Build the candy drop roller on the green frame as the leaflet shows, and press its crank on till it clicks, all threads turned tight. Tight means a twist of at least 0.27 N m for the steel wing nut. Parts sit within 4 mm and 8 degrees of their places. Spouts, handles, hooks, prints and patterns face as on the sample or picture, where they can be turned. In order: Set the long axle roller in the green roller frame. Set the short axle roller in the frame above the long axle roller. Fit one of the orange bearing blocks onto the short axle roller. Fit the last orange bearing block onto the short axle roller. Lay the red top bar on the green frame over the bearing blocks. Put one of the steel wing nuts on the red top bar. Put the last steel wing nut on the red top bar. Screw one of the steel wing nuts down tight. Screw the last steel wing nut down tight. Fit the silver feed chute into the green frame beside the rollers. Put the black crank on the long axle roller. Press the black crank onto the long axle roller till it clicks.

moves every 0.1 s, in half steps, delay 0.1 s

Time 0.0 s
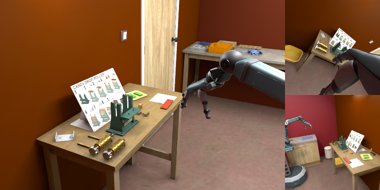C522 R545600477499600500436500577096t515488623i521606624m504606625e621576393

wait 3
Re503490497
R500502500
Re504480496
Re504476496
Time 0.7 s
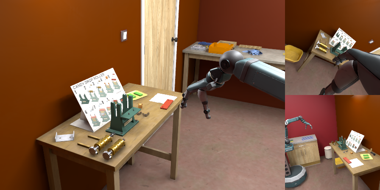C522 R545601477499600499436500577096t515488623i521606624m504606625e621574393

Re506470494
Re506472494
Re506468494
Re506464494
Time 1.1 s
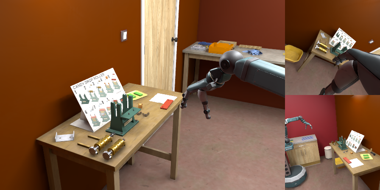C522 R545601477499600500436500577096t515488623i521606624m504606625e622569392

Re504462496
Re504460496
Re504458496
Re504456496
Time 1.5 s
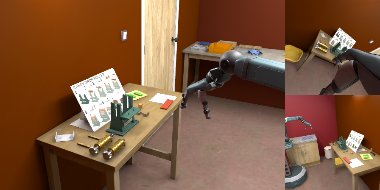C522 R545601477499600499436500577096t515488623i521606624m504606625e623559390

Re503456497
Re501456499
Re501458499
Re500458500
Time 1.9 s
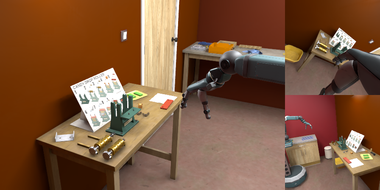C522 R545601477499600500436500577096t515488623i521606624m504606625e623552390

Re499458501
Re499458501
Re499458501
Re497458503
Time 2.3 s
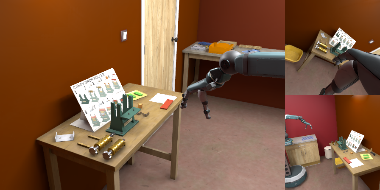C522 R545601477499600499436500577096t515488623i521606624m504606625e623541390

Re496458504
Re496458504
Re496458504
Re494458506
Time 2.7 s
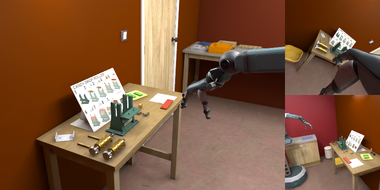C522 R545601477499600499436500577096t515488623i521606624m504606625e623534391

Re493458507
Re493462507
R500500500e494470506
R500498500e496476504
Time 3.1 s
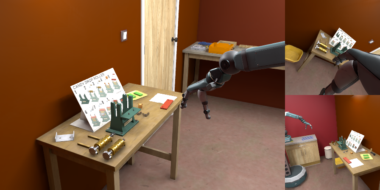C522 R545601477499600499436500577096t515488623i521606624m504606625e621526393

Re497482503
Re497484503
hold
hold
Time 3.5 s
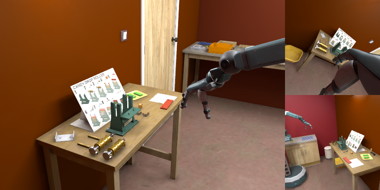C522 R545601477499600500436500577096t515488623i521606624m504606625e621521393

hold
hold
hold
B500500492
B500500477
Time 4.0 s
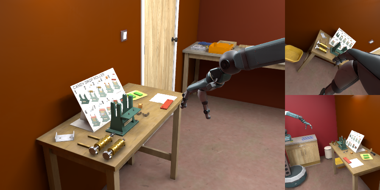C522 R545601478499600500437500577096t515488623i521606624m504606625e621521394

R501498501 B500500459
B500500444
R501500501 B500500435
R502500501 B500500431
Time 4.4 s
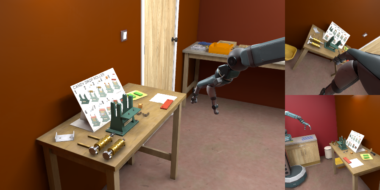C522 R558600489499600500447500584096t515488623i521606624m504606625e622521396

B500500433
B500500439
B500500452
B500500467
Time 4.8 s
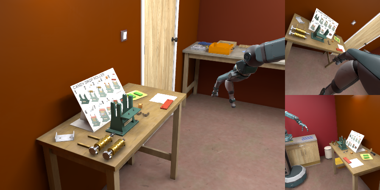C522 R582601504499600500465500594096t515488623i521606624m504606625e626521400

R498500499 B500500485
R496500498 B503500497
B510500502
B518500501
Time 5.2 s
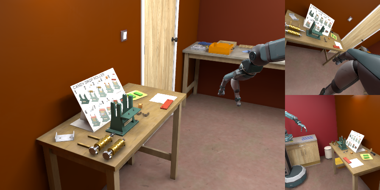C522 R585600506499600500467500594096t515488623i521606624m504606625e627521401

B526500501
B533500500
B540500500
B546500500
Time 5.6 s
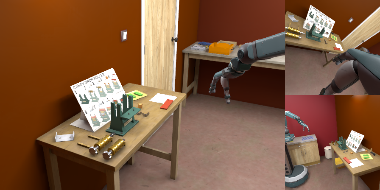C522 R573600514499600500467500594096t515488623i521606624m504606625e615521409

R499500502 B552500500
B558500499
B563500499
B567500499
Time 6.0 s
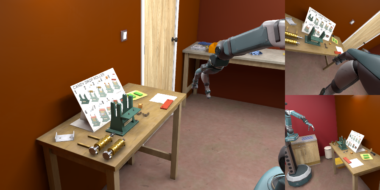C522 R554600528499600500467500594096t515488623i521606624m504606625e596521423

B569500500
B572500500
B573500500
B575500499
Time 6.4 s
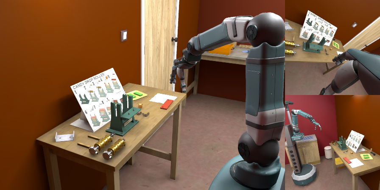C522 R534600544499600500467500594096t515488623i521606624m504606625e579521437

B575500499
B574500499
B571500500
B569500500
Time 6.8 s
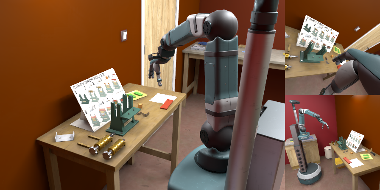C522 R506601565499600500467500595096t515488623i521606624m504606625e548521460

B566500500
B562500499
B557500499
B551500500
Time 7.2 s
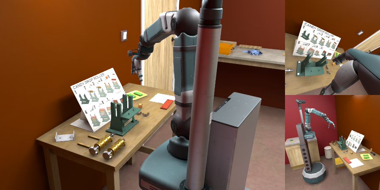C522 R485601581499600500467500595096t515488623i521606624m504606625e526521476

B545500500
B539500500
B532500500
B525500500
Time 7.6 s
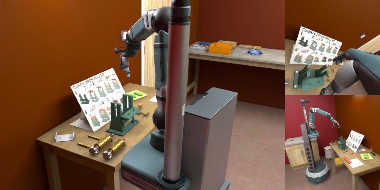C522 R471601591499600500467500595096t515488623i521606624m504606625e513521486

B517500500
B509500500
hold
hold
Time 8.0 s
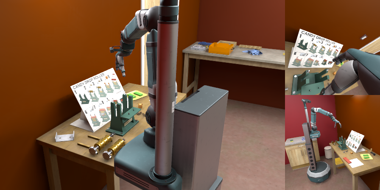C522 R467601594499600500467500595096t515488623i521606624m504606625e509521489

hold
hold
hold
hold
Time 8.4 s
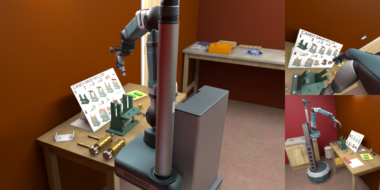C522 R468601594499600500467500595096t515488623i521606624m504606625e509521489

R494512495498496499500t500505501i500495501m500494500
R485528490495492496500t500512501i500488501m500488500
R471552482489486490500i500486501m500488500
R459574474484480488500t500513500i500488500m500488500
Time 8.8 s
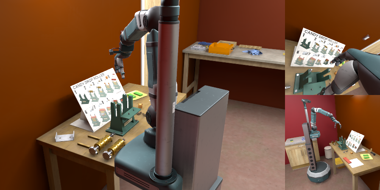C522 R466604593502600498464503593087t515496624i521597626m504598625e509521490

R447598466479474483500t500512500i500489500m500488500
R439612460477470483500t500504500i500501500m500497500
R434616457478468481500t500512500i500493500m500496500
R433618455476466480500t500504500i500496500m500495500
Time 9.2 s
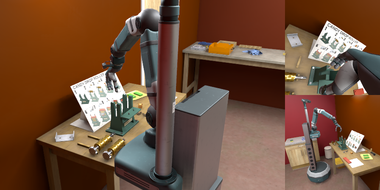C522 R454628584518597483446524581066t515507624i521588626m504588625e499526504

R433618455476466480500i500497500m500495500
R433618455478466481500t500505500i500498500m500498500
R434618453478464481500t501519498i500489499m500495499
R436616454480464482500t500505500i500496500m500498500
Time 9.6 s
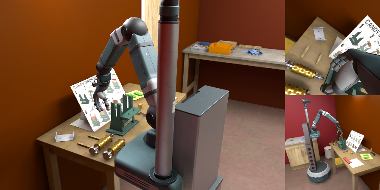C522 R443650575535590474434543562055t515514624i521583626m504584625e488534515

R440606458482468482500t500494500i500501500m500499500
R450590465485474486500
R466564475489482490500m500501500
R481538484494490495500t500497500
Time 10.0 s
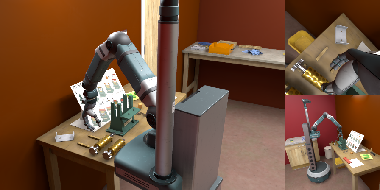C522 R432671567551581472429558540054t515513624i521581626m504582625e472549525

R492516494
R496504498500498500500
R500500500
hold
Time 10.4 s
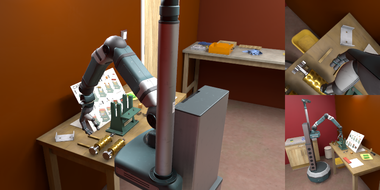C522 R430674566554580473429560536056t515511624i521582626m504582625e468553526

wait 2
R505508498
R514516493
R525530490
R533538487
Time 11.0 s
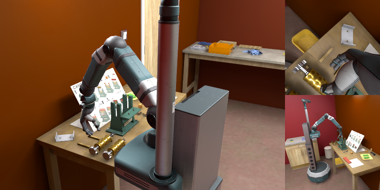C522 R432676565553580473429560537056t515511624i521582626m504582625e468553527

R535540488
R530536488
R525532490
R520526492500502500500
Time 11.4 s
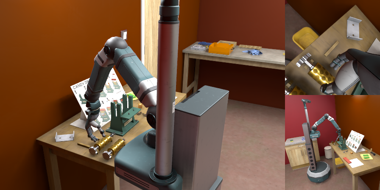C522 R438683563553580473429560537056t515511624i521582626m504582625e469555528

R514520493
R510516494
R506510496
hold
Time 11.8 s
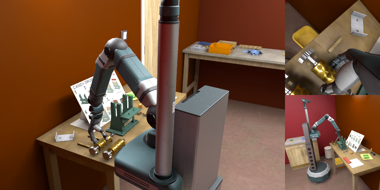C522 R442688561553580472429560537056t515511624i521582626m504582625e468556530

Ri500501500
hold
Rt500506500i500495500m500495500
Rt500505500
Rt500505500i500495500m500495500
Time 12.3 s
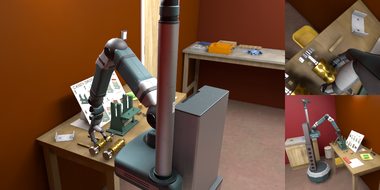C522 R442689561553580472429560537051t515513624i521579626m504580625e469556530

Rt500504500i500495500m500495500
Rt500504500i500499500m500495500
Rt500504500m500501500
Rt500504500i500501500m500501500
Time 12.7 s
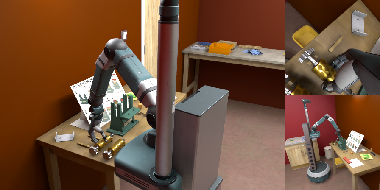C522 R442689561553580472429560537042t515519624i521576626m504576626e468556530

Rt500504500
Rt500504500
Rt501513497i500489498m500495498
Rt502527492i499479495m500489497
Rt504538485i499472492m500485496
R500496500
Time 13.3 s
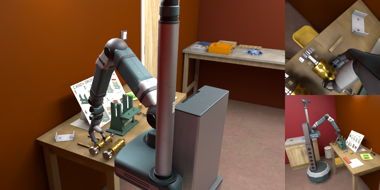C522 R442689561553580472429560537038t515523624i521575625m504576625e468556530

R500486500i499473492m500485496
R500470500i499472492
R500440504
R501412507500502500500
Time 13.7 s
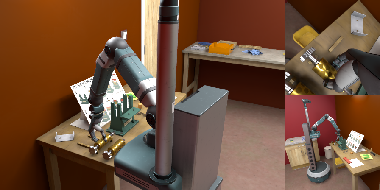C522 R442684561553580472429560537037t516524624i520577626m503577625e470553528

R505378518
R509362528
R510356534
R514358536t502535486i500470491
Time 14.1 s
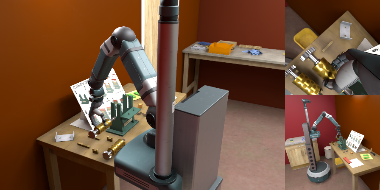C522 R444662565553580472429560538037t516525624i520577626m503577625e477543522

R516358541500502500500
R519364549
R526378566498502499500
R535398585
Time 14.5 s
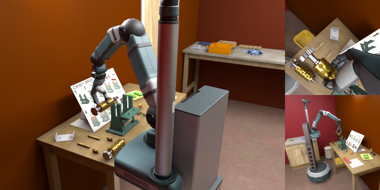C522 R447634574553580472430560539037t516524624i521577626m504577625e486535516

R542436607
R548476618
R551512622500498500500
R548538614
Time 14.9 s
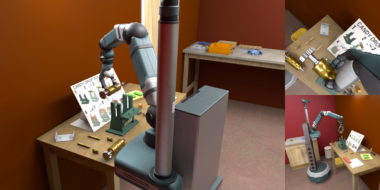C522 R457624597553580470430561538037t516524624i521577626m504577626e489540525

R538552591502496501500
R528556567502496501500
R515546534
R504532511
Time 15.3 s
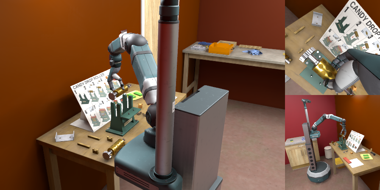C522 R465636614553580471430561537037t515525624i521577626m504577626e489554540

R498514499
hold
hold
hold
hold
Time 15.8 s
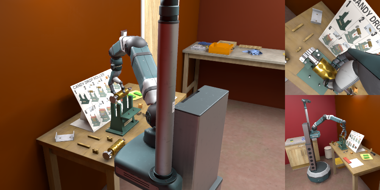C522 R465640615553580472429560537037t515525624i521577626m504577626e489556542

hold
R499490497
hold
Rt502534487m501483495
hold
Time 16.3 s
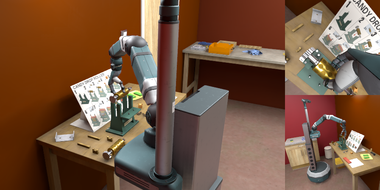C522 R465640615553580472429560537037t515525624i521577626m504577626e489556542

hold
R501500498504500502500
R504508497507498503500
R504512497
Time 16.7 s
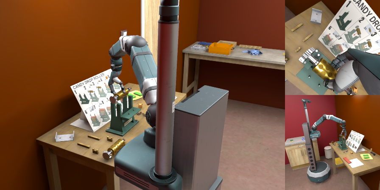C522 R465642615553581474429559538037t515524624i522576626m504577626e490555541

R501512498504500502500
R498512499
R498514499
R499522497
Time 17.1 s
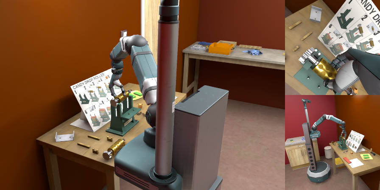C522 R465646615552582476428558539037t515524624i522576626m504577626e489555541

R499534497
R498544499
R498548499
R498552499
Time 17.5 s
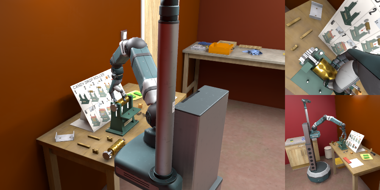C522 R465656615552582475428558539037t515524624i522576626m504577626e489559544

R498552499
R501540498t504535486
R501526498
R498514499
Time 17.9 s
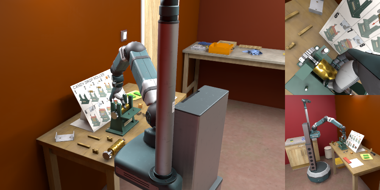C522 R465665615552582475428558539037t515524624i522576626m504577626e488563546

R498506499
R498500499
hold
hold
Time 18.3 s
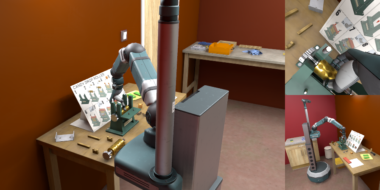C522 R465668615552582476428558539037t515524624i522576626m504577626e487565547

hold
R501496498t501519495i499485497m500491498
Rt499500500i500499500m500499500
Rt500498500i500502500m500502500
Rt500496500i500504500m500504500
Rt500488500i500508500m500508500
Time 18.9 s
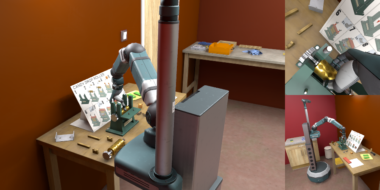C522 R465668615552582476428557539041t515523624i522578626m504579626e487565547

Ri500507499m500508499
Rt500492500i500503499m500503499
Rt500498500i500497500m500496499
R496494500
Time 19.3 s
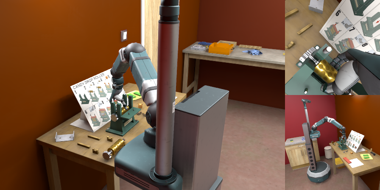C522 R465668615552582476428557539059t515512624i522585625m504586625e487565547

R489484504500498500500
R480464508500496500500
R474444512500496500500
R478424509
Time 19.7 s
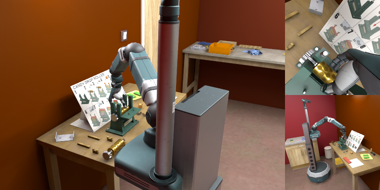C522 R462663616553582477427558538055t515512624i522582626m504581625e486564546

R488412506500498500500
R496416503
R500440500
R500466500
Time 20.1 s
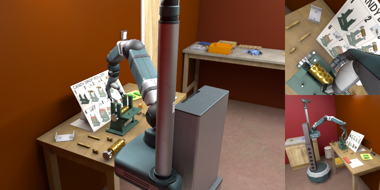C522 R460646617553582478427557537054t515512624i522582626m504581625e487559543

hold
hold
hold
hold
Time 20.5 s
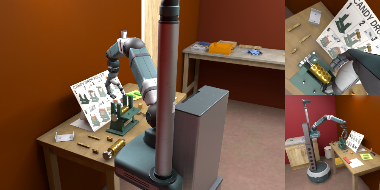C522 R460643617553582477427557537054t515512624i522582626m504581625e487558542

hold
R499502502
hold
hold
hold
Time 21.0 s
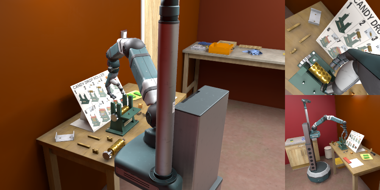C522 R460644617553582477427558537054t515512624i522582626m504581625e487559543

R500486500t500499500m500501500
R500470496
R496452476
R492444452498502499500
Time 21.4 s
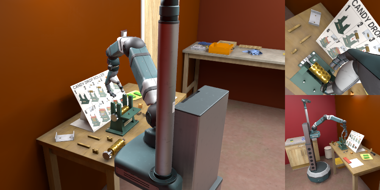C522 R460638615553582477427557537055t515512624i522582626m504582625e487555540

R486452422498504499500
R481470400498504499500
R480488384498504499500
R477500376496502498500
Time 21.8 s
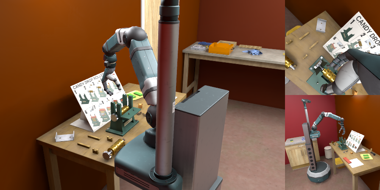C522 R457631599552582476428558538056t515512624i522582626m504582625e488544531

R476520373
R478542379496500498500
R481570391496500498500
R482592407496498498500
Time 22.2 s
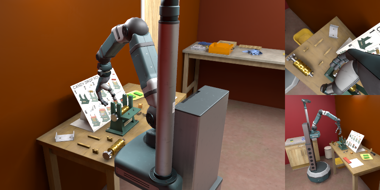C522 R452637573553581474428559537056t515511624i522582626m504582625e489534516

R486610427
R489618444498498499500
R492612456500498500500
R495596464500498500500
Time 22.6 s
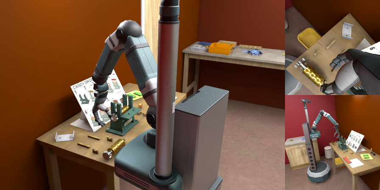C522 R450660558554580473428560535056t515511624i522582626m504582625e483536516

R497566474500498500500
R499540484
R499518493
hold
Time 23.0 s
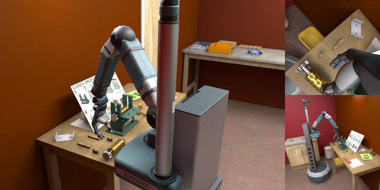C522 R449673554555580474428560534056t515511624i522582626m504582625e476543521

hold
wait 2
R505508498
R512518497
R523530493500502500500
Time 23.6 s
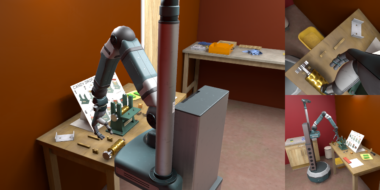C522 R450674553555580474428560534056t515511624i522582626m504582625e476543521

R530540492500504500500
R533542491500504500500
R528538491
R524532491500502500500
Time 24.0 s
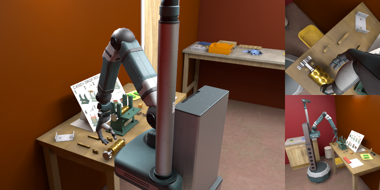C522 R456682552554580473429561536056t515511624i522582626m504582625e476546525

R520526492500504500500
R514520493
R510516494
R506508496
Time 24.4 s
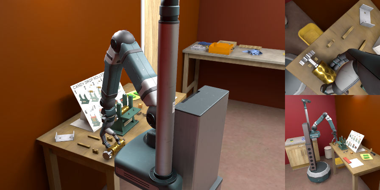C522 R459687550553580472430561537056t515511624i522582626m504582625e476548528

hold
R500500500
hold
Rt500505500i500495500m500495500
hold
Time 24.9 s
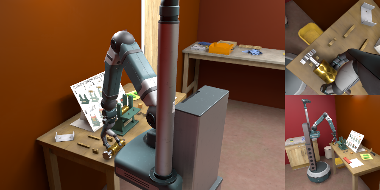C522 R460688550554580472430561537054t515512624i522581626m504582625e476549528

Ri500495500m500495500
Rt500504500i500494500m500495500
Rt500504500i500499500m500495500
Rt500504500m500501500
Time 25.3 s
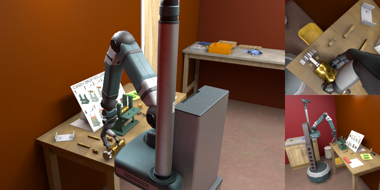C522 R460688550553580472429560537045t515517624i522576626m504577625e476549528

Rt500504500m500502500
Rt500504500
Rt500504500
Rt501500500i499498500
Rt501514497i499488498m500495499
Rt503528491i499479495m500489497
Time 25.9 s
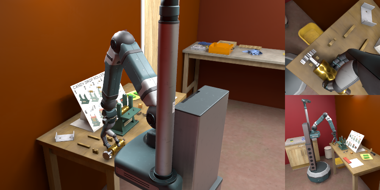C522 R460688550554580472430561537041t515522624i521577626m504578625e476549528

R500498500t504538485i499472492m500486496
R500488500
R499474502t504537485i499472491m500486496
R499448506t504536486
R500424513502502501500
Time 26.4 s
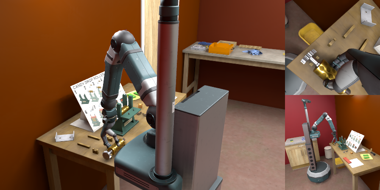C522 R460687550554580472430561537037t515525624i521576626m504577625e477547527

R501398536
R502388556500504500500
R503384572
R504386575498502499500
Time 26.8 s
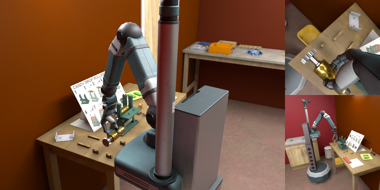C522 R460666558553580471430560539037t515525624i520576626m504577625e486536519

R503386577498502499500
R503390581500502500500
R506402589
R506414598t502535486
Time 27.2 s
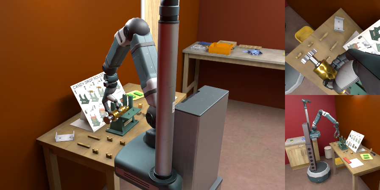C522 R461646573552580470431560539037t515525624i520576626m504577625e491534518

R506438603
R506462605500498500500
R506484603
R508500599500496500500
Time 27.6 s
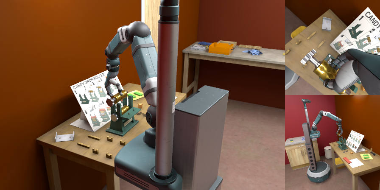C522 R463633594553580470431561539037t514525624i520576626m504577625e491540526

R507510588
R503516572502496501500
R500520542
R499520515
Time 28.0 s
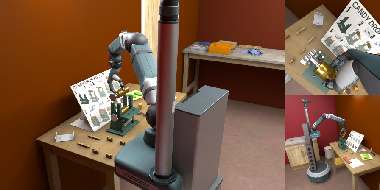C522 R464637614553579471430561537037t514525624i520576626m503577625e489555541

R500510500
R499498497
hold
hold
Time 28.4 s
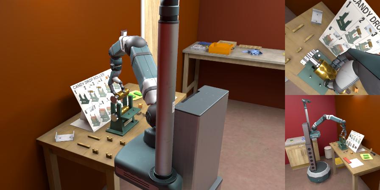C522 R465640614553580471430561537037t514525624i520576626m503577625e489556542

hold
hold
R499492497
hold
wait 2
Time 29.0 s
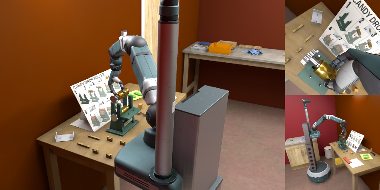C522 R464639614553580472429560537037t514525624i520576626m503577625e489556541

R499498497505500503500
R499506493509502504500
R499510493507502503500
R500512496504500502500
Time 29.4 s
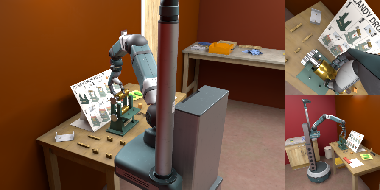C522 R464641613552582474429558540037t514525624i520576626m504577625e489554540

R500516500502500501500
R500518500
R498528499
R498538499
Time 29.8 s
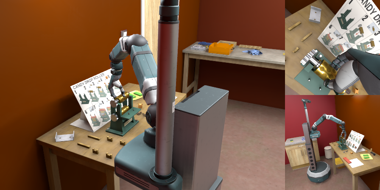C522 R464647614551582475429557541037t514525624i520576626m504577625e489555541

R499538497
R500530500
R500518500
R500510500
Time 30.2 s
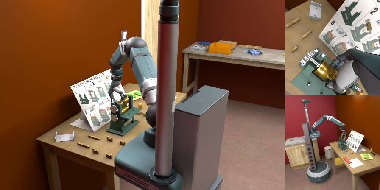C522 R464655614551582475429557541037t514525624i520576626m504577625e488558543

hold
R499494497
hold
hold
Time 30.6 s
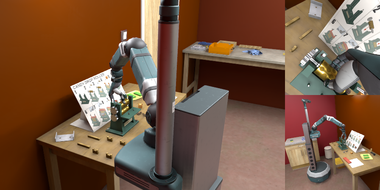C522 R464656613551582475429557541037t514525624i520576626m504577625e488558543

R500498500t503527491i500478495m501488497
Rt501510498i500492499m500496499
Rt500499500i500501500m500501500
Rt500497500i499503500m500503500
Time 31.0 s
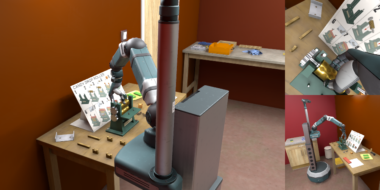C522 R464657613551582475429557541039t514524624i521577626m504578626e488558543

R501496498t500495500i499505500m500505500
Rt501487500i500508500m500508500
Rt501489500
Rt501493500i501501499m500501499
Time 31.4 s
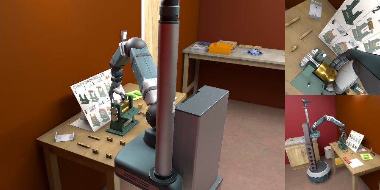C522 R464656613551582475429557541056t514514624i520585626m504586626e488558543

Ri501496500m500496500
R495494502
R489484504500498500500
R481470507500496500500i500499500
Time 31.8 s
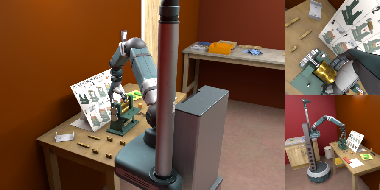C522 R464655614551582475429557541055t515512624i521582626m504582625e488558543

R478456509
R480446508500498500500
R488444507500498500500
R494456504
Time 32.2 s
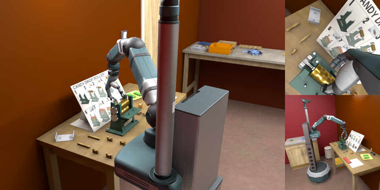C522 R460646615552582477428557539054t515512624i521581626m504582626e487558542

R497470501
hold
R500494500
hold
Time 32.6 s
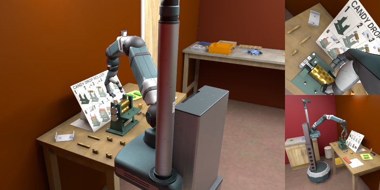C522 R459640616552582477428557539054t515512624i521581626m504582626e487556541

hold
hold
hold
hold
R499502502
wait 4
Rt500498501i499504501m500495498
Rt500490501i497512501m501482489
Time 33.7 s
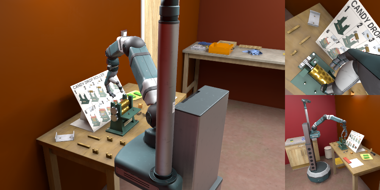C522 R459641616552582477428557539054t515512624i521581626m504582626e487556541

Rt500482500i495519499m501468471
Rt501479498i495519497m502468457
Rt501484498i497513497m501482463
Ri498507498m501493477
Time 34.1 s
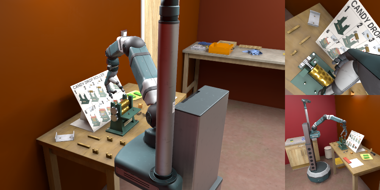C522 R459641616552582477428557539066t515493624i517601625m505547590e487556541

hold
Rm500499496
hold
R503500499t500505501i500490502
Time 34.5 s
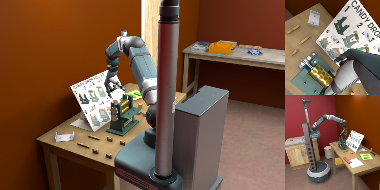C522 R459641616552582477428557539072t515488623i515606624m506544575e487556541

R512498493500498500500t500512502i500482502
R526494483500496500500t500514501i500483501
R547490467500494500500t500513500i500488500
R569488453498492499500t500510500i500488500
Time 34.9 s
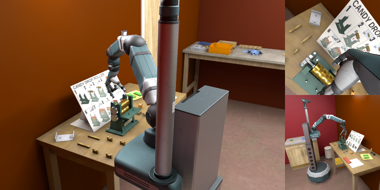C522 R462640614552582478427557538054t516498625i515590626m506544574e488554540

R588490440498488499500t500512500i500487500
R601494433498488499500t500513500i500489500
R608502427498490499500t500511500i500495500
R609512425496490498500t500499500
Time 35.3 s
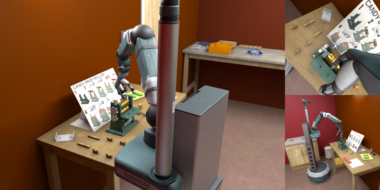C522 R479639603555582481425558532033t516512625i515576625m506544574e497541530

R598524434496492498500t500507499i501489498m500500499
R580534447496494498500t500502500i500499500m501500500
R555530464t500504500m500500501
R532522480t500507499i500496499m501500500
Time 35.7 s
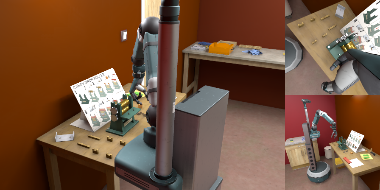C522 R499643589557581484424559527023t516518624i516569625m506544574e506533522

R514510489t499502500i499502500m499500500
hold
R500500500
Rt500499500
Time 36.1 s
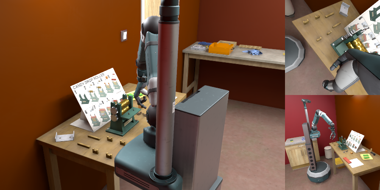C522 R504646586557581483424559526022t515521624i515573625m506543574e507533521

hold
Rm501500500 B500500503
B500500509
B500500516
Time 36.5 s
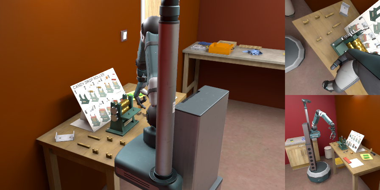C522 R503646586557580483424559526023t515520624i515574625m506543574e507533521

B500500523
B500500530
B500500536
B500500542
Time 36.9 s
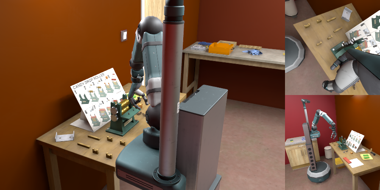C522 R493646584558580488422559519023t515521624i515574625m507543574e502533519

R498500499 B500500548
B500500553
B500500558
B500500563
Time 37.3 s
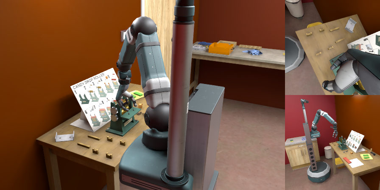C522 R478646578559580496420559509023t515520624i515574625m507543574e497533516

R500500500500498500500 B500500568
B500500572
B500500576
B500500579
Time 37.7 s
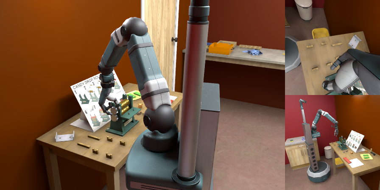C522 R457646567559580508420559492023t515521624i515574625m507543574e488533510

R499498498 B500500581
B500500584
B500500586
B500500588
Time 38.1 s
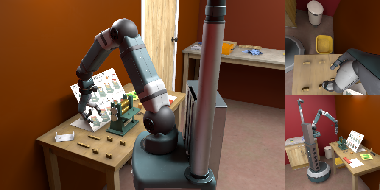C522 R435646547555580522424559473023t515521624i515574625m507543574e479533500

B500500588
B500500589
B500500589
B500500588
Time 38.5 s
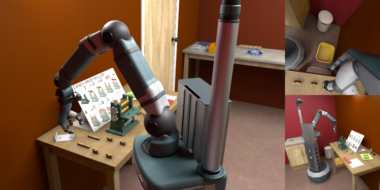C522 R416646518546580537435559452023t515521624i515574625m507543574e471533483

B500500586
B500500585
B500500583
B500500580
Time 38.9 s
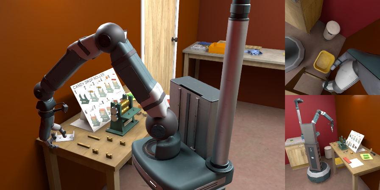C522 R407646493537580546447559440023t515521624i515574625m507543574e469533473

B500500576
B500500572
B500500568
R500500502 B500500564
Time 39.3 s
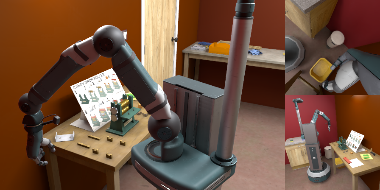C522 R405646463525580554463559428023t515521624i515574625m507543574e470533457

B500500560
B500500554
B500500548
B500500542
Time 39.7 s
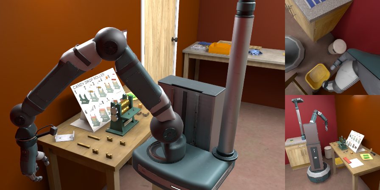C522 R407646444516580557475559423023t515521624i515574625m507543574e472533448

B500500537
B500500530
B500500524
R499500502 B500500517
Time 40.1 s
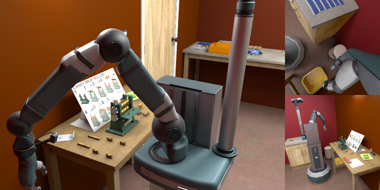C522 R409646434511580558482559422023t515521624i515574625m507543574e474533444

R500500504500502500500 B500500511
R501500503
R500500500 B495500500
B488500499
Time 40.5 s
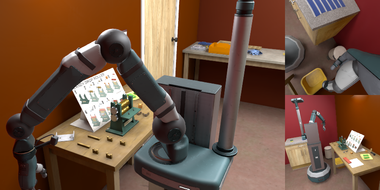C522 R410646432510580559483559421023t515521624i515574625m507543574e475533443

B479500499
B470500500
B462500500
B455500500
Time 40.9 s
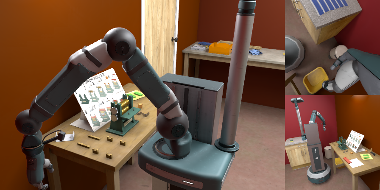C522 R415646440510580559483559421023t515521624i515574625m507543574e478533450

B449500499
B443500499
B438500500
B433500500
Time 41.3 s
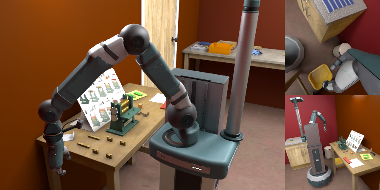C522 R428646462510580559483559421023t515521624i515574625m507543574e492533474

B430500500
B428500499
B427500500
B427500500
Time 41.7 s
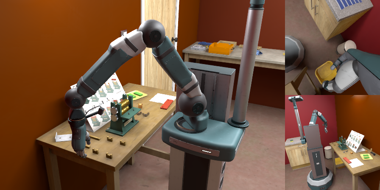C522 R443646488510580559483559421023t515521624i515574625m507543574e507533499

B428500500
B429500499
B432500499
B436500500
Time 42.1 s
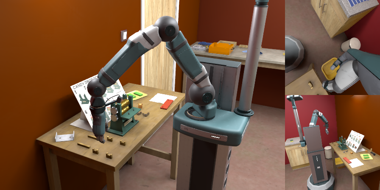C522 R456646511510580559483559421023t515521624i515574625m507543574e519533519

B441500500
B447500500
B453500499
B460500500
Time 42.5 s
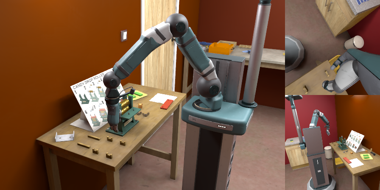C522 R468646532510581558483559421023t515520624i515574625m507543574e531533541

B467500500
B475500500
B484500500
B493500500
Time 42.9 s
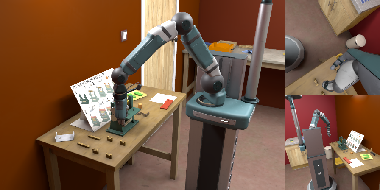C522 R475646544510581558483559421023t515520624i515574625m507543574e539533555

B495500501
B490500502
B480500505
B470500507
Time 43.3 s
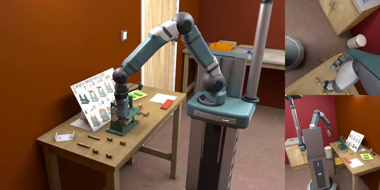C522 R477646547510580559483559421023t515520624i515574625m507543574e542533558

B461500509
B454500511
B447499513
B441499514
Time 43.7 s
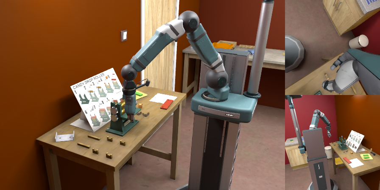C522 R486646558508580559485559421023t515520624i515574625m507543574e549533569

B435499514
B432499514
B429499516
B428499516
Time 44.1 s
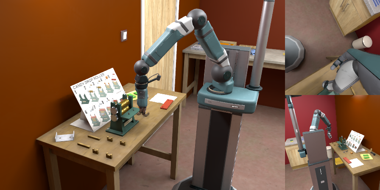C522 R502646580505580559489559420023t515520624i515574625m507543574e565533596

B427499517
B429499516
B431499515
B435499515
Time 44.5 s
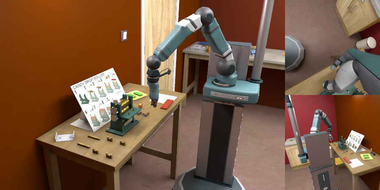C522 R515646599503581559492559420023t515520624i515574625m507543574e576533615

B440499514
B445499512
B452499510
B460500508
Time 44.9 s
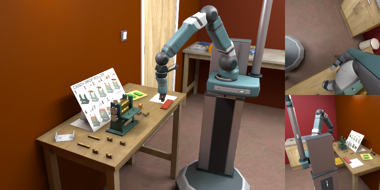C522 R527646618500581559496559420023t515520624i515574625m507543574e587533637

B469500506
B478500505
B488500504
B496500498
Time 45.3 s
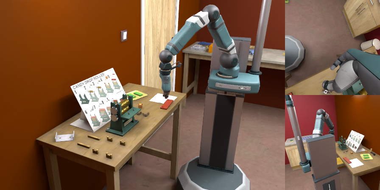C522 R532646627499581559497559419023t515520624i515574625m507543574e593533649

B500500485
B500500467
R499500504 B500500454
R499500504 B500500455
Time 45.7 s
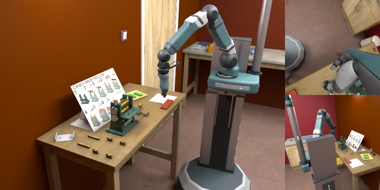C522 R529646634503580559492559420023t515520624i515574625m507543574e592533652

B500500469
hold
R502500497
R501500498
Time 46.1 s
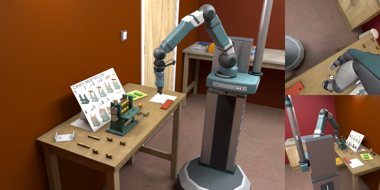C522 R525646643508580559486559421023t515520624i515574625m507543574e589533657

hold
hold
R493506507
R483516517500498500500
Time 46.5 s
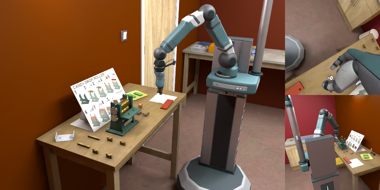C522 R525646643507580559486559421023t515520624i515574625m507543574e589533656

R464530534500496500500
R447544551500496500500
R434558566501494498500
R423566576501492498500
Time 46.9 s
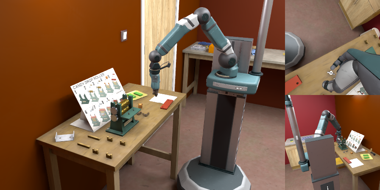C522 R517653651506580559489560421023t515520624i515574625m507543574e582537658

R420568580501490498500
R421568579500488500500
R429562570500488500500
R442552559500490500500
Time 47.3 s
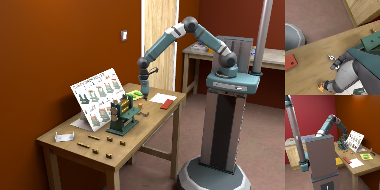C522 R501667667504580560495560420023t515520624i515574625m507543574e567551664

R459536542
R473522525499496502500
R488510511
hold
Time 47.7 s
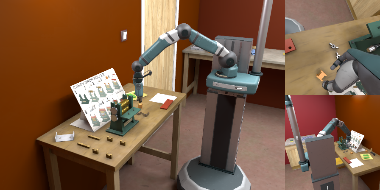C522 R492674675501580560499560420023t515520624i515574625m507543574e559561668

hold
hold
R500512503500500500500
R501526506
R502544511500504500500
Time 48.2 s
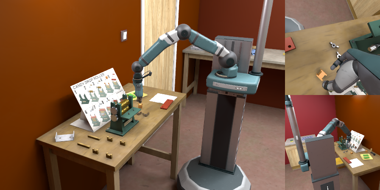C522 R493677676501580560499560420023t515520624i515574625m507543574e558563668

R501552513
R501548516500504500500
R500536517500504500500
R502528518500504500500
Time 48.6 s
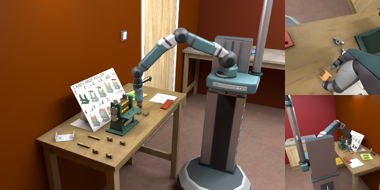C522 R493686678503580560497560420023t515520624i515574625m507543574e556568670

R501522516
R500512507499502502500
R500502503
hold
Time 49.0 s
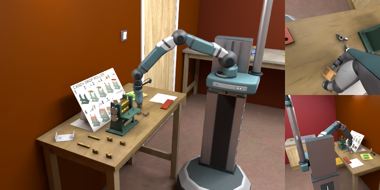C522 R493690681504580560495560420023t515520624i515574625m507543574e554571671

R500500500500500500500
hold
Rt500505500i500496500
Ri500496500
Ri500496500
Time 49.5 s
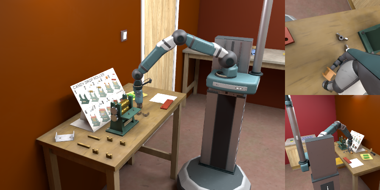C522 R493690681504580560495560420021t515522624i515572625m507543574e554571671

Rt500504500i500495500
Rt500503500i500495500
Rt500503500i500495500
Rt501500500i500499500
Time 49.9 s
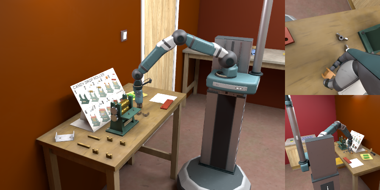C522 R493690681504580560495560420015t515526624i515568625m507543574e554571671

Rt500504499i501496499m500500499
R500500500500502500500t500506498i501494498m500500497
R500500500500508500500t500507499i501493499
R499500502500520500500m500500497
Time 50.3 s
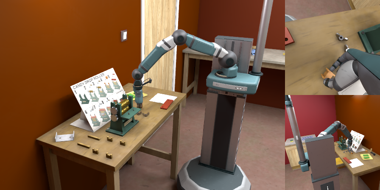C522 R493690681504580560494560420012t515528624i515566625m507543573e554571671

R496500502500536500500m500500497
R493500503500554500500t501505499i500495499m500500497
R492502504500570500500t501506499
R492502504500580500500i500496499m500500498
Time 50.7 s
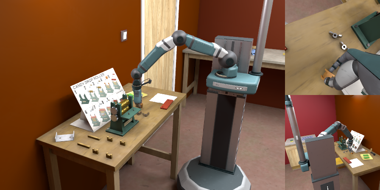C522 R493689681519580557475560424008t515530624i516563625m507544569e554572672

R494500505500574500500t502506499
R497502505500560500500t502506499
R498502503500542500500i500497499
R499502502500526500500
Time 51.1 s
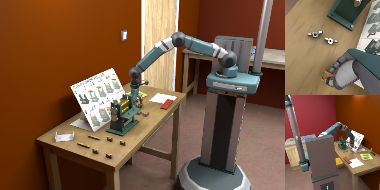C522 R492689681545580540441560446006t514531624i516561625m507544567e553575674

R499502502500512500500t502506498
hold
hold
hold
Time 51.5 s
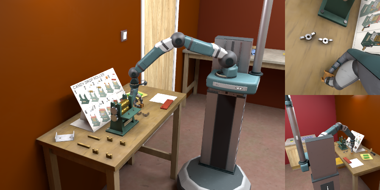C522 R492689681550580534435561454006t515532624i516561624m507544567e552576675

Rt502504500i500498500
Rt500501500i500499500
Rt500499500i500501500
Rt500497500i500504500
Rt500494500i500506500
Rt501487500i500513500m500500502
Rt501485500m500499504
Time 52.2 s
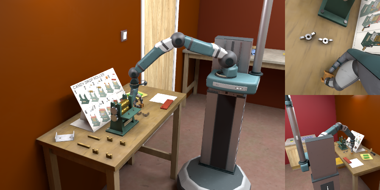C522 R492689681550580535435561454010t514529624i516564625m507544567e552576675

Rt501491500m499500506
Rt500497501i499504501
Rt500501501
R498496499t500502500m500500502
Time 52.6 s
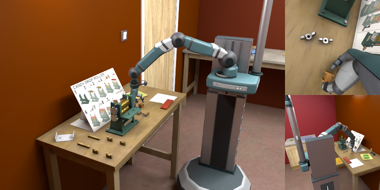C522 R492690681550580535435560454028t515516624i515575625m506543573e552576675

R495486497
R493474493500498503500i500501500
R496460488501494513500
R500456486501492523500
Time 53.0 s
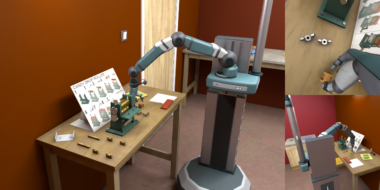C522 R491687681549580535435560454026t515518624i515576626m506543574e553574674

R507466486502490528500
R514480488503490531500
R517490490502490533500
R517492493503490534500
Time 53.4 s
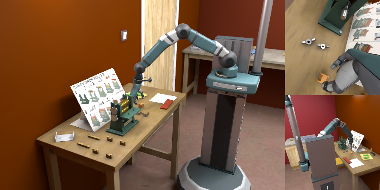C522 R492680678527588539427545449027t515518624i515576626m506543574e561558672

R517492493504492532500
R517492490504492532500
R517494490504492532500
R516494491504490532500
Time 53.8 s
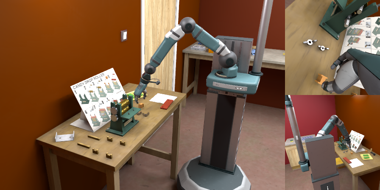C522 R495678676503590542421528445027t515518624i515576626m506543574e567550671

R516494491504492532500
R516494491504492532500
R517496493505492531500
R516496491505492531500
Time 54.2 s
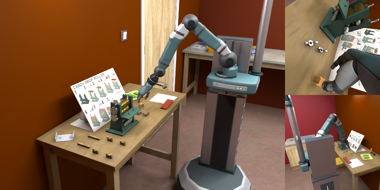C522 R497677674479587545420512441027t515518624i515576626m506543574e569548670

R512496494504494525500
R508498496502496518500
R504500498501498508500
hold
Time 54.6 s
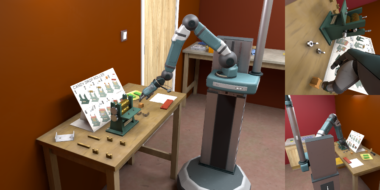C522 R499676673464581546421500438027t515518624i515576626m506543574e569548669

hold
R497498500501500496500i500498500
R493498503502500487500t500504500i500494499m500500499
R489498505502498480500t500502500i500497500m500501500
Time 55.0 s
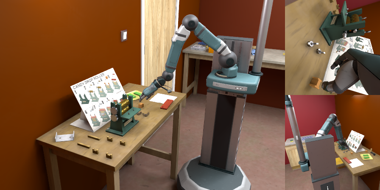C522 R499676673465581546422501438027t515518624i515576626m506543574e569548669

R488496506503498475500t500504500i500496500
R488496506502498472500t500499500i500501500
R487496505502498470500t500500501
R487498505502498470500t500499500i500501500
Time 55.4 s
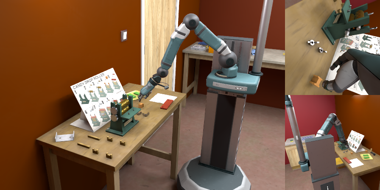C522 R497676675480586548424518437023t515521624i515572625m506544574e570547670

R487498505501498471500
R487498505501498471500
R485496507502498470500
R485498507502498470500
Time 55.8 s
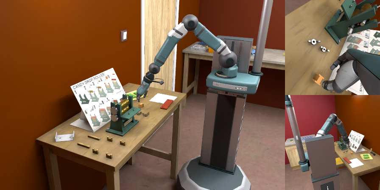C522 R495675676499587549431534436024t515520624i515573625m506544574e567550671

R485498504501498471500
R487500505501498471500
R487498505500498468500
R485498507500498468500
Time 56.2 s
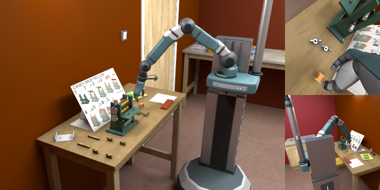C522 R492675677517585549441549435024t515520624i515573625m506544574e562557671

R487500505501498471500
R489500505499498477500
R492500504500498483500
R496500502500500490500
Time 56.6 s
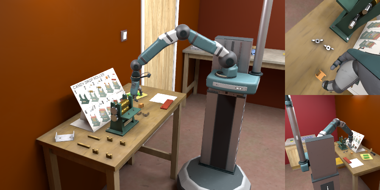C522 R491675678531581549452558435024t515520624i515573625m506544574e558564672

hold
hold
R503512502
R504526505
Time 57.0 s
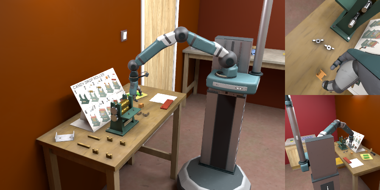C522 R490675678534580549454560435024t515520624i515573625m506544574e556567672

R507544507500502500500
R509552511500504500500
R512550514500504500500
R511538515500504500500
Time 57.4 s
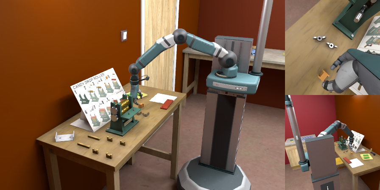C522 R492684680536580549453560435024t515520624i515573625m506544574e554572673

R511528512
R509520511500502500500
R505510506
hold
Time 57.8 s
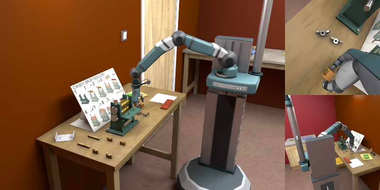C522 R494689682537580548452560436024t515520624i515573625m506544574e553573674

hold
Rt500505500i500495500
hold
Ri500495500
R500500500t500504500i500495500
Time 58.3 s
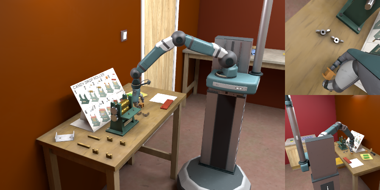C522 R494690683537580548452560436019t515523624i515570626m506544574e553573674

Rt500503500i500495500
Rt500503500i500494500
Rt500501500i500497499
Rt500505499i501494498m500500498
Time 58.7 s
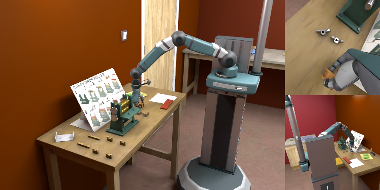C522 R494690683537580548452560436014t515526624i515566626m506544574e553573674

R500500500500506500500t500506498m500500497
R499500502500512500500t500508499i500494499
R498502503500524500500i500496499m500500497
R498502503500536500500t501505499m500500497
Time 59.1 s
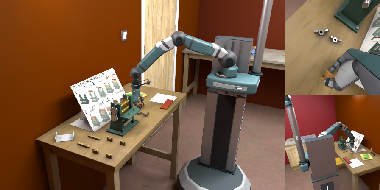C522 R494690683539580546448560439010t515529624i515563625m506544572e553573675

R498502503500538500500t501505499i500496499m500500497
R499502504500532500500m500500497
R500502503500520500500t502506499
hold
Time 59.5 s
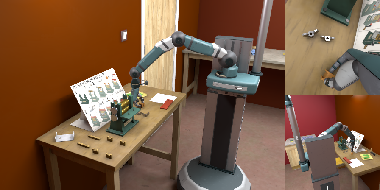C522 R494690683549580535435560454009t515529624i515561625m506544568e553574676

Rt502507499
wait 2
Rt501503499i500498500
Rt500499500i500499500
Rt500497500i500502500
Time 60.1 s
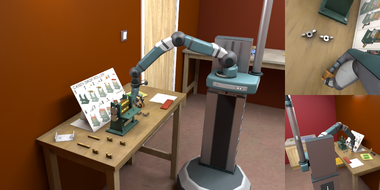C522 R494690683550580534434560455009t515529624i515562625m506544567e553574676

Rt500496500i500505500
Rt501490500i500512500m500500502
Rt501489500i500512501m500499503
Rm500499505
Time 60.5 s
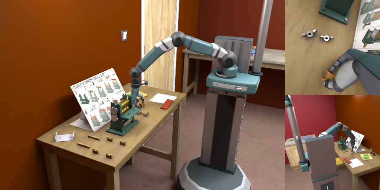C522 R494690683550580534434560455020t515522624i516569625m506544568e553575676

Rt500497500m500500505
Rt500501500i499504500
Ri499504500
Ri499505500m500500501
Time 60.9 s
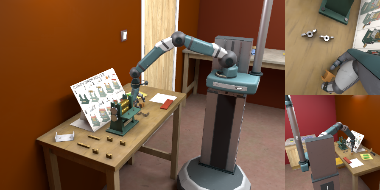C522 R494690683550580534434560455026t515518624i515573625m506544574e553574676

Ri499505500
R497494498i499506500
R493482495
R494468491500496507500i500503500
R498456486500494517500i501498500
R503456485502492526500
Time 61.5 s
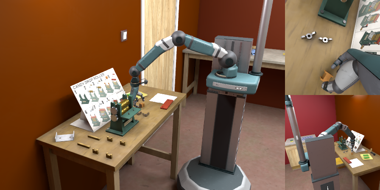C522 R493685682546581535433558454028t515518624i515579625m506544574e555568675

R509472487503490531500
R514486490503490531500
R516492491503490531500i500499500
R517492490504490532500
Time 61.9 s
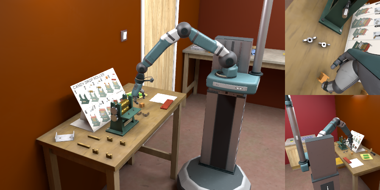C522 R494680679525588539425544450027t515518624i515576625m506544574e562556673

R517492490504490532500
R518494491504492532500
R517494493504492532500
R516494491504492532500
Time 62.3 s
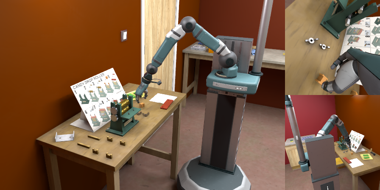C522 R496679678504590542421529446027t515518624i515576625m506544574e567551672

R516494491504492532500
R516496491505492531500
R516496491505492531500
R513496492505492528500
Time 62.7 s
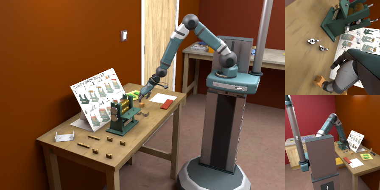C522 R499677676478586545419510442027t515518624i515576625m506544574e569548671

R512496494506494523500
R508498496503496517500
hold
hold
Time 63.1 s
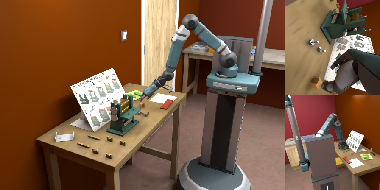C522 R501677675464581547421500439027t515518624i515576625m506544574e569548670

hold
R493508510500502493500
R488518521499504487500
R479530534499508480500
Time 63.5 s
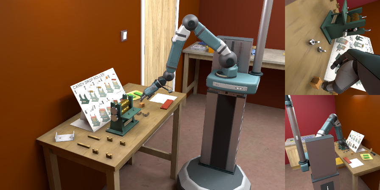C522 R500677675465581547421501439027t515518624i515576625m506544574e568549671

R476538542499508477500
R480538535500506483500
R490536522500504490500
R494530513
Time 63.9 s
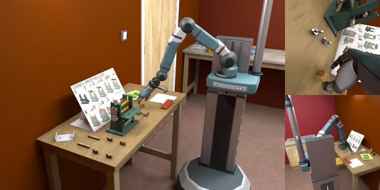C522 R496684683479585548419512443027t515518624i515576625m506544574e564554674

R497524508
R500514503500500500500
hold
hold
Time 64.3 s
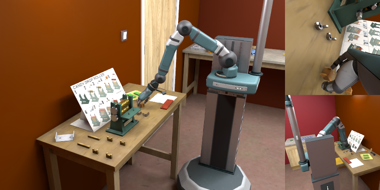C522 R496690685482586548418514444027t515518624i515576625m506544574e562558675

Rt500505500i500496500
hold
Ri500496500
Rt500504500i500496500
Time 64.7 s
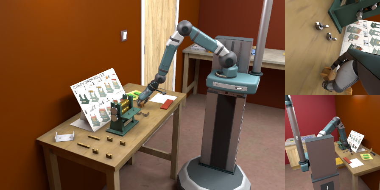C522 R496690685482586548418514444021t515522624i515572625m506544574e562558675

Rt500504500i500496500
Rt500504500i500496500
Rt500504500i500496500
Rt500504500i500496500
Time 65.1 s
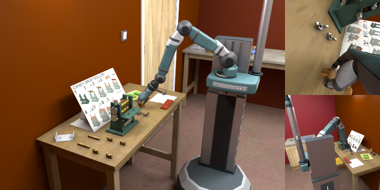C522 R496690685481586548418514444015t515526624i516568625m506544574e562558675

Rt500504500i500496500
Rt499500500i499500500
Rt500504499i500495499m500500499
Rt501510497i501491497m500500497
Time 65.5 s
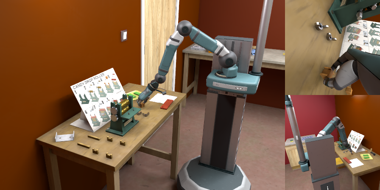C522 R496690685481586548418514444013t515527625i515567626m506544574e562558675

R500498500t501513496i502487496
R500488500m500500497
R498472499t501512497i502488497m500500497
R496448492m500500497
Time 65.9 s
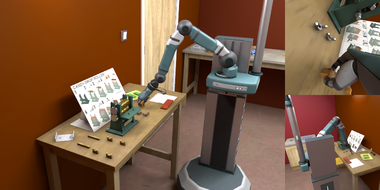C522 R496688685481586548418514444010t515529624i515565625m507544571e562557675

R492428480500496500500m500500497
R480416452500492500500m500500497
R468412427499486502500
R461410409497484500500i501487496m500500497
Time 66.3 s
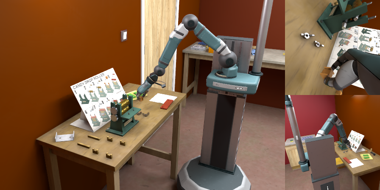C522 R491671675478586547422513439010t515530624i516565625m507544567e571546670

R460410407497484500500
R461410405497484500500m500500497
R461410405497484500500
R460410404497486500500
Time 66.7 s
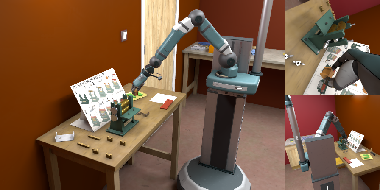C522 R484654658474586543428512432010t516529624i515565625m507544564e577541665

R458412403496486502500m500501499
R458418400496486502500
R458422395497486500500
R456438389497486500500
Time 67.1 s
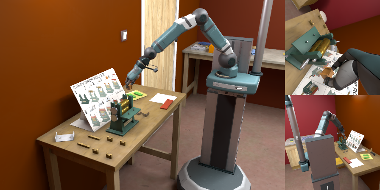C522 R474634635468587538436510424011t516529624i515565625m507545563e580539657

R452458384496486502500
R449492381496486502500
R452522384496488502500
R459540401496490502500
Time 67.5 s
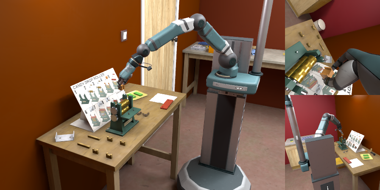C522 R464630614465587534443509418011t516529624i515565625m507545563e575545651

R469544425499492502500
R484540457
R494534481499498502500
R499518494
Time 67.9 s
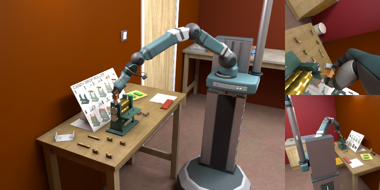C522 R459639601463588531447508416011t516529624i515565625m507545563e567557643

hold
R503500500
Rt499512497
hold
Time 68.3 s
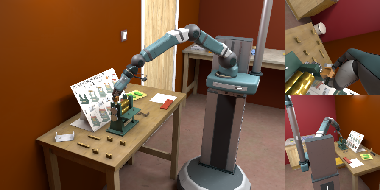C522 R459641601463587531447507416011t516529624i515565625m507545563e567558642

hold
R497504500502498497500
R497510500506496495500
R498514499
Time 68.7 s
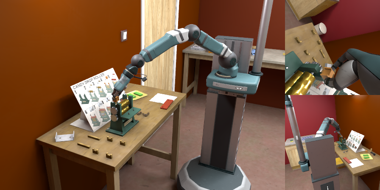C522 R459641601464588532447509415011t514529624i515565625m507545563e566559642

R500516500
R502510501
hold
hold
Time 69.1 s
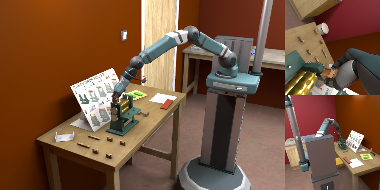C522 R459644601464587533448511415011t514529624i515565625m507545563e565561642

R500508500
R500518500
R500526500t502512497
R500526500
R500520500
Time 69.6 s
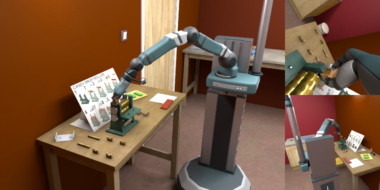C522 R458647601464587533448511415011t514529624i515565625m507545563e564562641

R501514498
hold
hold
hold
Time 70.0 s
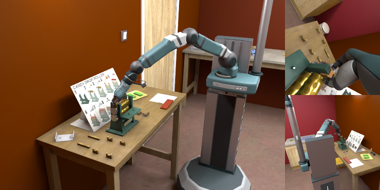C522 R459650601464588533448511415011t515529624i515565625m507545563e564564641

Rt500506499i501494499
Rt499500500i500499500
Rt500498500i500502500
Rt500496500i500504500
Rt500492500i500507500m500499503
Ri500507500m500499507
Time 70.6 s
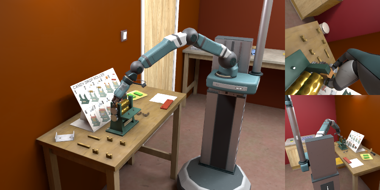C522 R459650601464588533448511415014t515527624i515568625m507545563e564564641

Ri500504500m500499508
Rt500498500i500501500m500499507
Rm500500505
hold
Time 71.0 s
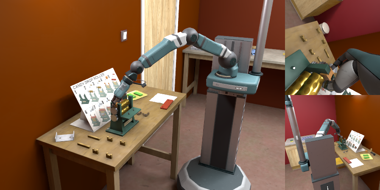C522 R459650601464588533448511415023t515520624i515574625m507543571e564564641

R500494500
R503484500
R506464495m499500501
R512446489500498500500
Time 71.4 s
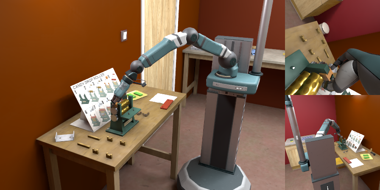C522 R459648601464588533449511415024t515520624i515574625m507543573e565562641

R514444488
R511456491501498498500
R506474495
hold
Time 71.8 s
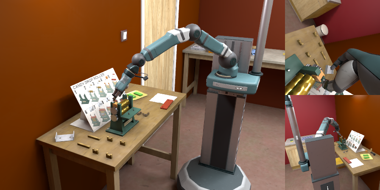C522 R461638598464588532450511414024t515520624i515574625m506543574e568557641

R501498498
hold
hold
R500492510t500498500i500502500
R500482522500502500500
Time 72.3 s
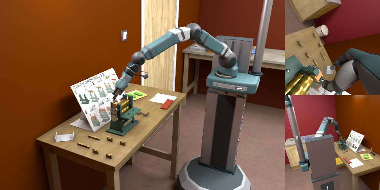C522 R462637598464588532450511414024t515520624i515574625m506543574e568557642

R497462542500506500500
R497446561500510500500
R496432583500512500500
R496426600500514500500
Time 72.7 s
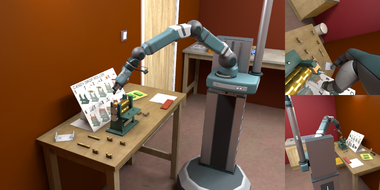C522 R461628608466588534446511417026t515518624i515576625m506543574e571550647

R494428610500516500500
R494438617501516498500
R492450624501518498500
R491460628501520498500
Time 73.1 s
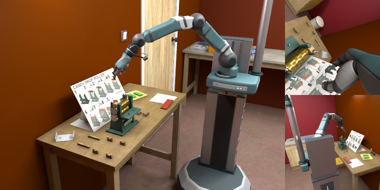C522 R460616628469587538438511423026t515518624i515576625m506543574e575544655

R493472632503520500500
R492482634502520501500
R491492635502520501500
R493498636501520498500
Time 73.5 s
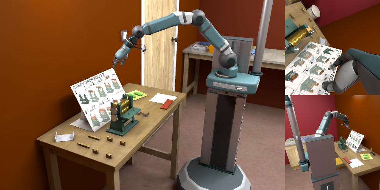C522 R459609654475587542427512432026t515518624i515576625m506543574e577541664

R493500636501520498500
R493500636501520498500
R493500636502520501500
R493504636502520501500
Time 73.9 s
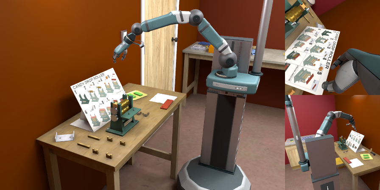C522 R458609682482587546418513444026t515518624i515576625m506543574e576542673

R494514635500520500500
R495530630501520498500
R495556616501516498500
R496580600502514501500
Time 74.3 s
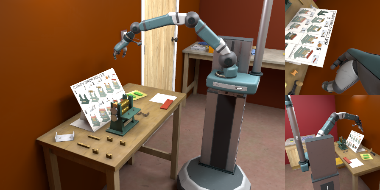C522 R457612709490587548411514457026t515518624i515576625m506543574e572546682

R497604571502510501500
R498620545
R500630522
R501632508
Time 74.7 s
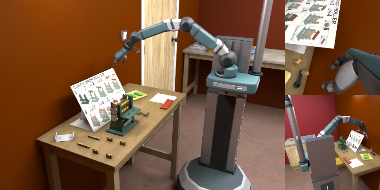C522 R456636726494587550408514464026t515518624i515576625m506543574e564558690

R502630501
R501628498500500500500
R501616498
R498596499
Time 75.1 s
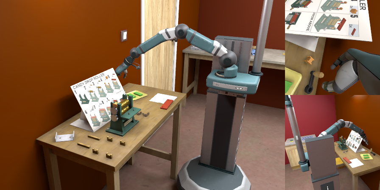C522 R456663726494587550408514464026t515518624i515576625m506543574e558570692

R501566498
R501540498
R501518498
hold
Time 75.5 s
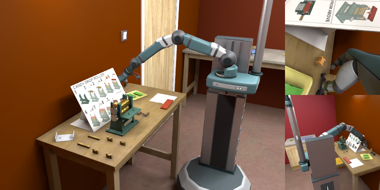C522 R456675726494587550408514464026t515518624i515576625m506543574e555576693

hold
hold
R490508493
R480520486499498502500
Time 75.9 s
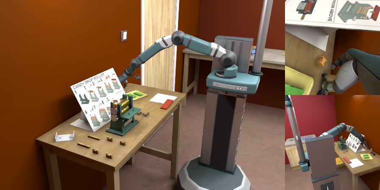C522 R456676726494587550408514464026t515518624i515576625m506543574e555576693

R472534478500496500500
R465540473500494500500
R470542477
R480538484
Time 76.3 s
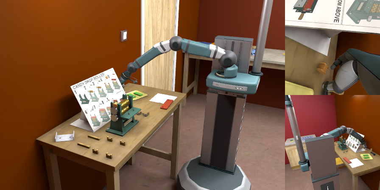C522 R450683722493587549409514461026t515518624i515576625m506543574e552585691

R490532490
R495524494502498501500
R498514496
hold
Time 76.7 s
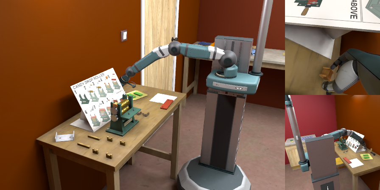C522 R448690720492587549409514460026t515518624i515576625m506543574e550593690

hold
hold
Rt501506500i500495500
hold
Ri500495500
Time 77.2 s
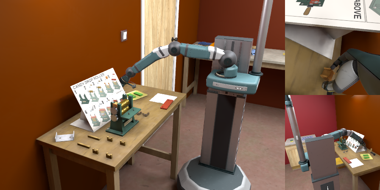C522 R448690720491587549409514460021t515522624i515573626m506543574e550593690

Rt500505500i500495500
Rt500504500i500495500
Rt500504500i500495500
Rt500504500i500494500
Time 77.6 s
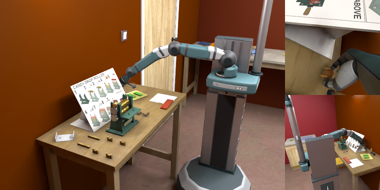C522 R448690720491587549409514460014t515527625i515568626m506543574e550593690

Rt500502500i500494500
Rt500503499i500496499
Rt500509497i501492497m500500498
Rt501514496i502488496m501500497
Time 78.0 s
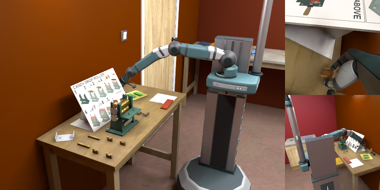C522 R448690720491587549409514460012t516527624i515565626m506543574e550593690

hold
R502494501t501513497m500500497
R507484505500502500500m500500497
R520470514500504500500i501488496m500500497
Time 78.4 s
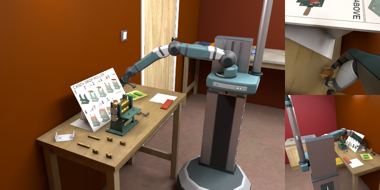C522 R448689720491587549409514460011t516529624i516565625m506544571e550593690

R534458524500506500500
R550454520m500500497
R561460503500504500500
R569468482
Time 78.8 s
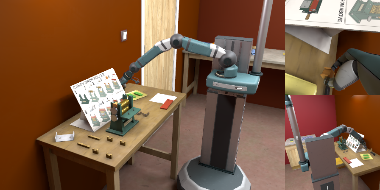C522 R456681723492587550408513463011t516529624i515565625m507544567e553581692

R573474465500498500500t500512497m500500497
R579478453500496500500
R584480446498494499500
R588480440500494497500i502487497m500501498
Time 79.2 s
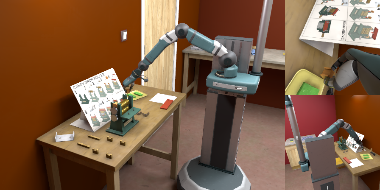C522 R472676715491587549409512461011t516529624i515565625m507544564e560564689

R592478437498494499500
R596474428500492500500
R596468418500488500500
R581462405500484500500
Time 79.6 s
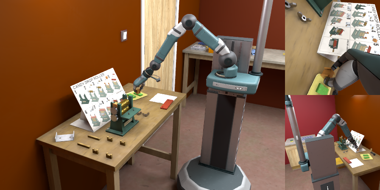C522 R491671701488587549411512456011t516529624i515565625m507545563e569549683

R558456392498480499500
R530450384498478499500
R499444380498476499500
R469444381499476502500
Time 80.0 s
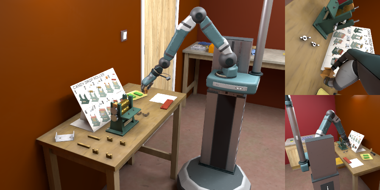C522 R501660676479587546419511442011t516529624i515565626m507545562e582536671

R449444384499478502500
R439444384497480500500
R436444385497480500500
R437446388499482502500
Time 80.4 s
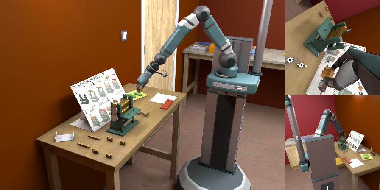C522 R491650656473587542428511432011t516529624i515565626m507545562e584535665

R436446389499482502500
R442452398499486502500
R450464411499488502500
R466484437499492502500
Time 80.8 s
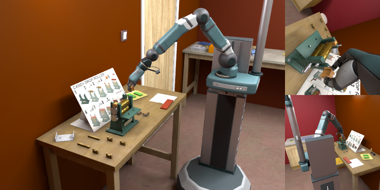C522 R477639633468587537437510423011t516529624i515565626m507545562e580539656

R484508467
R498518489
hold
R501502498
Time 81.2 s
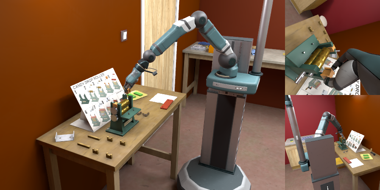C522 R474640629467587536438509422011t516529624i515565626m507545562e578541654

hold
R500500500
R500502500501498498500
R500508500504496498500
R500514500504496498500
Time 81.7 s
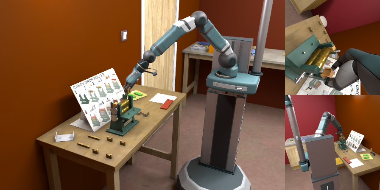C522 R474641629467587537439510422011t516529624i515565626m507545562e577542654

R499516502
R499512502
hold
hold
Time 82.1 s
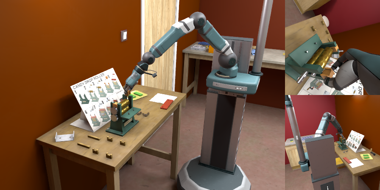C522 R474644629467587538440511421011t516529624i515565626m507545562e576543654

Rt499511497
hold
R501506498
R501514498
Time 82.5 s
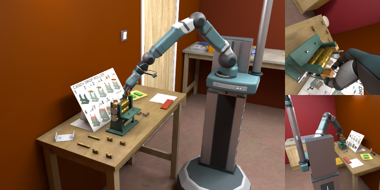C522 R474644629467587538440511421011t515529624i515565626m507545562e576543654

R502522501
R500524500
R500522500
R500518500
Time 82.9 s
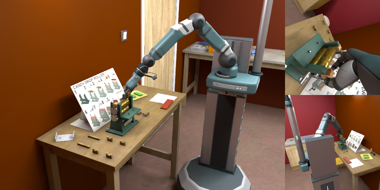C522 R474648629467587538440512421011t515529624i515565626m507545562e574545653

R500510500
hold
hold
R500502500501500498500
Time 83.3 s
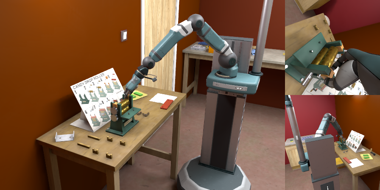C522 R474650629467587537440511421011t514529624i515565626m507545562e573546653

Rt500505499i501494499
Rt500499500i500501500
Rt500498500i500502500
Rt500496500i500505500
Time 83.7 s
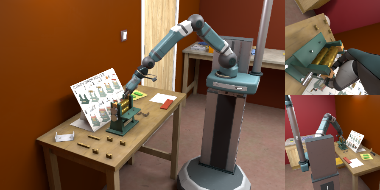C522 R474650629467587538440512421014t515527624i515566626m507545562e573546653

Rt500493500i500508500m500499503
Rt500493500i500509500m500499507
Rt501496500i501508500m500499509
Ri501506500
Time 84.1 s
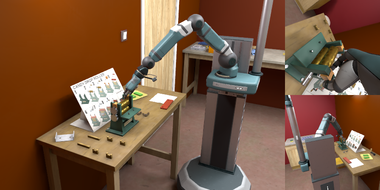C522 R474650629467587538440512421022t514521624i514572625m507543567e573546653

R501502498m500500505
Ri501503500
R502496497
R503484495
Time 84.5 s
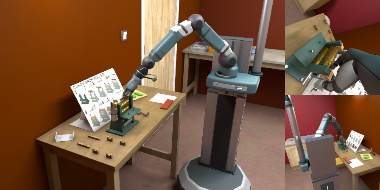C522 R474650629467587538440512421024t515520624i515576625m507543573e573546653

R508464491500498500500i501500500m500500501
R512444486i500497500
R512444486500496500500
R510456490
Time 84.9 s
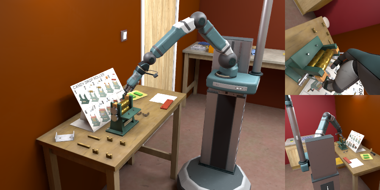C522 R476642627467587537441512420024t515520624i516575625m507543574e577543653

R505476493
hold
hold
R500500500
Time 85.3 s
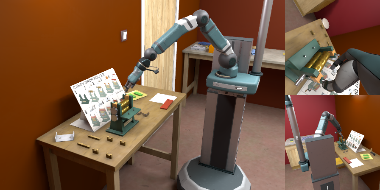C522 R477638626467587537442512419023t515520624i516574625m507543574e580540654

hold
Rt500499501i499502501
Rt500491502i499510502
Rt500480501i500521501
Rt500473499i500527498
Rt500476497i501522497
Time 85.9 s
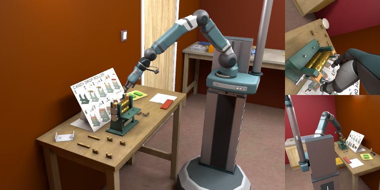C522 R477638626467587537442512419043t515508626i515589627m507543574e580540654

hold
hold
hold
hold
hold
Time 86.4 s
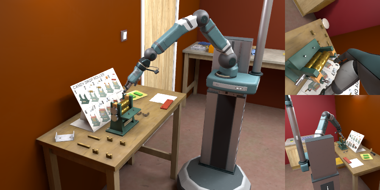C522 R477638626467587537442512419071t515488623i516604624m507543574e580540654

hold
R507494507505496496500t500513501i499491501
R516488516512490494500t500516500i499487501
R531486529521480488500t500515498i500488501
R544492542531470480500t500510493i500494499
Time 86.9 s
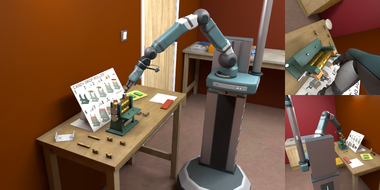C522 R480636629467585541449521417049t515503623i515591626m507543574e582538655

R553506554535462474500i500493490
R557524562535458471500t500503495i500495493
R559538566532456468500t500502495i500496492
R561546567528454466500t500503498i500501501
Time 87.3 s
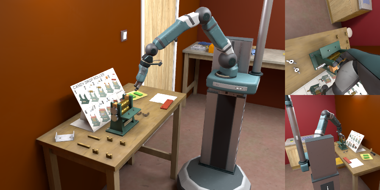C522 R492639641469579553481549415040t515509617i515584618m507543574e583537657

R564552569525452464500t500506497i500496500m500500499
R563556571522452462500t497501499i500499497m499500500
R565558572516452460500t500499499
R565558572511452459500
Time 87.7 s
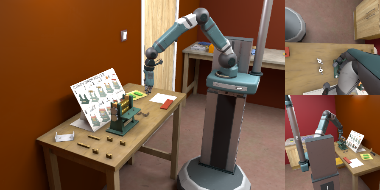C522 R504649654471578555519561423035t514513614i515582617m506543574e581538659

R565558575505452457500
R567558576501452457500
R567558576495454455500
R567558576488456455500
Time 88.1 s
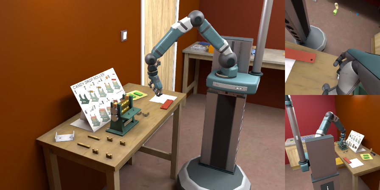C522 R519662671478586546565548441038t515511614i515583615m506543574e574543666

R568560577482460453500
R568560577475464456500
R562556572470470459500
R553548561470478467500
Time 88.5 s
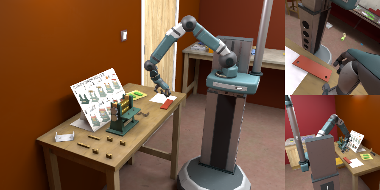C522 R532674685494596529587519455038t515511614i515583615m506543574e567550673

R537536541477486477500
R523522523486492485500
R510510510493496493500
hold
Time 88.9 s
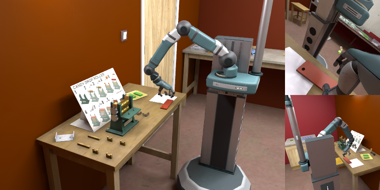C522 R540680693507599514593499463038t515511614i515583615m506543574e562559682

hold
R501500498
R501502498
R502512501
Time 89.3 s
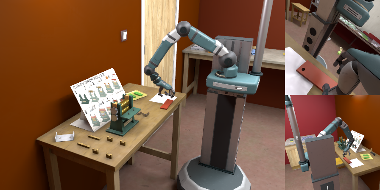C522 R540681693507599514593498463038t515511614i515583615m506543574e561560683

R502526504500502500500
R505542506
R507552507500504500500
R505550506
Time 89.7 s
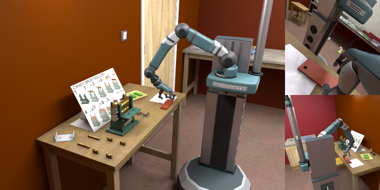C522 R541687693508599513593498462038t515511614i515583615m506543574e559563684

R502542504
R502532501
R502524501
R500514500
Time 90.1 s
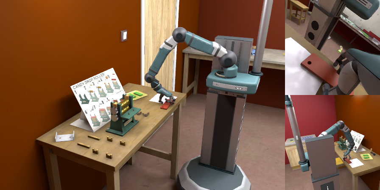C522 R541695694508599513592498461038t515511614i515583615m506543574e556570685

hold
hold
hold
R502512501t500504494i501495493
R503516502
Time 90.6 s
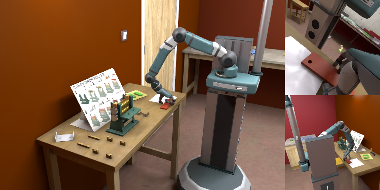C522 R541696694507599514592499461037t516511613i515583615m506543574e556570685

R504518501500502497500t500504495i501496494
R502512501t500504498i500496498
Rt501505499i499500500
R504508501i500501500
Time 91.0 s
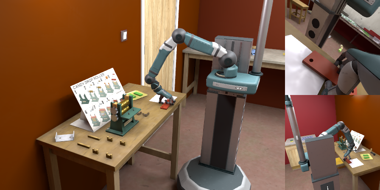C522 R541698695507599514592499460029t516516607i516578608m506543574e555572686

Rt500502500i500499500
Rt500505499i501493498m501500498
R504496498t500509499i501489497m501500497
R504482498t501511498i502488496
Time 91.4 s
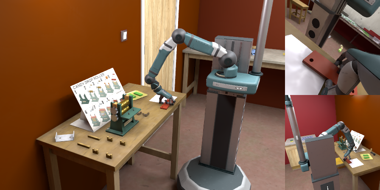C522 R541698695507599514592499460027t516518606i516578608m506543574e555572686

R501460498t501512497i502488496m500500497
R500442500m500500497
R500442500t501513496m500500497
R500458500m500500497
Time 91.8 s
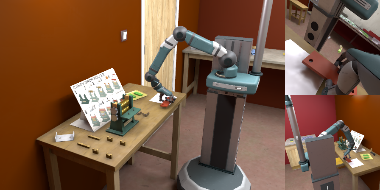C522 R541690695508599514592498460026t516519607i516576607m507543569e559565685

R500478500
Rm500500497
hold
R500496500m500500497
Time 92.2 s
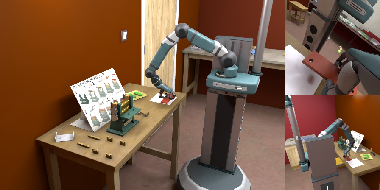C522 R541686695508599514592498460026t516519607i516576608m507543566e560563685

R500494500
R493484503
R485470507m500501499
R469444513500502500500
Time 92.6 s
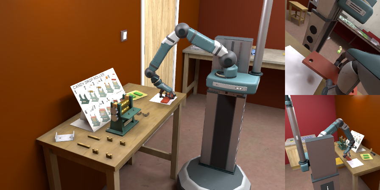C522 R541684695508599514592498460026t516519607i516576608m507543564e560562685

R455420520
R444396524500504500500
R437384527500504500500
R433378529502504501500
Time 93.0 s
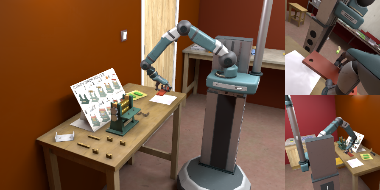C522 R531667699508599513591498458026t516519607i516577608m507544563e564557686

R433382529
R438392525500502500500
R449408521500502500500
R464434514
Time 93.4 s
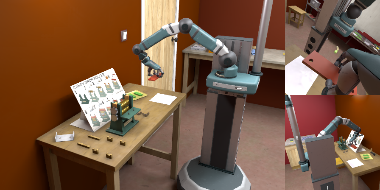C522 R519646705508599513590499457026t516519607i516576608m507544563e565556687

R477458508
R491480503
hold
hold
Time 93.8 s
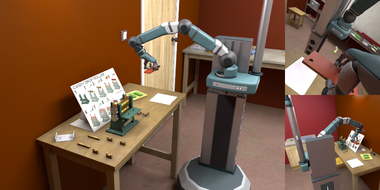C522 R513636707508599513590499456026t516519607i516576608m507544563e564558688

hold
hold
B502500500
B509500501
B519500502
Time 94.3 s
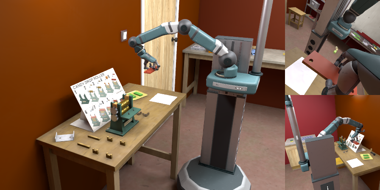C522 R513636707508599513590499456026t516519607i516576608m507544563e564558688

B529500503
B538500505
B546500506
B554500507
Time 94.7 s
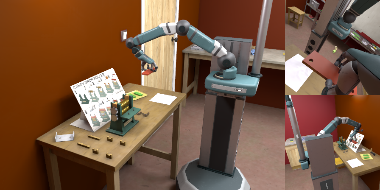C522 R508636697508599513590499457026t516519607i516576608m507544563e559558677

B560501508
B565501509
B569501508
B571500506
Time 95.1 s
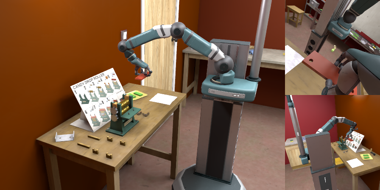C522 R496636671507599513591499459026t516519607i516576608m507544563e548558654

B571500507
B571501508
B568501510
B565501507
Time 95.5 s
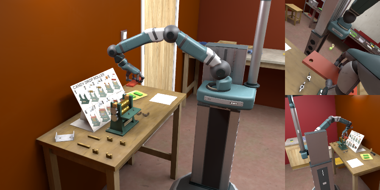C522 R483636642507599514592499461026t516519607i516576608m507544563e535558625

B560500506
B553500505
B545500506
B537500505
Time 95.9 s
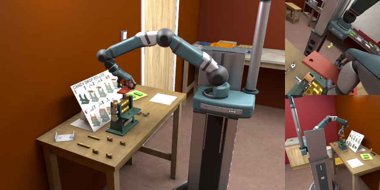C522 R471636613507599514593499463026t516519607i516576608m507544563e523558596

B528500504
B518500502
hold
B501500491
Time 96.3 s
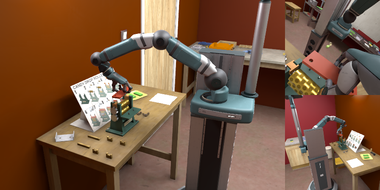C522 R467636602507599514593499464026t516519607i516576608m507544563e520558588

B499500475
B500500463
R500496503 B500500465
B500500480
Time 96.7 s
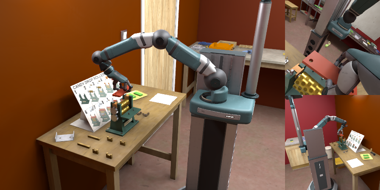C522 R469636612508599513590499457026t516519607i516576608m507544563e520558594

R501496498
hold
hold
hold
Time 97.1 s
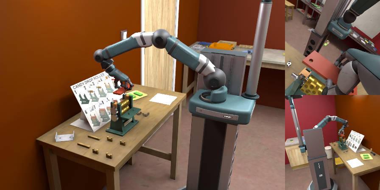C522 R469636614508599513589499455026t516519607i516576608m507544563e520558595

hold
R493498503
R484502506502502501500
R476512510
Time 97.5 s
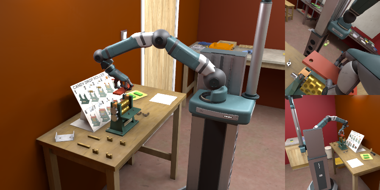C522 R469636615508599513589499455026t516519607i516576608m507544563e519558595

R472520512502502501500
R480522508502502501500
R493518503
R501508498
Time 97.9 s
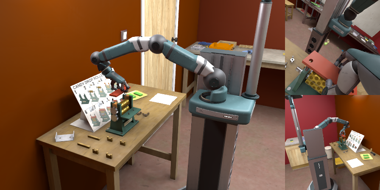C522 R463641617508599514589500454026t516519607i516576608m507544563e515566596

hold
hold
R500496500
hold
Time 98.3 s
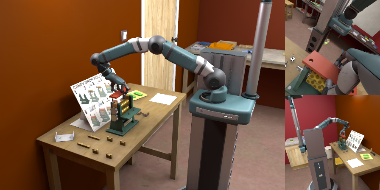C522 R464642617508599514589500454026t516519607i516576608m507544563e515566596

R500504500
R500510500
R500514500
R503514499
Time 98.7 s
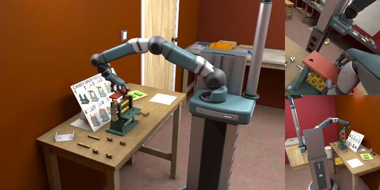C522 R463644617508599514589500454026t516519607i516576608m507544563e515566596

R503514499
R502514501
R500514500
R500514500
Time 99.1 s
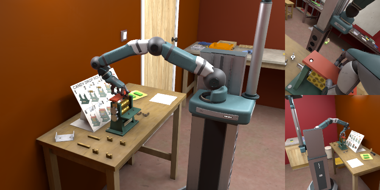C522 R464648617508599514589500454026t516519607i516577608m507544563e514568597

R501510498
R501506498
R503502499
hold
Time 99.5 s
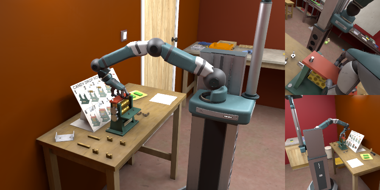C522 R464651617508599514589500454026t516519607i516577608m507544563e514569597

hold
R500498500
R500500500t500509497i501491498
R500496500t500503499i500497499
R498492499t500499500i500501500
R498488499t500497502i500503502
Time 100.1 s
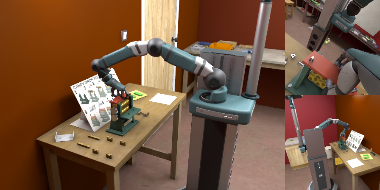C522 R464650617508599514589500454027t516519607i516577608m507544563e514569597

R501484498t499495504i499505505
R501480498t498492507i499506508m500499505
R499472497t499494505i499503505m500499507
R498454496500498500500i500501502m500499507
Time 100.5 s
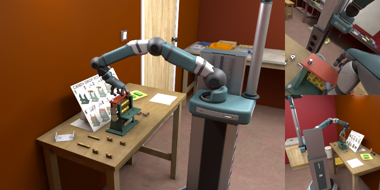C522 R463646616508599515589500454038t515511613i515584615m507543567e514567596

R496440495m500500506
R499446494m500500504
R499462497
R498482499m500500502
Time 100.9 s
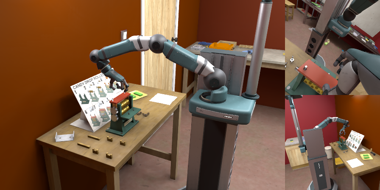C522 R463636615507599515589500455038t515510614i515584615m507543573e516564595

hold
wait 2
Rt500499501i500501501
Rt501495505i500506506
Rt503488509i499514509
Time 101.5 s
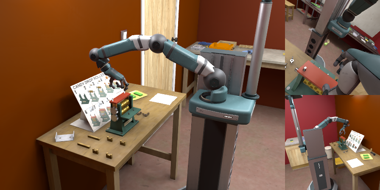C522 R463635615507599515589500454041t515509615i515586617m507543574e516564595

Rt499482509i500515508
Rt499483505i501512504
Rt500490501i501508500
Rt500495499
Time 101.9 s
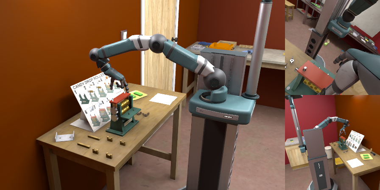C522 R463635615507599515589500454067t515490624i515602625m507543574e516564595

hold
hold
R504500501503504502500t499512501i500489501
R509500504509512504500i500489502
R515498510519524508500t500514501i500487501
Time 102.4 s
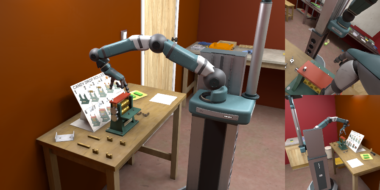C522 R463635615507599515589501454068t515490624i515603624m507543574e516563595

R520498514527536511500t500512500i500488500
R523496516531546511500t500512500i500489500
R525498517533550513500t500513500i500489500
R524498519531552514500t500512500i500488500
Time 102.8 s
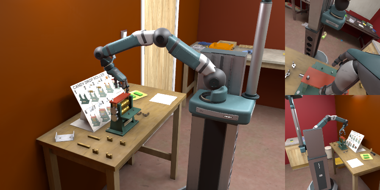C522 R467634619507594534571519432040t515509624i515585625m507543574e524553595

R524498519530554516500t500510500i500488500
R524498521528556516500t500499500i500499500
R524498521526556515500t500505499i500494499m500500499
R523498520523556516500t500502500i500497500m500501500
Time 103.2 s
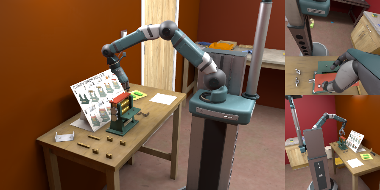C522 R473634624513586549537542417027t515517625i515575626m507543574e531544595

R523498520521558515500t500504500
R521496522519558515500t500501500i500499500
R521496522518558517500t500510498i501490498m500500498
R521496522516558518500t500501500i500499500m499500500
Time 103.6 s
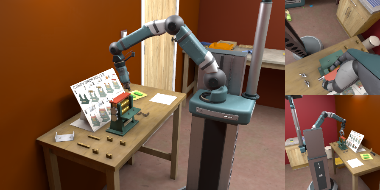C522 R478633628526580554496556417022t515521624i515571625m507544574e538539595

R521498522515558517500t500506499i500494499m500500499
R521498522512560518500t500497501i499505501m500500501
R520498524510560517500
R521498522509560518500
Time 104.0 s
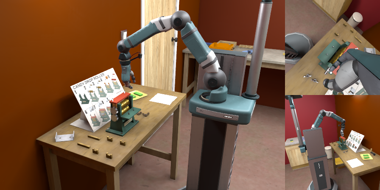C522 R482633633538579548455561434016t515525624i515568625m506544573e546534596

R521502522508558520500i500502500
R523506523507558522500
R522510525505560521500
R522514525504560522500
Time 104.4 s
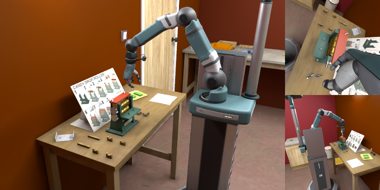C522 R487634637544583534424555464020t515523624i515571625m506544574e553530596

R523520523503558521500
R525526524501558523500
R525534524500558524500
R525540524499558526500
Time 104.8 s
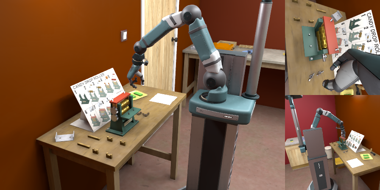C522 R491638641542589519410543497020t515523624i515571625m506544574e557529596

R527548524499558526500
R527556524498556528500
R527564524498554528500
R526570522498552528500
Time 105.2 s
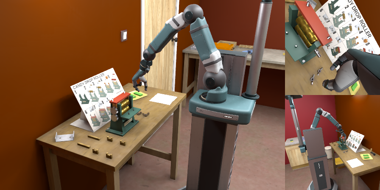C522 R496648645529596503410526535020t515523624i515571625m506544574e559528598

R527572521496550527500
R525572520496546527500
R525570520496544527500
R525568520498542528500
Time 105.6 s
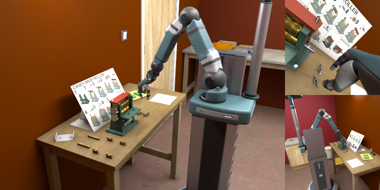C522 R501663649509599493425511565020t515523624i515571625m506544574e555533606

R525562517496540527500
R518548512498530521500
R512530508498518513500
R507514505500510507500
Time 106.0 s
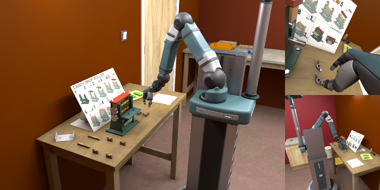C522 R504676652488599490445502583020t515523624i515571625m506544574e549540615

hold
R502500501500500500500
hold
R500502500
R498514499
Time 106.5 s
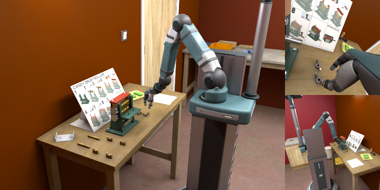C522 R505678652485598491448500586020t515523624i515571625m506544574e548542617

R495526497500498500500
R492542494
R490552493500498500500
R490550493
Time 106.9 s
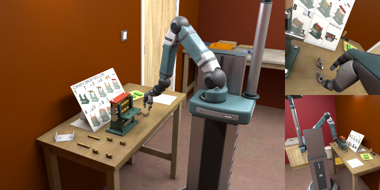C522 R504684651485598490448500585020t515523624i515571625m506544574e543548621

R493542495
R498532496500500500500
R498524499
R498514499
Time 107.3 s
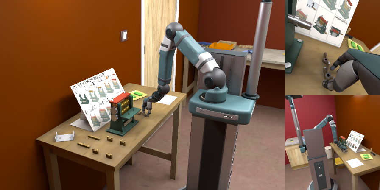C522 R503692651485598490447500585020t515523624i515571625m506544574e539555624

hold
hold
Rt500505500i500496500
hold
Ri500495500
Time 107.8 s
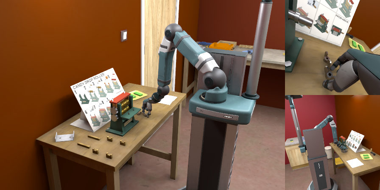C522 R502693651485598490447501585019t515523625i515570625m506544574e539555624

Rt500506500i500495500
Rt500506500i500495500
Rt500506500i500495500
Rt500507499i500495500
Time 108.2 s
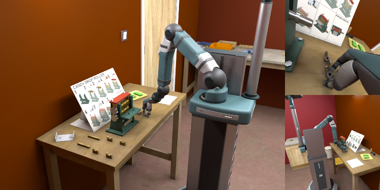C522 R502693651485598490447501585013t515526625i515563625m506544574e539555624

R500504500502500501500t500507499i500495500
Rt500508499i500495500
Ri501495500
Rt500503499i500497499
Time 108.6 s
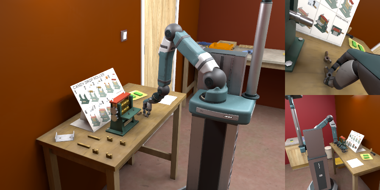C522 R502693650485598490447500585007t515529625i516560626m506544574e539555624

Rt500508498i501493498m500500499
Rt501513496i502489496m500500497
Rt501515495i502488495
R499502502t501516496i502488496m500500497
R499490502m500500497
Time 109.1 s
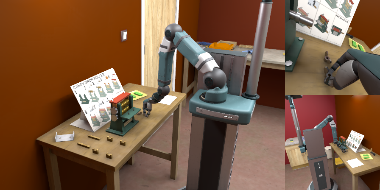C522 R502693650485598490447500585006t515530624i516557625m506544571e538555624

R499474502m500500497
R498450499t501512497i502488496m500500497
R495426494500498500500t501507498i502491497m500500497
R484402484500494500500t501506499i501493498m500500497
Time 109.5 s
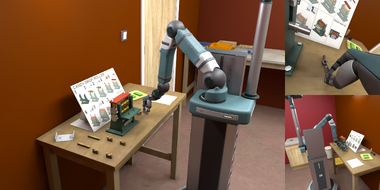C522 R502686651484598490447500585005t515531625i516559626m507544568e541550621

R474386475500490500500m500500497
R467378467500488500500t501507498i501492498
R463378462498488499500t501509497i501491497
R454384457498486499500t501511497i502490497m500501498
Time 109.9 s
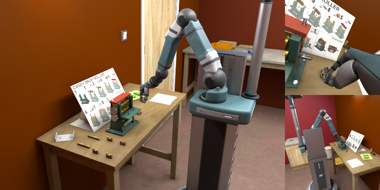C522 R497662645485598489441500581006t515530625i516559626m507544565e552534607

R446392448500482500500t501512497i502489496
R430412433500476500500t501513496i502488495
R416436421498474499500t501514496i502486495
R406466411498472499500i502487495
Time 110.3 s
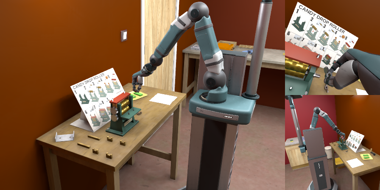C522 R485642634487598487430500571006t515531624i516558625m507545563e564525592

R400484405500470500500
R400490402499472502500
R405486406499474502500
R417484416499478502500
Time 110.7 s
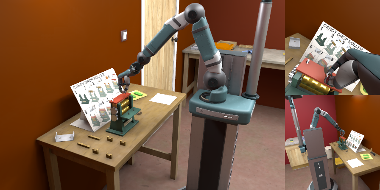C522 R463637613491598485416501554006t515531624i516558625m507545563e556527587

R433488432499482502500
R461506459
R484520482
R497518493t501510497i501491497m500500499
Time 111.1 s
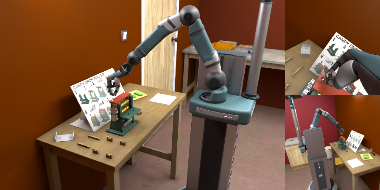C522 R454637604492598484412501547006t515531624i516558625m507545563e551529586

R499508497t501507498i500494498
Ri501494498m500499501
hold
R500502500m500499502
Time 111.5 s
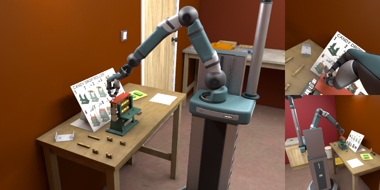C522 R454638604492598483412500547006t515531624i516559625m507545563e550529586

R497506501
R496512499
R496516499
R498518499
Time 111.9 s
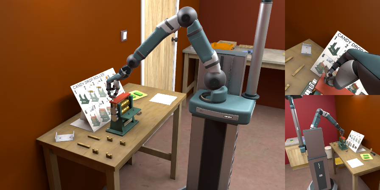C522 R453640604492598483412501547006t515531624i516559626m507544565e549530586

R500516500
R500514500
R499508502
Ri501493498
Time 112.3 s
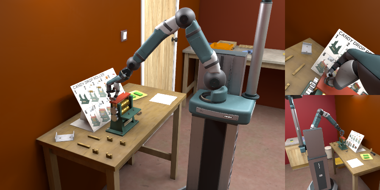C522 R453643604492598483412501547006t515530624i516558625m507544565e547531586

Rt502510498i501492498
Rt502511497i501491497m500501499
R500502500t501509498i501493498
Rt500503499i500498499m500500499
Rt500499500i500501500m500499501
Rt500497500i500503500
Rt500495500i500505500
Rt500491500i500512500m500499503
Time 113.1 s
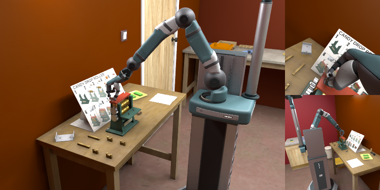C522 R453643604492598483412501547009t515528625i516560625m507544565e547531586

Rt500495500i499510500m500498504
Rt500498500m500500506
Rt500501500m499500506
Rm499501505
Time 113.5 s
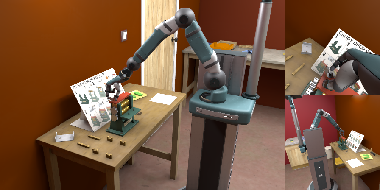C522 R453643604492598483412501547019t515522625i515570625m507543570e547531586

R500498500m500500502
R500488500m500501502
R501474503
R502454504
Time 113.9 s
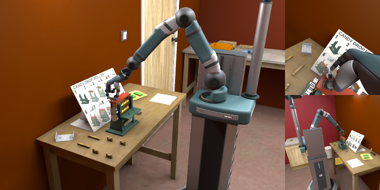C522 R453640604492598484412500547019t515523625i515571625m506543574e548530586

R504442505
R504446505
R504462505500502500500
R501482503
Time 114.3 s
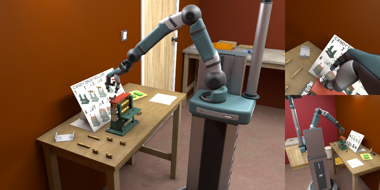C522 R454630605491598484412500548019t515523625i515571625m506544574e555527585

R499494502
hold
hold
R506502509500502500500t500499500
R515506520498506499500
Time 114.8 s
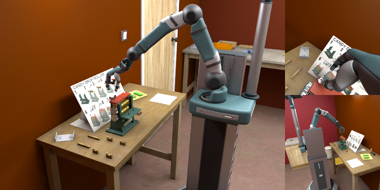C522 R454629605491598484412500548019t515523625i515571625m506544574e555527585

R532510539497514501500
R545514558496520502500
R561520578497528505500
R572526590495534507500
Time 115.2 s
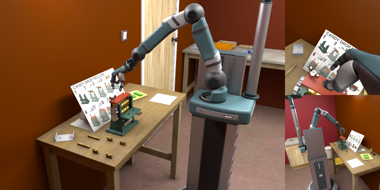C522 R463632617487598482420500560020t515522625i515571625m506544574e559526587

R577534596494536505500
R576542598495536504500
R573556596497534505500
R570568589497532505500
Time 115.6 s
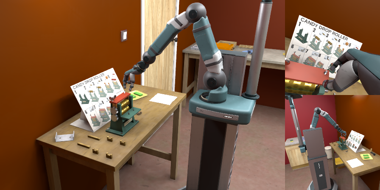C522 R478641636478596483438500578020t515522625i515571625m506544574e560527593

R564580580497530505500
R557592573498526503500
R549602563498522503500
R543608554499520504500
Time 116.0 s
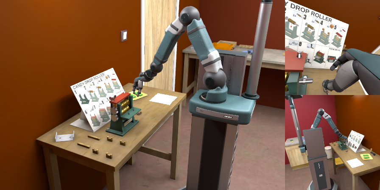C522 R487657649473595485452500588020t515522625i515571625m506544574e555531602

R536598544501516503500
R530578535499512502500
R522554525499510502500
R515534517
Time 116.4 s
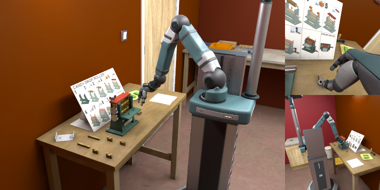C522 R494676657469594487463501593020t515522625i515571625m506544574e545545618

R509516508
hold
hold
R500500500500500500500
hold
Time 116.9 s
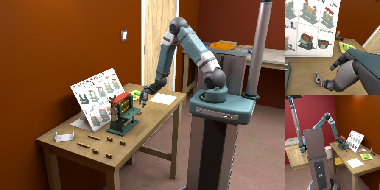C522 R495678658469594488464500593020t515522625i515571625m506544574e544546620

R494512498
R489524495500498500500
R481540492500496500500
R478548490501496503500
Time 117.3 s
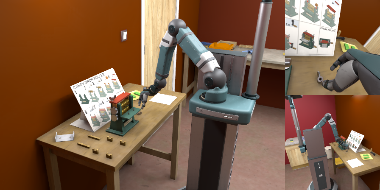C522 R493683657469594487463501593020t515522625i515571625m506544574e541550621

R484548492
R489540495500498500500
R494530498
R497524498
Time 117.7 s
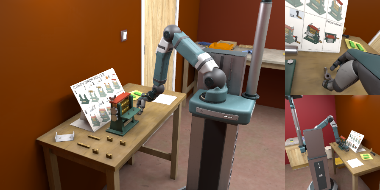C522 R490692656469594486461500592020t515522625i515571625m506544574e536558624

R498514499
R498504499
hold
hold
Rt500505500i500495500
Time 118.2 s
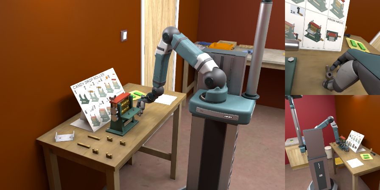C522 R490693656469594486461501592020t515522624i515571625m506544574e535559624

hold
Ri500495500
Rt500506500i500495500
R501504503502500501500i500495500
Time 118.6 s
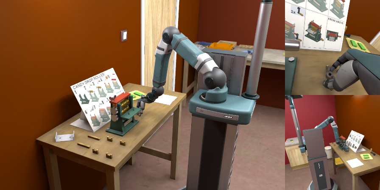C522 R490693656469594486461501592015t515525625i515566625m506544574e535559624

Rt500506500i500495500
Rt500507499i500495500
Rt500508499i501495500
Ri501495500
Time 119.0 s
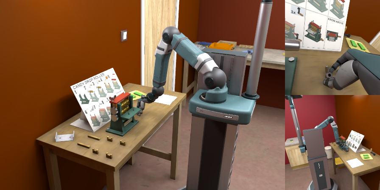C522 R490693656469594486461500592010t515527625i515560626m506544574e535559624

Rt499502500i500497500
Rt500506498i501495498m500500499
Rt500512497i501490496m500500497
R499502502t501516495i502488495
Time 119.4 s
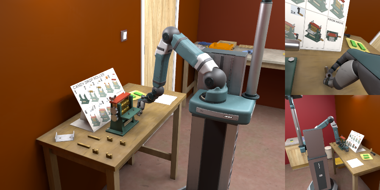C522 R490693656469594486461500592008t516528625i516558625m506544574e535559624

R499494502t501515496m500500497
R499480502t501515496i502489496m500500497
R500454500t501510498i501492498m500500497
R499432497t501506499i501495499m500500497
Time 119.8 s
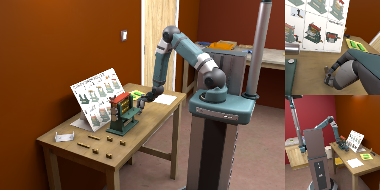C522 R490689656469594487461500592006t515530624i516558625m506544569e537555623

R492410490500496500500m500500497
R483396479500494500500i501494498m500500497
R471392468500490500500t501507498i501493497m500500497
R460394456498486499500i501494498
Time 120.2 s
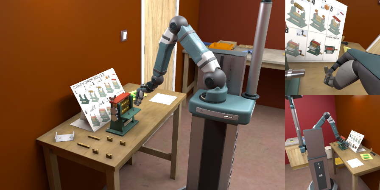C522 R488671653469594486458500591007t515530625i516558626m506544566e544544615

R453396448498484499500t501508498i501493498
R449400443498484499500t501509498i501492498m500501499
R447402442500482500500t501510498i501490497m500501498
R447408442500484500500t502511497i502488496
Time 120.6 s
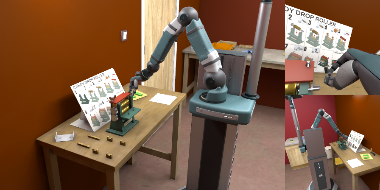C522 R478650643471594482448500586006t515530624i516559626m506545565e553531601

R453424448500486500500t502512496i502487495
R463448458498488499500t502513496
R476482474
R489510488t501510498i501492497
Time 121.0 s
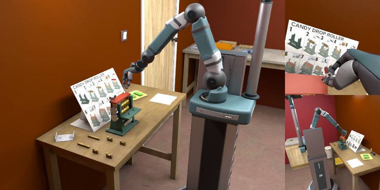C522 R470636633474594479440501580006t515530624i516558625m506545563e559527592

R498514496t501506499i501495499
Rm500499501
Ri501494498
hold
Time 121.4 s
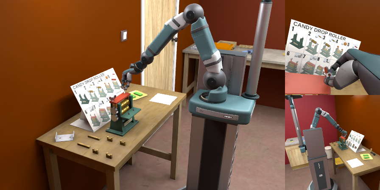C522 R469638633474594479440501580007t515530625i516559626m506544564e558527592

R500502500
R497508501
R496514502
R496518502
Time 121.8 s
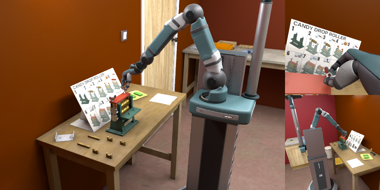C522 R469639633474594479440501580007t515530625i516558625m506544564e557528593

R499518502
R500516500
R500514500
R500508500
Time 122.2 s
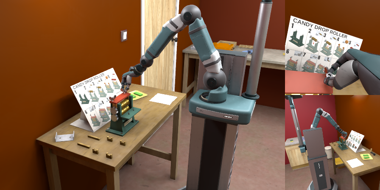C522 R469642633474594479440501580007t515530625i516558625m506544564e555529594

R500504500t502508498m500500501
Rt502509498i501493498
Rt502511497i501492497m500501499
Rt501508498i501493498
Rt500503499i500498499m500500499
Rt500499500i500501500m500499501
Rt500497500i500503500
Rt500495500i500505500
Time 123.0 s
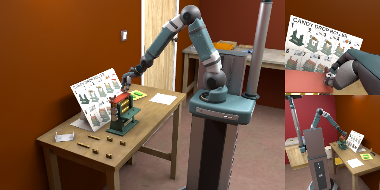C522 R469643633474594479440501580008t516529625i516559625m507544564e555529594

Rt500483500i500520500m500501503
Rt500474499i499530500m500500504
Rt500471500i499536500
Rt500473498i500527499m500500506
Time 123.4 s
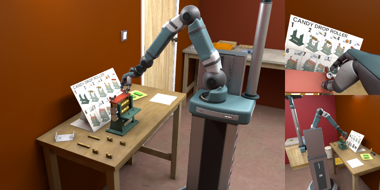C522 R469643633474594479440501580031t516515625i516576626m507545567e554529594

Ri501517498m500500505
Rm500499505
Ri500503499
hold
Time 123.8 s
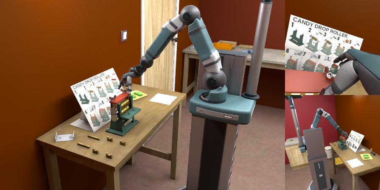C522 R469643633474594479440501580071t516488623i516605624m507544574e555529594

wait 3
R500498500
R502488501
R503474502
R507454505500502500500
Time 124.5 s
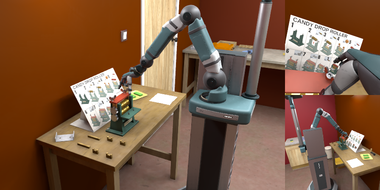C522 R469642633474594479440501580071t516488623i515604624m507543574e555529594

R510442507
R510446507500502500500
R508464506500502500500
R503482502
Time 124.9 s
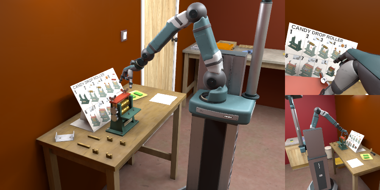C522 R471631634473594480441501581071t516488623i515604624m507543574e563525590

hold
hold
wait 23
Rt514509502i501507498m499500505
Rt543534499i504520490m498508528
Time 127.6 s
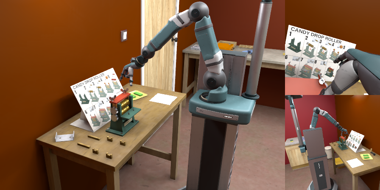C522 R471630634473594480441501581071t516488623i515604624m507543574e564525590

Rt559564483i508529483m497548550
Rt544586462i510531477m498593535
Rt501588452i507520483m500597505
Rm502564482
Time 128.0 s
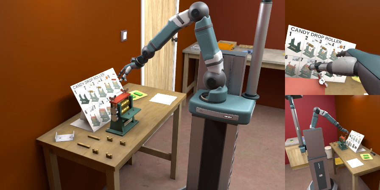C522 R471630634473594480441501581047t580559601i524636605m503607627e564525590

Rt481528483i501503496
Rt490506498i498493508m500500499
Rt495489508i492465524m499459517
Rt490474513i491432529m500413503
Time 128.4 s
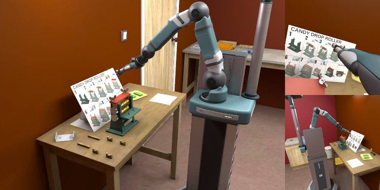C522 R471630634473594480441501581027t560601576i526640600m504647609e564525590

Rt480461509i494421518m501409471
Rt468454497i499441502m502438453
Ri500470496
Rt484480495i501488497
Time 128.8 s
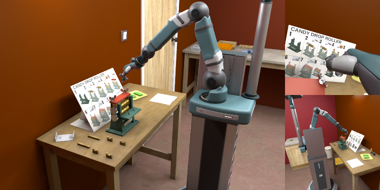C522 R471630634473594480441501581000t539566587i517561628m505549593e564525590

Rt494493497i500496499m501498493
Rt497496498i500496499m501500495
R498500499504496501500i500497499
R498502496509490501500i500499500
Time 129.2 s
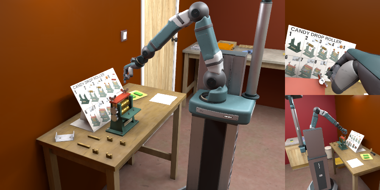C522 R471630634473594480441501581000t522545581i517549625m506544575e564525590

R496504488518482502500
R495506482527472504500
R493508478534466504500
R493510476539462503500
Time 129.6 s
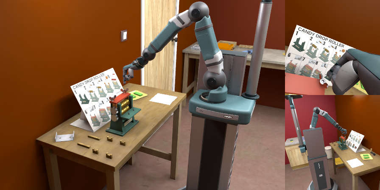C522 R470631632474596490430488570000t521544580i517548625m507544574e563525589

R494512474539464503500
R494510477535470505500
R494506481527478504500
R496504488518486502500
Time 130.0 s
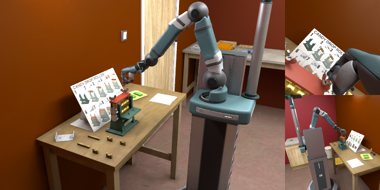C522 R469633629472596508417472548000t521544580i517548625m507544574e562525588

hold
hold
R498500499500500500500
hold
hold
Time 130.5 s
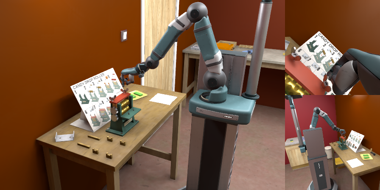C522 R468633628470595514414467540000t521544580i517548625m507544574e562525588

R501508498
R501516498
R498526499
R498532499
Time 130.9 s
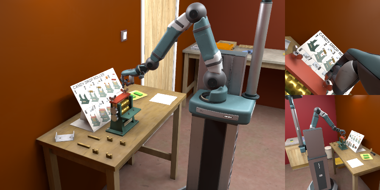C522 R468636627470595514414467540000t521544580i517548625m507544574e559526589

R501530498
R500522500
R494512501
R487504505
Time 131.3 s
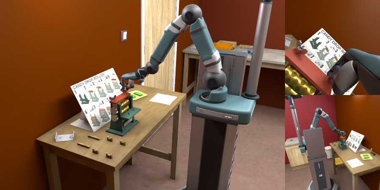C522 R468641627470595514414467540000t521544580i517548625m507544574e556528591

R482500512
R481500521500502500500
R487500530500504500500
R497500537500506500500
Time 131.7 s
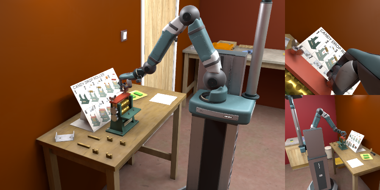C522 R465641630471595514415467541000t521544580i517547624m507544574e553529592

R511500537500508500500
R526500530500508500500
R538500516500506500500
R542500502500504500500
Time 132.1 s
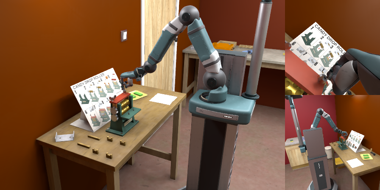C522 R468641637471595515417468545000t521544580i517548625m507544574e554529594

R538500487
R530500474500498500500
R515500464500494500500
R498500460500492500500i500498499
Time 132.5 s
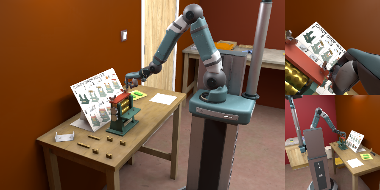C522 R475641633471595515417467545000t521544580i517550625m507544574e558527593

R482500463500490500500i500497499
R469500474500492500500
R461500490500494500500i500497499
R459500503i499500500
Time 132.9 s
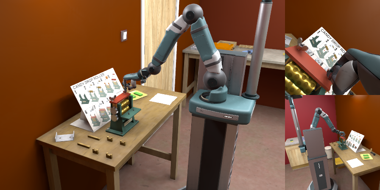C522 R471641627471595514415467540000t521544580i517546624m507544574e557527591

R463500518500500500500i500501500
R475500529500504500500i499503501
R491500538500506500500i499503501
R507500539500508500500i500502501
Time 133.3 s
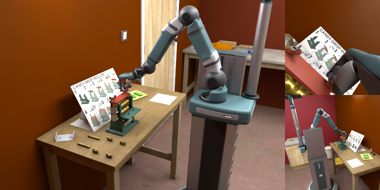C522 R464641633471595514415468542000t521544580i518546624m507544574e552530593

R523500533500508500500i500502501
R536500522500508500500i499502501
R542500507i499503501
R540500491
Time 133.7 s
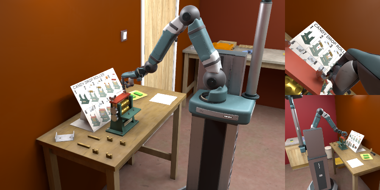C522 R470641637472595516417468546000t521544580i517549625m507544574e555529594

R531500475
R521500466500496500500i500499500
R503500461500492500500i500497499
R487500462500490500500
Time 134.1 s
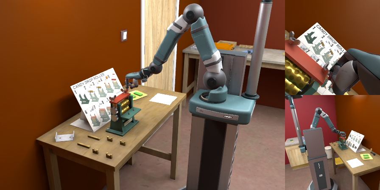C522 R475641631471595515416467544000t521544580i517551625m507544574e558527592

R471500471500492500500
R461500483500494500500i500498499
R460502499i500498499
R461500515i499500500
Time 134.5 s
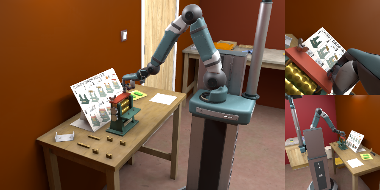C522 R469641627471595514414468540000t521544580i517546624m507544574e556528591

R472500527500502500500i499502501
R485500536500506500500
R505500539500508500500i500501500
R518500537500508500500i500501500
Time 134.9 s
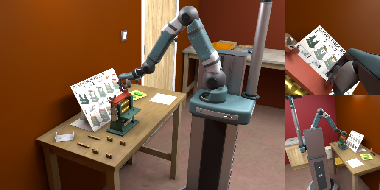C522 R464642633471595514415468542000t521544580i517546624m507544574e552530593

R532500524500508500500
R541500511500506500500i499503501
R541498494i499503501
R535500480i499503501
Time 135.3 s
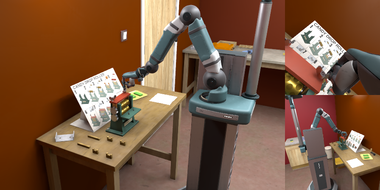C522 R472641636472595516417468546000t521544580i517550625m507544574e556528594

R523500470500496500500i499502500
R509500462500494500500
R490500462500492500500i500498499
R475500466500490500500i501495499
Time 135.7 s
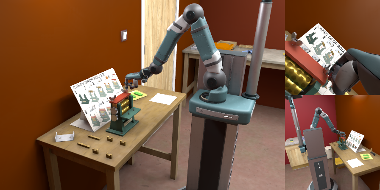C522 R475642631471595515416467544000t521544580i516553625m507544574e558527592

R464502478500492500500i501494498
R460502492i501494498
R462500510i501496498
R469500525500502500500
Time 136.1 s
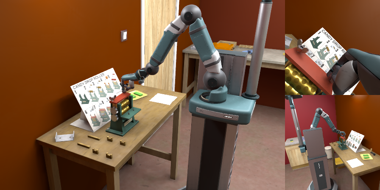C522 R467642628470595513414467540000t521544580i518544623m507544574e554529592

R484500535500504500500i500498499
R497500539500508500500i500499500
R516500537500508500500i500498500
R526500530500508500500i500497499
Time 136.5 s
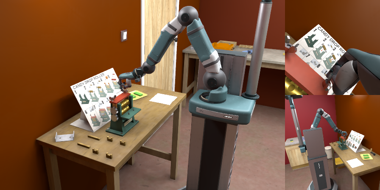C522 R465642634471595514416468543000t521544580i518541621m507544574e552530594

R522500517
R512498508i500498499
hold
hold
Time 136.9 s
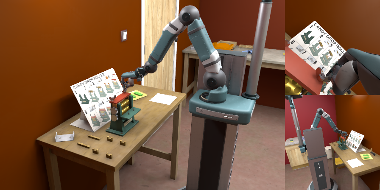C522 R468642638472595515417468546000t521544580i518541622m507544574e554530595

R500500500500500500500i500499500
Ri500500499
R508500498i500501500
R525500495500502500500i499503501
R535500488i499503502
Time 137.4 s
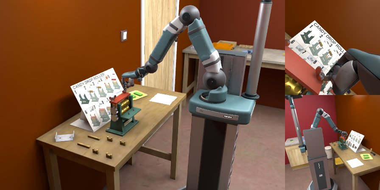C522 R469642637472595516417468546000t521544580i518543622m507544574e554529595

R531500475500498500500i500502501
R519500465500494500500
R504500459500492500500i500501500
R489500463500492500500i500499500
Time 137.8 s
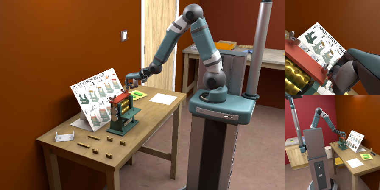C522 R475642631471595515416467544000t521544580i518547624m507544574e558527592

R474500470500492500500i499500500
R464502482500492500500
R458502498i500502500
R463500511i499503500
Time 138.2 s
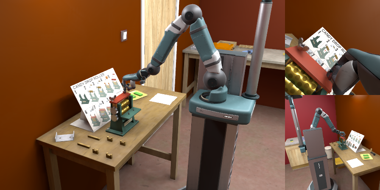C522 R469642627471595514414467540000t521544580i518545624m507544574e556528591

R474498521500502500500
R486498524500504500500i499503501
R496500524500504500500i499507502
R499500519500504500500
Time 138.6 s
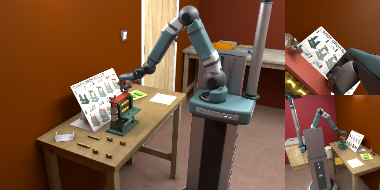C522 R465642631471595514415468541000t521543581i518543623m507544574e552530593

R501500516
Ri498509503
R500500510i498510503
Ri498511503
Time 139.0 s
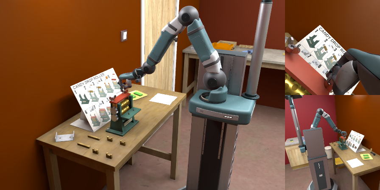C522 R465642632471595514415468542000t521543581i518543623m507544574e552530593

Ri497511503
Ri497512503
R500500510
R500500514500502500500i497513504
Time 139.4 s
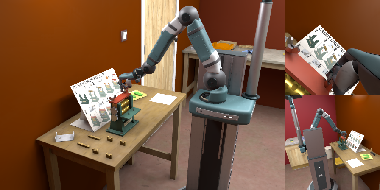C522 R465642632471595514415468542000t521543581i518543623m507544574e552530594

R501500516i497514504
hold
hold
Ri497515504
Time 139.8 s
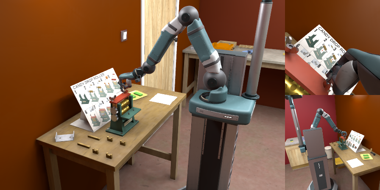C522 R465642632471595514415468543000t521543580i518543623m507544574e552530594

hold
R500500514i497516504
R502500518502502501500i497515504
R504500522502504501500i496518505
R505500525i496519505
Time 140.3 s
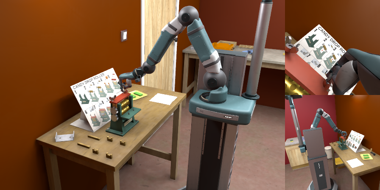C522 R465642633471595514415468543000t521543580i518543623m507544574e552530594

R503500524i496518505
Ri496520505
R504502519500502500500i496519505
Ri496520505
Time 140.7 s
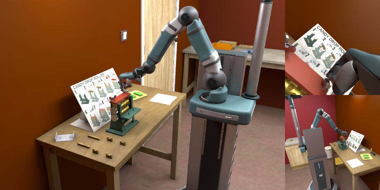C522 R465642634471595515416468544000t521544580i518543623m507544574e552530594

Ri496519504
R502500501i500498500
R504498498i502488498
R509500504500502500500i502484497
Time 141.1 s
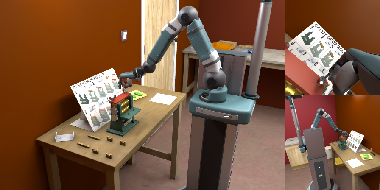C522 R466642637471595515417468545000t521544580i515563628m507544574e552530595

R515500510i501491498
R515500510500504500500i501497499
R513500506i501495499
R508500503
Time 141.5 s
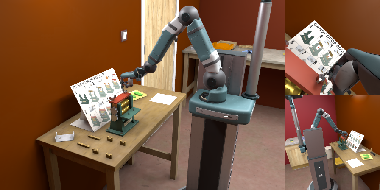C522 R468642638472595515417468546000t521544580i517551625m507544574e553530595

R502500504
hold
hold
R503500495
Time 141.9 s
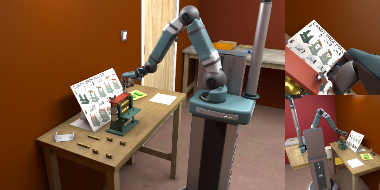C522 R468642638472595515418468546000t521544580i518546624m507544574e554530595

R510500490
R514500490
R516500491
R513500495
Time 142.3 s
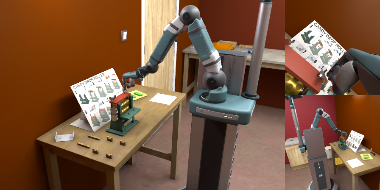C522 R470642637472595515417468546000t521544580i518546624m507544574e555529595

R512500493
R508500496
hold
hold
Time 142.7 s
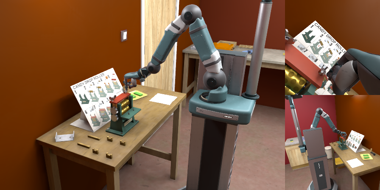C522 R473642636472595515417468546000t521544580i518546624m507544574e556528594

R500500500
R505500496
R510500490500498500500
R509500487
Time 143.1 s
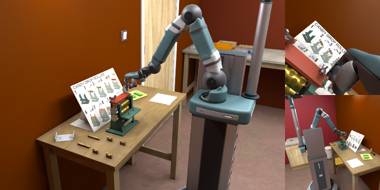C522 R474642635472595515417468546000t521544580i518546624m507544574e557528593

R506500485500498500500
R503500485500498500500
R502500487500498500500
R500500493500498500500
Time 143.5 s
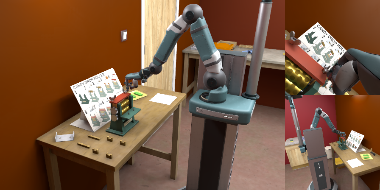C522 R474642632471595515417468545000t521544580i518546624m507544574e557527593

hold
R500500500
hold
R501500498
R497500493500498500500
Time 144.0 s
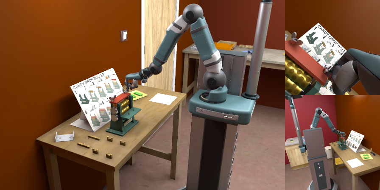C522 R475642632471595515416468544000t521544580i518546624m507544574e557527592

R496500488
R495500487500496500500
R493500485500496500500
R489500485500496500500i500502501
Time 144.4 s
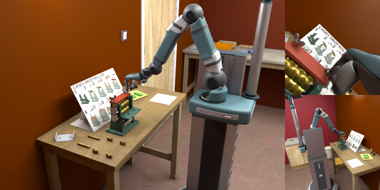C522 R474642630471595515416468543000t521544580i517547624m507544574e557527592

R487500484500496500500
R486500485
R487500487
R487500487
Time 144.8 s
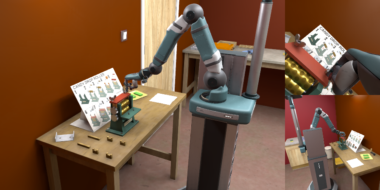C522 R474642630471595514415468542000t521544580i517546624m507544574e557527592

hold
hold
R492500494500500500500i500503501
R498496503502502501500
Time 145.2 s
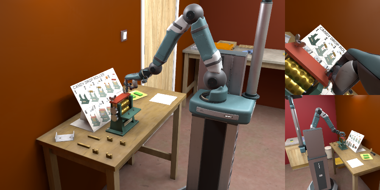C522 R474642630471595514415468542000t521544580i517547624m507544574e557527591

R502478508502502501500
R505458511500502500500
R505454511500502500500
R503464507i499500500
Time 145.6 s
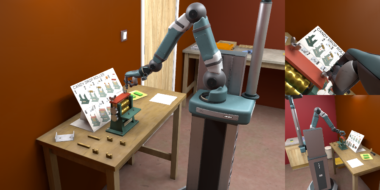C522 R474635631471595515416467544000t521544580i517549625m507544574e563525589

R501480503i500499500
hold
hold
R498500499i500499500
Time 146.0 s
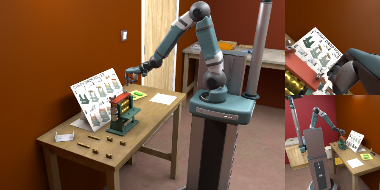C522 R475633632471595516416467544000t521544580i517549625m507544574e565524588

R498500496
R493500488500498500500
R487500477500494500500
R476500454500488500500
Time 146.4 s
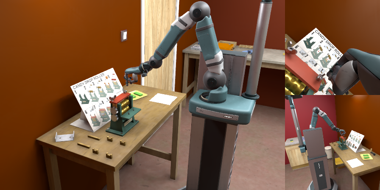C522 R474633630471595515416467543000t521544580i517547624m507544574e565524588

R461500432500484500500
R450500410500478500500
R442500397500474500500
R447500401500476500500
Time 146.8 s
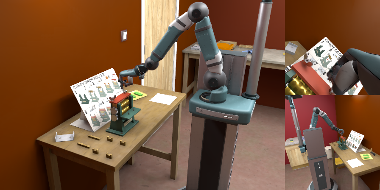C522 R464633613469595511410468529000t521544580i517547624m507544574e561525585

R454502415497480501500
R468502437497486501500
R478500458499490502500
R490498479
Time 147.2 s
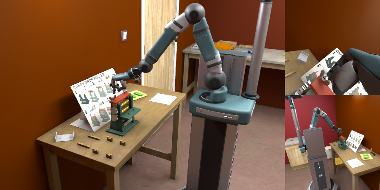C522 R456633600468595507407468519000t521544580i517547624m507544574e557526583

hold
R499500497
hold
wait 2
R500508500
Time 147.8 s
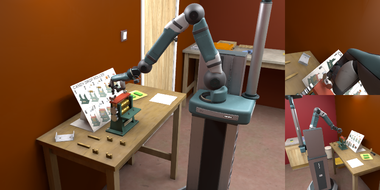C522 R456633599468594506407467519000t521544580i517547624m507544574e557526582

R502516501
R502526501
R502532501
R500530500
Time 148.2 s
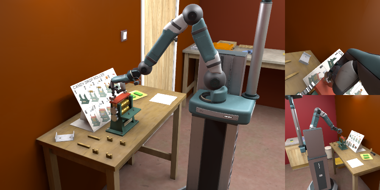C522 R456637599468594506407467519000t521544580i517547624m507544574e553528583

R497522501
R493512500
R487502498
R477500501
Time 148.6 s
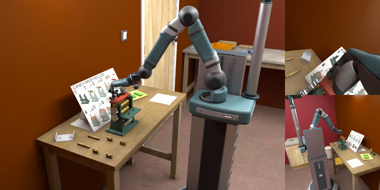C522 R456641599468595506407467519000t521544580i517547624m507544574e550529584

R473500508
R474500521500502500500
R479498531500506500500
R492500536500508500500
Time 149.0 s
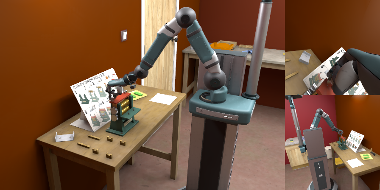C522 R451641601468595507407467519000t521544580i518546624m507544574e547531584

R508500537500508500500i499503501
R523500533500508500500
R534500521i499503501
R540500505
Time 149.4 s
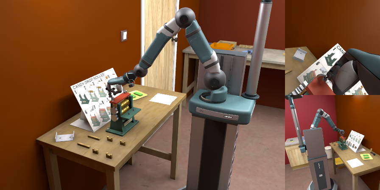C522 R451641608469595508409468524000t521544580i517548625m507544574e548531587

R540500491
R530500477500496500500
R518500466500494500500i500498499
R503500461500492500500i500497499
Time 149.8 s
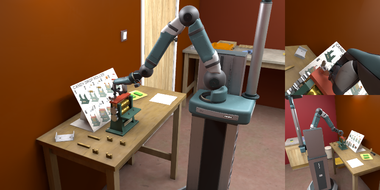C522 R459641606468595508409467524000t521544580i517551625m507544574e552528585

R487500462500492500500
R471500471500492500500i500500501
R462500481i500499500
R460500499
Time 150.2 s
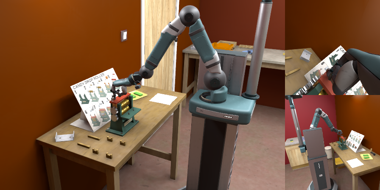C522 R456641599468595507407467519000t521544580i517548625m507544574e550529584

R463500516500502500500
R474500528500504500500
R487500537500506500500
R505500539500508500500i500502501
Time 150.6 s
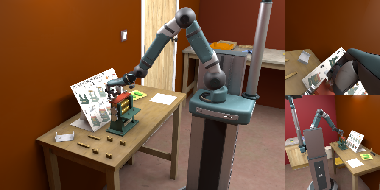C522 R450641602468595507407468520000t521544580i518546624m507544574e547531585

R520500535500508500500
R532500524500506500500i500502501
R541500511500504500500
R539500495i499501500
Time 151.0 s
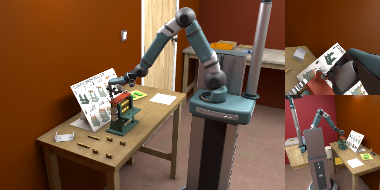C522 R453641608469595508409468524000t521544580i518548625m507544574e548531587

R535500480500498500500
R521500469500494500500
R507500461500492500500i499501500
R490500462500490500500i499500500
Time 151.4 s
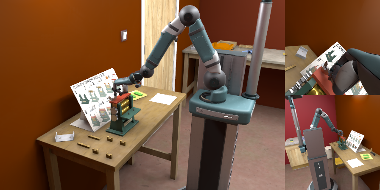C522 R459641605468594508409467524000t521544580i517551625m507544574e552528585

R475500466500492500500
R464500478500494500500i500499500
R458500493i500499500
R463500511500500500500i500498499
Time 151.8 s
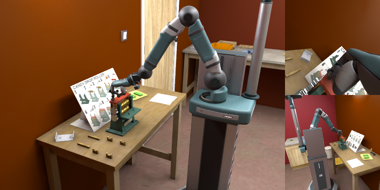C522 R455641599468595507407467518000t521544580i517549625m507544574e550529584

R470500526500504500500i500498499
R484500535500506500500
R497500539500508500500
R516500537500508500500
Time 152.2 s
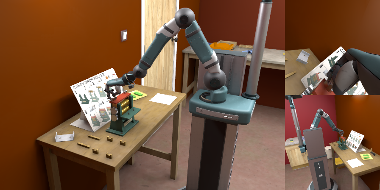C522 R449641604469595507408468521000t521544580i518545623m507544574e546531586

R530500530500508500500
R539500514i499502500
R542500499i500502500
R536500483500498500500i500499500
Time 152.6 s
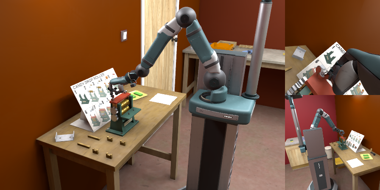C522 R455641609469595509409468525000t521544580i517548624m507544574e550530586

R526500472500496500500i500498499
R510502464500492500500i501496498
R495500461500492500500i501495498
R479500464500492500500i500501500
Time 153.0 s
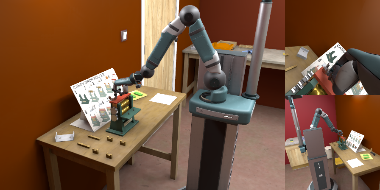C522 R459641603468594508408467522000t521544580i517547623m507544574e552528584

R466500475500494500500i500496499
R461502490i500499500
R459500506
R466500521500504500500i501497498
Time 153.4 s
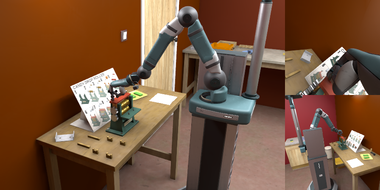C522 R454642599468595506407467518000t521544580i518544622m507544574e549530584

R479500531500506500500i501496498
R496500538500508500500
R508500537500508500500
R509500526i500499500
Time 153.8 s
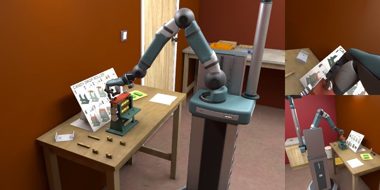C522 R449642604469595507408468521000t521544580i519539620m507544574e546532586

R505500511
hold
R502500501
R505500503
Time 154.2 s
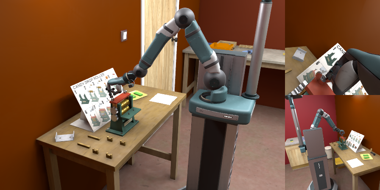C522 R450642608469595508408468524000t521544580i519540621m507544574e547532587

R517500507500502500500i500499499
R532500510500504500500
R540498501i500499499
R539500485500500500500
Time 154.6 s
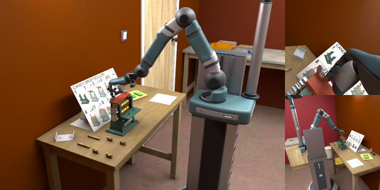C522 R453642609469595509409468525000t521544580i519540621m507544574e548531587

R528500470500496500500
R515500464500494500500
R499500463500492500500
R484500463500492500500i500498499
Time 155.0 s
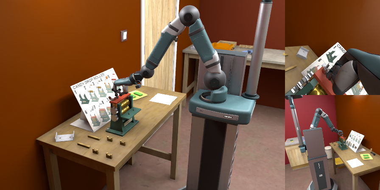C522 R460642603468595508408467522000t521544580i519540620m507544574e552529585

R470500473500492500500
R462500484
R464500500i499502501
R470500511
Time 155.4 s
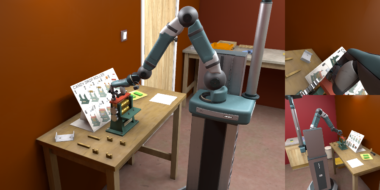C522 R455642599468595506407467518000t521544580i519537619m507544574e549530584

R482500516500502500500
R489502517500502500500
R495500511500502500500
Ri499502501
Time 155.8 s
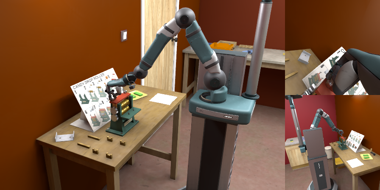C522 R450642601468595507407468519000t521544580i519538620m507544574e546531585

hold
hold
R499500502
R497500505
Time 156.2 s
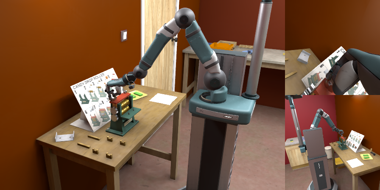C522 R450642602468595507407468520000t521544580i519538620m507544574e546531585

R498500503
hold
hold
R503498495i499503502
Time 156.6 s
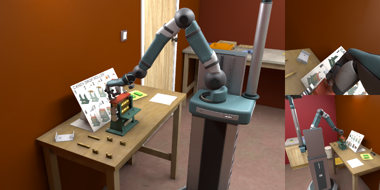C522 R450642602468595507407468520000t521544580i519538620m507544574e546531585

R507498493
R504500498i499504502
R498500506i499506503
R495500511500502500500i499506503
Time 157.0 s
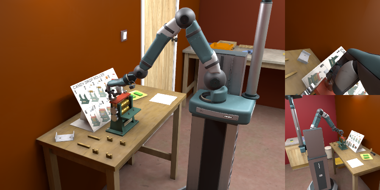C522 R450642602468595507407468520000t521544580i518541622m507544574e547531585

R495500514i499507503
R495500511500502500500
hold
R497500508i498508503
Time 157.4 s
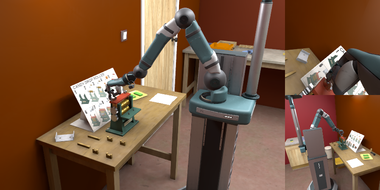C522 R450642603469595507408468521000t521543580i519541622m507544574e546531585

Ri498509503
Ri498510503
Ri498511504
Ri498511504
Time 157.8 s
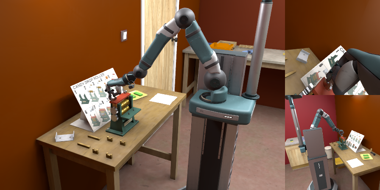C522 R450642603469595507408468521000t521543581i518541622m507544574e546531585

R497498508i498512504
R496498509i497514504
Ri497515505
Ri497516505
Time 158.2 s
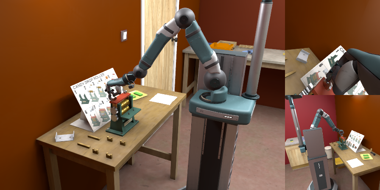C522 R450642603469595507408468521000t521543581i518542622m507544574e546531585

Ri496518505
Ri497517505
R498500511i496517505
R497500512500502500500
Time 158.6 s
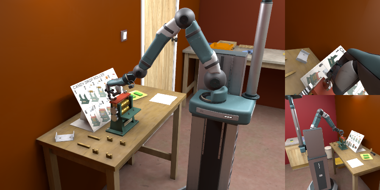C522 R450642603469595507408468521000t521544580i518545624m507544574e546531585

R498500518i497515504
R498500521500504500500i497516504
R498500521
hold
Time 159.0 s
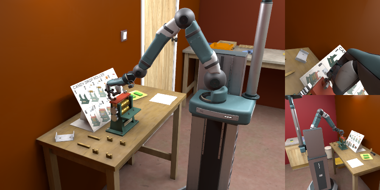C522 R450642604469595507408468522000t521544580i518547624m507544574e546532586

R498500518
hold
hold
R499500516
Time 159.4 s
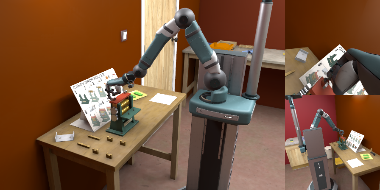C522 R450642604469595507408468523000t521544580i518547624m507544574e546532586

R499500512i496516503
R501500503502498501500
R502490494i496516503
R501470488500498500500
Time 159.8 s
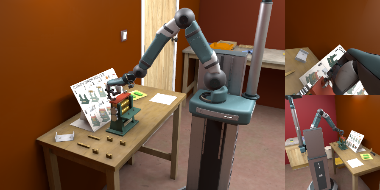C522 R450642604469595507408468522000t521544580i517552626m507544574e546532586

R502456487500498500500i497511501
R502458489i500497499
R501470496i501491498
R498484499500500500500i502490498
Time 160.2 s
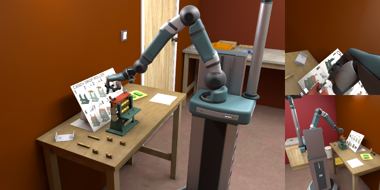C522 R450634602468595507408468521000t521544580i516555627m507544574e552529584

hold
hold
Ri500499500
Rt500500501i499501500
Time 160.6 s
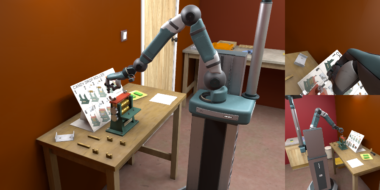C522 R450632602468595507408468520000t521544580i518548625m507544574e553528584

Rt499500513i499513503m499500508
Rt497486535i500533504m498509529
Rt495459543i502550502m497537547
Rt495447530i503546498m498559541
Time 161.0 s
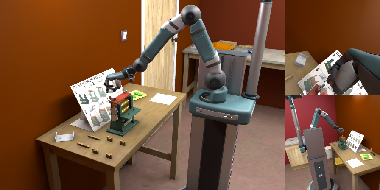C522 R450632602468595507408468520015t519533613i517573629m505552603e553528584

Rt497460511i504530496m499546523
Rt499478499i503516496m501528504
Rt499490498m501513500
Rm500509499
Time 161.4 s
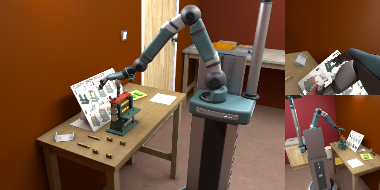C522 R450632602468595507408468520095t516492624i521604625m504599626e553528584

hold
R498498503503498499500t500512501i500489501m500489499
R495492507505496496500t500514501i500488501m500488500
R492484512510494492500t500515501i500487500m500488500
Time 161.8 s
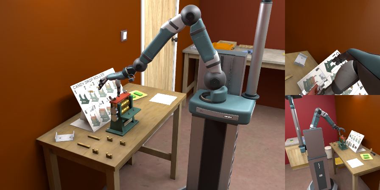C522 R450632603469595508407468519085t515497624i521596626m504597625e553528584

R485476519515490489500t500512500i500489500m500488500
R484474520518488488500t500513500i500488500m500488500
R486478517514490490500t500513500i500487500m500488500
R492486512509494494500t500512500i500489500m500488500
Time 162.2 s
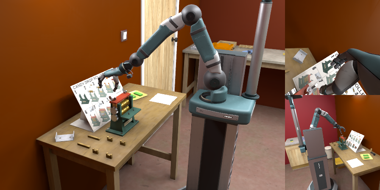C522 R447628606475596515404474509060t515510624i521584625m504585625e554528584

Rt500510500i500488500m500488500
Rt500509500i500495500m500489500
R500500500t500502500i500495500m500495500
Rt500503500i500497500m500497500
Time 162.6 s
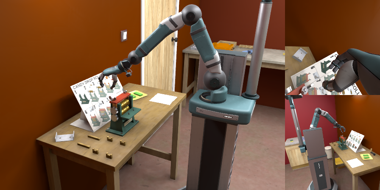C522 R447626607477596518403475507035t515522625i521573625m504571625e554528584

hold
Rt501506499i500495499m500497499 B503500500
Rt500502500i500498500m500499500 B512500500
Ri501500500 B525500500
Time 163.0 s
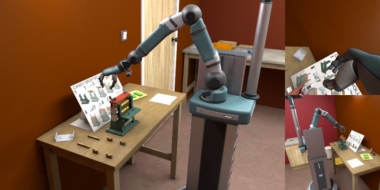C522 R446626607477596517403475507028t515525624i521568625m504569625e554528584

Rt500498500i500502500 B538500501
Rt500499500i500501500 B548500501
B557500501
B563500502
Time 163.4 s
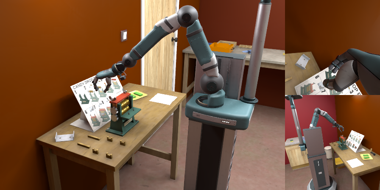C522 R438626592477596517403475507030t515524624i521569625m504569625e547528571

B566500502
B565500502
B562500501
B556500501
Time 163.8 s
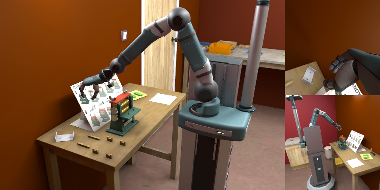C522 R424627564477596517403475506030t515524624i521569625m504569625e532528542

B548500501
B538500501
B526500501
B512500500
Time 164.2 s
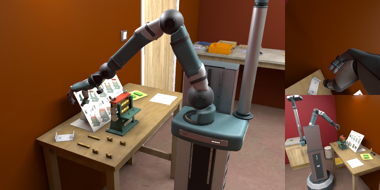C522 R416627549477596517403475506030t515524624i521569625m504569625e525528529

hold
hold
R493510507501498498500 B500500500
R480524508505496496500
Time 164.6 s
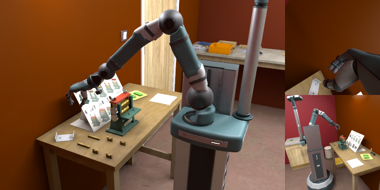C522 R416627549477596518403476506030t515524624i521569625m504569625e523528526

R462546520510492492500
R446566533515488489500
R430586541519484487500
R420598544523482484500
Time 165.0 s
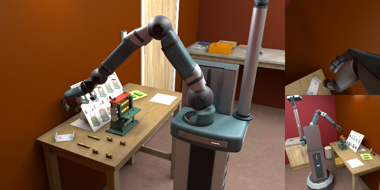C522 R407637554482595524402482498030t515524624i521569625m504569625e513533529

R418602545523480484500
R419602546521480483500
R425596545520480485500
R430588541519480487500
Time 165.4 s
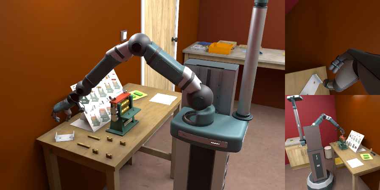C522 R388661565490592538402497480030t515524624i521569625m504569625e489558537

R438578537517482490500
R445568530514484490500
R458550522510488492500
R473532515507492497500
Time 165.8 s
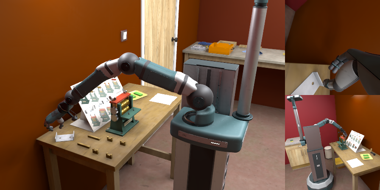C522 R378674572492589545405507470030t515524624i521569625m504569625e481574540

R488514506503496499500
hold
R500500500
hold
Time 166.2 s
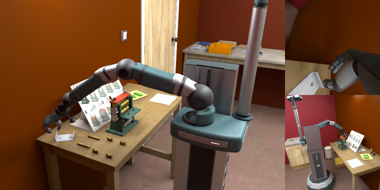C522 R376677573492588547406509468030t515524624i521569625m504569625e479581540

R499502502
R498510506500500500500
R497522515500502500500
R496536527500504500500
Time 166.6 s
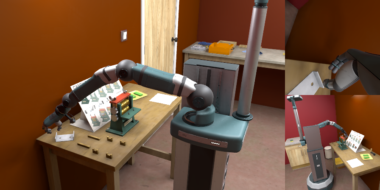C522 R375679574492588547406509468030t515524624i521569625m504569625e478582541

R494546533500504500500
R495546525500504500500
R496538517
R498530510
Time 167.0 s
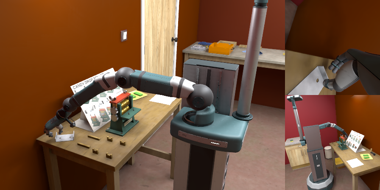C522 R374688579494588547405509471030t515524624i521569625m504569625e477592543

R500524507
R501514503
hold
hold
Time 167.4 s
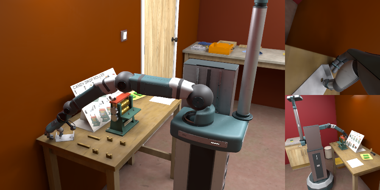C522 R374692581494588547405509471030t515524624i521569625m504569625e477597544

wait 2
Rt500505500i500496500m500495500
hold
Ri500495500m500495500
Rt500504500i500495500m500495500
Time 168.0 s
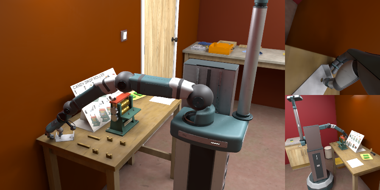C522 R374692581494588547405509471022t515528624i521566625m504565625e477597544

Rt500504500i500495500m500495500
Ri500495500m500495500
Rt500504500i500495500m500495500
Rt500504500i500495500m500495500
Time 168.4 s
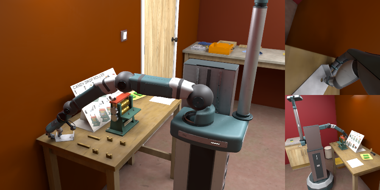C522 R374692581494588547405509471013t515532624i521560625m504559625e477597544

Rt500504500i500495500m500495500
Rt500504500i500495500m500495500
Rt500504500i500494500m500495500
Rt500504500
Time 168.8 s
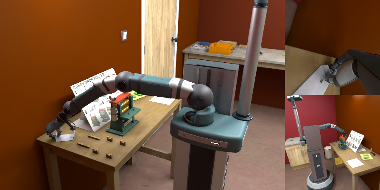C522 R374692581494588547405509471002t516537624i521555626m504554626e477597544

R500494500t500506498i500495498m500498499
R500482500t502521491i499487493m500494496
R503466495t504533482i498478488m501490493
R509448487t505536479i497476486m501489493
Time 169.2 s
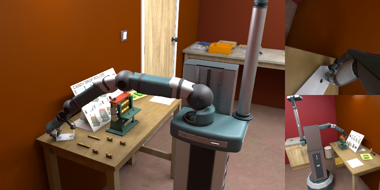C522 R374689581494588547405509471000t516539624i522552625m504551625e477596544

R518448467500496500500t504536480i497476487m501488494
R533464442500494500500
R544482419500490500500
R552490407500490500500
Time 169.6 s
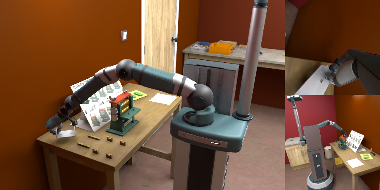C522 R379681572492588547406508468000t516540624i521552625m506551625e479582541

R556490398498488499500
R561488391498486499500
R563488385498484499500
R564488384498482499500
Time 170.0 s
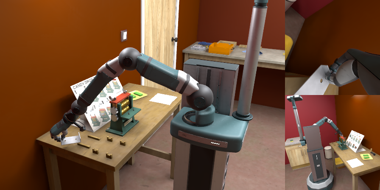C522 R393678547486588545410507457000t516540624i521552625m506551625e484564530

R565488382498482499500
R563490381498480499500
R563490381498480499500
R563488381498478499500
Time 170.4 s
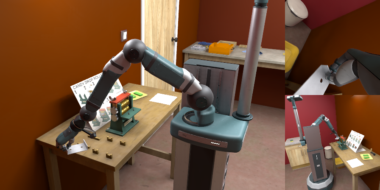C522 R404676526480588543416507447000t516540624i521552625m506550625e488556521

R563488381499478497500
R563488381499476497500
R565490379498476499500
R566490380498476499500
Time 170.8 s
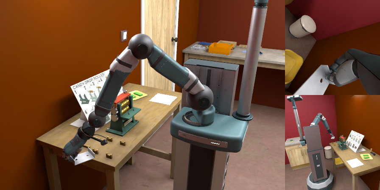C522 R417674501474589539426507433000t516540624i521552625m506550625e494548511

R566488380498474499500
R565488379498474499500
R565488379498474499500
R565488379498472499500
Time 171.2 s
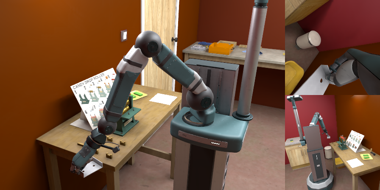C522 R432671474467589531441507419000t516540624i521552625m506550625e503543498

R565488379498472499500
R564488376498472499500
R566490378498472499500
R567490379498472499500
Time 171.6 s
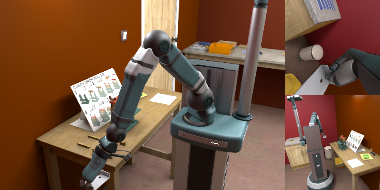C522 R444669453462589525456506410000t516540624i521552625m506550625e509541490

R567488379498472499500
R566488378499472497500
R566488378498474499500
R566488378498474499500
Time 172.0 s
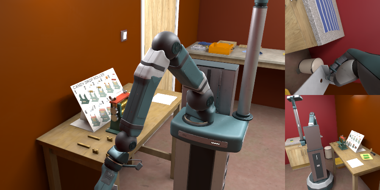C522 R457667429459590517475506403000t516540624i521552625m506550625e516541481

R563488385498476499500
R555490400498480499500
R544492423498484499500
R529494447500490500500
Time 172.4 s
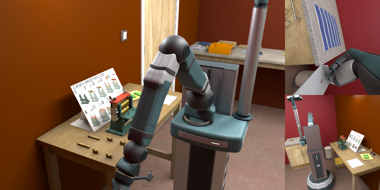C522 R469664405457590509492506401000t516540624i521552625m506550625e523543472

R518498471500494500500
R509500487
hold
R501498498
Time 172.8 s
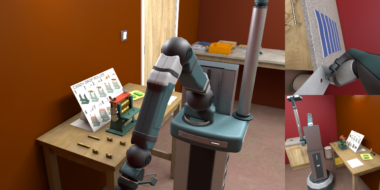C522 R472664401457590507494506400000t516540624i521552625m506550625e523544470

hold
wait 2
B497500500
B492500500
B486500500
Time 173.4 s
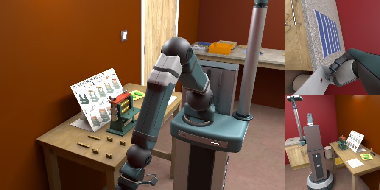C522 R472664401457590507494505400000t516540624i521552625m506550625e524544470

B479500500
B473500500
B467500500
B462500500
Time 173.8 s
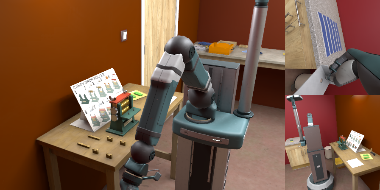C522 R476664408457590507494506400000t516540624i521552625m506550625e527544478

B456500500
B452500501
B447500501
B443500500
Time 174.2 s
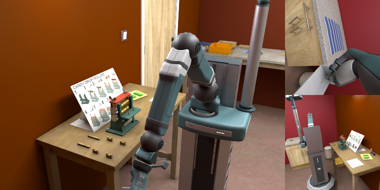C522 R484664424457590507494505400000t516540624i521552625m506550625e536544493

B438500500
B434500500
B432500501
B430500501
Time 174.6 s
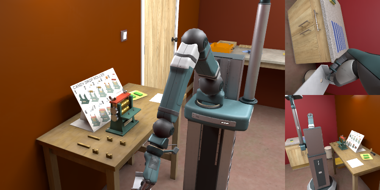C522 R496664447457590507495505400000t516540624i521552625m506550625e548544516

B428500501
B425500500
B424500500
B423500500
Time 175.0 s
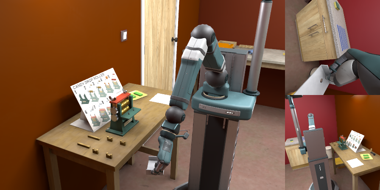C522 R510664473457590507495505400000t516540624i521552625m506550625e562544542

B424500500
B423500500
B425500501
B426500501
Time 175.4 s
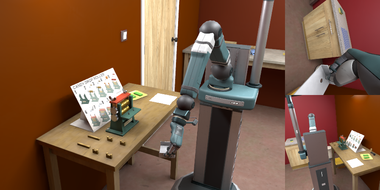C522 R525664502457590507495505400000t516540624i521552625m506550625e576544571

B428500501
B430500500
B433500500
B436500500
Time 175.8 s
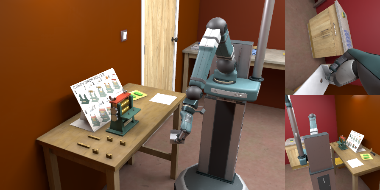C522 R541664532457590507495505400000t516540624i521552625m506550625e594544604

B441500501
B444500501
B449500500
B453500500
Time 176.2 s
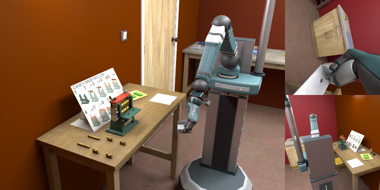C522 R551664552457590507495505400000t516540624i521552625m506550625e602544621

B459500500
B464500500
B470500500
B476500500
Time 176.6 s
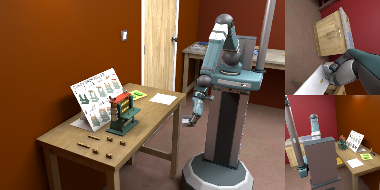C522 R559664568456590507495505400000t516540624i521552625m506550625e611544637

B482500500
B488500500
B494500500
hold
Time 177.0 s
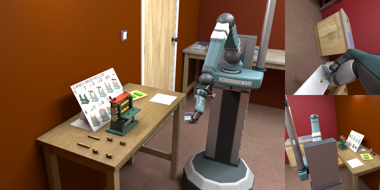C522 R563664575456590507495505400000t516540624i521552625m506550625e614544644

hold
hold
hold
R489498502500502500500
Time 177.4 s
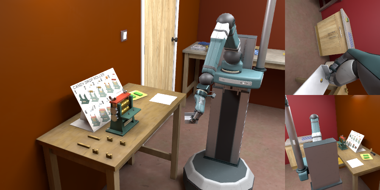C522 R563664575457590507495505400000t516540624i521552625m506550625e614544644

R474496506500504500500
R450494511502508501500
R426490519502512501500
R402488524502516501500
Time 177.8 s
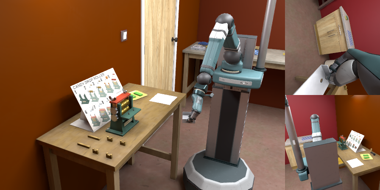C522 R558663576457590508492506400000t516540624i521552625m506550625e612544645

R386486527502518501500
R379484530502518501500
R376484530503516502500
R375484532503516502500
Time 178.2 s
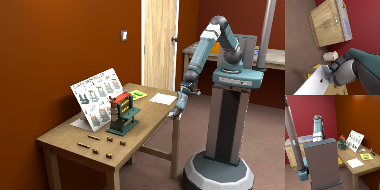C522 R533660582458589515479507403000t516540624i521552625m506550625e601550648

R375484532503516502500
R375484532502514501500
R379484530502514501500
R384486529502512501500
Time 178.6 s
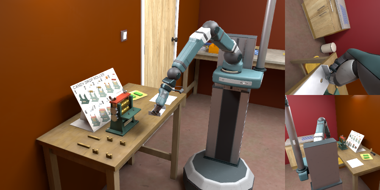C522 R507657588460589522468509406000t516540624i521552625m506550625e591559650

R393486527503510502500
R402488524502508501500
R413490522502508501500
R426496519502506501500
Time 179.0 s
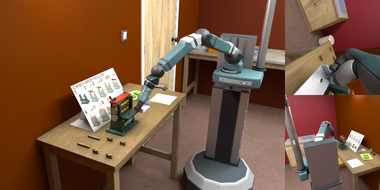C522 R485655594462589526461510408000t516540624i521552625m506550625e581571651

R440504516502504501500
R464514509
R485520504
R499514502499500502500
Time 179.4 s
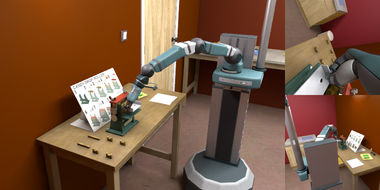C522 R475656596462588528459511410000t516540624i521552625m506550625e577581652

hold
R500498500
hold
hold
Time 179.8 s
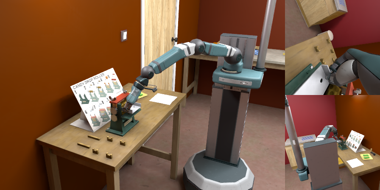C522 R475658596462588528458510410000t516540624i521552625m506550625e577581652

R500506500502498501500t505535480i497477488m499488493
R500510500502496504500
R500514500
R500514500i497478488m497485490
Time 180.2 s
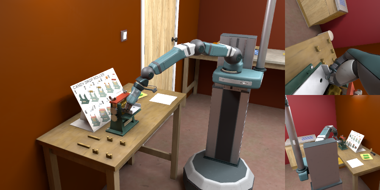C522 R475659596460587528460510409000t518540624i522552625m508550625e577582651

R502516501
R500516500
R500514500i497477487m500490494
R500510500m500491496
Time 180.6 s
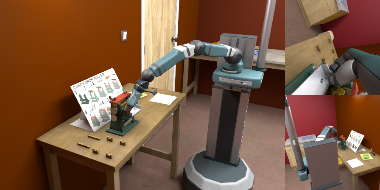C522 R475662596460587528460510409000t516540623i521552625m504550624e577583651

R502506501m500490494
Ri497478488m499486492
Rm500488494
hold
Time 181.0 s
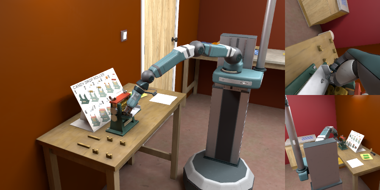C522 R475664596460587528460510409000t516540623i522552625m504551625e576584651

R500498500i497477488m502493497
R500488500
R500478500
R499470502t505534481m502491495
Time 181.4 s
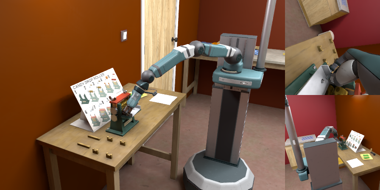C522 R475663596460587528460510409000t516541623i522552625m502552625e577584651

R499470502
R499480502
hold
hold
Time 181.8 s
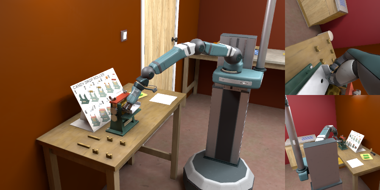C522 R475658596460587528460510409000t516541623i522552625m502551625e577581652

hold
R502500501499500504500
R502502501497498508500
R504502501495498511500
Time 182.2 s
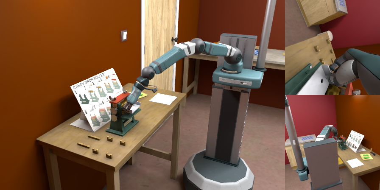C522 R475658596457586527460508409000t516541623i522552625m502551625e578579652

R506504502494498513500
R503506502495498511500
R502510501
R502508501499500502500
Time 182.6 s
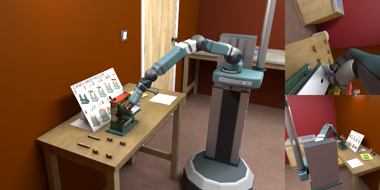C522 R475659596451584523461502408000t516541623i522552625m502551625e579576652

Rt504533482i497476487m503490495
hold
hold
R497504500i497475486m500487492
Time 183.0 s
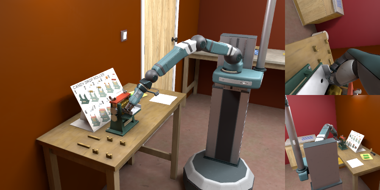C522 R475660596451584523460502408000t516541623i521552625m505552625e579576652

R497510500
R499514502
R500514500i497476487
R500512500
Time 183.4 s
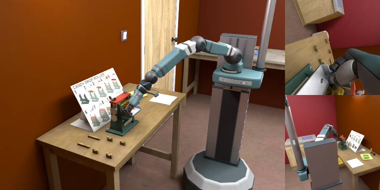C522 R475662597451584523460502408000t517540623i522552625m506551625e578577652

R500510500
R500506500
hold
hold
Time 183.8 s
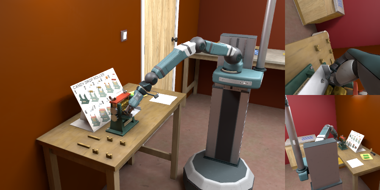C522 R475663596450584523460502408000t516540623i521552625m506551625e578578652

Rt501518492i499487494m499493496
Rt501500500i500500501m500499500
Rt500498500i500502500m500502500
Rt500497500i499504500m501504500
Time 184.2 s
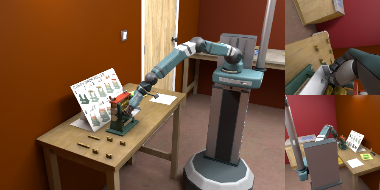C522 R475663596451584523460502408000t516538624i522553626m505552626e578578652

Rt500491500i499512499m501510499
Rt500487500i500516499m500514500
Rt499491500i500511499m499511500
Rt499492501i500504500
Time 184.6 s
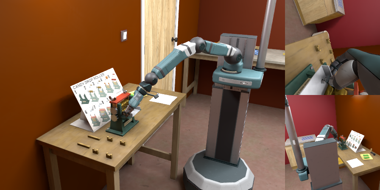C522 R475664596451584523461502408019t516532623i521567625m506565625e578579652

Rt499492502m498501501
Rt499492502m499500500
R500498503t498491502
R503490502t498490502
R510476500500498500500t498490502
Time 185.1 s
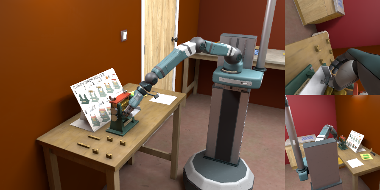C522 R475663596451584523461502408022t516530624i521566625m504566625e578578652

R520460497t498490502
R530452492500496500500t500499500
R540452492500496500500t501504499
R539460493500496500500t501506499
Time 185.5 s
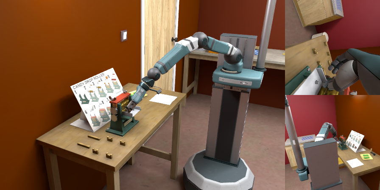C522 R480655595450584522462502407029t514522625i521566625m504566625e581571652

R528472495
R515486496
hold
hold
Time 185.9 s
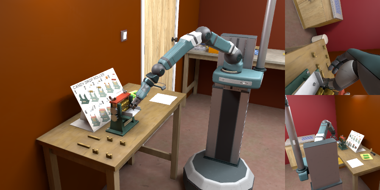C522 R485650594450584521464502407024t515527624i521566625m504566625e585563653

R500498500
hold
hold
R504502512498502499500t500494500i500506500m500507500
R510504527497506498500t500488500i500512500m500512500
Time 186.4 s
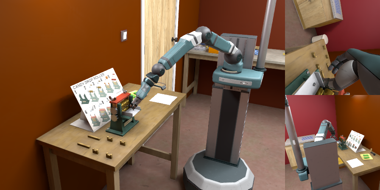C522 R485650594450584521464502407024t515527624i521566625m504566625e585563653

R517506552493514495500
R526510574490520493500
R533512599487528491500
R539514615484532488500
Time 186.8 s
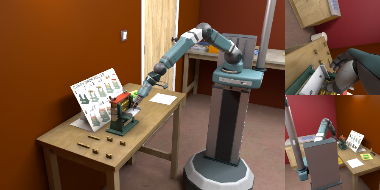C522 R489652604454586521456499410047t515516624i521578625m504578625e587557657

R540516624483536490500
R538518627483538490500
R529518628481540489500
R519518633481544489500
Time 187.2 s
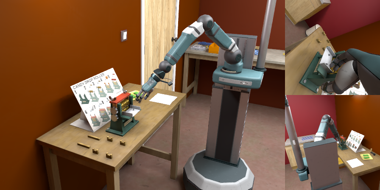C522 R498655631467592519432491427048t515515624i521578625m504578625e591546670

R506520634480546491500
R493520635479548492500
R480520635477550494500
R469520635477550494500
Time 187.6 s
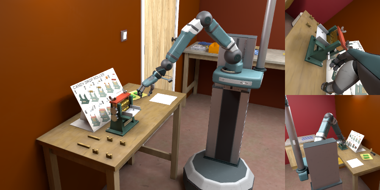C522 R500659655478596514413487452048t515515624i521578625m504578625e590544678

R459522630477550494500
R452524627476548495500
R446522628477548498500
R446522628477548501500
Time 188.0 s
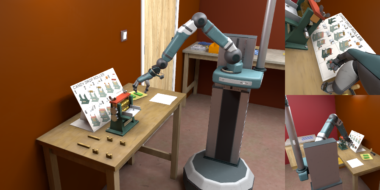C522 R493664681485599504402486488048t515515624i521578625m504578625e585548689

R447522627477546501500
R447522627477546501500
R447522627476544503500
R447522627476544503500
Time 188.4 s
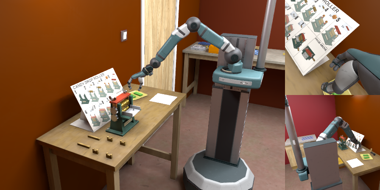C522 R480669709484598490405488529048t515515624i521578625m504578625e577559703

R448522625478544504500
R448522625477542505500
R450522624478540507500
R453520619480538508500
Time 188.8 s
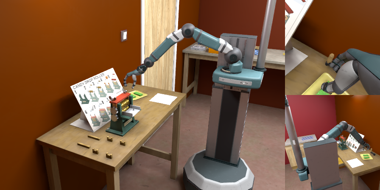C522 R469674734477595479419493558048t515515624i521578625m504578625e572573714

R459518606481534506500
R465516588484528506500
R473512562489520505500
R484508540495512504500
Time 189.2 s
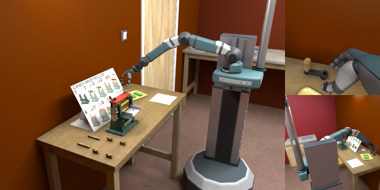C522 R461677752469591473434499575048t515515624i521578625m504578625e570585721

R493502520
hold
hold
hold
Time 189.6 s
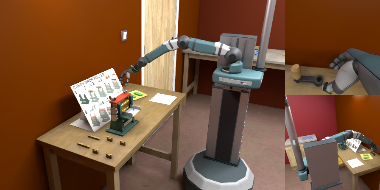C522 R459678757466590473438500578048t515515624i521578625m504578625e570590723

R493510495
R487522491500498500500
R480538483500496500500
R477548481501494498500
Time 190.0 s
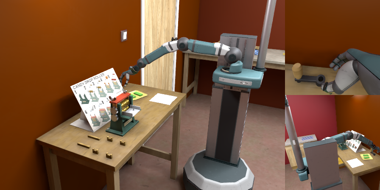C522 R457681756466590472437500578048t515515624i521578625m504578625e569593723

R481546482
R486538488
R495530494
R497524498
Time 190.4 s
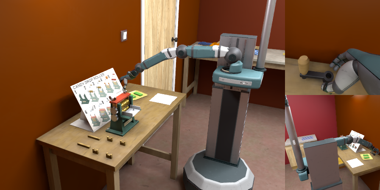C522 R454690753468590472435501576048t515515624i521578625m504578625e567606721

R498514499
hold
R501502498500500500500
hold
Rt500506500i500495500m499496501
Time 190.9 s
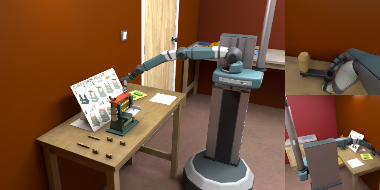C522 R453692753467590472435500576048t515515624i521578625m505578625e568609721

hold
Rm500496500
Rt500504500i500495500m500495500
Rt500504500i500495500m500495500
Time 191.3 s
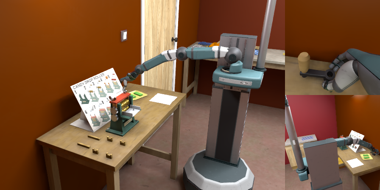C522 R453692753467590472435500576039t515521624i521574625m504575625e568609721

Rt500504500m500495500
Rt500504500i500495500m500495500
Rt500504500i500496500m500495500
Rt500504500i500495500m500495500
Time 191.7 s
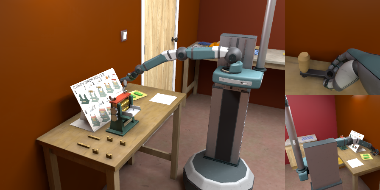C522 R453692753467590472435500576029t515525625i521568625m504570625e568609721

Rt500499500i499500500m500495500
Rt500499500m500495500
Rm500495500
Rt501510498i500494499m500499499
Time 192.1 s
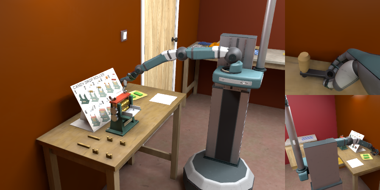C522 R453692753467590472435500576027t515524625i521567625m505566625e568609721

Rt502526492i500484495m500495497
Rt504538484i500477491m500490495
Rt504539483i499475490m500488495
R500500500
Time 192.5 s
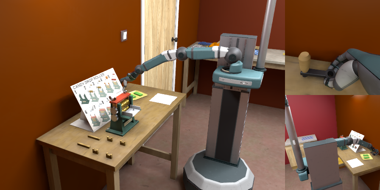C522 R454692753467590472435500576022t515528624i522565625m504566624e568609721

R500490500t505536484m500487495
R500474500
R502452497i500475490
R510440490500498500500
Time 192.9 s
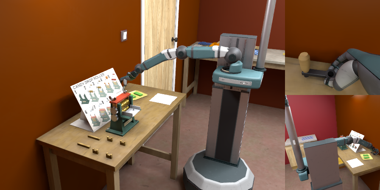C522 R454689753468590472435500576022t515528624i520565625m503565624e567607721

R521442478t504537483m501489497
R531450466500498500500
R541458456500496500500
R546462449500496500500
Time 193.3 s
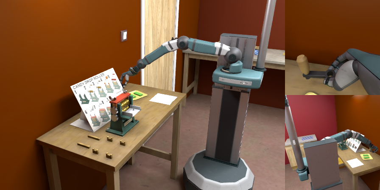C522 R460678747468590472433500574022t516528624i520564625m503564624e569585719

R552468441500496500500
R558474435500494500500
R566482427500492500500
R574492420498492499500
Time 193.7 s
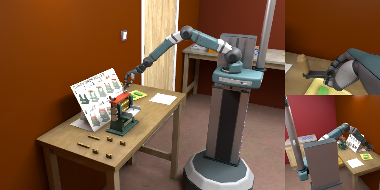C522 R470673737469590471430499572022t516528624i520565625m503564624e573572716

R581504410498492499500
R585514408497490500500
R588522403498488499500
R589528401498486499500
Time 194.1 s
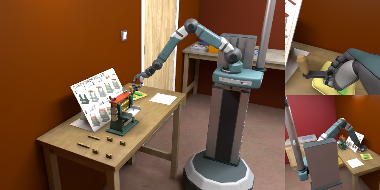C522 R488675720471590468426499567021t516528624i520565625m503564624e578559709

R589532401498486499500
R585532403497486500500
R576528414497486500500
R565522426498488499500
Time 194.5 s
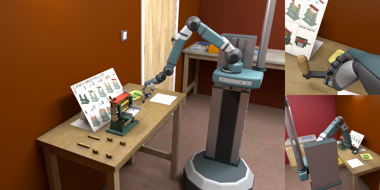C522 R506681701474590466419499559022t516528624i520564625m503564624e580555702

R545514446498490499500
R528508464
R512504479
hold
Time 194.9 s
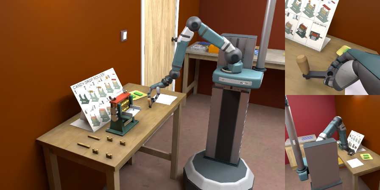C522 R515685692477590464416500554022t515528624i520564625m503564624e580554697

hold
R501496496499500502500t503538483m501490497
hold
R501498496
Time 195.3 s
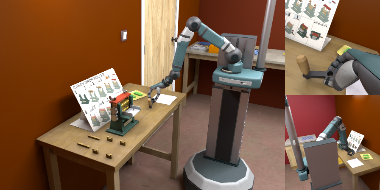C522 R515685692476590464416500554022t515528624i520564625m504565624e579555696

R501498496497500500500
R501502496493504503500
R503506495490510507500
R509514494481516516500
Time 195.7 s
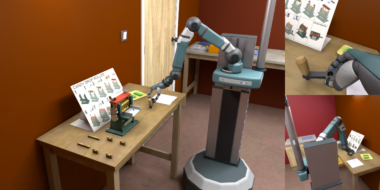C522 R515686691473588462418500557022t514528624i520564625m504565624e579556696

R512522494475522519500
R512524494475520519500
R507522493478516517500
R506520495486508510500
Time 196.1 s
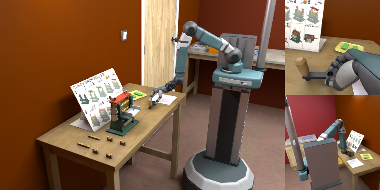C522 R517690690457577454427500568022t513528624i520564625m504565624e573564697

R502516497
R501508498499500502500
hold
hold
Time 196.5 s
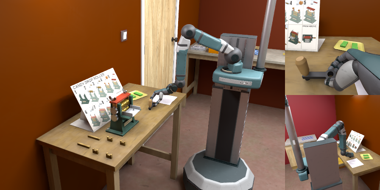C522 R517692690454576453428499569022t513528624i520564625m504565624e572567697

R500504497t504529489i500481492m501492498
Rt501510497i500493498m500497499
Rt500499500i500501500m500501500
Rt499497500i499504500m500504501
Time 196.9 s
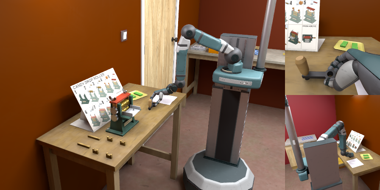C522 R517692690454576453428499569024t514526624i521565625m504565623e572567697

Rt499496500i499505500m500506501
Rt500487499i500514500m500517502
Ri500511500m500520502
Rt501493500m499520502
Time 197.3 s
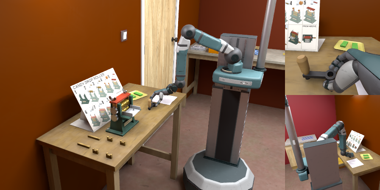C522 R517692690454575453428499569045t514516624i521577625m505576624e572567696

Rm499516501
Rm499511501
R501502498t501501500
R505494503
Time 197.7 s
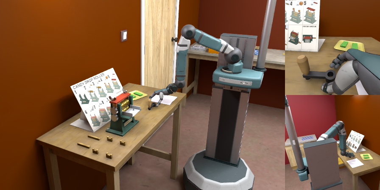C522 R517692690454575453428499569054t515514624i521579625m505588625e572567696

R509484509500502497500m499502501
R514464512498504499500m499494501
R517450514500504500500m500488500
R515456513
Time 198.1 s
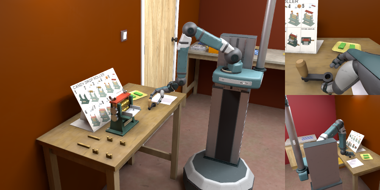C522 R519687692454575453429500571053t515515624i521579625m503588626e574563697

R510470510500502500500m501493499
R504484505
Rm500499500
hold
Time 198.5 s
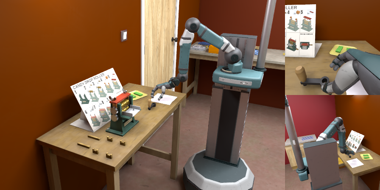C522 R521681694453575454430500571049t515515624i521579625m504579625e578556698

hold
R498498499505496496500
R498496496513488492500
R496492495523478485500
R493490495532470479500
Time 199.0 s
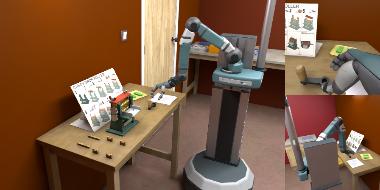C522 R521681694459580457426498567049t515515624i521579625m504579625e580554698

R492488494537462475500
R491488491538456473500
R491488491538454473500
R491488491536452474500
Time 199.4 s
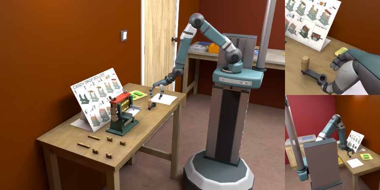C522 R520679693485595472410498543049t515515624i521579625m504579625e585548696

R491488491535450475500
R493490493533448474500
R493490493530446475500
R493490490527446475500
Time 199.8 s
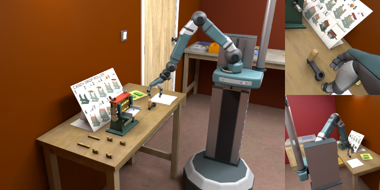C522 R519677692509599496401509509049t515515624i521579625m504579625e587546694

R494492491525444476500
R494492491525444476500
R494492491522442476500
R497492490519442477500
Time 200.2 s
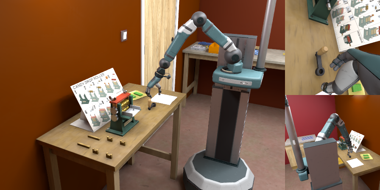C522 R518675692523595521408528472049t515515624i521579625m504579625e585547692

R499494492517442475500
R499492492515442476500
R499494492513440478500
R497494493511440478500
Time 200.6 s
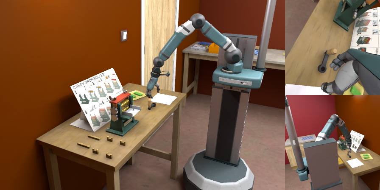C522 R518673691525587542433547442049t515515624i521579625m504579625e583550690

R499492494509440477500
R499492494507438476500
R499494494505438476500
R501496496503440475500
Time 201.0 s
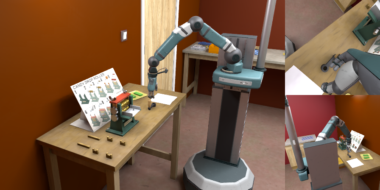C522 R518672690518581556467558426049t515515624i521579625m504579625e580554688

R500496497500440476500
R500496497496440475500
R500498497494440474500
R500498497491440474500
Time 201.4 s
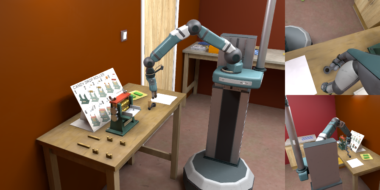C522 R517671690506579561513560421049t515515624i521579625m504579625e577559686

R501500498488440475500
R500502500487442474500
R498504499485444472500
R498508499481444472500
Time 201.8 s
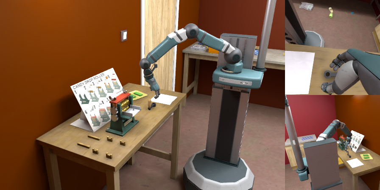C522 R517671689496583555556548432049t515515624i521579625m504579625e573565685

R497510500478444472500
R497510500475446473500
R496510499474448472500
R496512499471450472500
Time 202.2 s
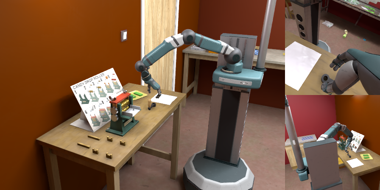C522 R516673689494592539586524456049t515515624i521579625m504579625e569574685

R496514499470454474500
R496512499470460476500
R497508500477470481500
R497506500484482488500
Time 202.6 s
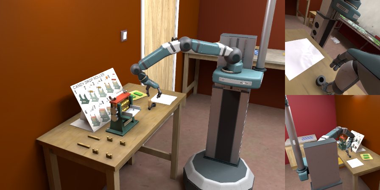C522 R516676688505599515599497488049t515515624i521579625m504579625e564589686

R498502499493492495500
R501500498498498499500
hold
R500500500
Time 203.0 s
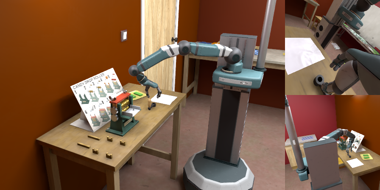C522 R515676688508599511600493494049t515515624i521579625m504579625e564591686

R500502500
R500512503
R502526504
R503544507500502500500
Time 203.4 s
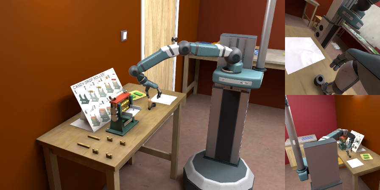C522 R516678688508599511600493494049t515515624i521579625m504579625e564591687

R504554508
R504550508500502500500
R504542505
R502532501
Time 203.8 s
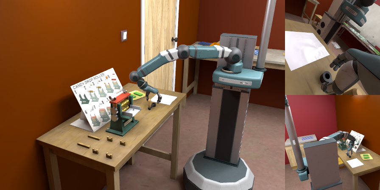C522 R516689690508599511599493492049t515515624i521579625m504579625e563599688

R500524500
R500514500
hold
hold
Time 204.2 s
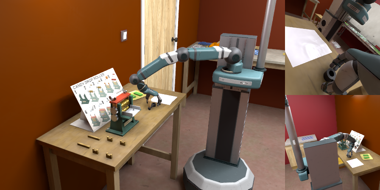C522 R516692690508599511599493492049t515515624i521579625m504579625e563602688

hold
Rt500505500i501495500m500495500
hold
Rm500495500
Rt500504500i500496500m500495500
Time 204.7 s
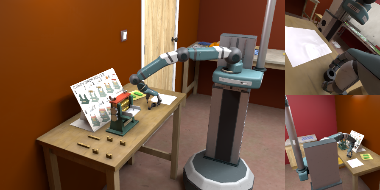C522 R516692690508599511599493492040t515519624i521574625m504574625e563602688

Ri500496500m500495500
Rt500503500i500496500m500495500
Rt500503500i500496500m500495500
Rt500503500i500496500m500495500
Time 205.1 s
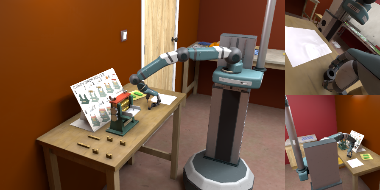C522 R516692690508599511599493492032t515522624i521570625m504568625e563602688

Rt500504500i500496500m500499500
Ri500496500m500501500
Rt500504500i500495500
Rt500505499i499496499m500498499
Rt501520494i499487496m500492497
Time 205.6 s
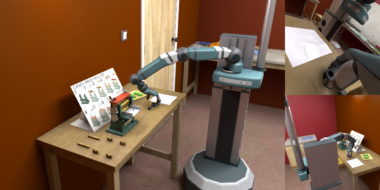C522 R516692690508599511599493492027t516525624i522566626m504568625e563602688

Rt503533487i499479492m501487496
R500494500t504537484i499476490m501488496
R500482500i499474489m501488496
R500464497503502502500t504536484i498474489
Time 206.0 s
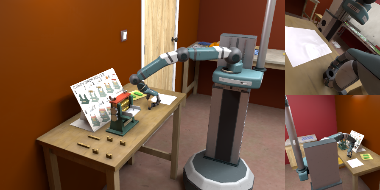C522 R516692690508599511599493492021t515528624i522565625m504564624e563602688

R500446493507506507500m500488495
R499446487514514515500i493479491m500487494
R497460480523526526500
R496478475527536534500t509536484m501485493
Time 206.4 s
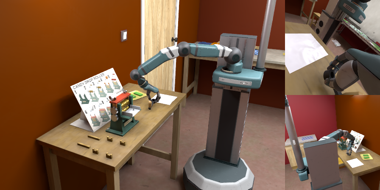C522 R516683688501598518599501484020t512529623i523562624m503565626e565587685

R494484474525540537500
R493486475522542538500
R492488477518544537500
R492488477515546538500
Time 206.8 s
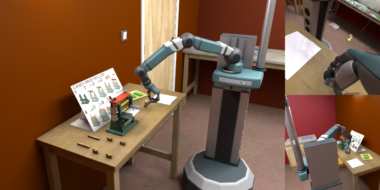C522 R514680683486592536588528462020t512529624i522563624m503565626e568576682

R492488477511548537500
R491488479508550537500
R491488479503550537500t511536484m502484492
R492488477499550536500
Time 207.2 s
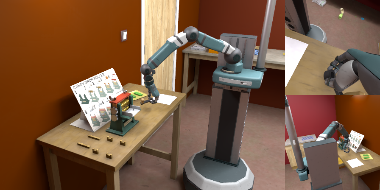C522 R512678677478583551555554437020t512529623i522563624m503565626e574564679

R491488474496550534500
R490486476493552534500
R488486475489552534500
R491486474485552531500
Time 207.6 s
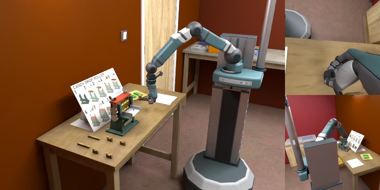C522 R510676672479579557514560421020t514529624i522563625m503565626e579557678

R492488473483550532500
R491486474479550529500
R490486476476548530500
R491486479476546527500
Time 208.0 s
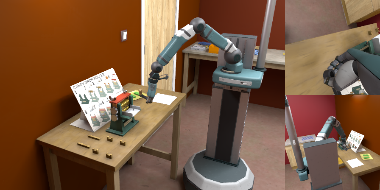C522 R508674667482582555477550417020t516529624i523564625m503564626e582553678

R494488481475542524500
R493490485479534519500t504535484i497475490
R497492490485522514500
R498494496491512509500
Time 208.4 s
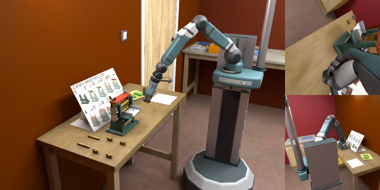C522 R506672663483588545445530422020t521529624i521565625m503562625e585550677

Rt497535484i504477491m501489493
Rt490533485m501490494
Rt494527487i504479492m501493498
R500504503t496516492i501483493m500497501
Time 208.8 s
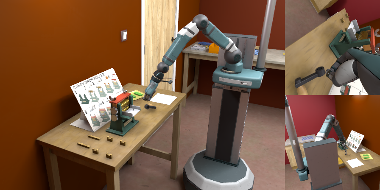C522 R506671662482589542440524424000t524549617i518554622m504551619e586549677

Rt491488508i501503503m499506507
Rt489489507i496500502m499505506
Rt490493505i495498501m500502504
Rt496501501i498496500m500497501
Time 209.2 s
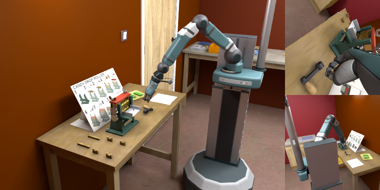C522 R506671662482589542440524423000t517540624i522556625m504555625e585549678

Ri500494500m500496500
Rt501510497i499494498m500497499
R508498496500502497500t501503498i500499498m500503499
R518498488496506495500t500490500i500512500m500514500
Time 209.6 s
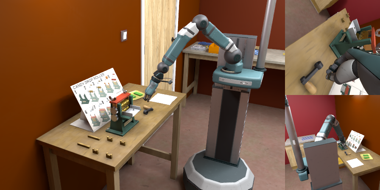C522 R506672662482589542440524423000t515542624i521552626m504551625e585549678

R537500475491514489500t500478501i500517501m500517501
R558500463488522482500t500477501i500519500m500518500
R577498449486528475500m500513500
R593498438485534472500
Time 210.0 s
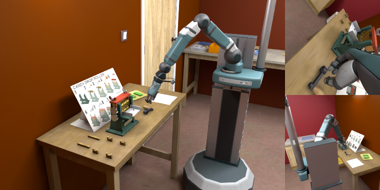C522 R516672656496593537434526429031t515523624i521570626m504569625e589546675

R601500434486538471500i500503500
R604500432490538469500m500501500
R604500432493538468500
R606502430496538470500
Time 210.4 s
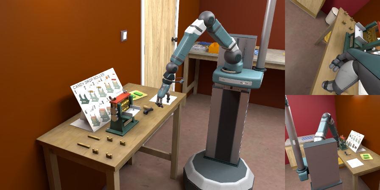C522 R538671643524593526424535446040t515519624i521574625m504575625e596542669

R607502428500536473500
R607502428504534473500
R606502430508534474500
R606502430511534478500
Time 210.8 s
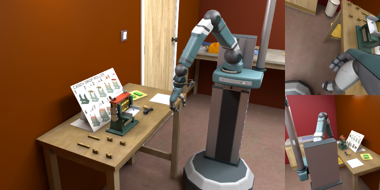C522 R558672630545587518421549463041t515519624i521574625m504575625e601541663

R607502428514532480500
R608502430517530483500
R607502431520528485500
R604502432522526489500
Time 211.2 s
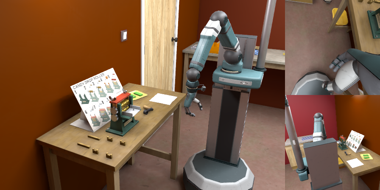C522 R581672615561578514423563487041t515519624i521574625m504575625e608542653

R606502430525526493500
R604500432527524497500
R604500432527524500500
R602500435529522504500
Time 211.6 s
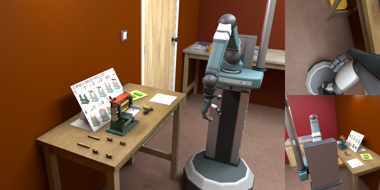C522 R608672598569571515428567516041t515519624i521574625m504575625e621546637

R590500441527520507500
R576500451523516509500
R551500465515512506500
R531500478509508504500
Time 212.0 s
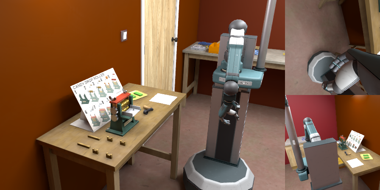C522 R627672587568571519428558537041t515519624i521574625m504575625e630552628

R512500489505504503500
hold
hold
hold
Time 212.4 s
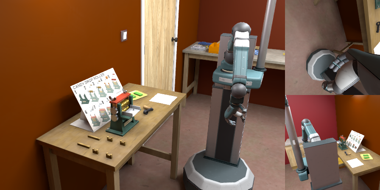C522 R630672584567572519428556541041t515519624i521574625m504575625e632554627

hold
R497500500500500500500
hold
R497498500
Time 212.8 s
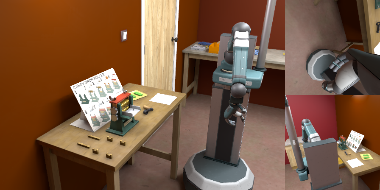C522 R630672584567572519428556541041t515519624i521574625m504575625e631554627

hold
hold
hold
B503500503
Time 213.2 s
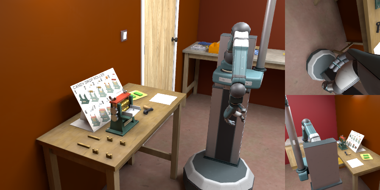C522 R629672584567572519428556541041t515519624i521574625m504575625e631554627

B513500515
B526501530
R501504496 B531501537
B525501528
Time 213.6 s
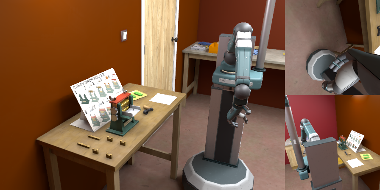C522 R634672575565572524425556536041t515519624i521574625m504575625e633554618

B511500510
B501500496
R497496503 B498500487
B499500481
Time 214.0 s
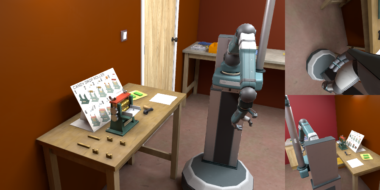C522 R635672573565572525425556535041t515519624i521574625m504575625e634554615

B500500475
R497500500 B500500468
B500500462
B500500456
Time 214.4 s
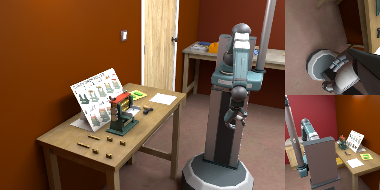C522 R625672574567572519428556541041t515519624i521574625m504575625e628554616

B500500451
R499500502 B500500445
B500500440
B500500435
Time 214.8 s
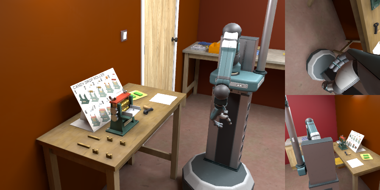C522 R607672579569572509435556551041t515519624i521574625m504575625e617554620

B500500430
B500500426
R497500501 B500500423
B500500420
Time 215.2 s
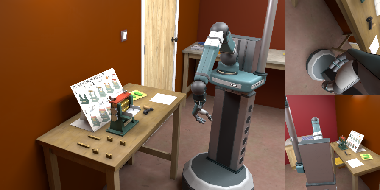C522 R584672591569572495447556563041t515519624i521574625m504575625e602554628

B500500417
B500500415
B500500414
B500500412
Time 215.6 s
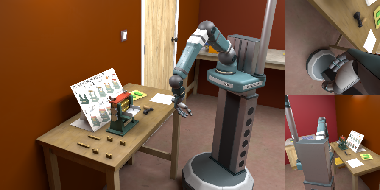C522 R560672610566572478464556574041t515519624i521574625m504575625e588554642

B500500411
B500500411
B500500412
B500500414
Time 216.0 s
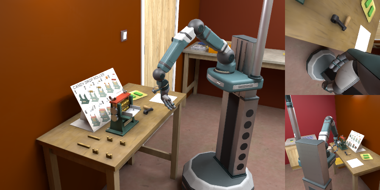C522 R539672639557572460486556582041t515519624i521574625m504575625e574554664

B500500415
B500500416
B500500419
B500500422
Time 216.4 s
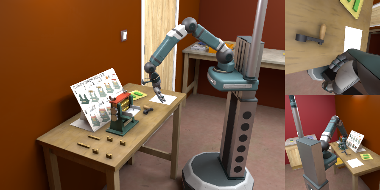C522 R530672664547572449504556583041t515519624i521574625m504575625e569554679

B500500426
B500500429
B500500434
B500500439
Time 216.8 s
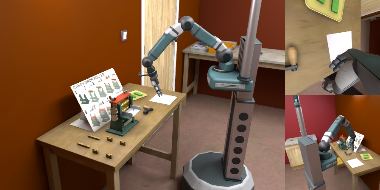C522 R526672691535572440522556580041t515519624i521574625m504575625e568554697

R500500497 B500500445
B500500450
B500500455
B500500461
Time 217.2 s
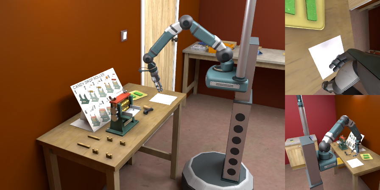C522 R527672710525572435534556575041t515519624i521574625m504575625e569554711

B500500468
B500500474
B500500481
R500500497 B500500487
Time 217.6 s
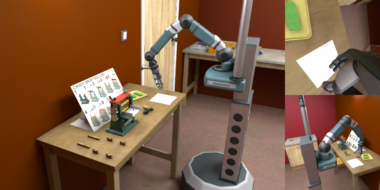C522 R529672722519572433541556572041t515519624i521574625m504575625e571554720

hold
hold
hold
R494500491501502498500 B500500500
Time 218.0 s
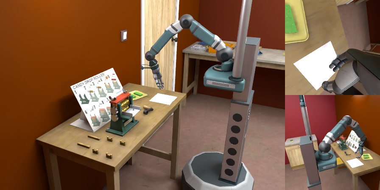C522 R529672723518572433542556571041t515519624i521574625m504575625e571554720

R486502478503504495500
R472506456508508488500
R460508438511512484500
R448510423516514480500
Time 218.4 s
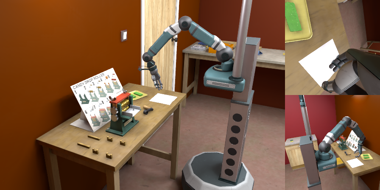C522 R523673715520574436550549572041t515519624i521574625m504575625e567559715

R443510417519516479500
R443510420521516480500
R449510429521514483500
R456510436520512485500
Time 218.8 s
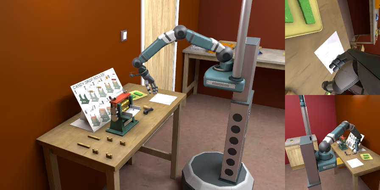C522 R513675699524579444562532572041t515519624i521574625m504575625e560569706

R461508444518512488500
R464506453518510491500
R469506460515508493500
R475506466512506493500
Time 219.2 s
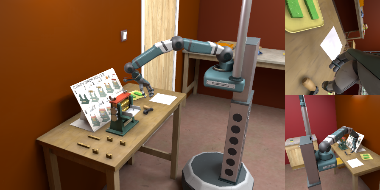C522 R505676688528584454570516570041t515519624i521574625m504575625e554585697

R479504471512506493500
R483502479509506497500
R487502487506504499500
R493500495503502499500
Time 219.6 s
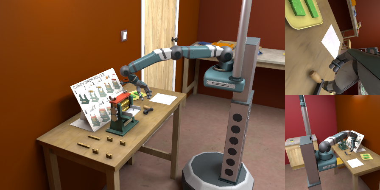C522 R501677681529587460573507568041t515519624i521574625m504575625e552602692

hold
hold
hold
R504512498499498502500
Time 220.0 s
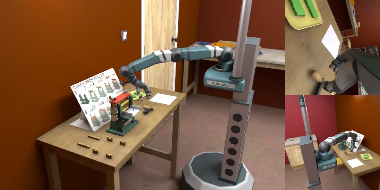C522 R501677681529587460573507568041t515519624i521574625m504575625e552604692

R506526495499496502500
R510540490498496503500
R511550488498494503500
R511548488498496503500
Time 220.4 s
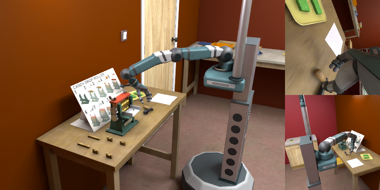C522 R502684680528587460571509569041t515519624i521574625m504575625e552604691

R508540491
R503530495499498502500
R502524497
R501514498
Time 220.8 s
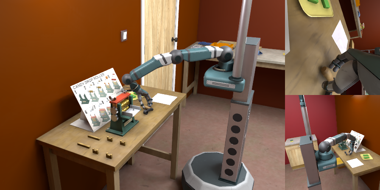C522 R503692678528587459570510571041t515519624i521574625m504575625e553607689

hold
hold
hold
R501504503t500505500i500496500m500495500
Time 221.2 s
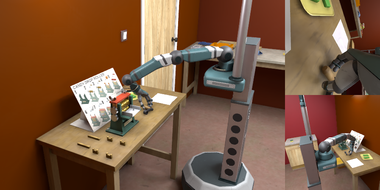C522 R504692677529587460570510571041t515519624i521574625m504575625e553608689

R501502503
hold
Rt500504500i501496500m500495500
Rt500503500m500495500
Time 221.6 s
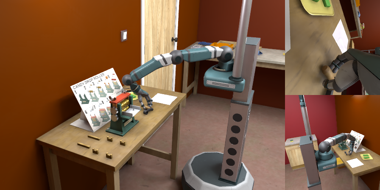C522 R504692677529587460570510571031t515524624i521571625m504569625e553607689

R498498503t500503500i501496500
R498488503t500504500i500496500m500495500
R499472502i500496500m500495500
R500448500t500504500i500496500m500495500
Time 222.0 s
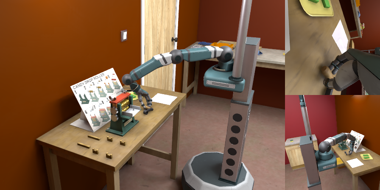C522 R504689678528587459570511571022t515528624i521566625m504563625e553604689

R500436500t500504500i500496500m500495500
R500442500t500504500i500496500m500495500
R502458501t500504500i500496500m500495500
R500478500t499504500i500496500m500495500
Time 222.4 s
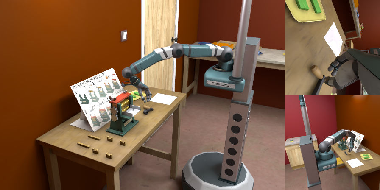C522 R504679678528587459570511571013t516532624i521562625m504558625e553596689

Rt499504500i500496500m500495500
R500500500t500504500i500496500m500495500
Rt500504500i500496500
Rt500504500i500496500
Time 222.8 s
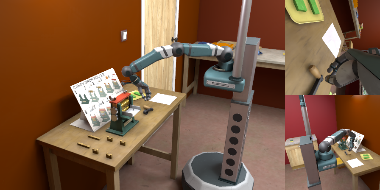C522 R504677678528587459570511571002t515537624i521557625m504551625e553594690

Rt500493500i500507500m500512500
Rt500481500i500518500m500525501
Ri500518500m500522500
hold
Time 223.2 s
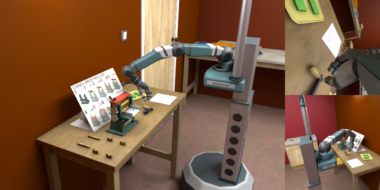C522 R504677678528587459570511571024t515528625i521567625m504567626e553594690

hold
hold
hold
hold
R500502500
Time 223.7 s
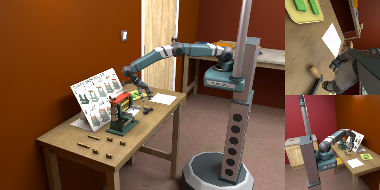C522 R504677678528587459570511571040t515519624i521574625m504575625e553594690

R500512500501502498500
R500524500503502499500
R500542500504504498500
R499550502504504498500
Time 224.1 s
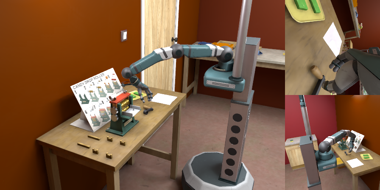C522 R503682678528587460571509570040t515519624i521574625m504575625e553599689

R499550502504504498500
R499538502
R500530500
R500522500
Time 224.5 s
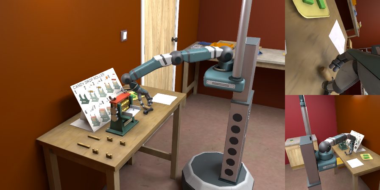C522 R503690678529588461572507569040t515519624i521574625m504575625e553608689

R500512500
hold
hold
Rt500506500i500496500m500495500
hold
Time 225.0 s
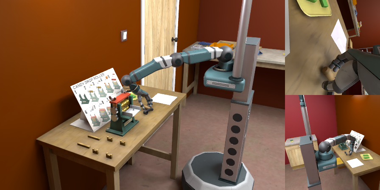C522 R503692678529588462572507569040t515519624i521574625m504575625e553612689

Rt500506500m500495500
Rt500505500i500496500m500495500
Rt500504500i500496500m500495500
Rt500504500i500496500m500495500
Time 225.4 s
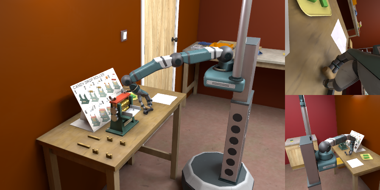C522 R503692678529588462572507569029t515526624i521571625m504569625e553612689

Rt500504500i500496500m500495500
Rt500504500i500496500m500499500
Rt500499500i500495500
Ri500495500
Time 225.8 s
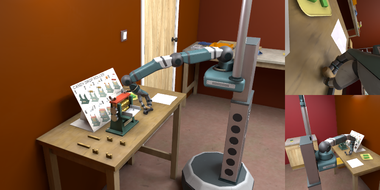C522 R503692678529588461572507569021t515529625i521566625m504565626e553612689

Ri500495500
Rt501510498i500496499m500496499
Rt502525492i500487495m501491497
Rt504538483i499479490m501487494
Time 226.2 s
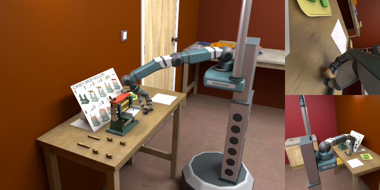C522 R503692678529588461572507569019t515529624i521563625m504564625e553611689

R499498502t504535484i499479491m501489495
R499486502t503527490i499484494m500492497
R500468500t503525490
R500444500t503527489i500482493m500491496
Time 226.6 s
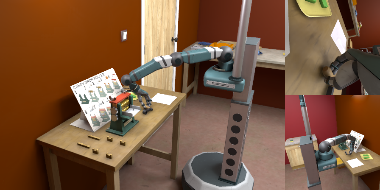C522 R503690678529588461572507569016t515532624i521563625m504563625e553608689

R500432500t504531486i500480492m500490496
R501438503t503535483i499477490
R501456503t503536482i498476489m500491496
R501476503
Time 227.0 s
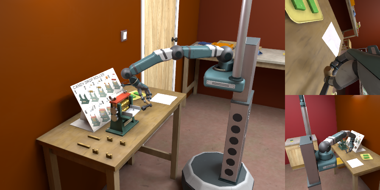C522 R503678678528588462572507569014t517532624i522563625m504560624e553598689

hold
hold
R501496503
R501484503t508535483i492473488m501491497
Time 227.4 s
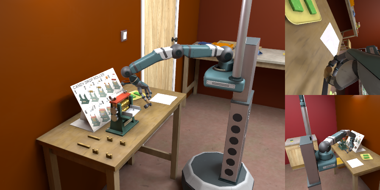C522 R503677678529588462572507569010t512535623i528562625m503558623e553597689

R502474508497500501500
R509472523496502502500t510535483i493471487
R519478542494504505500
R525486559492504509500t508534483i497467485m501495498
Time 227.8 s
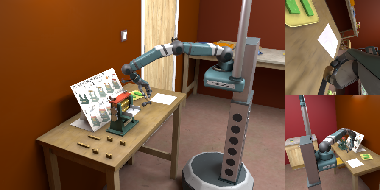C522 R504673680527588460573508568008t515536623i521566626m504554623e554591690

R531492568490504510500i499466484m500501501
R537496576491506513500m500503502
R544498584490508515500t504532484i499467485m500498498
R550496593490508515500
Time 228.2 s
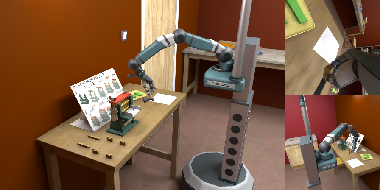C522 R511672695518587453574519564008t517536623i522566626m504552622e557574699

R559496598490510518500
R567496604492512519500
R575496607494514520500
R580496606495514521500
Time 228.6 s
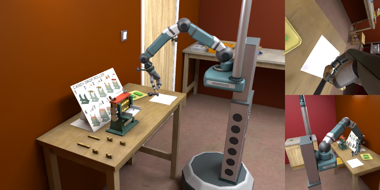C522 R523672717503585447575533557006t517536623i521566626m504549619e566559713

R585498602497516522500
R589498597498518521500
R590496595501518520500
R592496592502518518500
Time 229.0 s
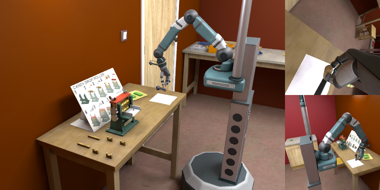C522 R543672742481583447575547546006t516536623i521566626m504549619e583544729

R597498588505520518500
R600498583506522519500
R603498580508522517500t504531484i499466484
R605498577509524516500
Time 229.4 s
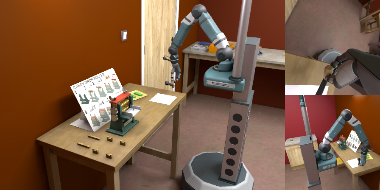C522 R564672760463581455575555537006t515537623i521566626m504549619e599538738

R606498575511524515500
R608498572513526513500
R610498566514526512500
R612498562515526510500
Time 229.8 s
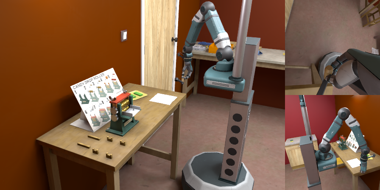C522 R584672775449580468575559530006t515537623i520566626m504549619e610535743

R615498562517524507500
R617498559518524505500
R621500554519524504500
R623498550519524501500
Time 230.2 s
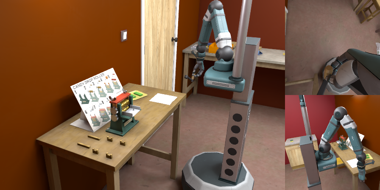C522 R611672789441580491577560523006t515537623i520566626m504549619e628533747

R625498547519522501500
R628498544518522498500
R630498541519520496500
R632498534519518494500
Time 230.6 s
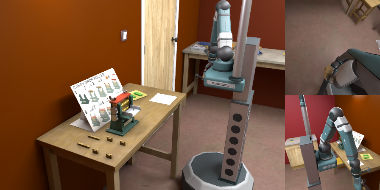C522 R634672797441580508580557519006t514537623i520566626m504549619e638533748

R632498530518518491500
R633500526517516490500t507531485
R635498522518514488500
R637498516517514485500
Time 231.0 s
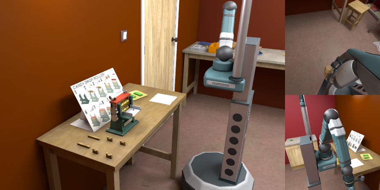C522 R664671804449582527586548516006t515536623i520566626m504549619e654535748

R637498512516512484500
R636498506514512483500
R634498502512510482500
R635498498512508479500
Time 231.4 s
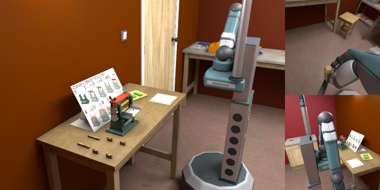C522 R689671806460583538592537514006t515536623i520566626m504549619e663538748

R631498493510508478500
R619498489509506480500
R601498491505506482500
R572500494505504486500
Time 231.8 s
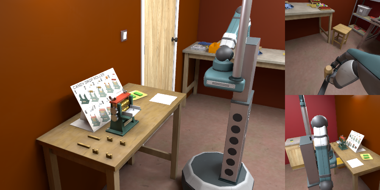C522 R715671805475585545597523511006t515536623i520566626m504548619e674542746

R546498497
R520498499501502496500
R507498500i500466483m500501501
hold
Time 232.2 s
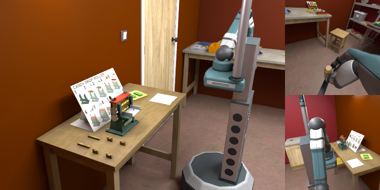C522 R723671804480586547598517510006t515536623i520566626m504548619e678544745

R499498502500500500500
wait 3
R497496501
hold
hold
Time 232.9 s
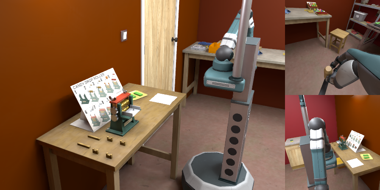C522 R723671804480586547598517511006t514536623i521565626m504549619e678544745

hold
B500500501
B500500506
B500500513
Rt509531485 B500500521
R497498500 B500500528
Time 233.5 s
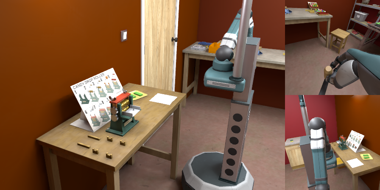C522 R721671805479586547598517512006t514536623i521565626m504549619e677544746

B500500535
B500500541
B500500547
B500500553
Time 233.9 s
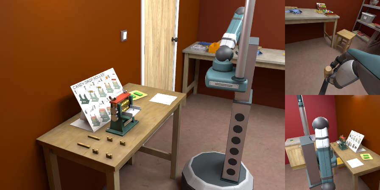C522 R710671812475586545596517522006t514536623i521565626m504549619e672544748

R497498500 B500500558
B500500563
B500500568
R497496500 B500500573
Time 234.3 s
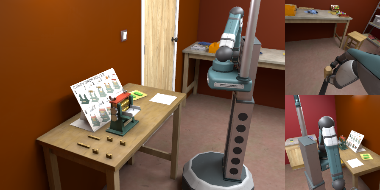C522 R690671820468586540591517537006t514536623i521565626m504549619e663544751

B500500577
B500500579
Rt510531485i499466483 B500500582
R498498501 B500500584
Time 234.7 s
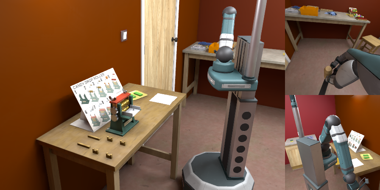C522 R658671826459586531579517559006t514536623i521565626m504549619e647544753

B500500587
R496498499 B500500588
B500500588
R498496498500500500500 B500500588
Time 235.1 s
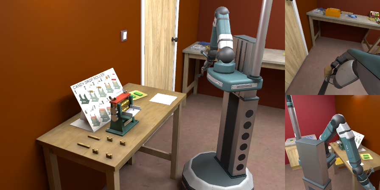C522 R629671825453586521564517575006t515535624i520565626m504548619e637544751

B500500587
B500500586
B500500585
B500500582
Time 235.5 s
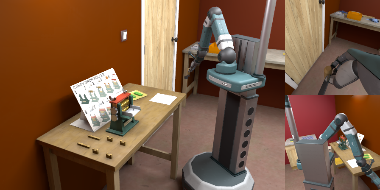C522 R593671813449586507540517590006t515535624i520565626m504548619e620544744

B500500579
B500500575
B500500572
B500500567
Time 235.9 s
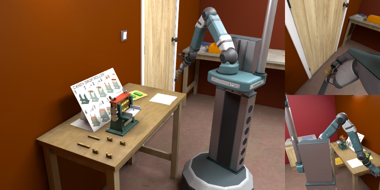C522 R568671797449586495519517597006t515535624i520565626m504548619e610544736

B500500561
R500498500 B500500556
B500500551
B500500545
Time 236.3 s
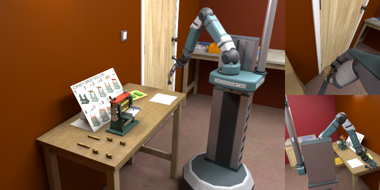C522 R553671783450586487504517598006t515535624i520565626m504548619e605544731

B500500538
B500500531
B500500525
B500500519
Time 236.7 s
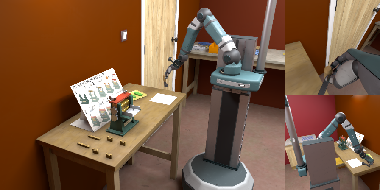C522 R544671772452586481492517598006t515535624i520565626m504548619e601544725

R500498500 B500500511
B501500504
B507500500
B518500500
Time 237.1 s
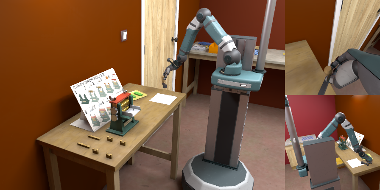C522 R541671768453586480488517598006t515535624i520565626m504548619e600544723

B532500500
B544500500
B553500499
B559500499
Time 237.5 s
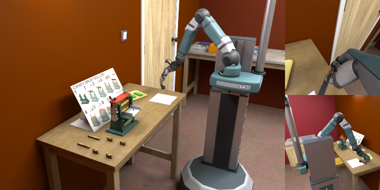C522 R536671757453586479488517598006t515535624i520565626m504548619e595544713

B564500499
B567500500
B566500500
Rt508531486i500465482m500502502 B562500500
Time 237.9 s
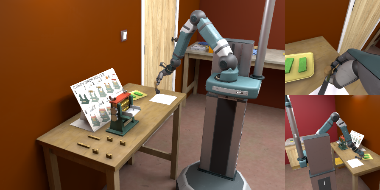C522 R522671731453586480489517598006t515535624i520565626m504548619e580544684

B557500500
B549500500
B539500500
B527500500
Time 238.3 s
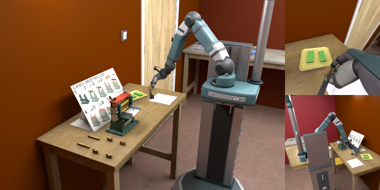C522 R512671712453586480489517598006t515535624i520564626m505547619e572544668

B514500500
hold
hold
hold
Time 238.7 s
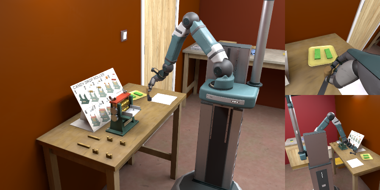C522 R509671706453586480489517598006t515535624i520564626m505547619e568544662

hold
R500496497
hold
hold
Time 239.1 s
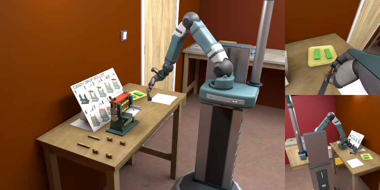C522 R509671706453586480489517598006t515535624i520564626m505547619e568544662

hold
R508500496500498500500
R516506487503498500500
R528512478506494499500
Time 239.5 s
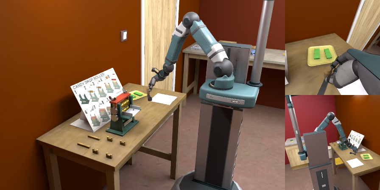C522 R511672705453586480488516598006t515535624i520564626m505547619e569544662

R534516472507494500500
R530514475506494499500
R520508482503496500500
R510502490
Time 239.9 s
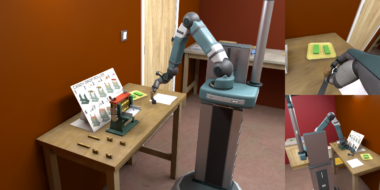C522 R516675701455587482484512598006t515535624i520564626m505547619e569544662

hold
R501498498
R500498500
hold
hold
hold
R500498500
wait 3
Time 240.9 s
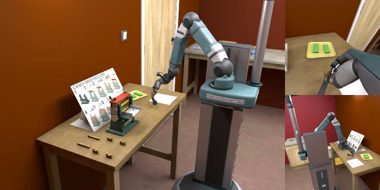C522 R517676701455587482484512598006t515535624i520564626m505547619e569544662

R504508498498504503500
R508518499498508506500
R508526499497510508500
R507528500495508507500
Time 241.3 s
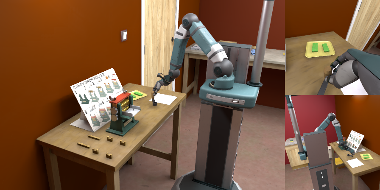C522 R518679701451586484488512599006t515535624i520564626m505547619e567547665

R504524501498506503500
R503516500499502502500
R501508498
hold
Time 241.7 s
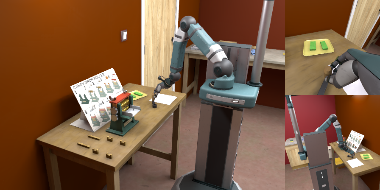C522 R519682701449584484491513599006t515534624i520564625m505547619e565550667

hold
R498506499t507525490i499474489m500502501
Rt502509497i500491497m500501500
Rt499499500i499501500
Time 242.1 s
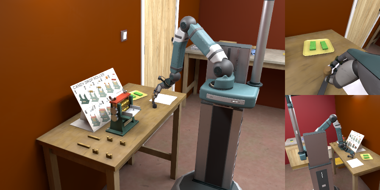C522 R519683701449584484491513599007t517534624i526563626m505549620e565550667

Rt498497500i495503500m500502500
Rt499496500i498505500m500505501
Rt500483499i499517499m500516503
Rt500481499i499517499m500522504
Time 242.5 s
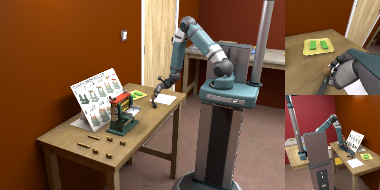C522 R519683701449584484491513599020t515528624i522570626m505554621e565551667

Rt500486500i499509500m500519504
Rt500495500i499500500m500515503
hold
Ri500498500m500505501
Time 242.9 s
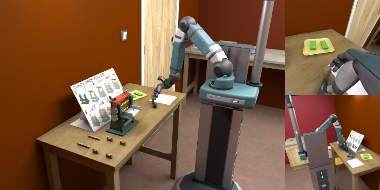C522 R519683701449585484491513599048t515514624i521580625m505574625e565551667

hold
R501498498
R504488501m500501500
R510476502500502500500
R518456505500504500500
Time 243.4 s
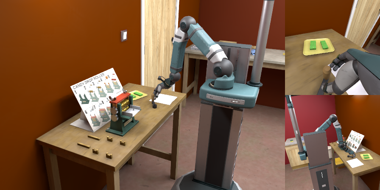C522 R519682700449585484491513599048t515515624i521578625m504578625e565550667

R520444507500504500500
R517450504500504500500
R510464502
R506482502
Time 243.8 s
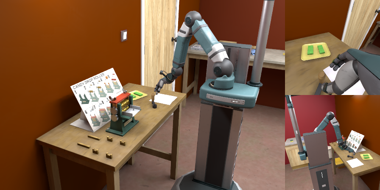C522 R523673702449585485493513599049t515515624i521578625m504578625e572542662

hold
hold
hold
B498500500
B491500501
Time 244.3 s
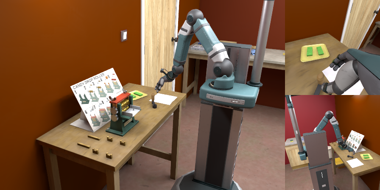C522 R523670702449585486494513599049t515515624i521578625m504578625e574540661

B480500502
B469500503
B460500504
B451500505
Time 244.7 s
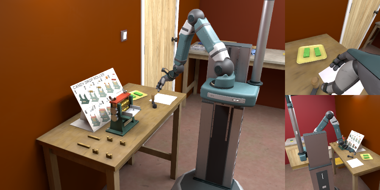C522 R527670710449585485493513599049t515515624i521578625m504578625e579540671

B444500506
B438500506
B434500507
B430499507
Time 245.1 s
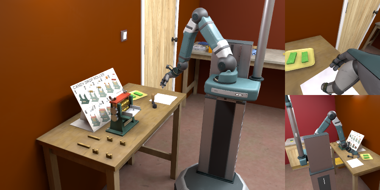C522 R536670727449585485492513599049t515515624i521578625m504578625e587540687

B429499507
B430500505
B432500505
B436500507
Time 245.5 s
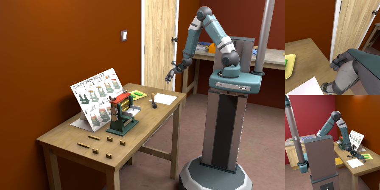C522 R549670755449585484490513599049t515515624i521578625m504578625e602540719

B442499507
B448500505
B457500503
B466500502
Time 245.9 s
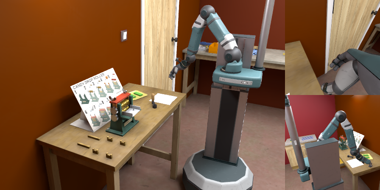C522 R557670772450585483488513598049t515515624i521578625m504578625e609540734

B476500503
B486500501
hold
hold
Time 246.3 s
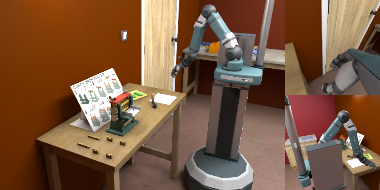C522 R561670782450585482488513598049t515515624i521578625m504578625e614540744

hold
hold
hold
hold
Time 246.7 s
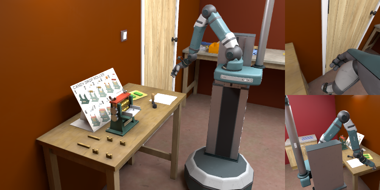C522 R561670782450585483488513598049t515515624i521578625m504578625e614540744

hold
R494498488501494498500
R487498472505486497500
R475496442509472492500
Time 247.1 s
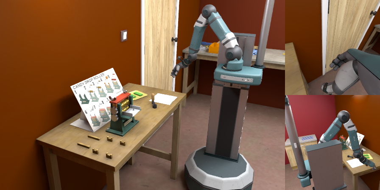C522 R561670781450585482487513598049t515515624i521578625m504578625e614540744

R463496417514458488500
R454494397518448486500
R448494385520442488500
R446494378520438488500
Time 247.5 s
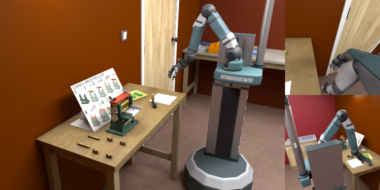C522 R553669763464591478456504590049t515515624i521578625m504578625e609538734

R446496375521438489500
R446496375522438492500
R447498374522438492500
R448498372523438493500
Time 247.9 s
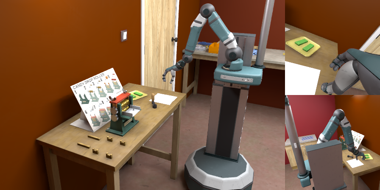C522 R545669742479596481425497566049t515515624i521578625m504578625e606537725

R446500371524436496500
R448504369524438496500
R447508367524438499500
R449516365526438500500
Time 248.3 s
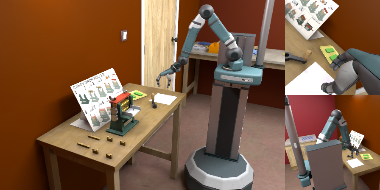C522 R535669717491599491404493526049t515515624i521578625m504578625e601538713

R449520365524440501500
R454526377522446502500
R462526393519454502500
R474520423513468503500
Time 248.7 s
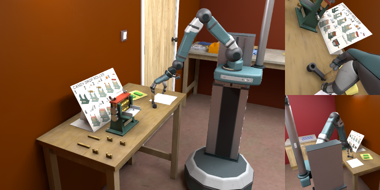C522 R523674690491599507403493479049t515515624i521578625m504578625e593545699

R484512449509480502500
R493506474
hold
R501500496499500502500
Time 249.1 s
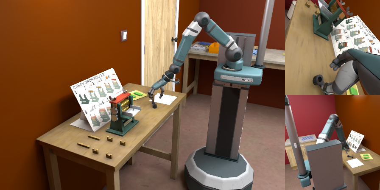C522 R520676681489599512406494466049t515515624i521578625m504578625e592548696

hold
hold
R498512503
R495526506
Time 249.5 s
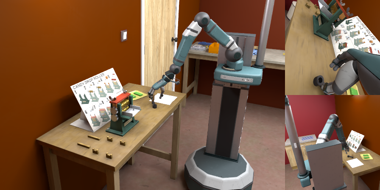C522 R520676681488599511406493466049t515515624i521578625m504578625e592547695

R492544507
R494554508500502500500
R495550506
R496542505
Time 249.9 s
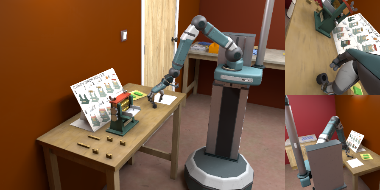C522 R519686682489599512406493467049t515515624i521578625m504578625e585556695

R498532503
R499524502
R499514502
hold
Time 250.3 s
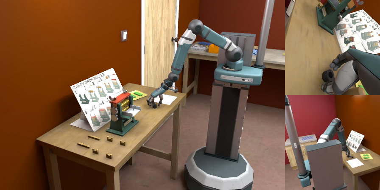C522 R518692683488599512406493467049t515515624i521578625m504578625e582559695

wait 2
Rt500505500i500495500m500495500
hold
Rt500505500i500495500m500495500
Rt500504500i500495500m500495500
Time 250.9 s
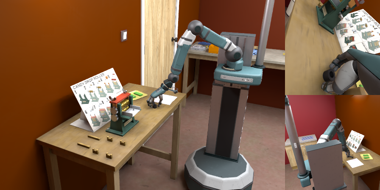C522 R518692683488599512406493467042t515518624i521575625m504575625e582560695

Rt500503500i500495500m500495500
Rt500503500i500495500m500495500
Rt500503500i500495500m500495500
Rt500503500i500495500m500495500
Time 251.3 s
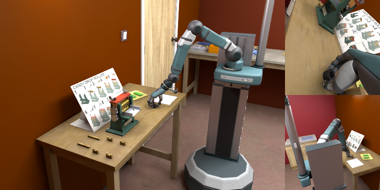C522 R518692683488599512406493467033t515521624i521569625m505569625e582560695

Rt500504500i500495500m500495500
Rt500504500i500495500m500495500
Rt500499500i500501500m500495500
Rt500501500i500498500m500499500
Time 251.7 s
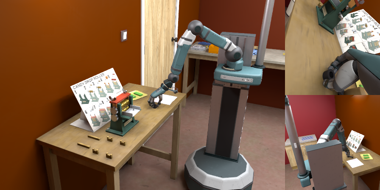C522 R518692683488599512406493467026t515523624i521565626m505563626e582560695

Rt501516497i500490497m500496498
Rt503530490i499481493m500492495
Rm500491496
Rt503529490i499480493m500490496
R500494500t503529490i499479492m500489496
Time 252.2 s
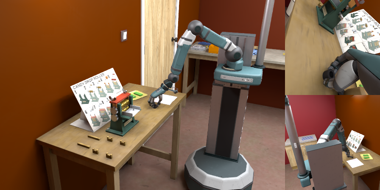C522 R518693683488599512406493467021t515527624i520564625m504562625e582560695

R502484501t503529489
R502470501t503531489i499478492
R502454501t503532488i500478491
R500440500t504534487i501476491m501489495
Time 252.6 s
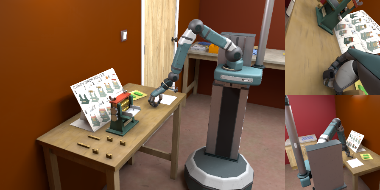C522 R519689683488599512406493467021t515526624i519563625m503561626e585556695

R499434502t504537484i501474489m501487494
R500442503t503539483m501486493
R499458504
R499476504i504473488m502491495
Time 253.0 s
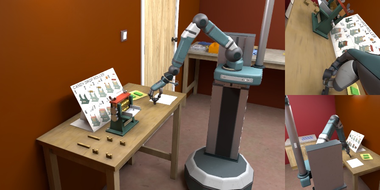C522 R519677683488599511406493467019t517527624i515563625m503558625e591548696

hold
hold
R500496503501500498500t500538483i503472488
hold
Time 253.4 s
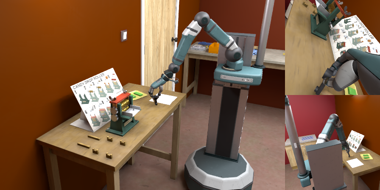C522 R519675683488599511406493467020t518527624i517564625m504559625e592547696

hold
hold
hold
R499498504i498473489m500487494
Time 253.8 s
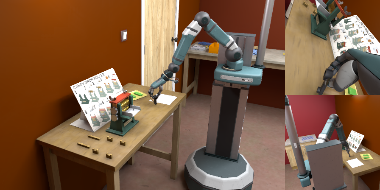C522 R519675683489599511406493467020t512528624i521563626m505561626e592547696

R499498507502500501500
hold
Rt512531486i494471486m500497498
Rt514531486m500496497
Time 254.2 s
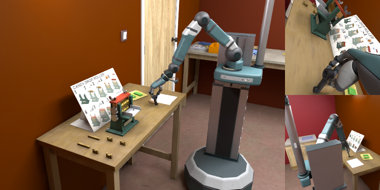C522 R518675683489599512406493467011t507532622i526564626m505552622e592547696

hold
R502496504t515532486i495470486m500497498
R506488512502502501500
R510480523502504501500t514533485i496469485m500498499
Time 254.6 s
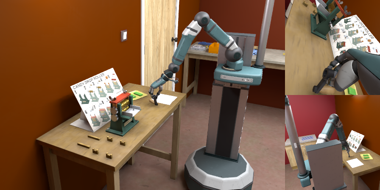C522 R519675683489599512406493467012t509531623i524565626m504552621e592547697

R516470538500508500500
R520466552499512502500
R523474571496520502500
R520484587492528504500t506533485
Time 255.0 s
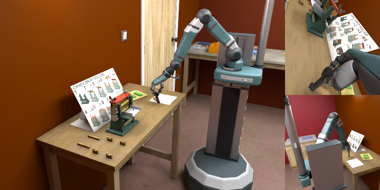C522 R521670690489599512404492472013t517530624i522566626m504550620e596542700

R520492597489534507500
R519494599489536507500
R520494600489536507500
R521494603491536508500
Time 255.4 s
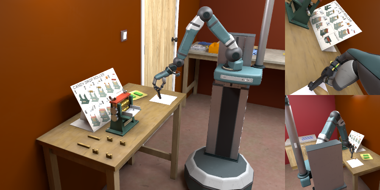C522 R526668708487599507401487495013t518530624i522566626m504550620e599540708

R521496603491536511500
R519496602491534511500
R522496601491534508500
R522494601490534510500
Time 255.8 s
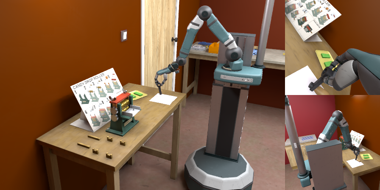C522 R530667730480598502405480524013t518530624i522566626m504550620e600540719

R523494600491534511500
R523496600491534511500
R522496599493534512500
R521496593493530512500
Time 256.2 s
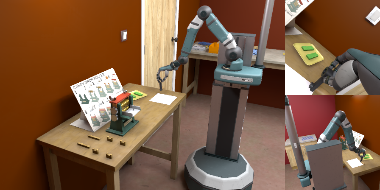C522 R534667750473596501416476549013t518530624i522566626m504550620e602541729

R517494572495524509500
R513496548498516506500
R507496523
R504498508
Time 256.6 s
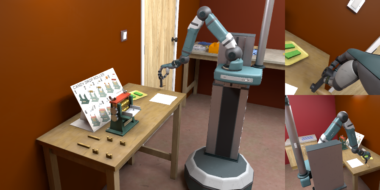C522 R536666762467594502425473561013t517530624i522566626m504550620e603542733

hold
Rt504533485
hold
hold
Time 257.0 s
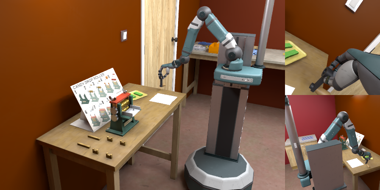C522 R536666764467594502426473561013t517530624i522566626m504550620e603542734

R501496498498500499500
hold
R501496498
hold
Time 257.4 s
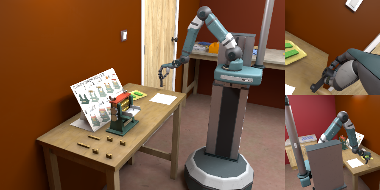C522 R536666763468595502426473562013t515530624i522566626m504550620e603542733

hold
R508500496506496499500
R515504494513492500500
R521508493516490500500
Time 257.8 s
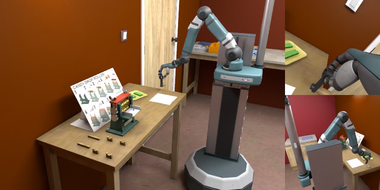C522 R537666763468595503425473561013t515530624i522566626m504550620e603542733

R522508495517490501500
R521506493517490501500
R518506494514492498500
R511502496508494499500
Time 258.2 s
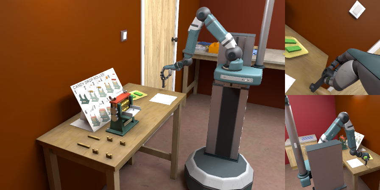C522 R541668762467593512421465550013t515530624i522566626m504550620e601544734

hold
hold
R502498501500500500500
hold
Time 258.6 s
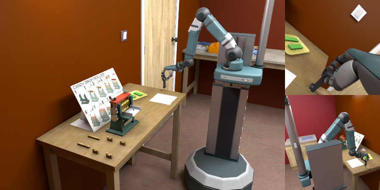C522 R542669762467593514420464548013t515530624i522566626m504550620e601544734

hold
R500496500 B503500500
B510500501
B521500502
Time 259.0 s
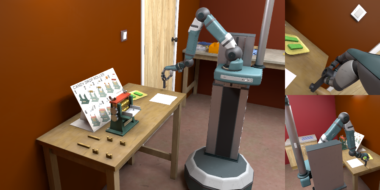C522 R542669762467593514420464548013t515530624i522566626m504550620e601544734

Rt507533485i498467484m500499499 B533500503
B544500504
B553500505
B559500506
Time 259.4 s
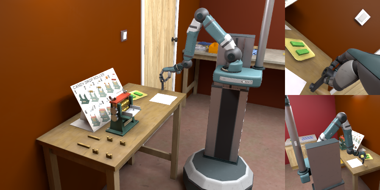C522 R537669749467593514420464548013t516530624i522566626m504549620e596544722

B564500506
B568501507
Rt506532486m500500501 B570501507
B568500506
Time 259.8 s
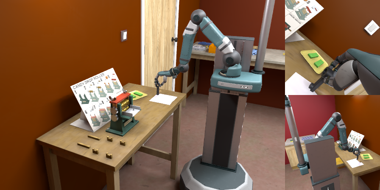C522 R526669723467593513419464546013t516530624i522566626m504549620e585544697

B565500504
B560500506
B554500506
B545500504
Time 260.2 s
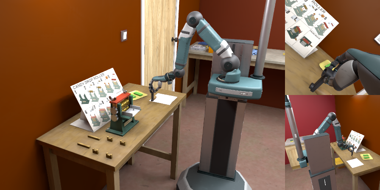C522 R515669695466593513418464545013t517530624i522566626m504549621e575544670

B535500504
B524500503
B512500501
B507500498
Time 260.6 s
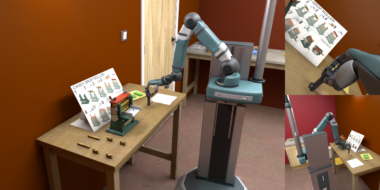C522 R508669678466593513417464544013t517530624i522566626m504549621e569544654

B512500492
B525500483
B538499475
R500498497 B550499468
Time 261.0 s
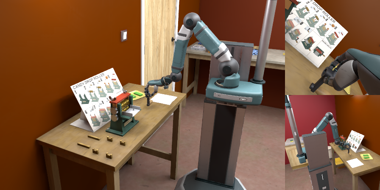C522 R507669677466593513418464546013t517530624i522566626m504549621e567544651

B558498463
B563498460
B565498458
Rt504532486m500500499 B566498459
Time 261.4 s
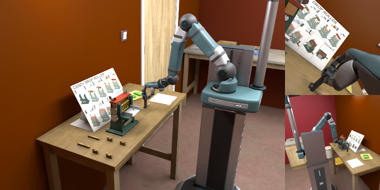C522 R501669666468593517424464555013t517530624i522566626m504549621e556544632

B563498459
B559498463
B550498468
B541499475
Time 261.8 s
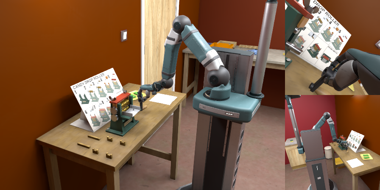C522 R495669658470593520430464562013t516529624i522566626m504549620e548544620

B529499483
B516500491
hold
hold
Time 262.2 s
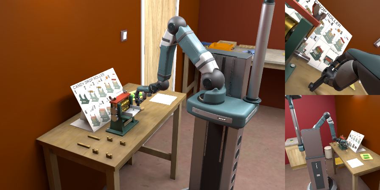C522 R490669653472593522434464566013t516529624i522566626m504549620e541544613

hold
hold
hold
hold
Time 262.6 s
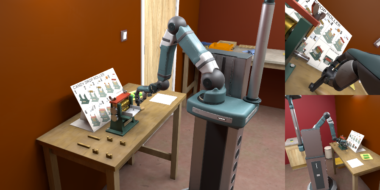C522 R491669653472593522434464566013t516530624i522566626m504549620e541544613

hold
hold
R493496492500494496500
R483496484500490489500
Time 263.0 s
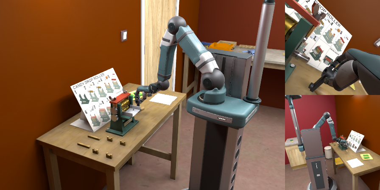C522 R491669653472593522434465566013t516529624i522566626m504549620e541544612

R475494478502484486500
R470494473502484486500
R475496473503486493500
R481496474504490500500
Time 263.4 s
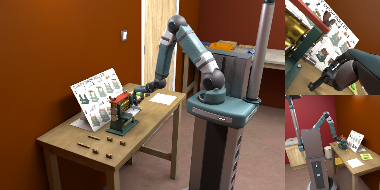C522 R486669649478595520425470559013t516529624i522566626m504549620e541542609

R488498477504494506500
R492498483503498508500
R496498489
hold
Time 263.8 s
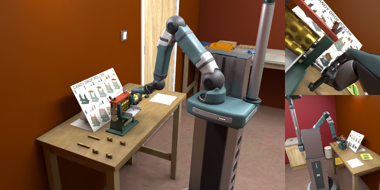C522 R483668645475594522423467555013t516529624i522566626m504549620e539543607

hold
hold
R501500498503500503500
R500500496506498507500
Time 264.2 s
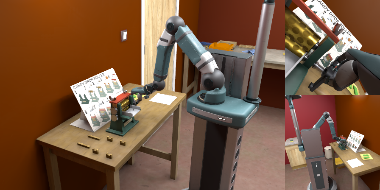C522 R483668644474594522423466555013t516529624i522566626m504549620e538543607

R499500493507498508500
R501500494507498508500
R502500496
hold
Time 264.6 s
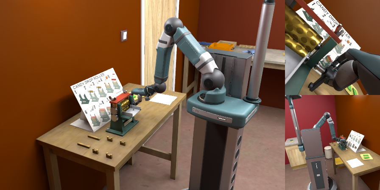C522 R482669643468591525425459552013t516529624i522566626m504549620e536546608

R500496500502500501500
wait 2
R500498500
R499498497
R498498495501500503500
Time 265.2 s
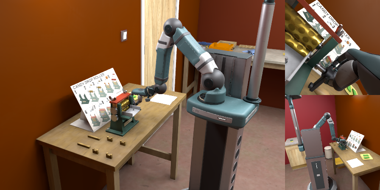C522 R482669643468591526425459551013t516529624i522566626m504549620e536546608

R497496492
R497498492501498503500t504532487i498466484
R495498491
R496498489501498503500
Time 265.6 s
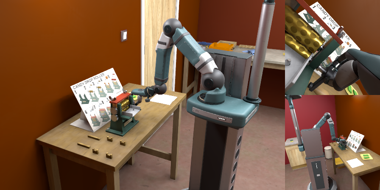C522 R481669642466590526425457551013t516529624i522566626m504549620e535546608

R496498489
R496498489499498502500
R497500492
hold
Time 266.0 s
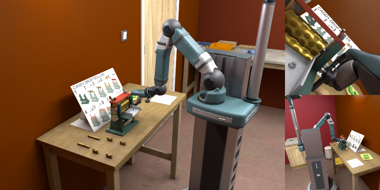C522 R480669639464590525425456550013t515529624i522565626m504549620e534547607

hold
R500498500
hold
R500502500t504525492i498474489
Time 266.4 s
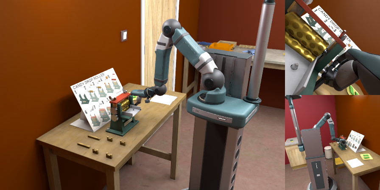C522 R480669639464590525425456550013t515529624i522565626m504549620e534547607

Rt501509498i499491497
Rt500499500i501501500m500501500
Rt499497499i503503500m500504500
Rt499495500i501504500m500506501
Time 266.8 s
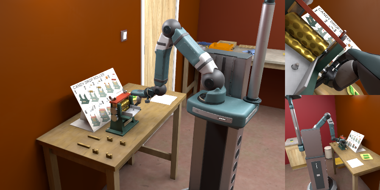C522 R480669639464590525425456550017t516527624i521568626m504550619e534547607

R499500502t499488500i501512499m500517503
Rt500491500i500510499m500526505
Rt500495500i500505499m500521504
Ri500499500m500511503
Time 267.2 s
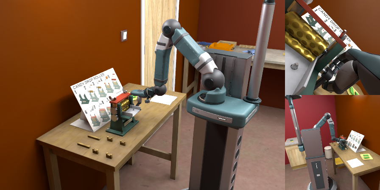C522 R480669639464590525425456550043t515517624i521578625m504574624e534547607

Rm500502501
hold
Rt500501500
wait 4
R502500501
R504500506500502500500
R508500512499504502500
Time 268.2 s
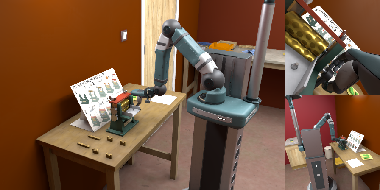C522 R480669639464590525425456550042t515518624i521576625m504576625e534547608

R508500517494508504500
R507502519490512507500
R506502516490512508500
R506504511490510507500
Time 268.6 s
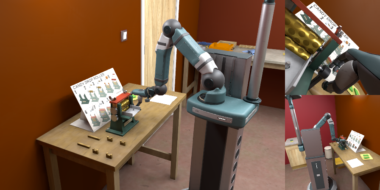C522 R481669642463590524429456555042t515518624i521576625m504576625e534547609

hold
R501500503
hold
hold
Rt500505500i500494500m500494500
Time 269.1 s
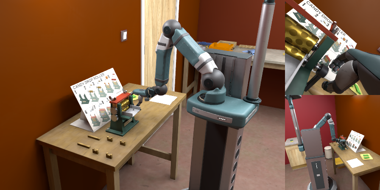C522 R482670644461590521433457560042t515518624i521576625m504576625e535548610

Rt500511500i500488500m500488500
Rt500511500i500488500m500488500
Rt500510500i500494500m500493500
Rt500502500i500495500m500495500
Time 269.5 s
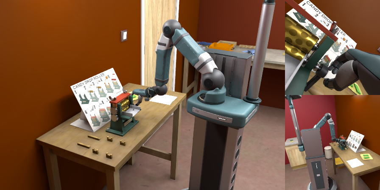C522 R482670644461590521433457560020t515529624i521564626m504564625e535548610

Rt500502500
Ri500497499m500499499
Rt501512496i499491497m500496498
Rt500503499i500497499m500499500
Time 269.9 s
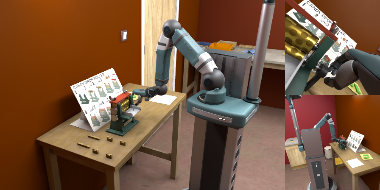C522 R482670644461590521433457560013t516533624i521559625m504561624e535548610

Rt501510497i499493498m500496499
Rt501514495i500491496m500495498
Rt499496502i500505502m500502501
hold
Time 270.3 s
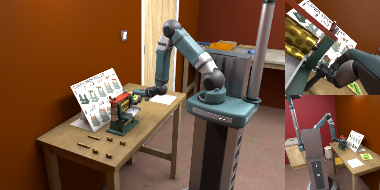C522 R482670644461590521433457560000t516542621i521554623m504557623e535548610

hold
hold
hold
R497498497499500502500
R495498491
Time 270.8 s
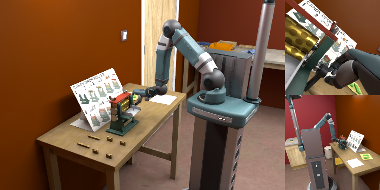C522 R482670644461590521433457560013t515533624i521561626m504561625e534548610

R495500491497500501500
R495500491497500501500
R495500491
R495500491499498502500
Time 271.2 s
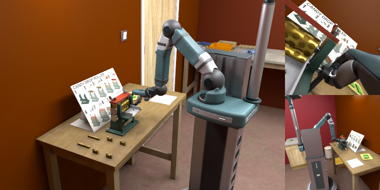C522 R481670642460590520433457561014t514533624i521561626m504561625e534548610

R495500491i500500499
Rt502499500
R499500497
Ri501499500
Rt504499501
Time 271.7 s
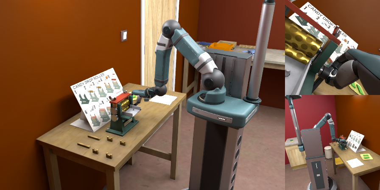C522 R480670641459589519433457560014t513533624i521562625m504561625e534548609

hold
Ri500498500
Rt503501500i500499500
Rt503512496i499492497m500496498
Rt503522492i499486495m500493497
Rt504525490i499483494m500491497
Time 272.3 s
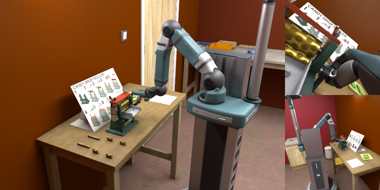C522 R480669641459589519433457560012t514534624i521561625m504561625e534548609

Ri499486494m500494498
Rt503509496i500489496m500497499
R500500496t503506497i500490496
R500500496498500499500t503503500i500492498m500498500
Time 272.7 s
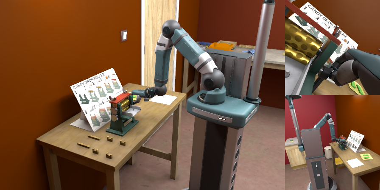C522 R480669641459589519433457560000t514549619i521556624m504555623e534548609

R497500492t502500501i499494499m500499501
R496500489t502497502i500496499m500500501
R496502489499498502500t502497502
R498502490t502496502i501497499
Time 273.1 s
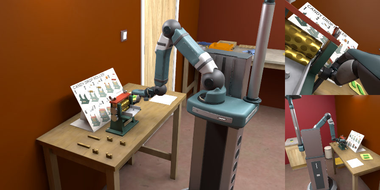C522 R480669641459589518433457561000t513547621i521556625m504555624e534548609

Rt502493502i500499499m500502500
Rt502492503i501500500
R496502489t502491503
R497502492t502491503i501500500m500501501
R499502497501500498500
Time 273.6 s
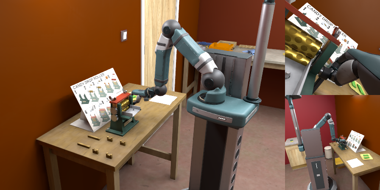C522 R480669641459589518434457561000t512544622i521558625m504557624e533548609

R503502503503500497500t503493502
R505500509
R507500510503502499500
R503500508
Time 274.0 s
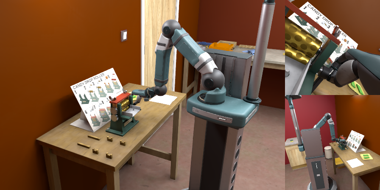C522 R481669641460589519433457560004t514538623i521558625m504558625e534548609

R503500503501500498500t500498501i500501501m500501500
R501500503
hold
R500500500
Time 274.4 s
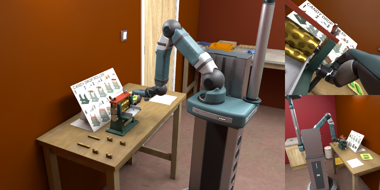C522 R481669642461590520433457560008t515536625i521558626m504558625e534548610

R499500497
Rt500488500i500512500m500512500
Rt500482500i500518500m500516500
Rm500516500
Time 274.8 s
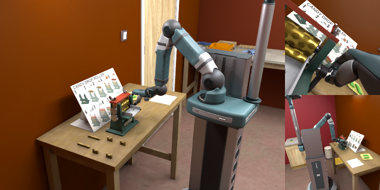C522 R481669642460590520433457560012t515534625i521560626m504561625e534548610

hold
hold
hold
hold
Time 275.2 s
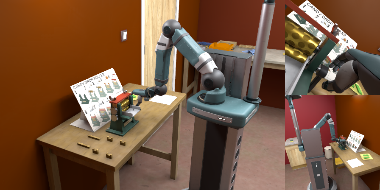C522 R481669642460590520433457560044t515518625i521576626m504576625e534548610

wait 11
R499500497
R498500495499500502500
R495500491
R492500488497498501500
R493500486497498501500
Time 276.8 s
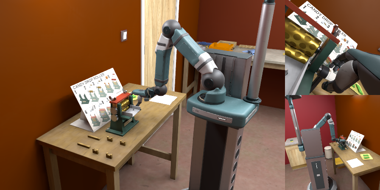C522 R480670641460589519433457560044t515517625i521576626m504576625e534548609

R494500489
R495500491499500502500
R497500497499500502500
hold
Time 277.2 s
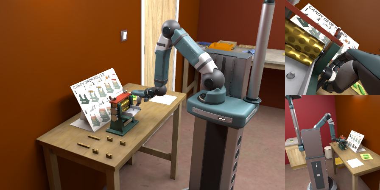C522 R479670639458589518433457560044t515517625i521576626m504576625e533548608

hold
R499500497t501507500i500494500m500495500
hold
R499500497t500507500i500493500m500495500
R499500497500500500500t500506500i500493500m500495500
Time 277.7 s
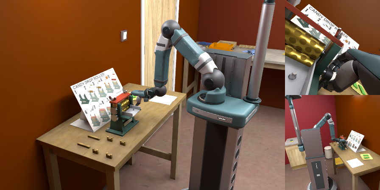C522 R479670639458589517433457560036t515522625i521572626m504573625e533548608

Rt500505500i500493500m500495500
Rt500500499i500493500m500495500
Ri500498500m500495500
Ri500498499m500495500
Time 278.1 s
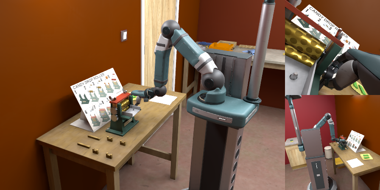C522 R479670638458589517433457560026t515525625i522566626m504567625e533548608

Rm500495500
R501500498m500495500
Rt500500501m500495500
Rm500494500
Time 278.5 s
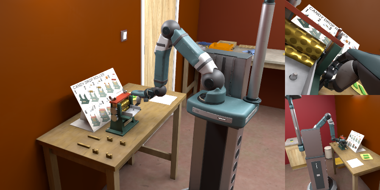C522 R479670638458589517433457560024t515524624i522566626m504561626e533548608

Rm500494500
Rm500494500
Rm500494500
Rt502517496i499490497m500496497
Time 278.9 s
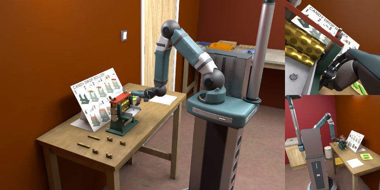C522 R479670638458589517433457560021t515524625i522566626m504555626e533548608

Rt503530490i499481494m501493495
Rt504537484i498475490m501491493
Rt504535485m501493496
Rt505535485i499473489m500493497
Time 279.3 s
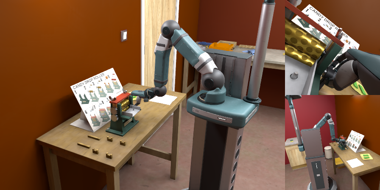C522 R479670638458589517433457560014t514529624i520566626m504550623e533548608

R497496501t506538483i501471488m500492497
hold
R495496498500500500500m501498499
hold
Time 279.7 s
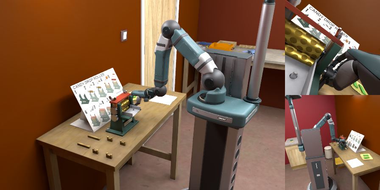C522 R479670638458589517433457560011t514529624i520566626m504546622e533548608

R497496501t506538482i500470487
hold
hold
R497496501
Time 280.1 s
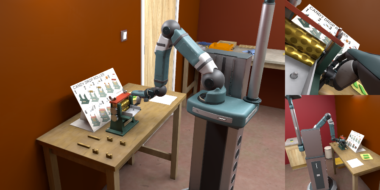C522 R479670638459590517433458561011t515530624i524565626m505546622e533548608

R497496503m499499500
hold
hold
hold
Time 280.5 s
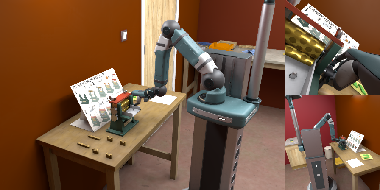C522 R480670638459590517433458561011t516530624i525565626m504546622e533548608

Rt502521493i496484495m500501500
R496496500t499500500i500499500m501500500
Rt500498500i501502500m500502500
R497496501t500497500i502504500m500505501
Rt500493499i500510499m499521503
Rt500484499i498517499m499532502
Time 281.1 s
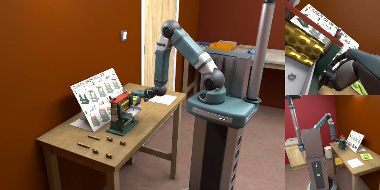C522 R479669639458589517433457561019t516524625i525568626m504549622e533548608

R500500500500500500500t500484499i497511500m500525502
Rt500493500i497504500m500515501
Rt499500500
Rt500504501
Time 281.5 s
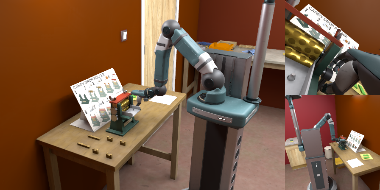C522 R479669639458589517433457561054t516510624i523581626m504577625e533548608

hold
Ri499500500
hold
hold
hold
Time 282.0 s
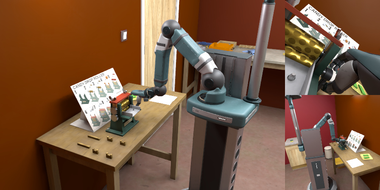C522 R479669639458589517433457561050t516514625i521580625m504579625e533548608

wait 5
R501496503
R508488506500502500500
R516476514500506500500
R522466523500508500500
R530456536500512500500
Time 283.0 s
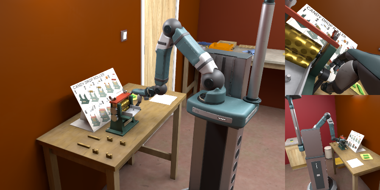C522 R481667640459589518434457562050t516514625i521580625m504579625e535546608

R540448549500514500500
R543444556500516500500
R544444559500518500500
R544448559500516500500
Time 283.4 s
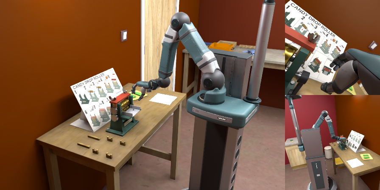C522 R488657649460589522440457568050t516514625i521580625m504579625e546537606

R541450556500516500500
R534458546500512500500
R523472532501508498500
R513484519501504498500
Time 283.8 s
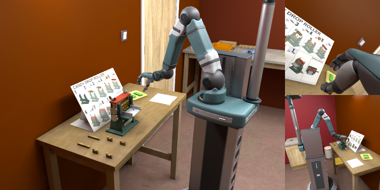C522 R496646660463589525448457574050t516514625i521580625m504579625e557531603

R505494509500502500500
R503498503
hold
hold
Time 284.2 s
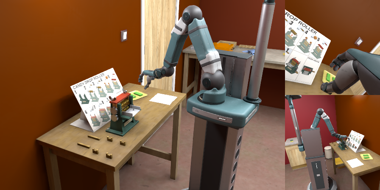C522 R498644663464589526450457575050t516514625i521580625m504579625e559530602

hold
hold
R500502500
hold
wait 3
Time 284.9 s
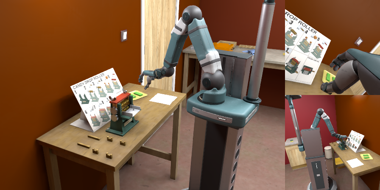C522 R498645663464589526450457575050t516514625i521580625m504579625e558530602

hold
hold
hold
hold
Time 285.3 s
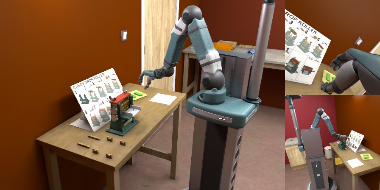C522 R498645663464589526450457575050t516514625i521580625m504579625e558530602

hold
hold
hold
hold
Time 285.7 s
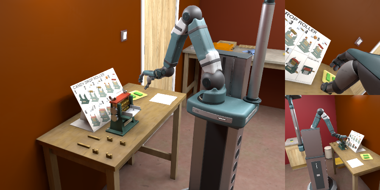C522 R498645663464589526450457575050t516514625i521580625m504579625e558530602

done
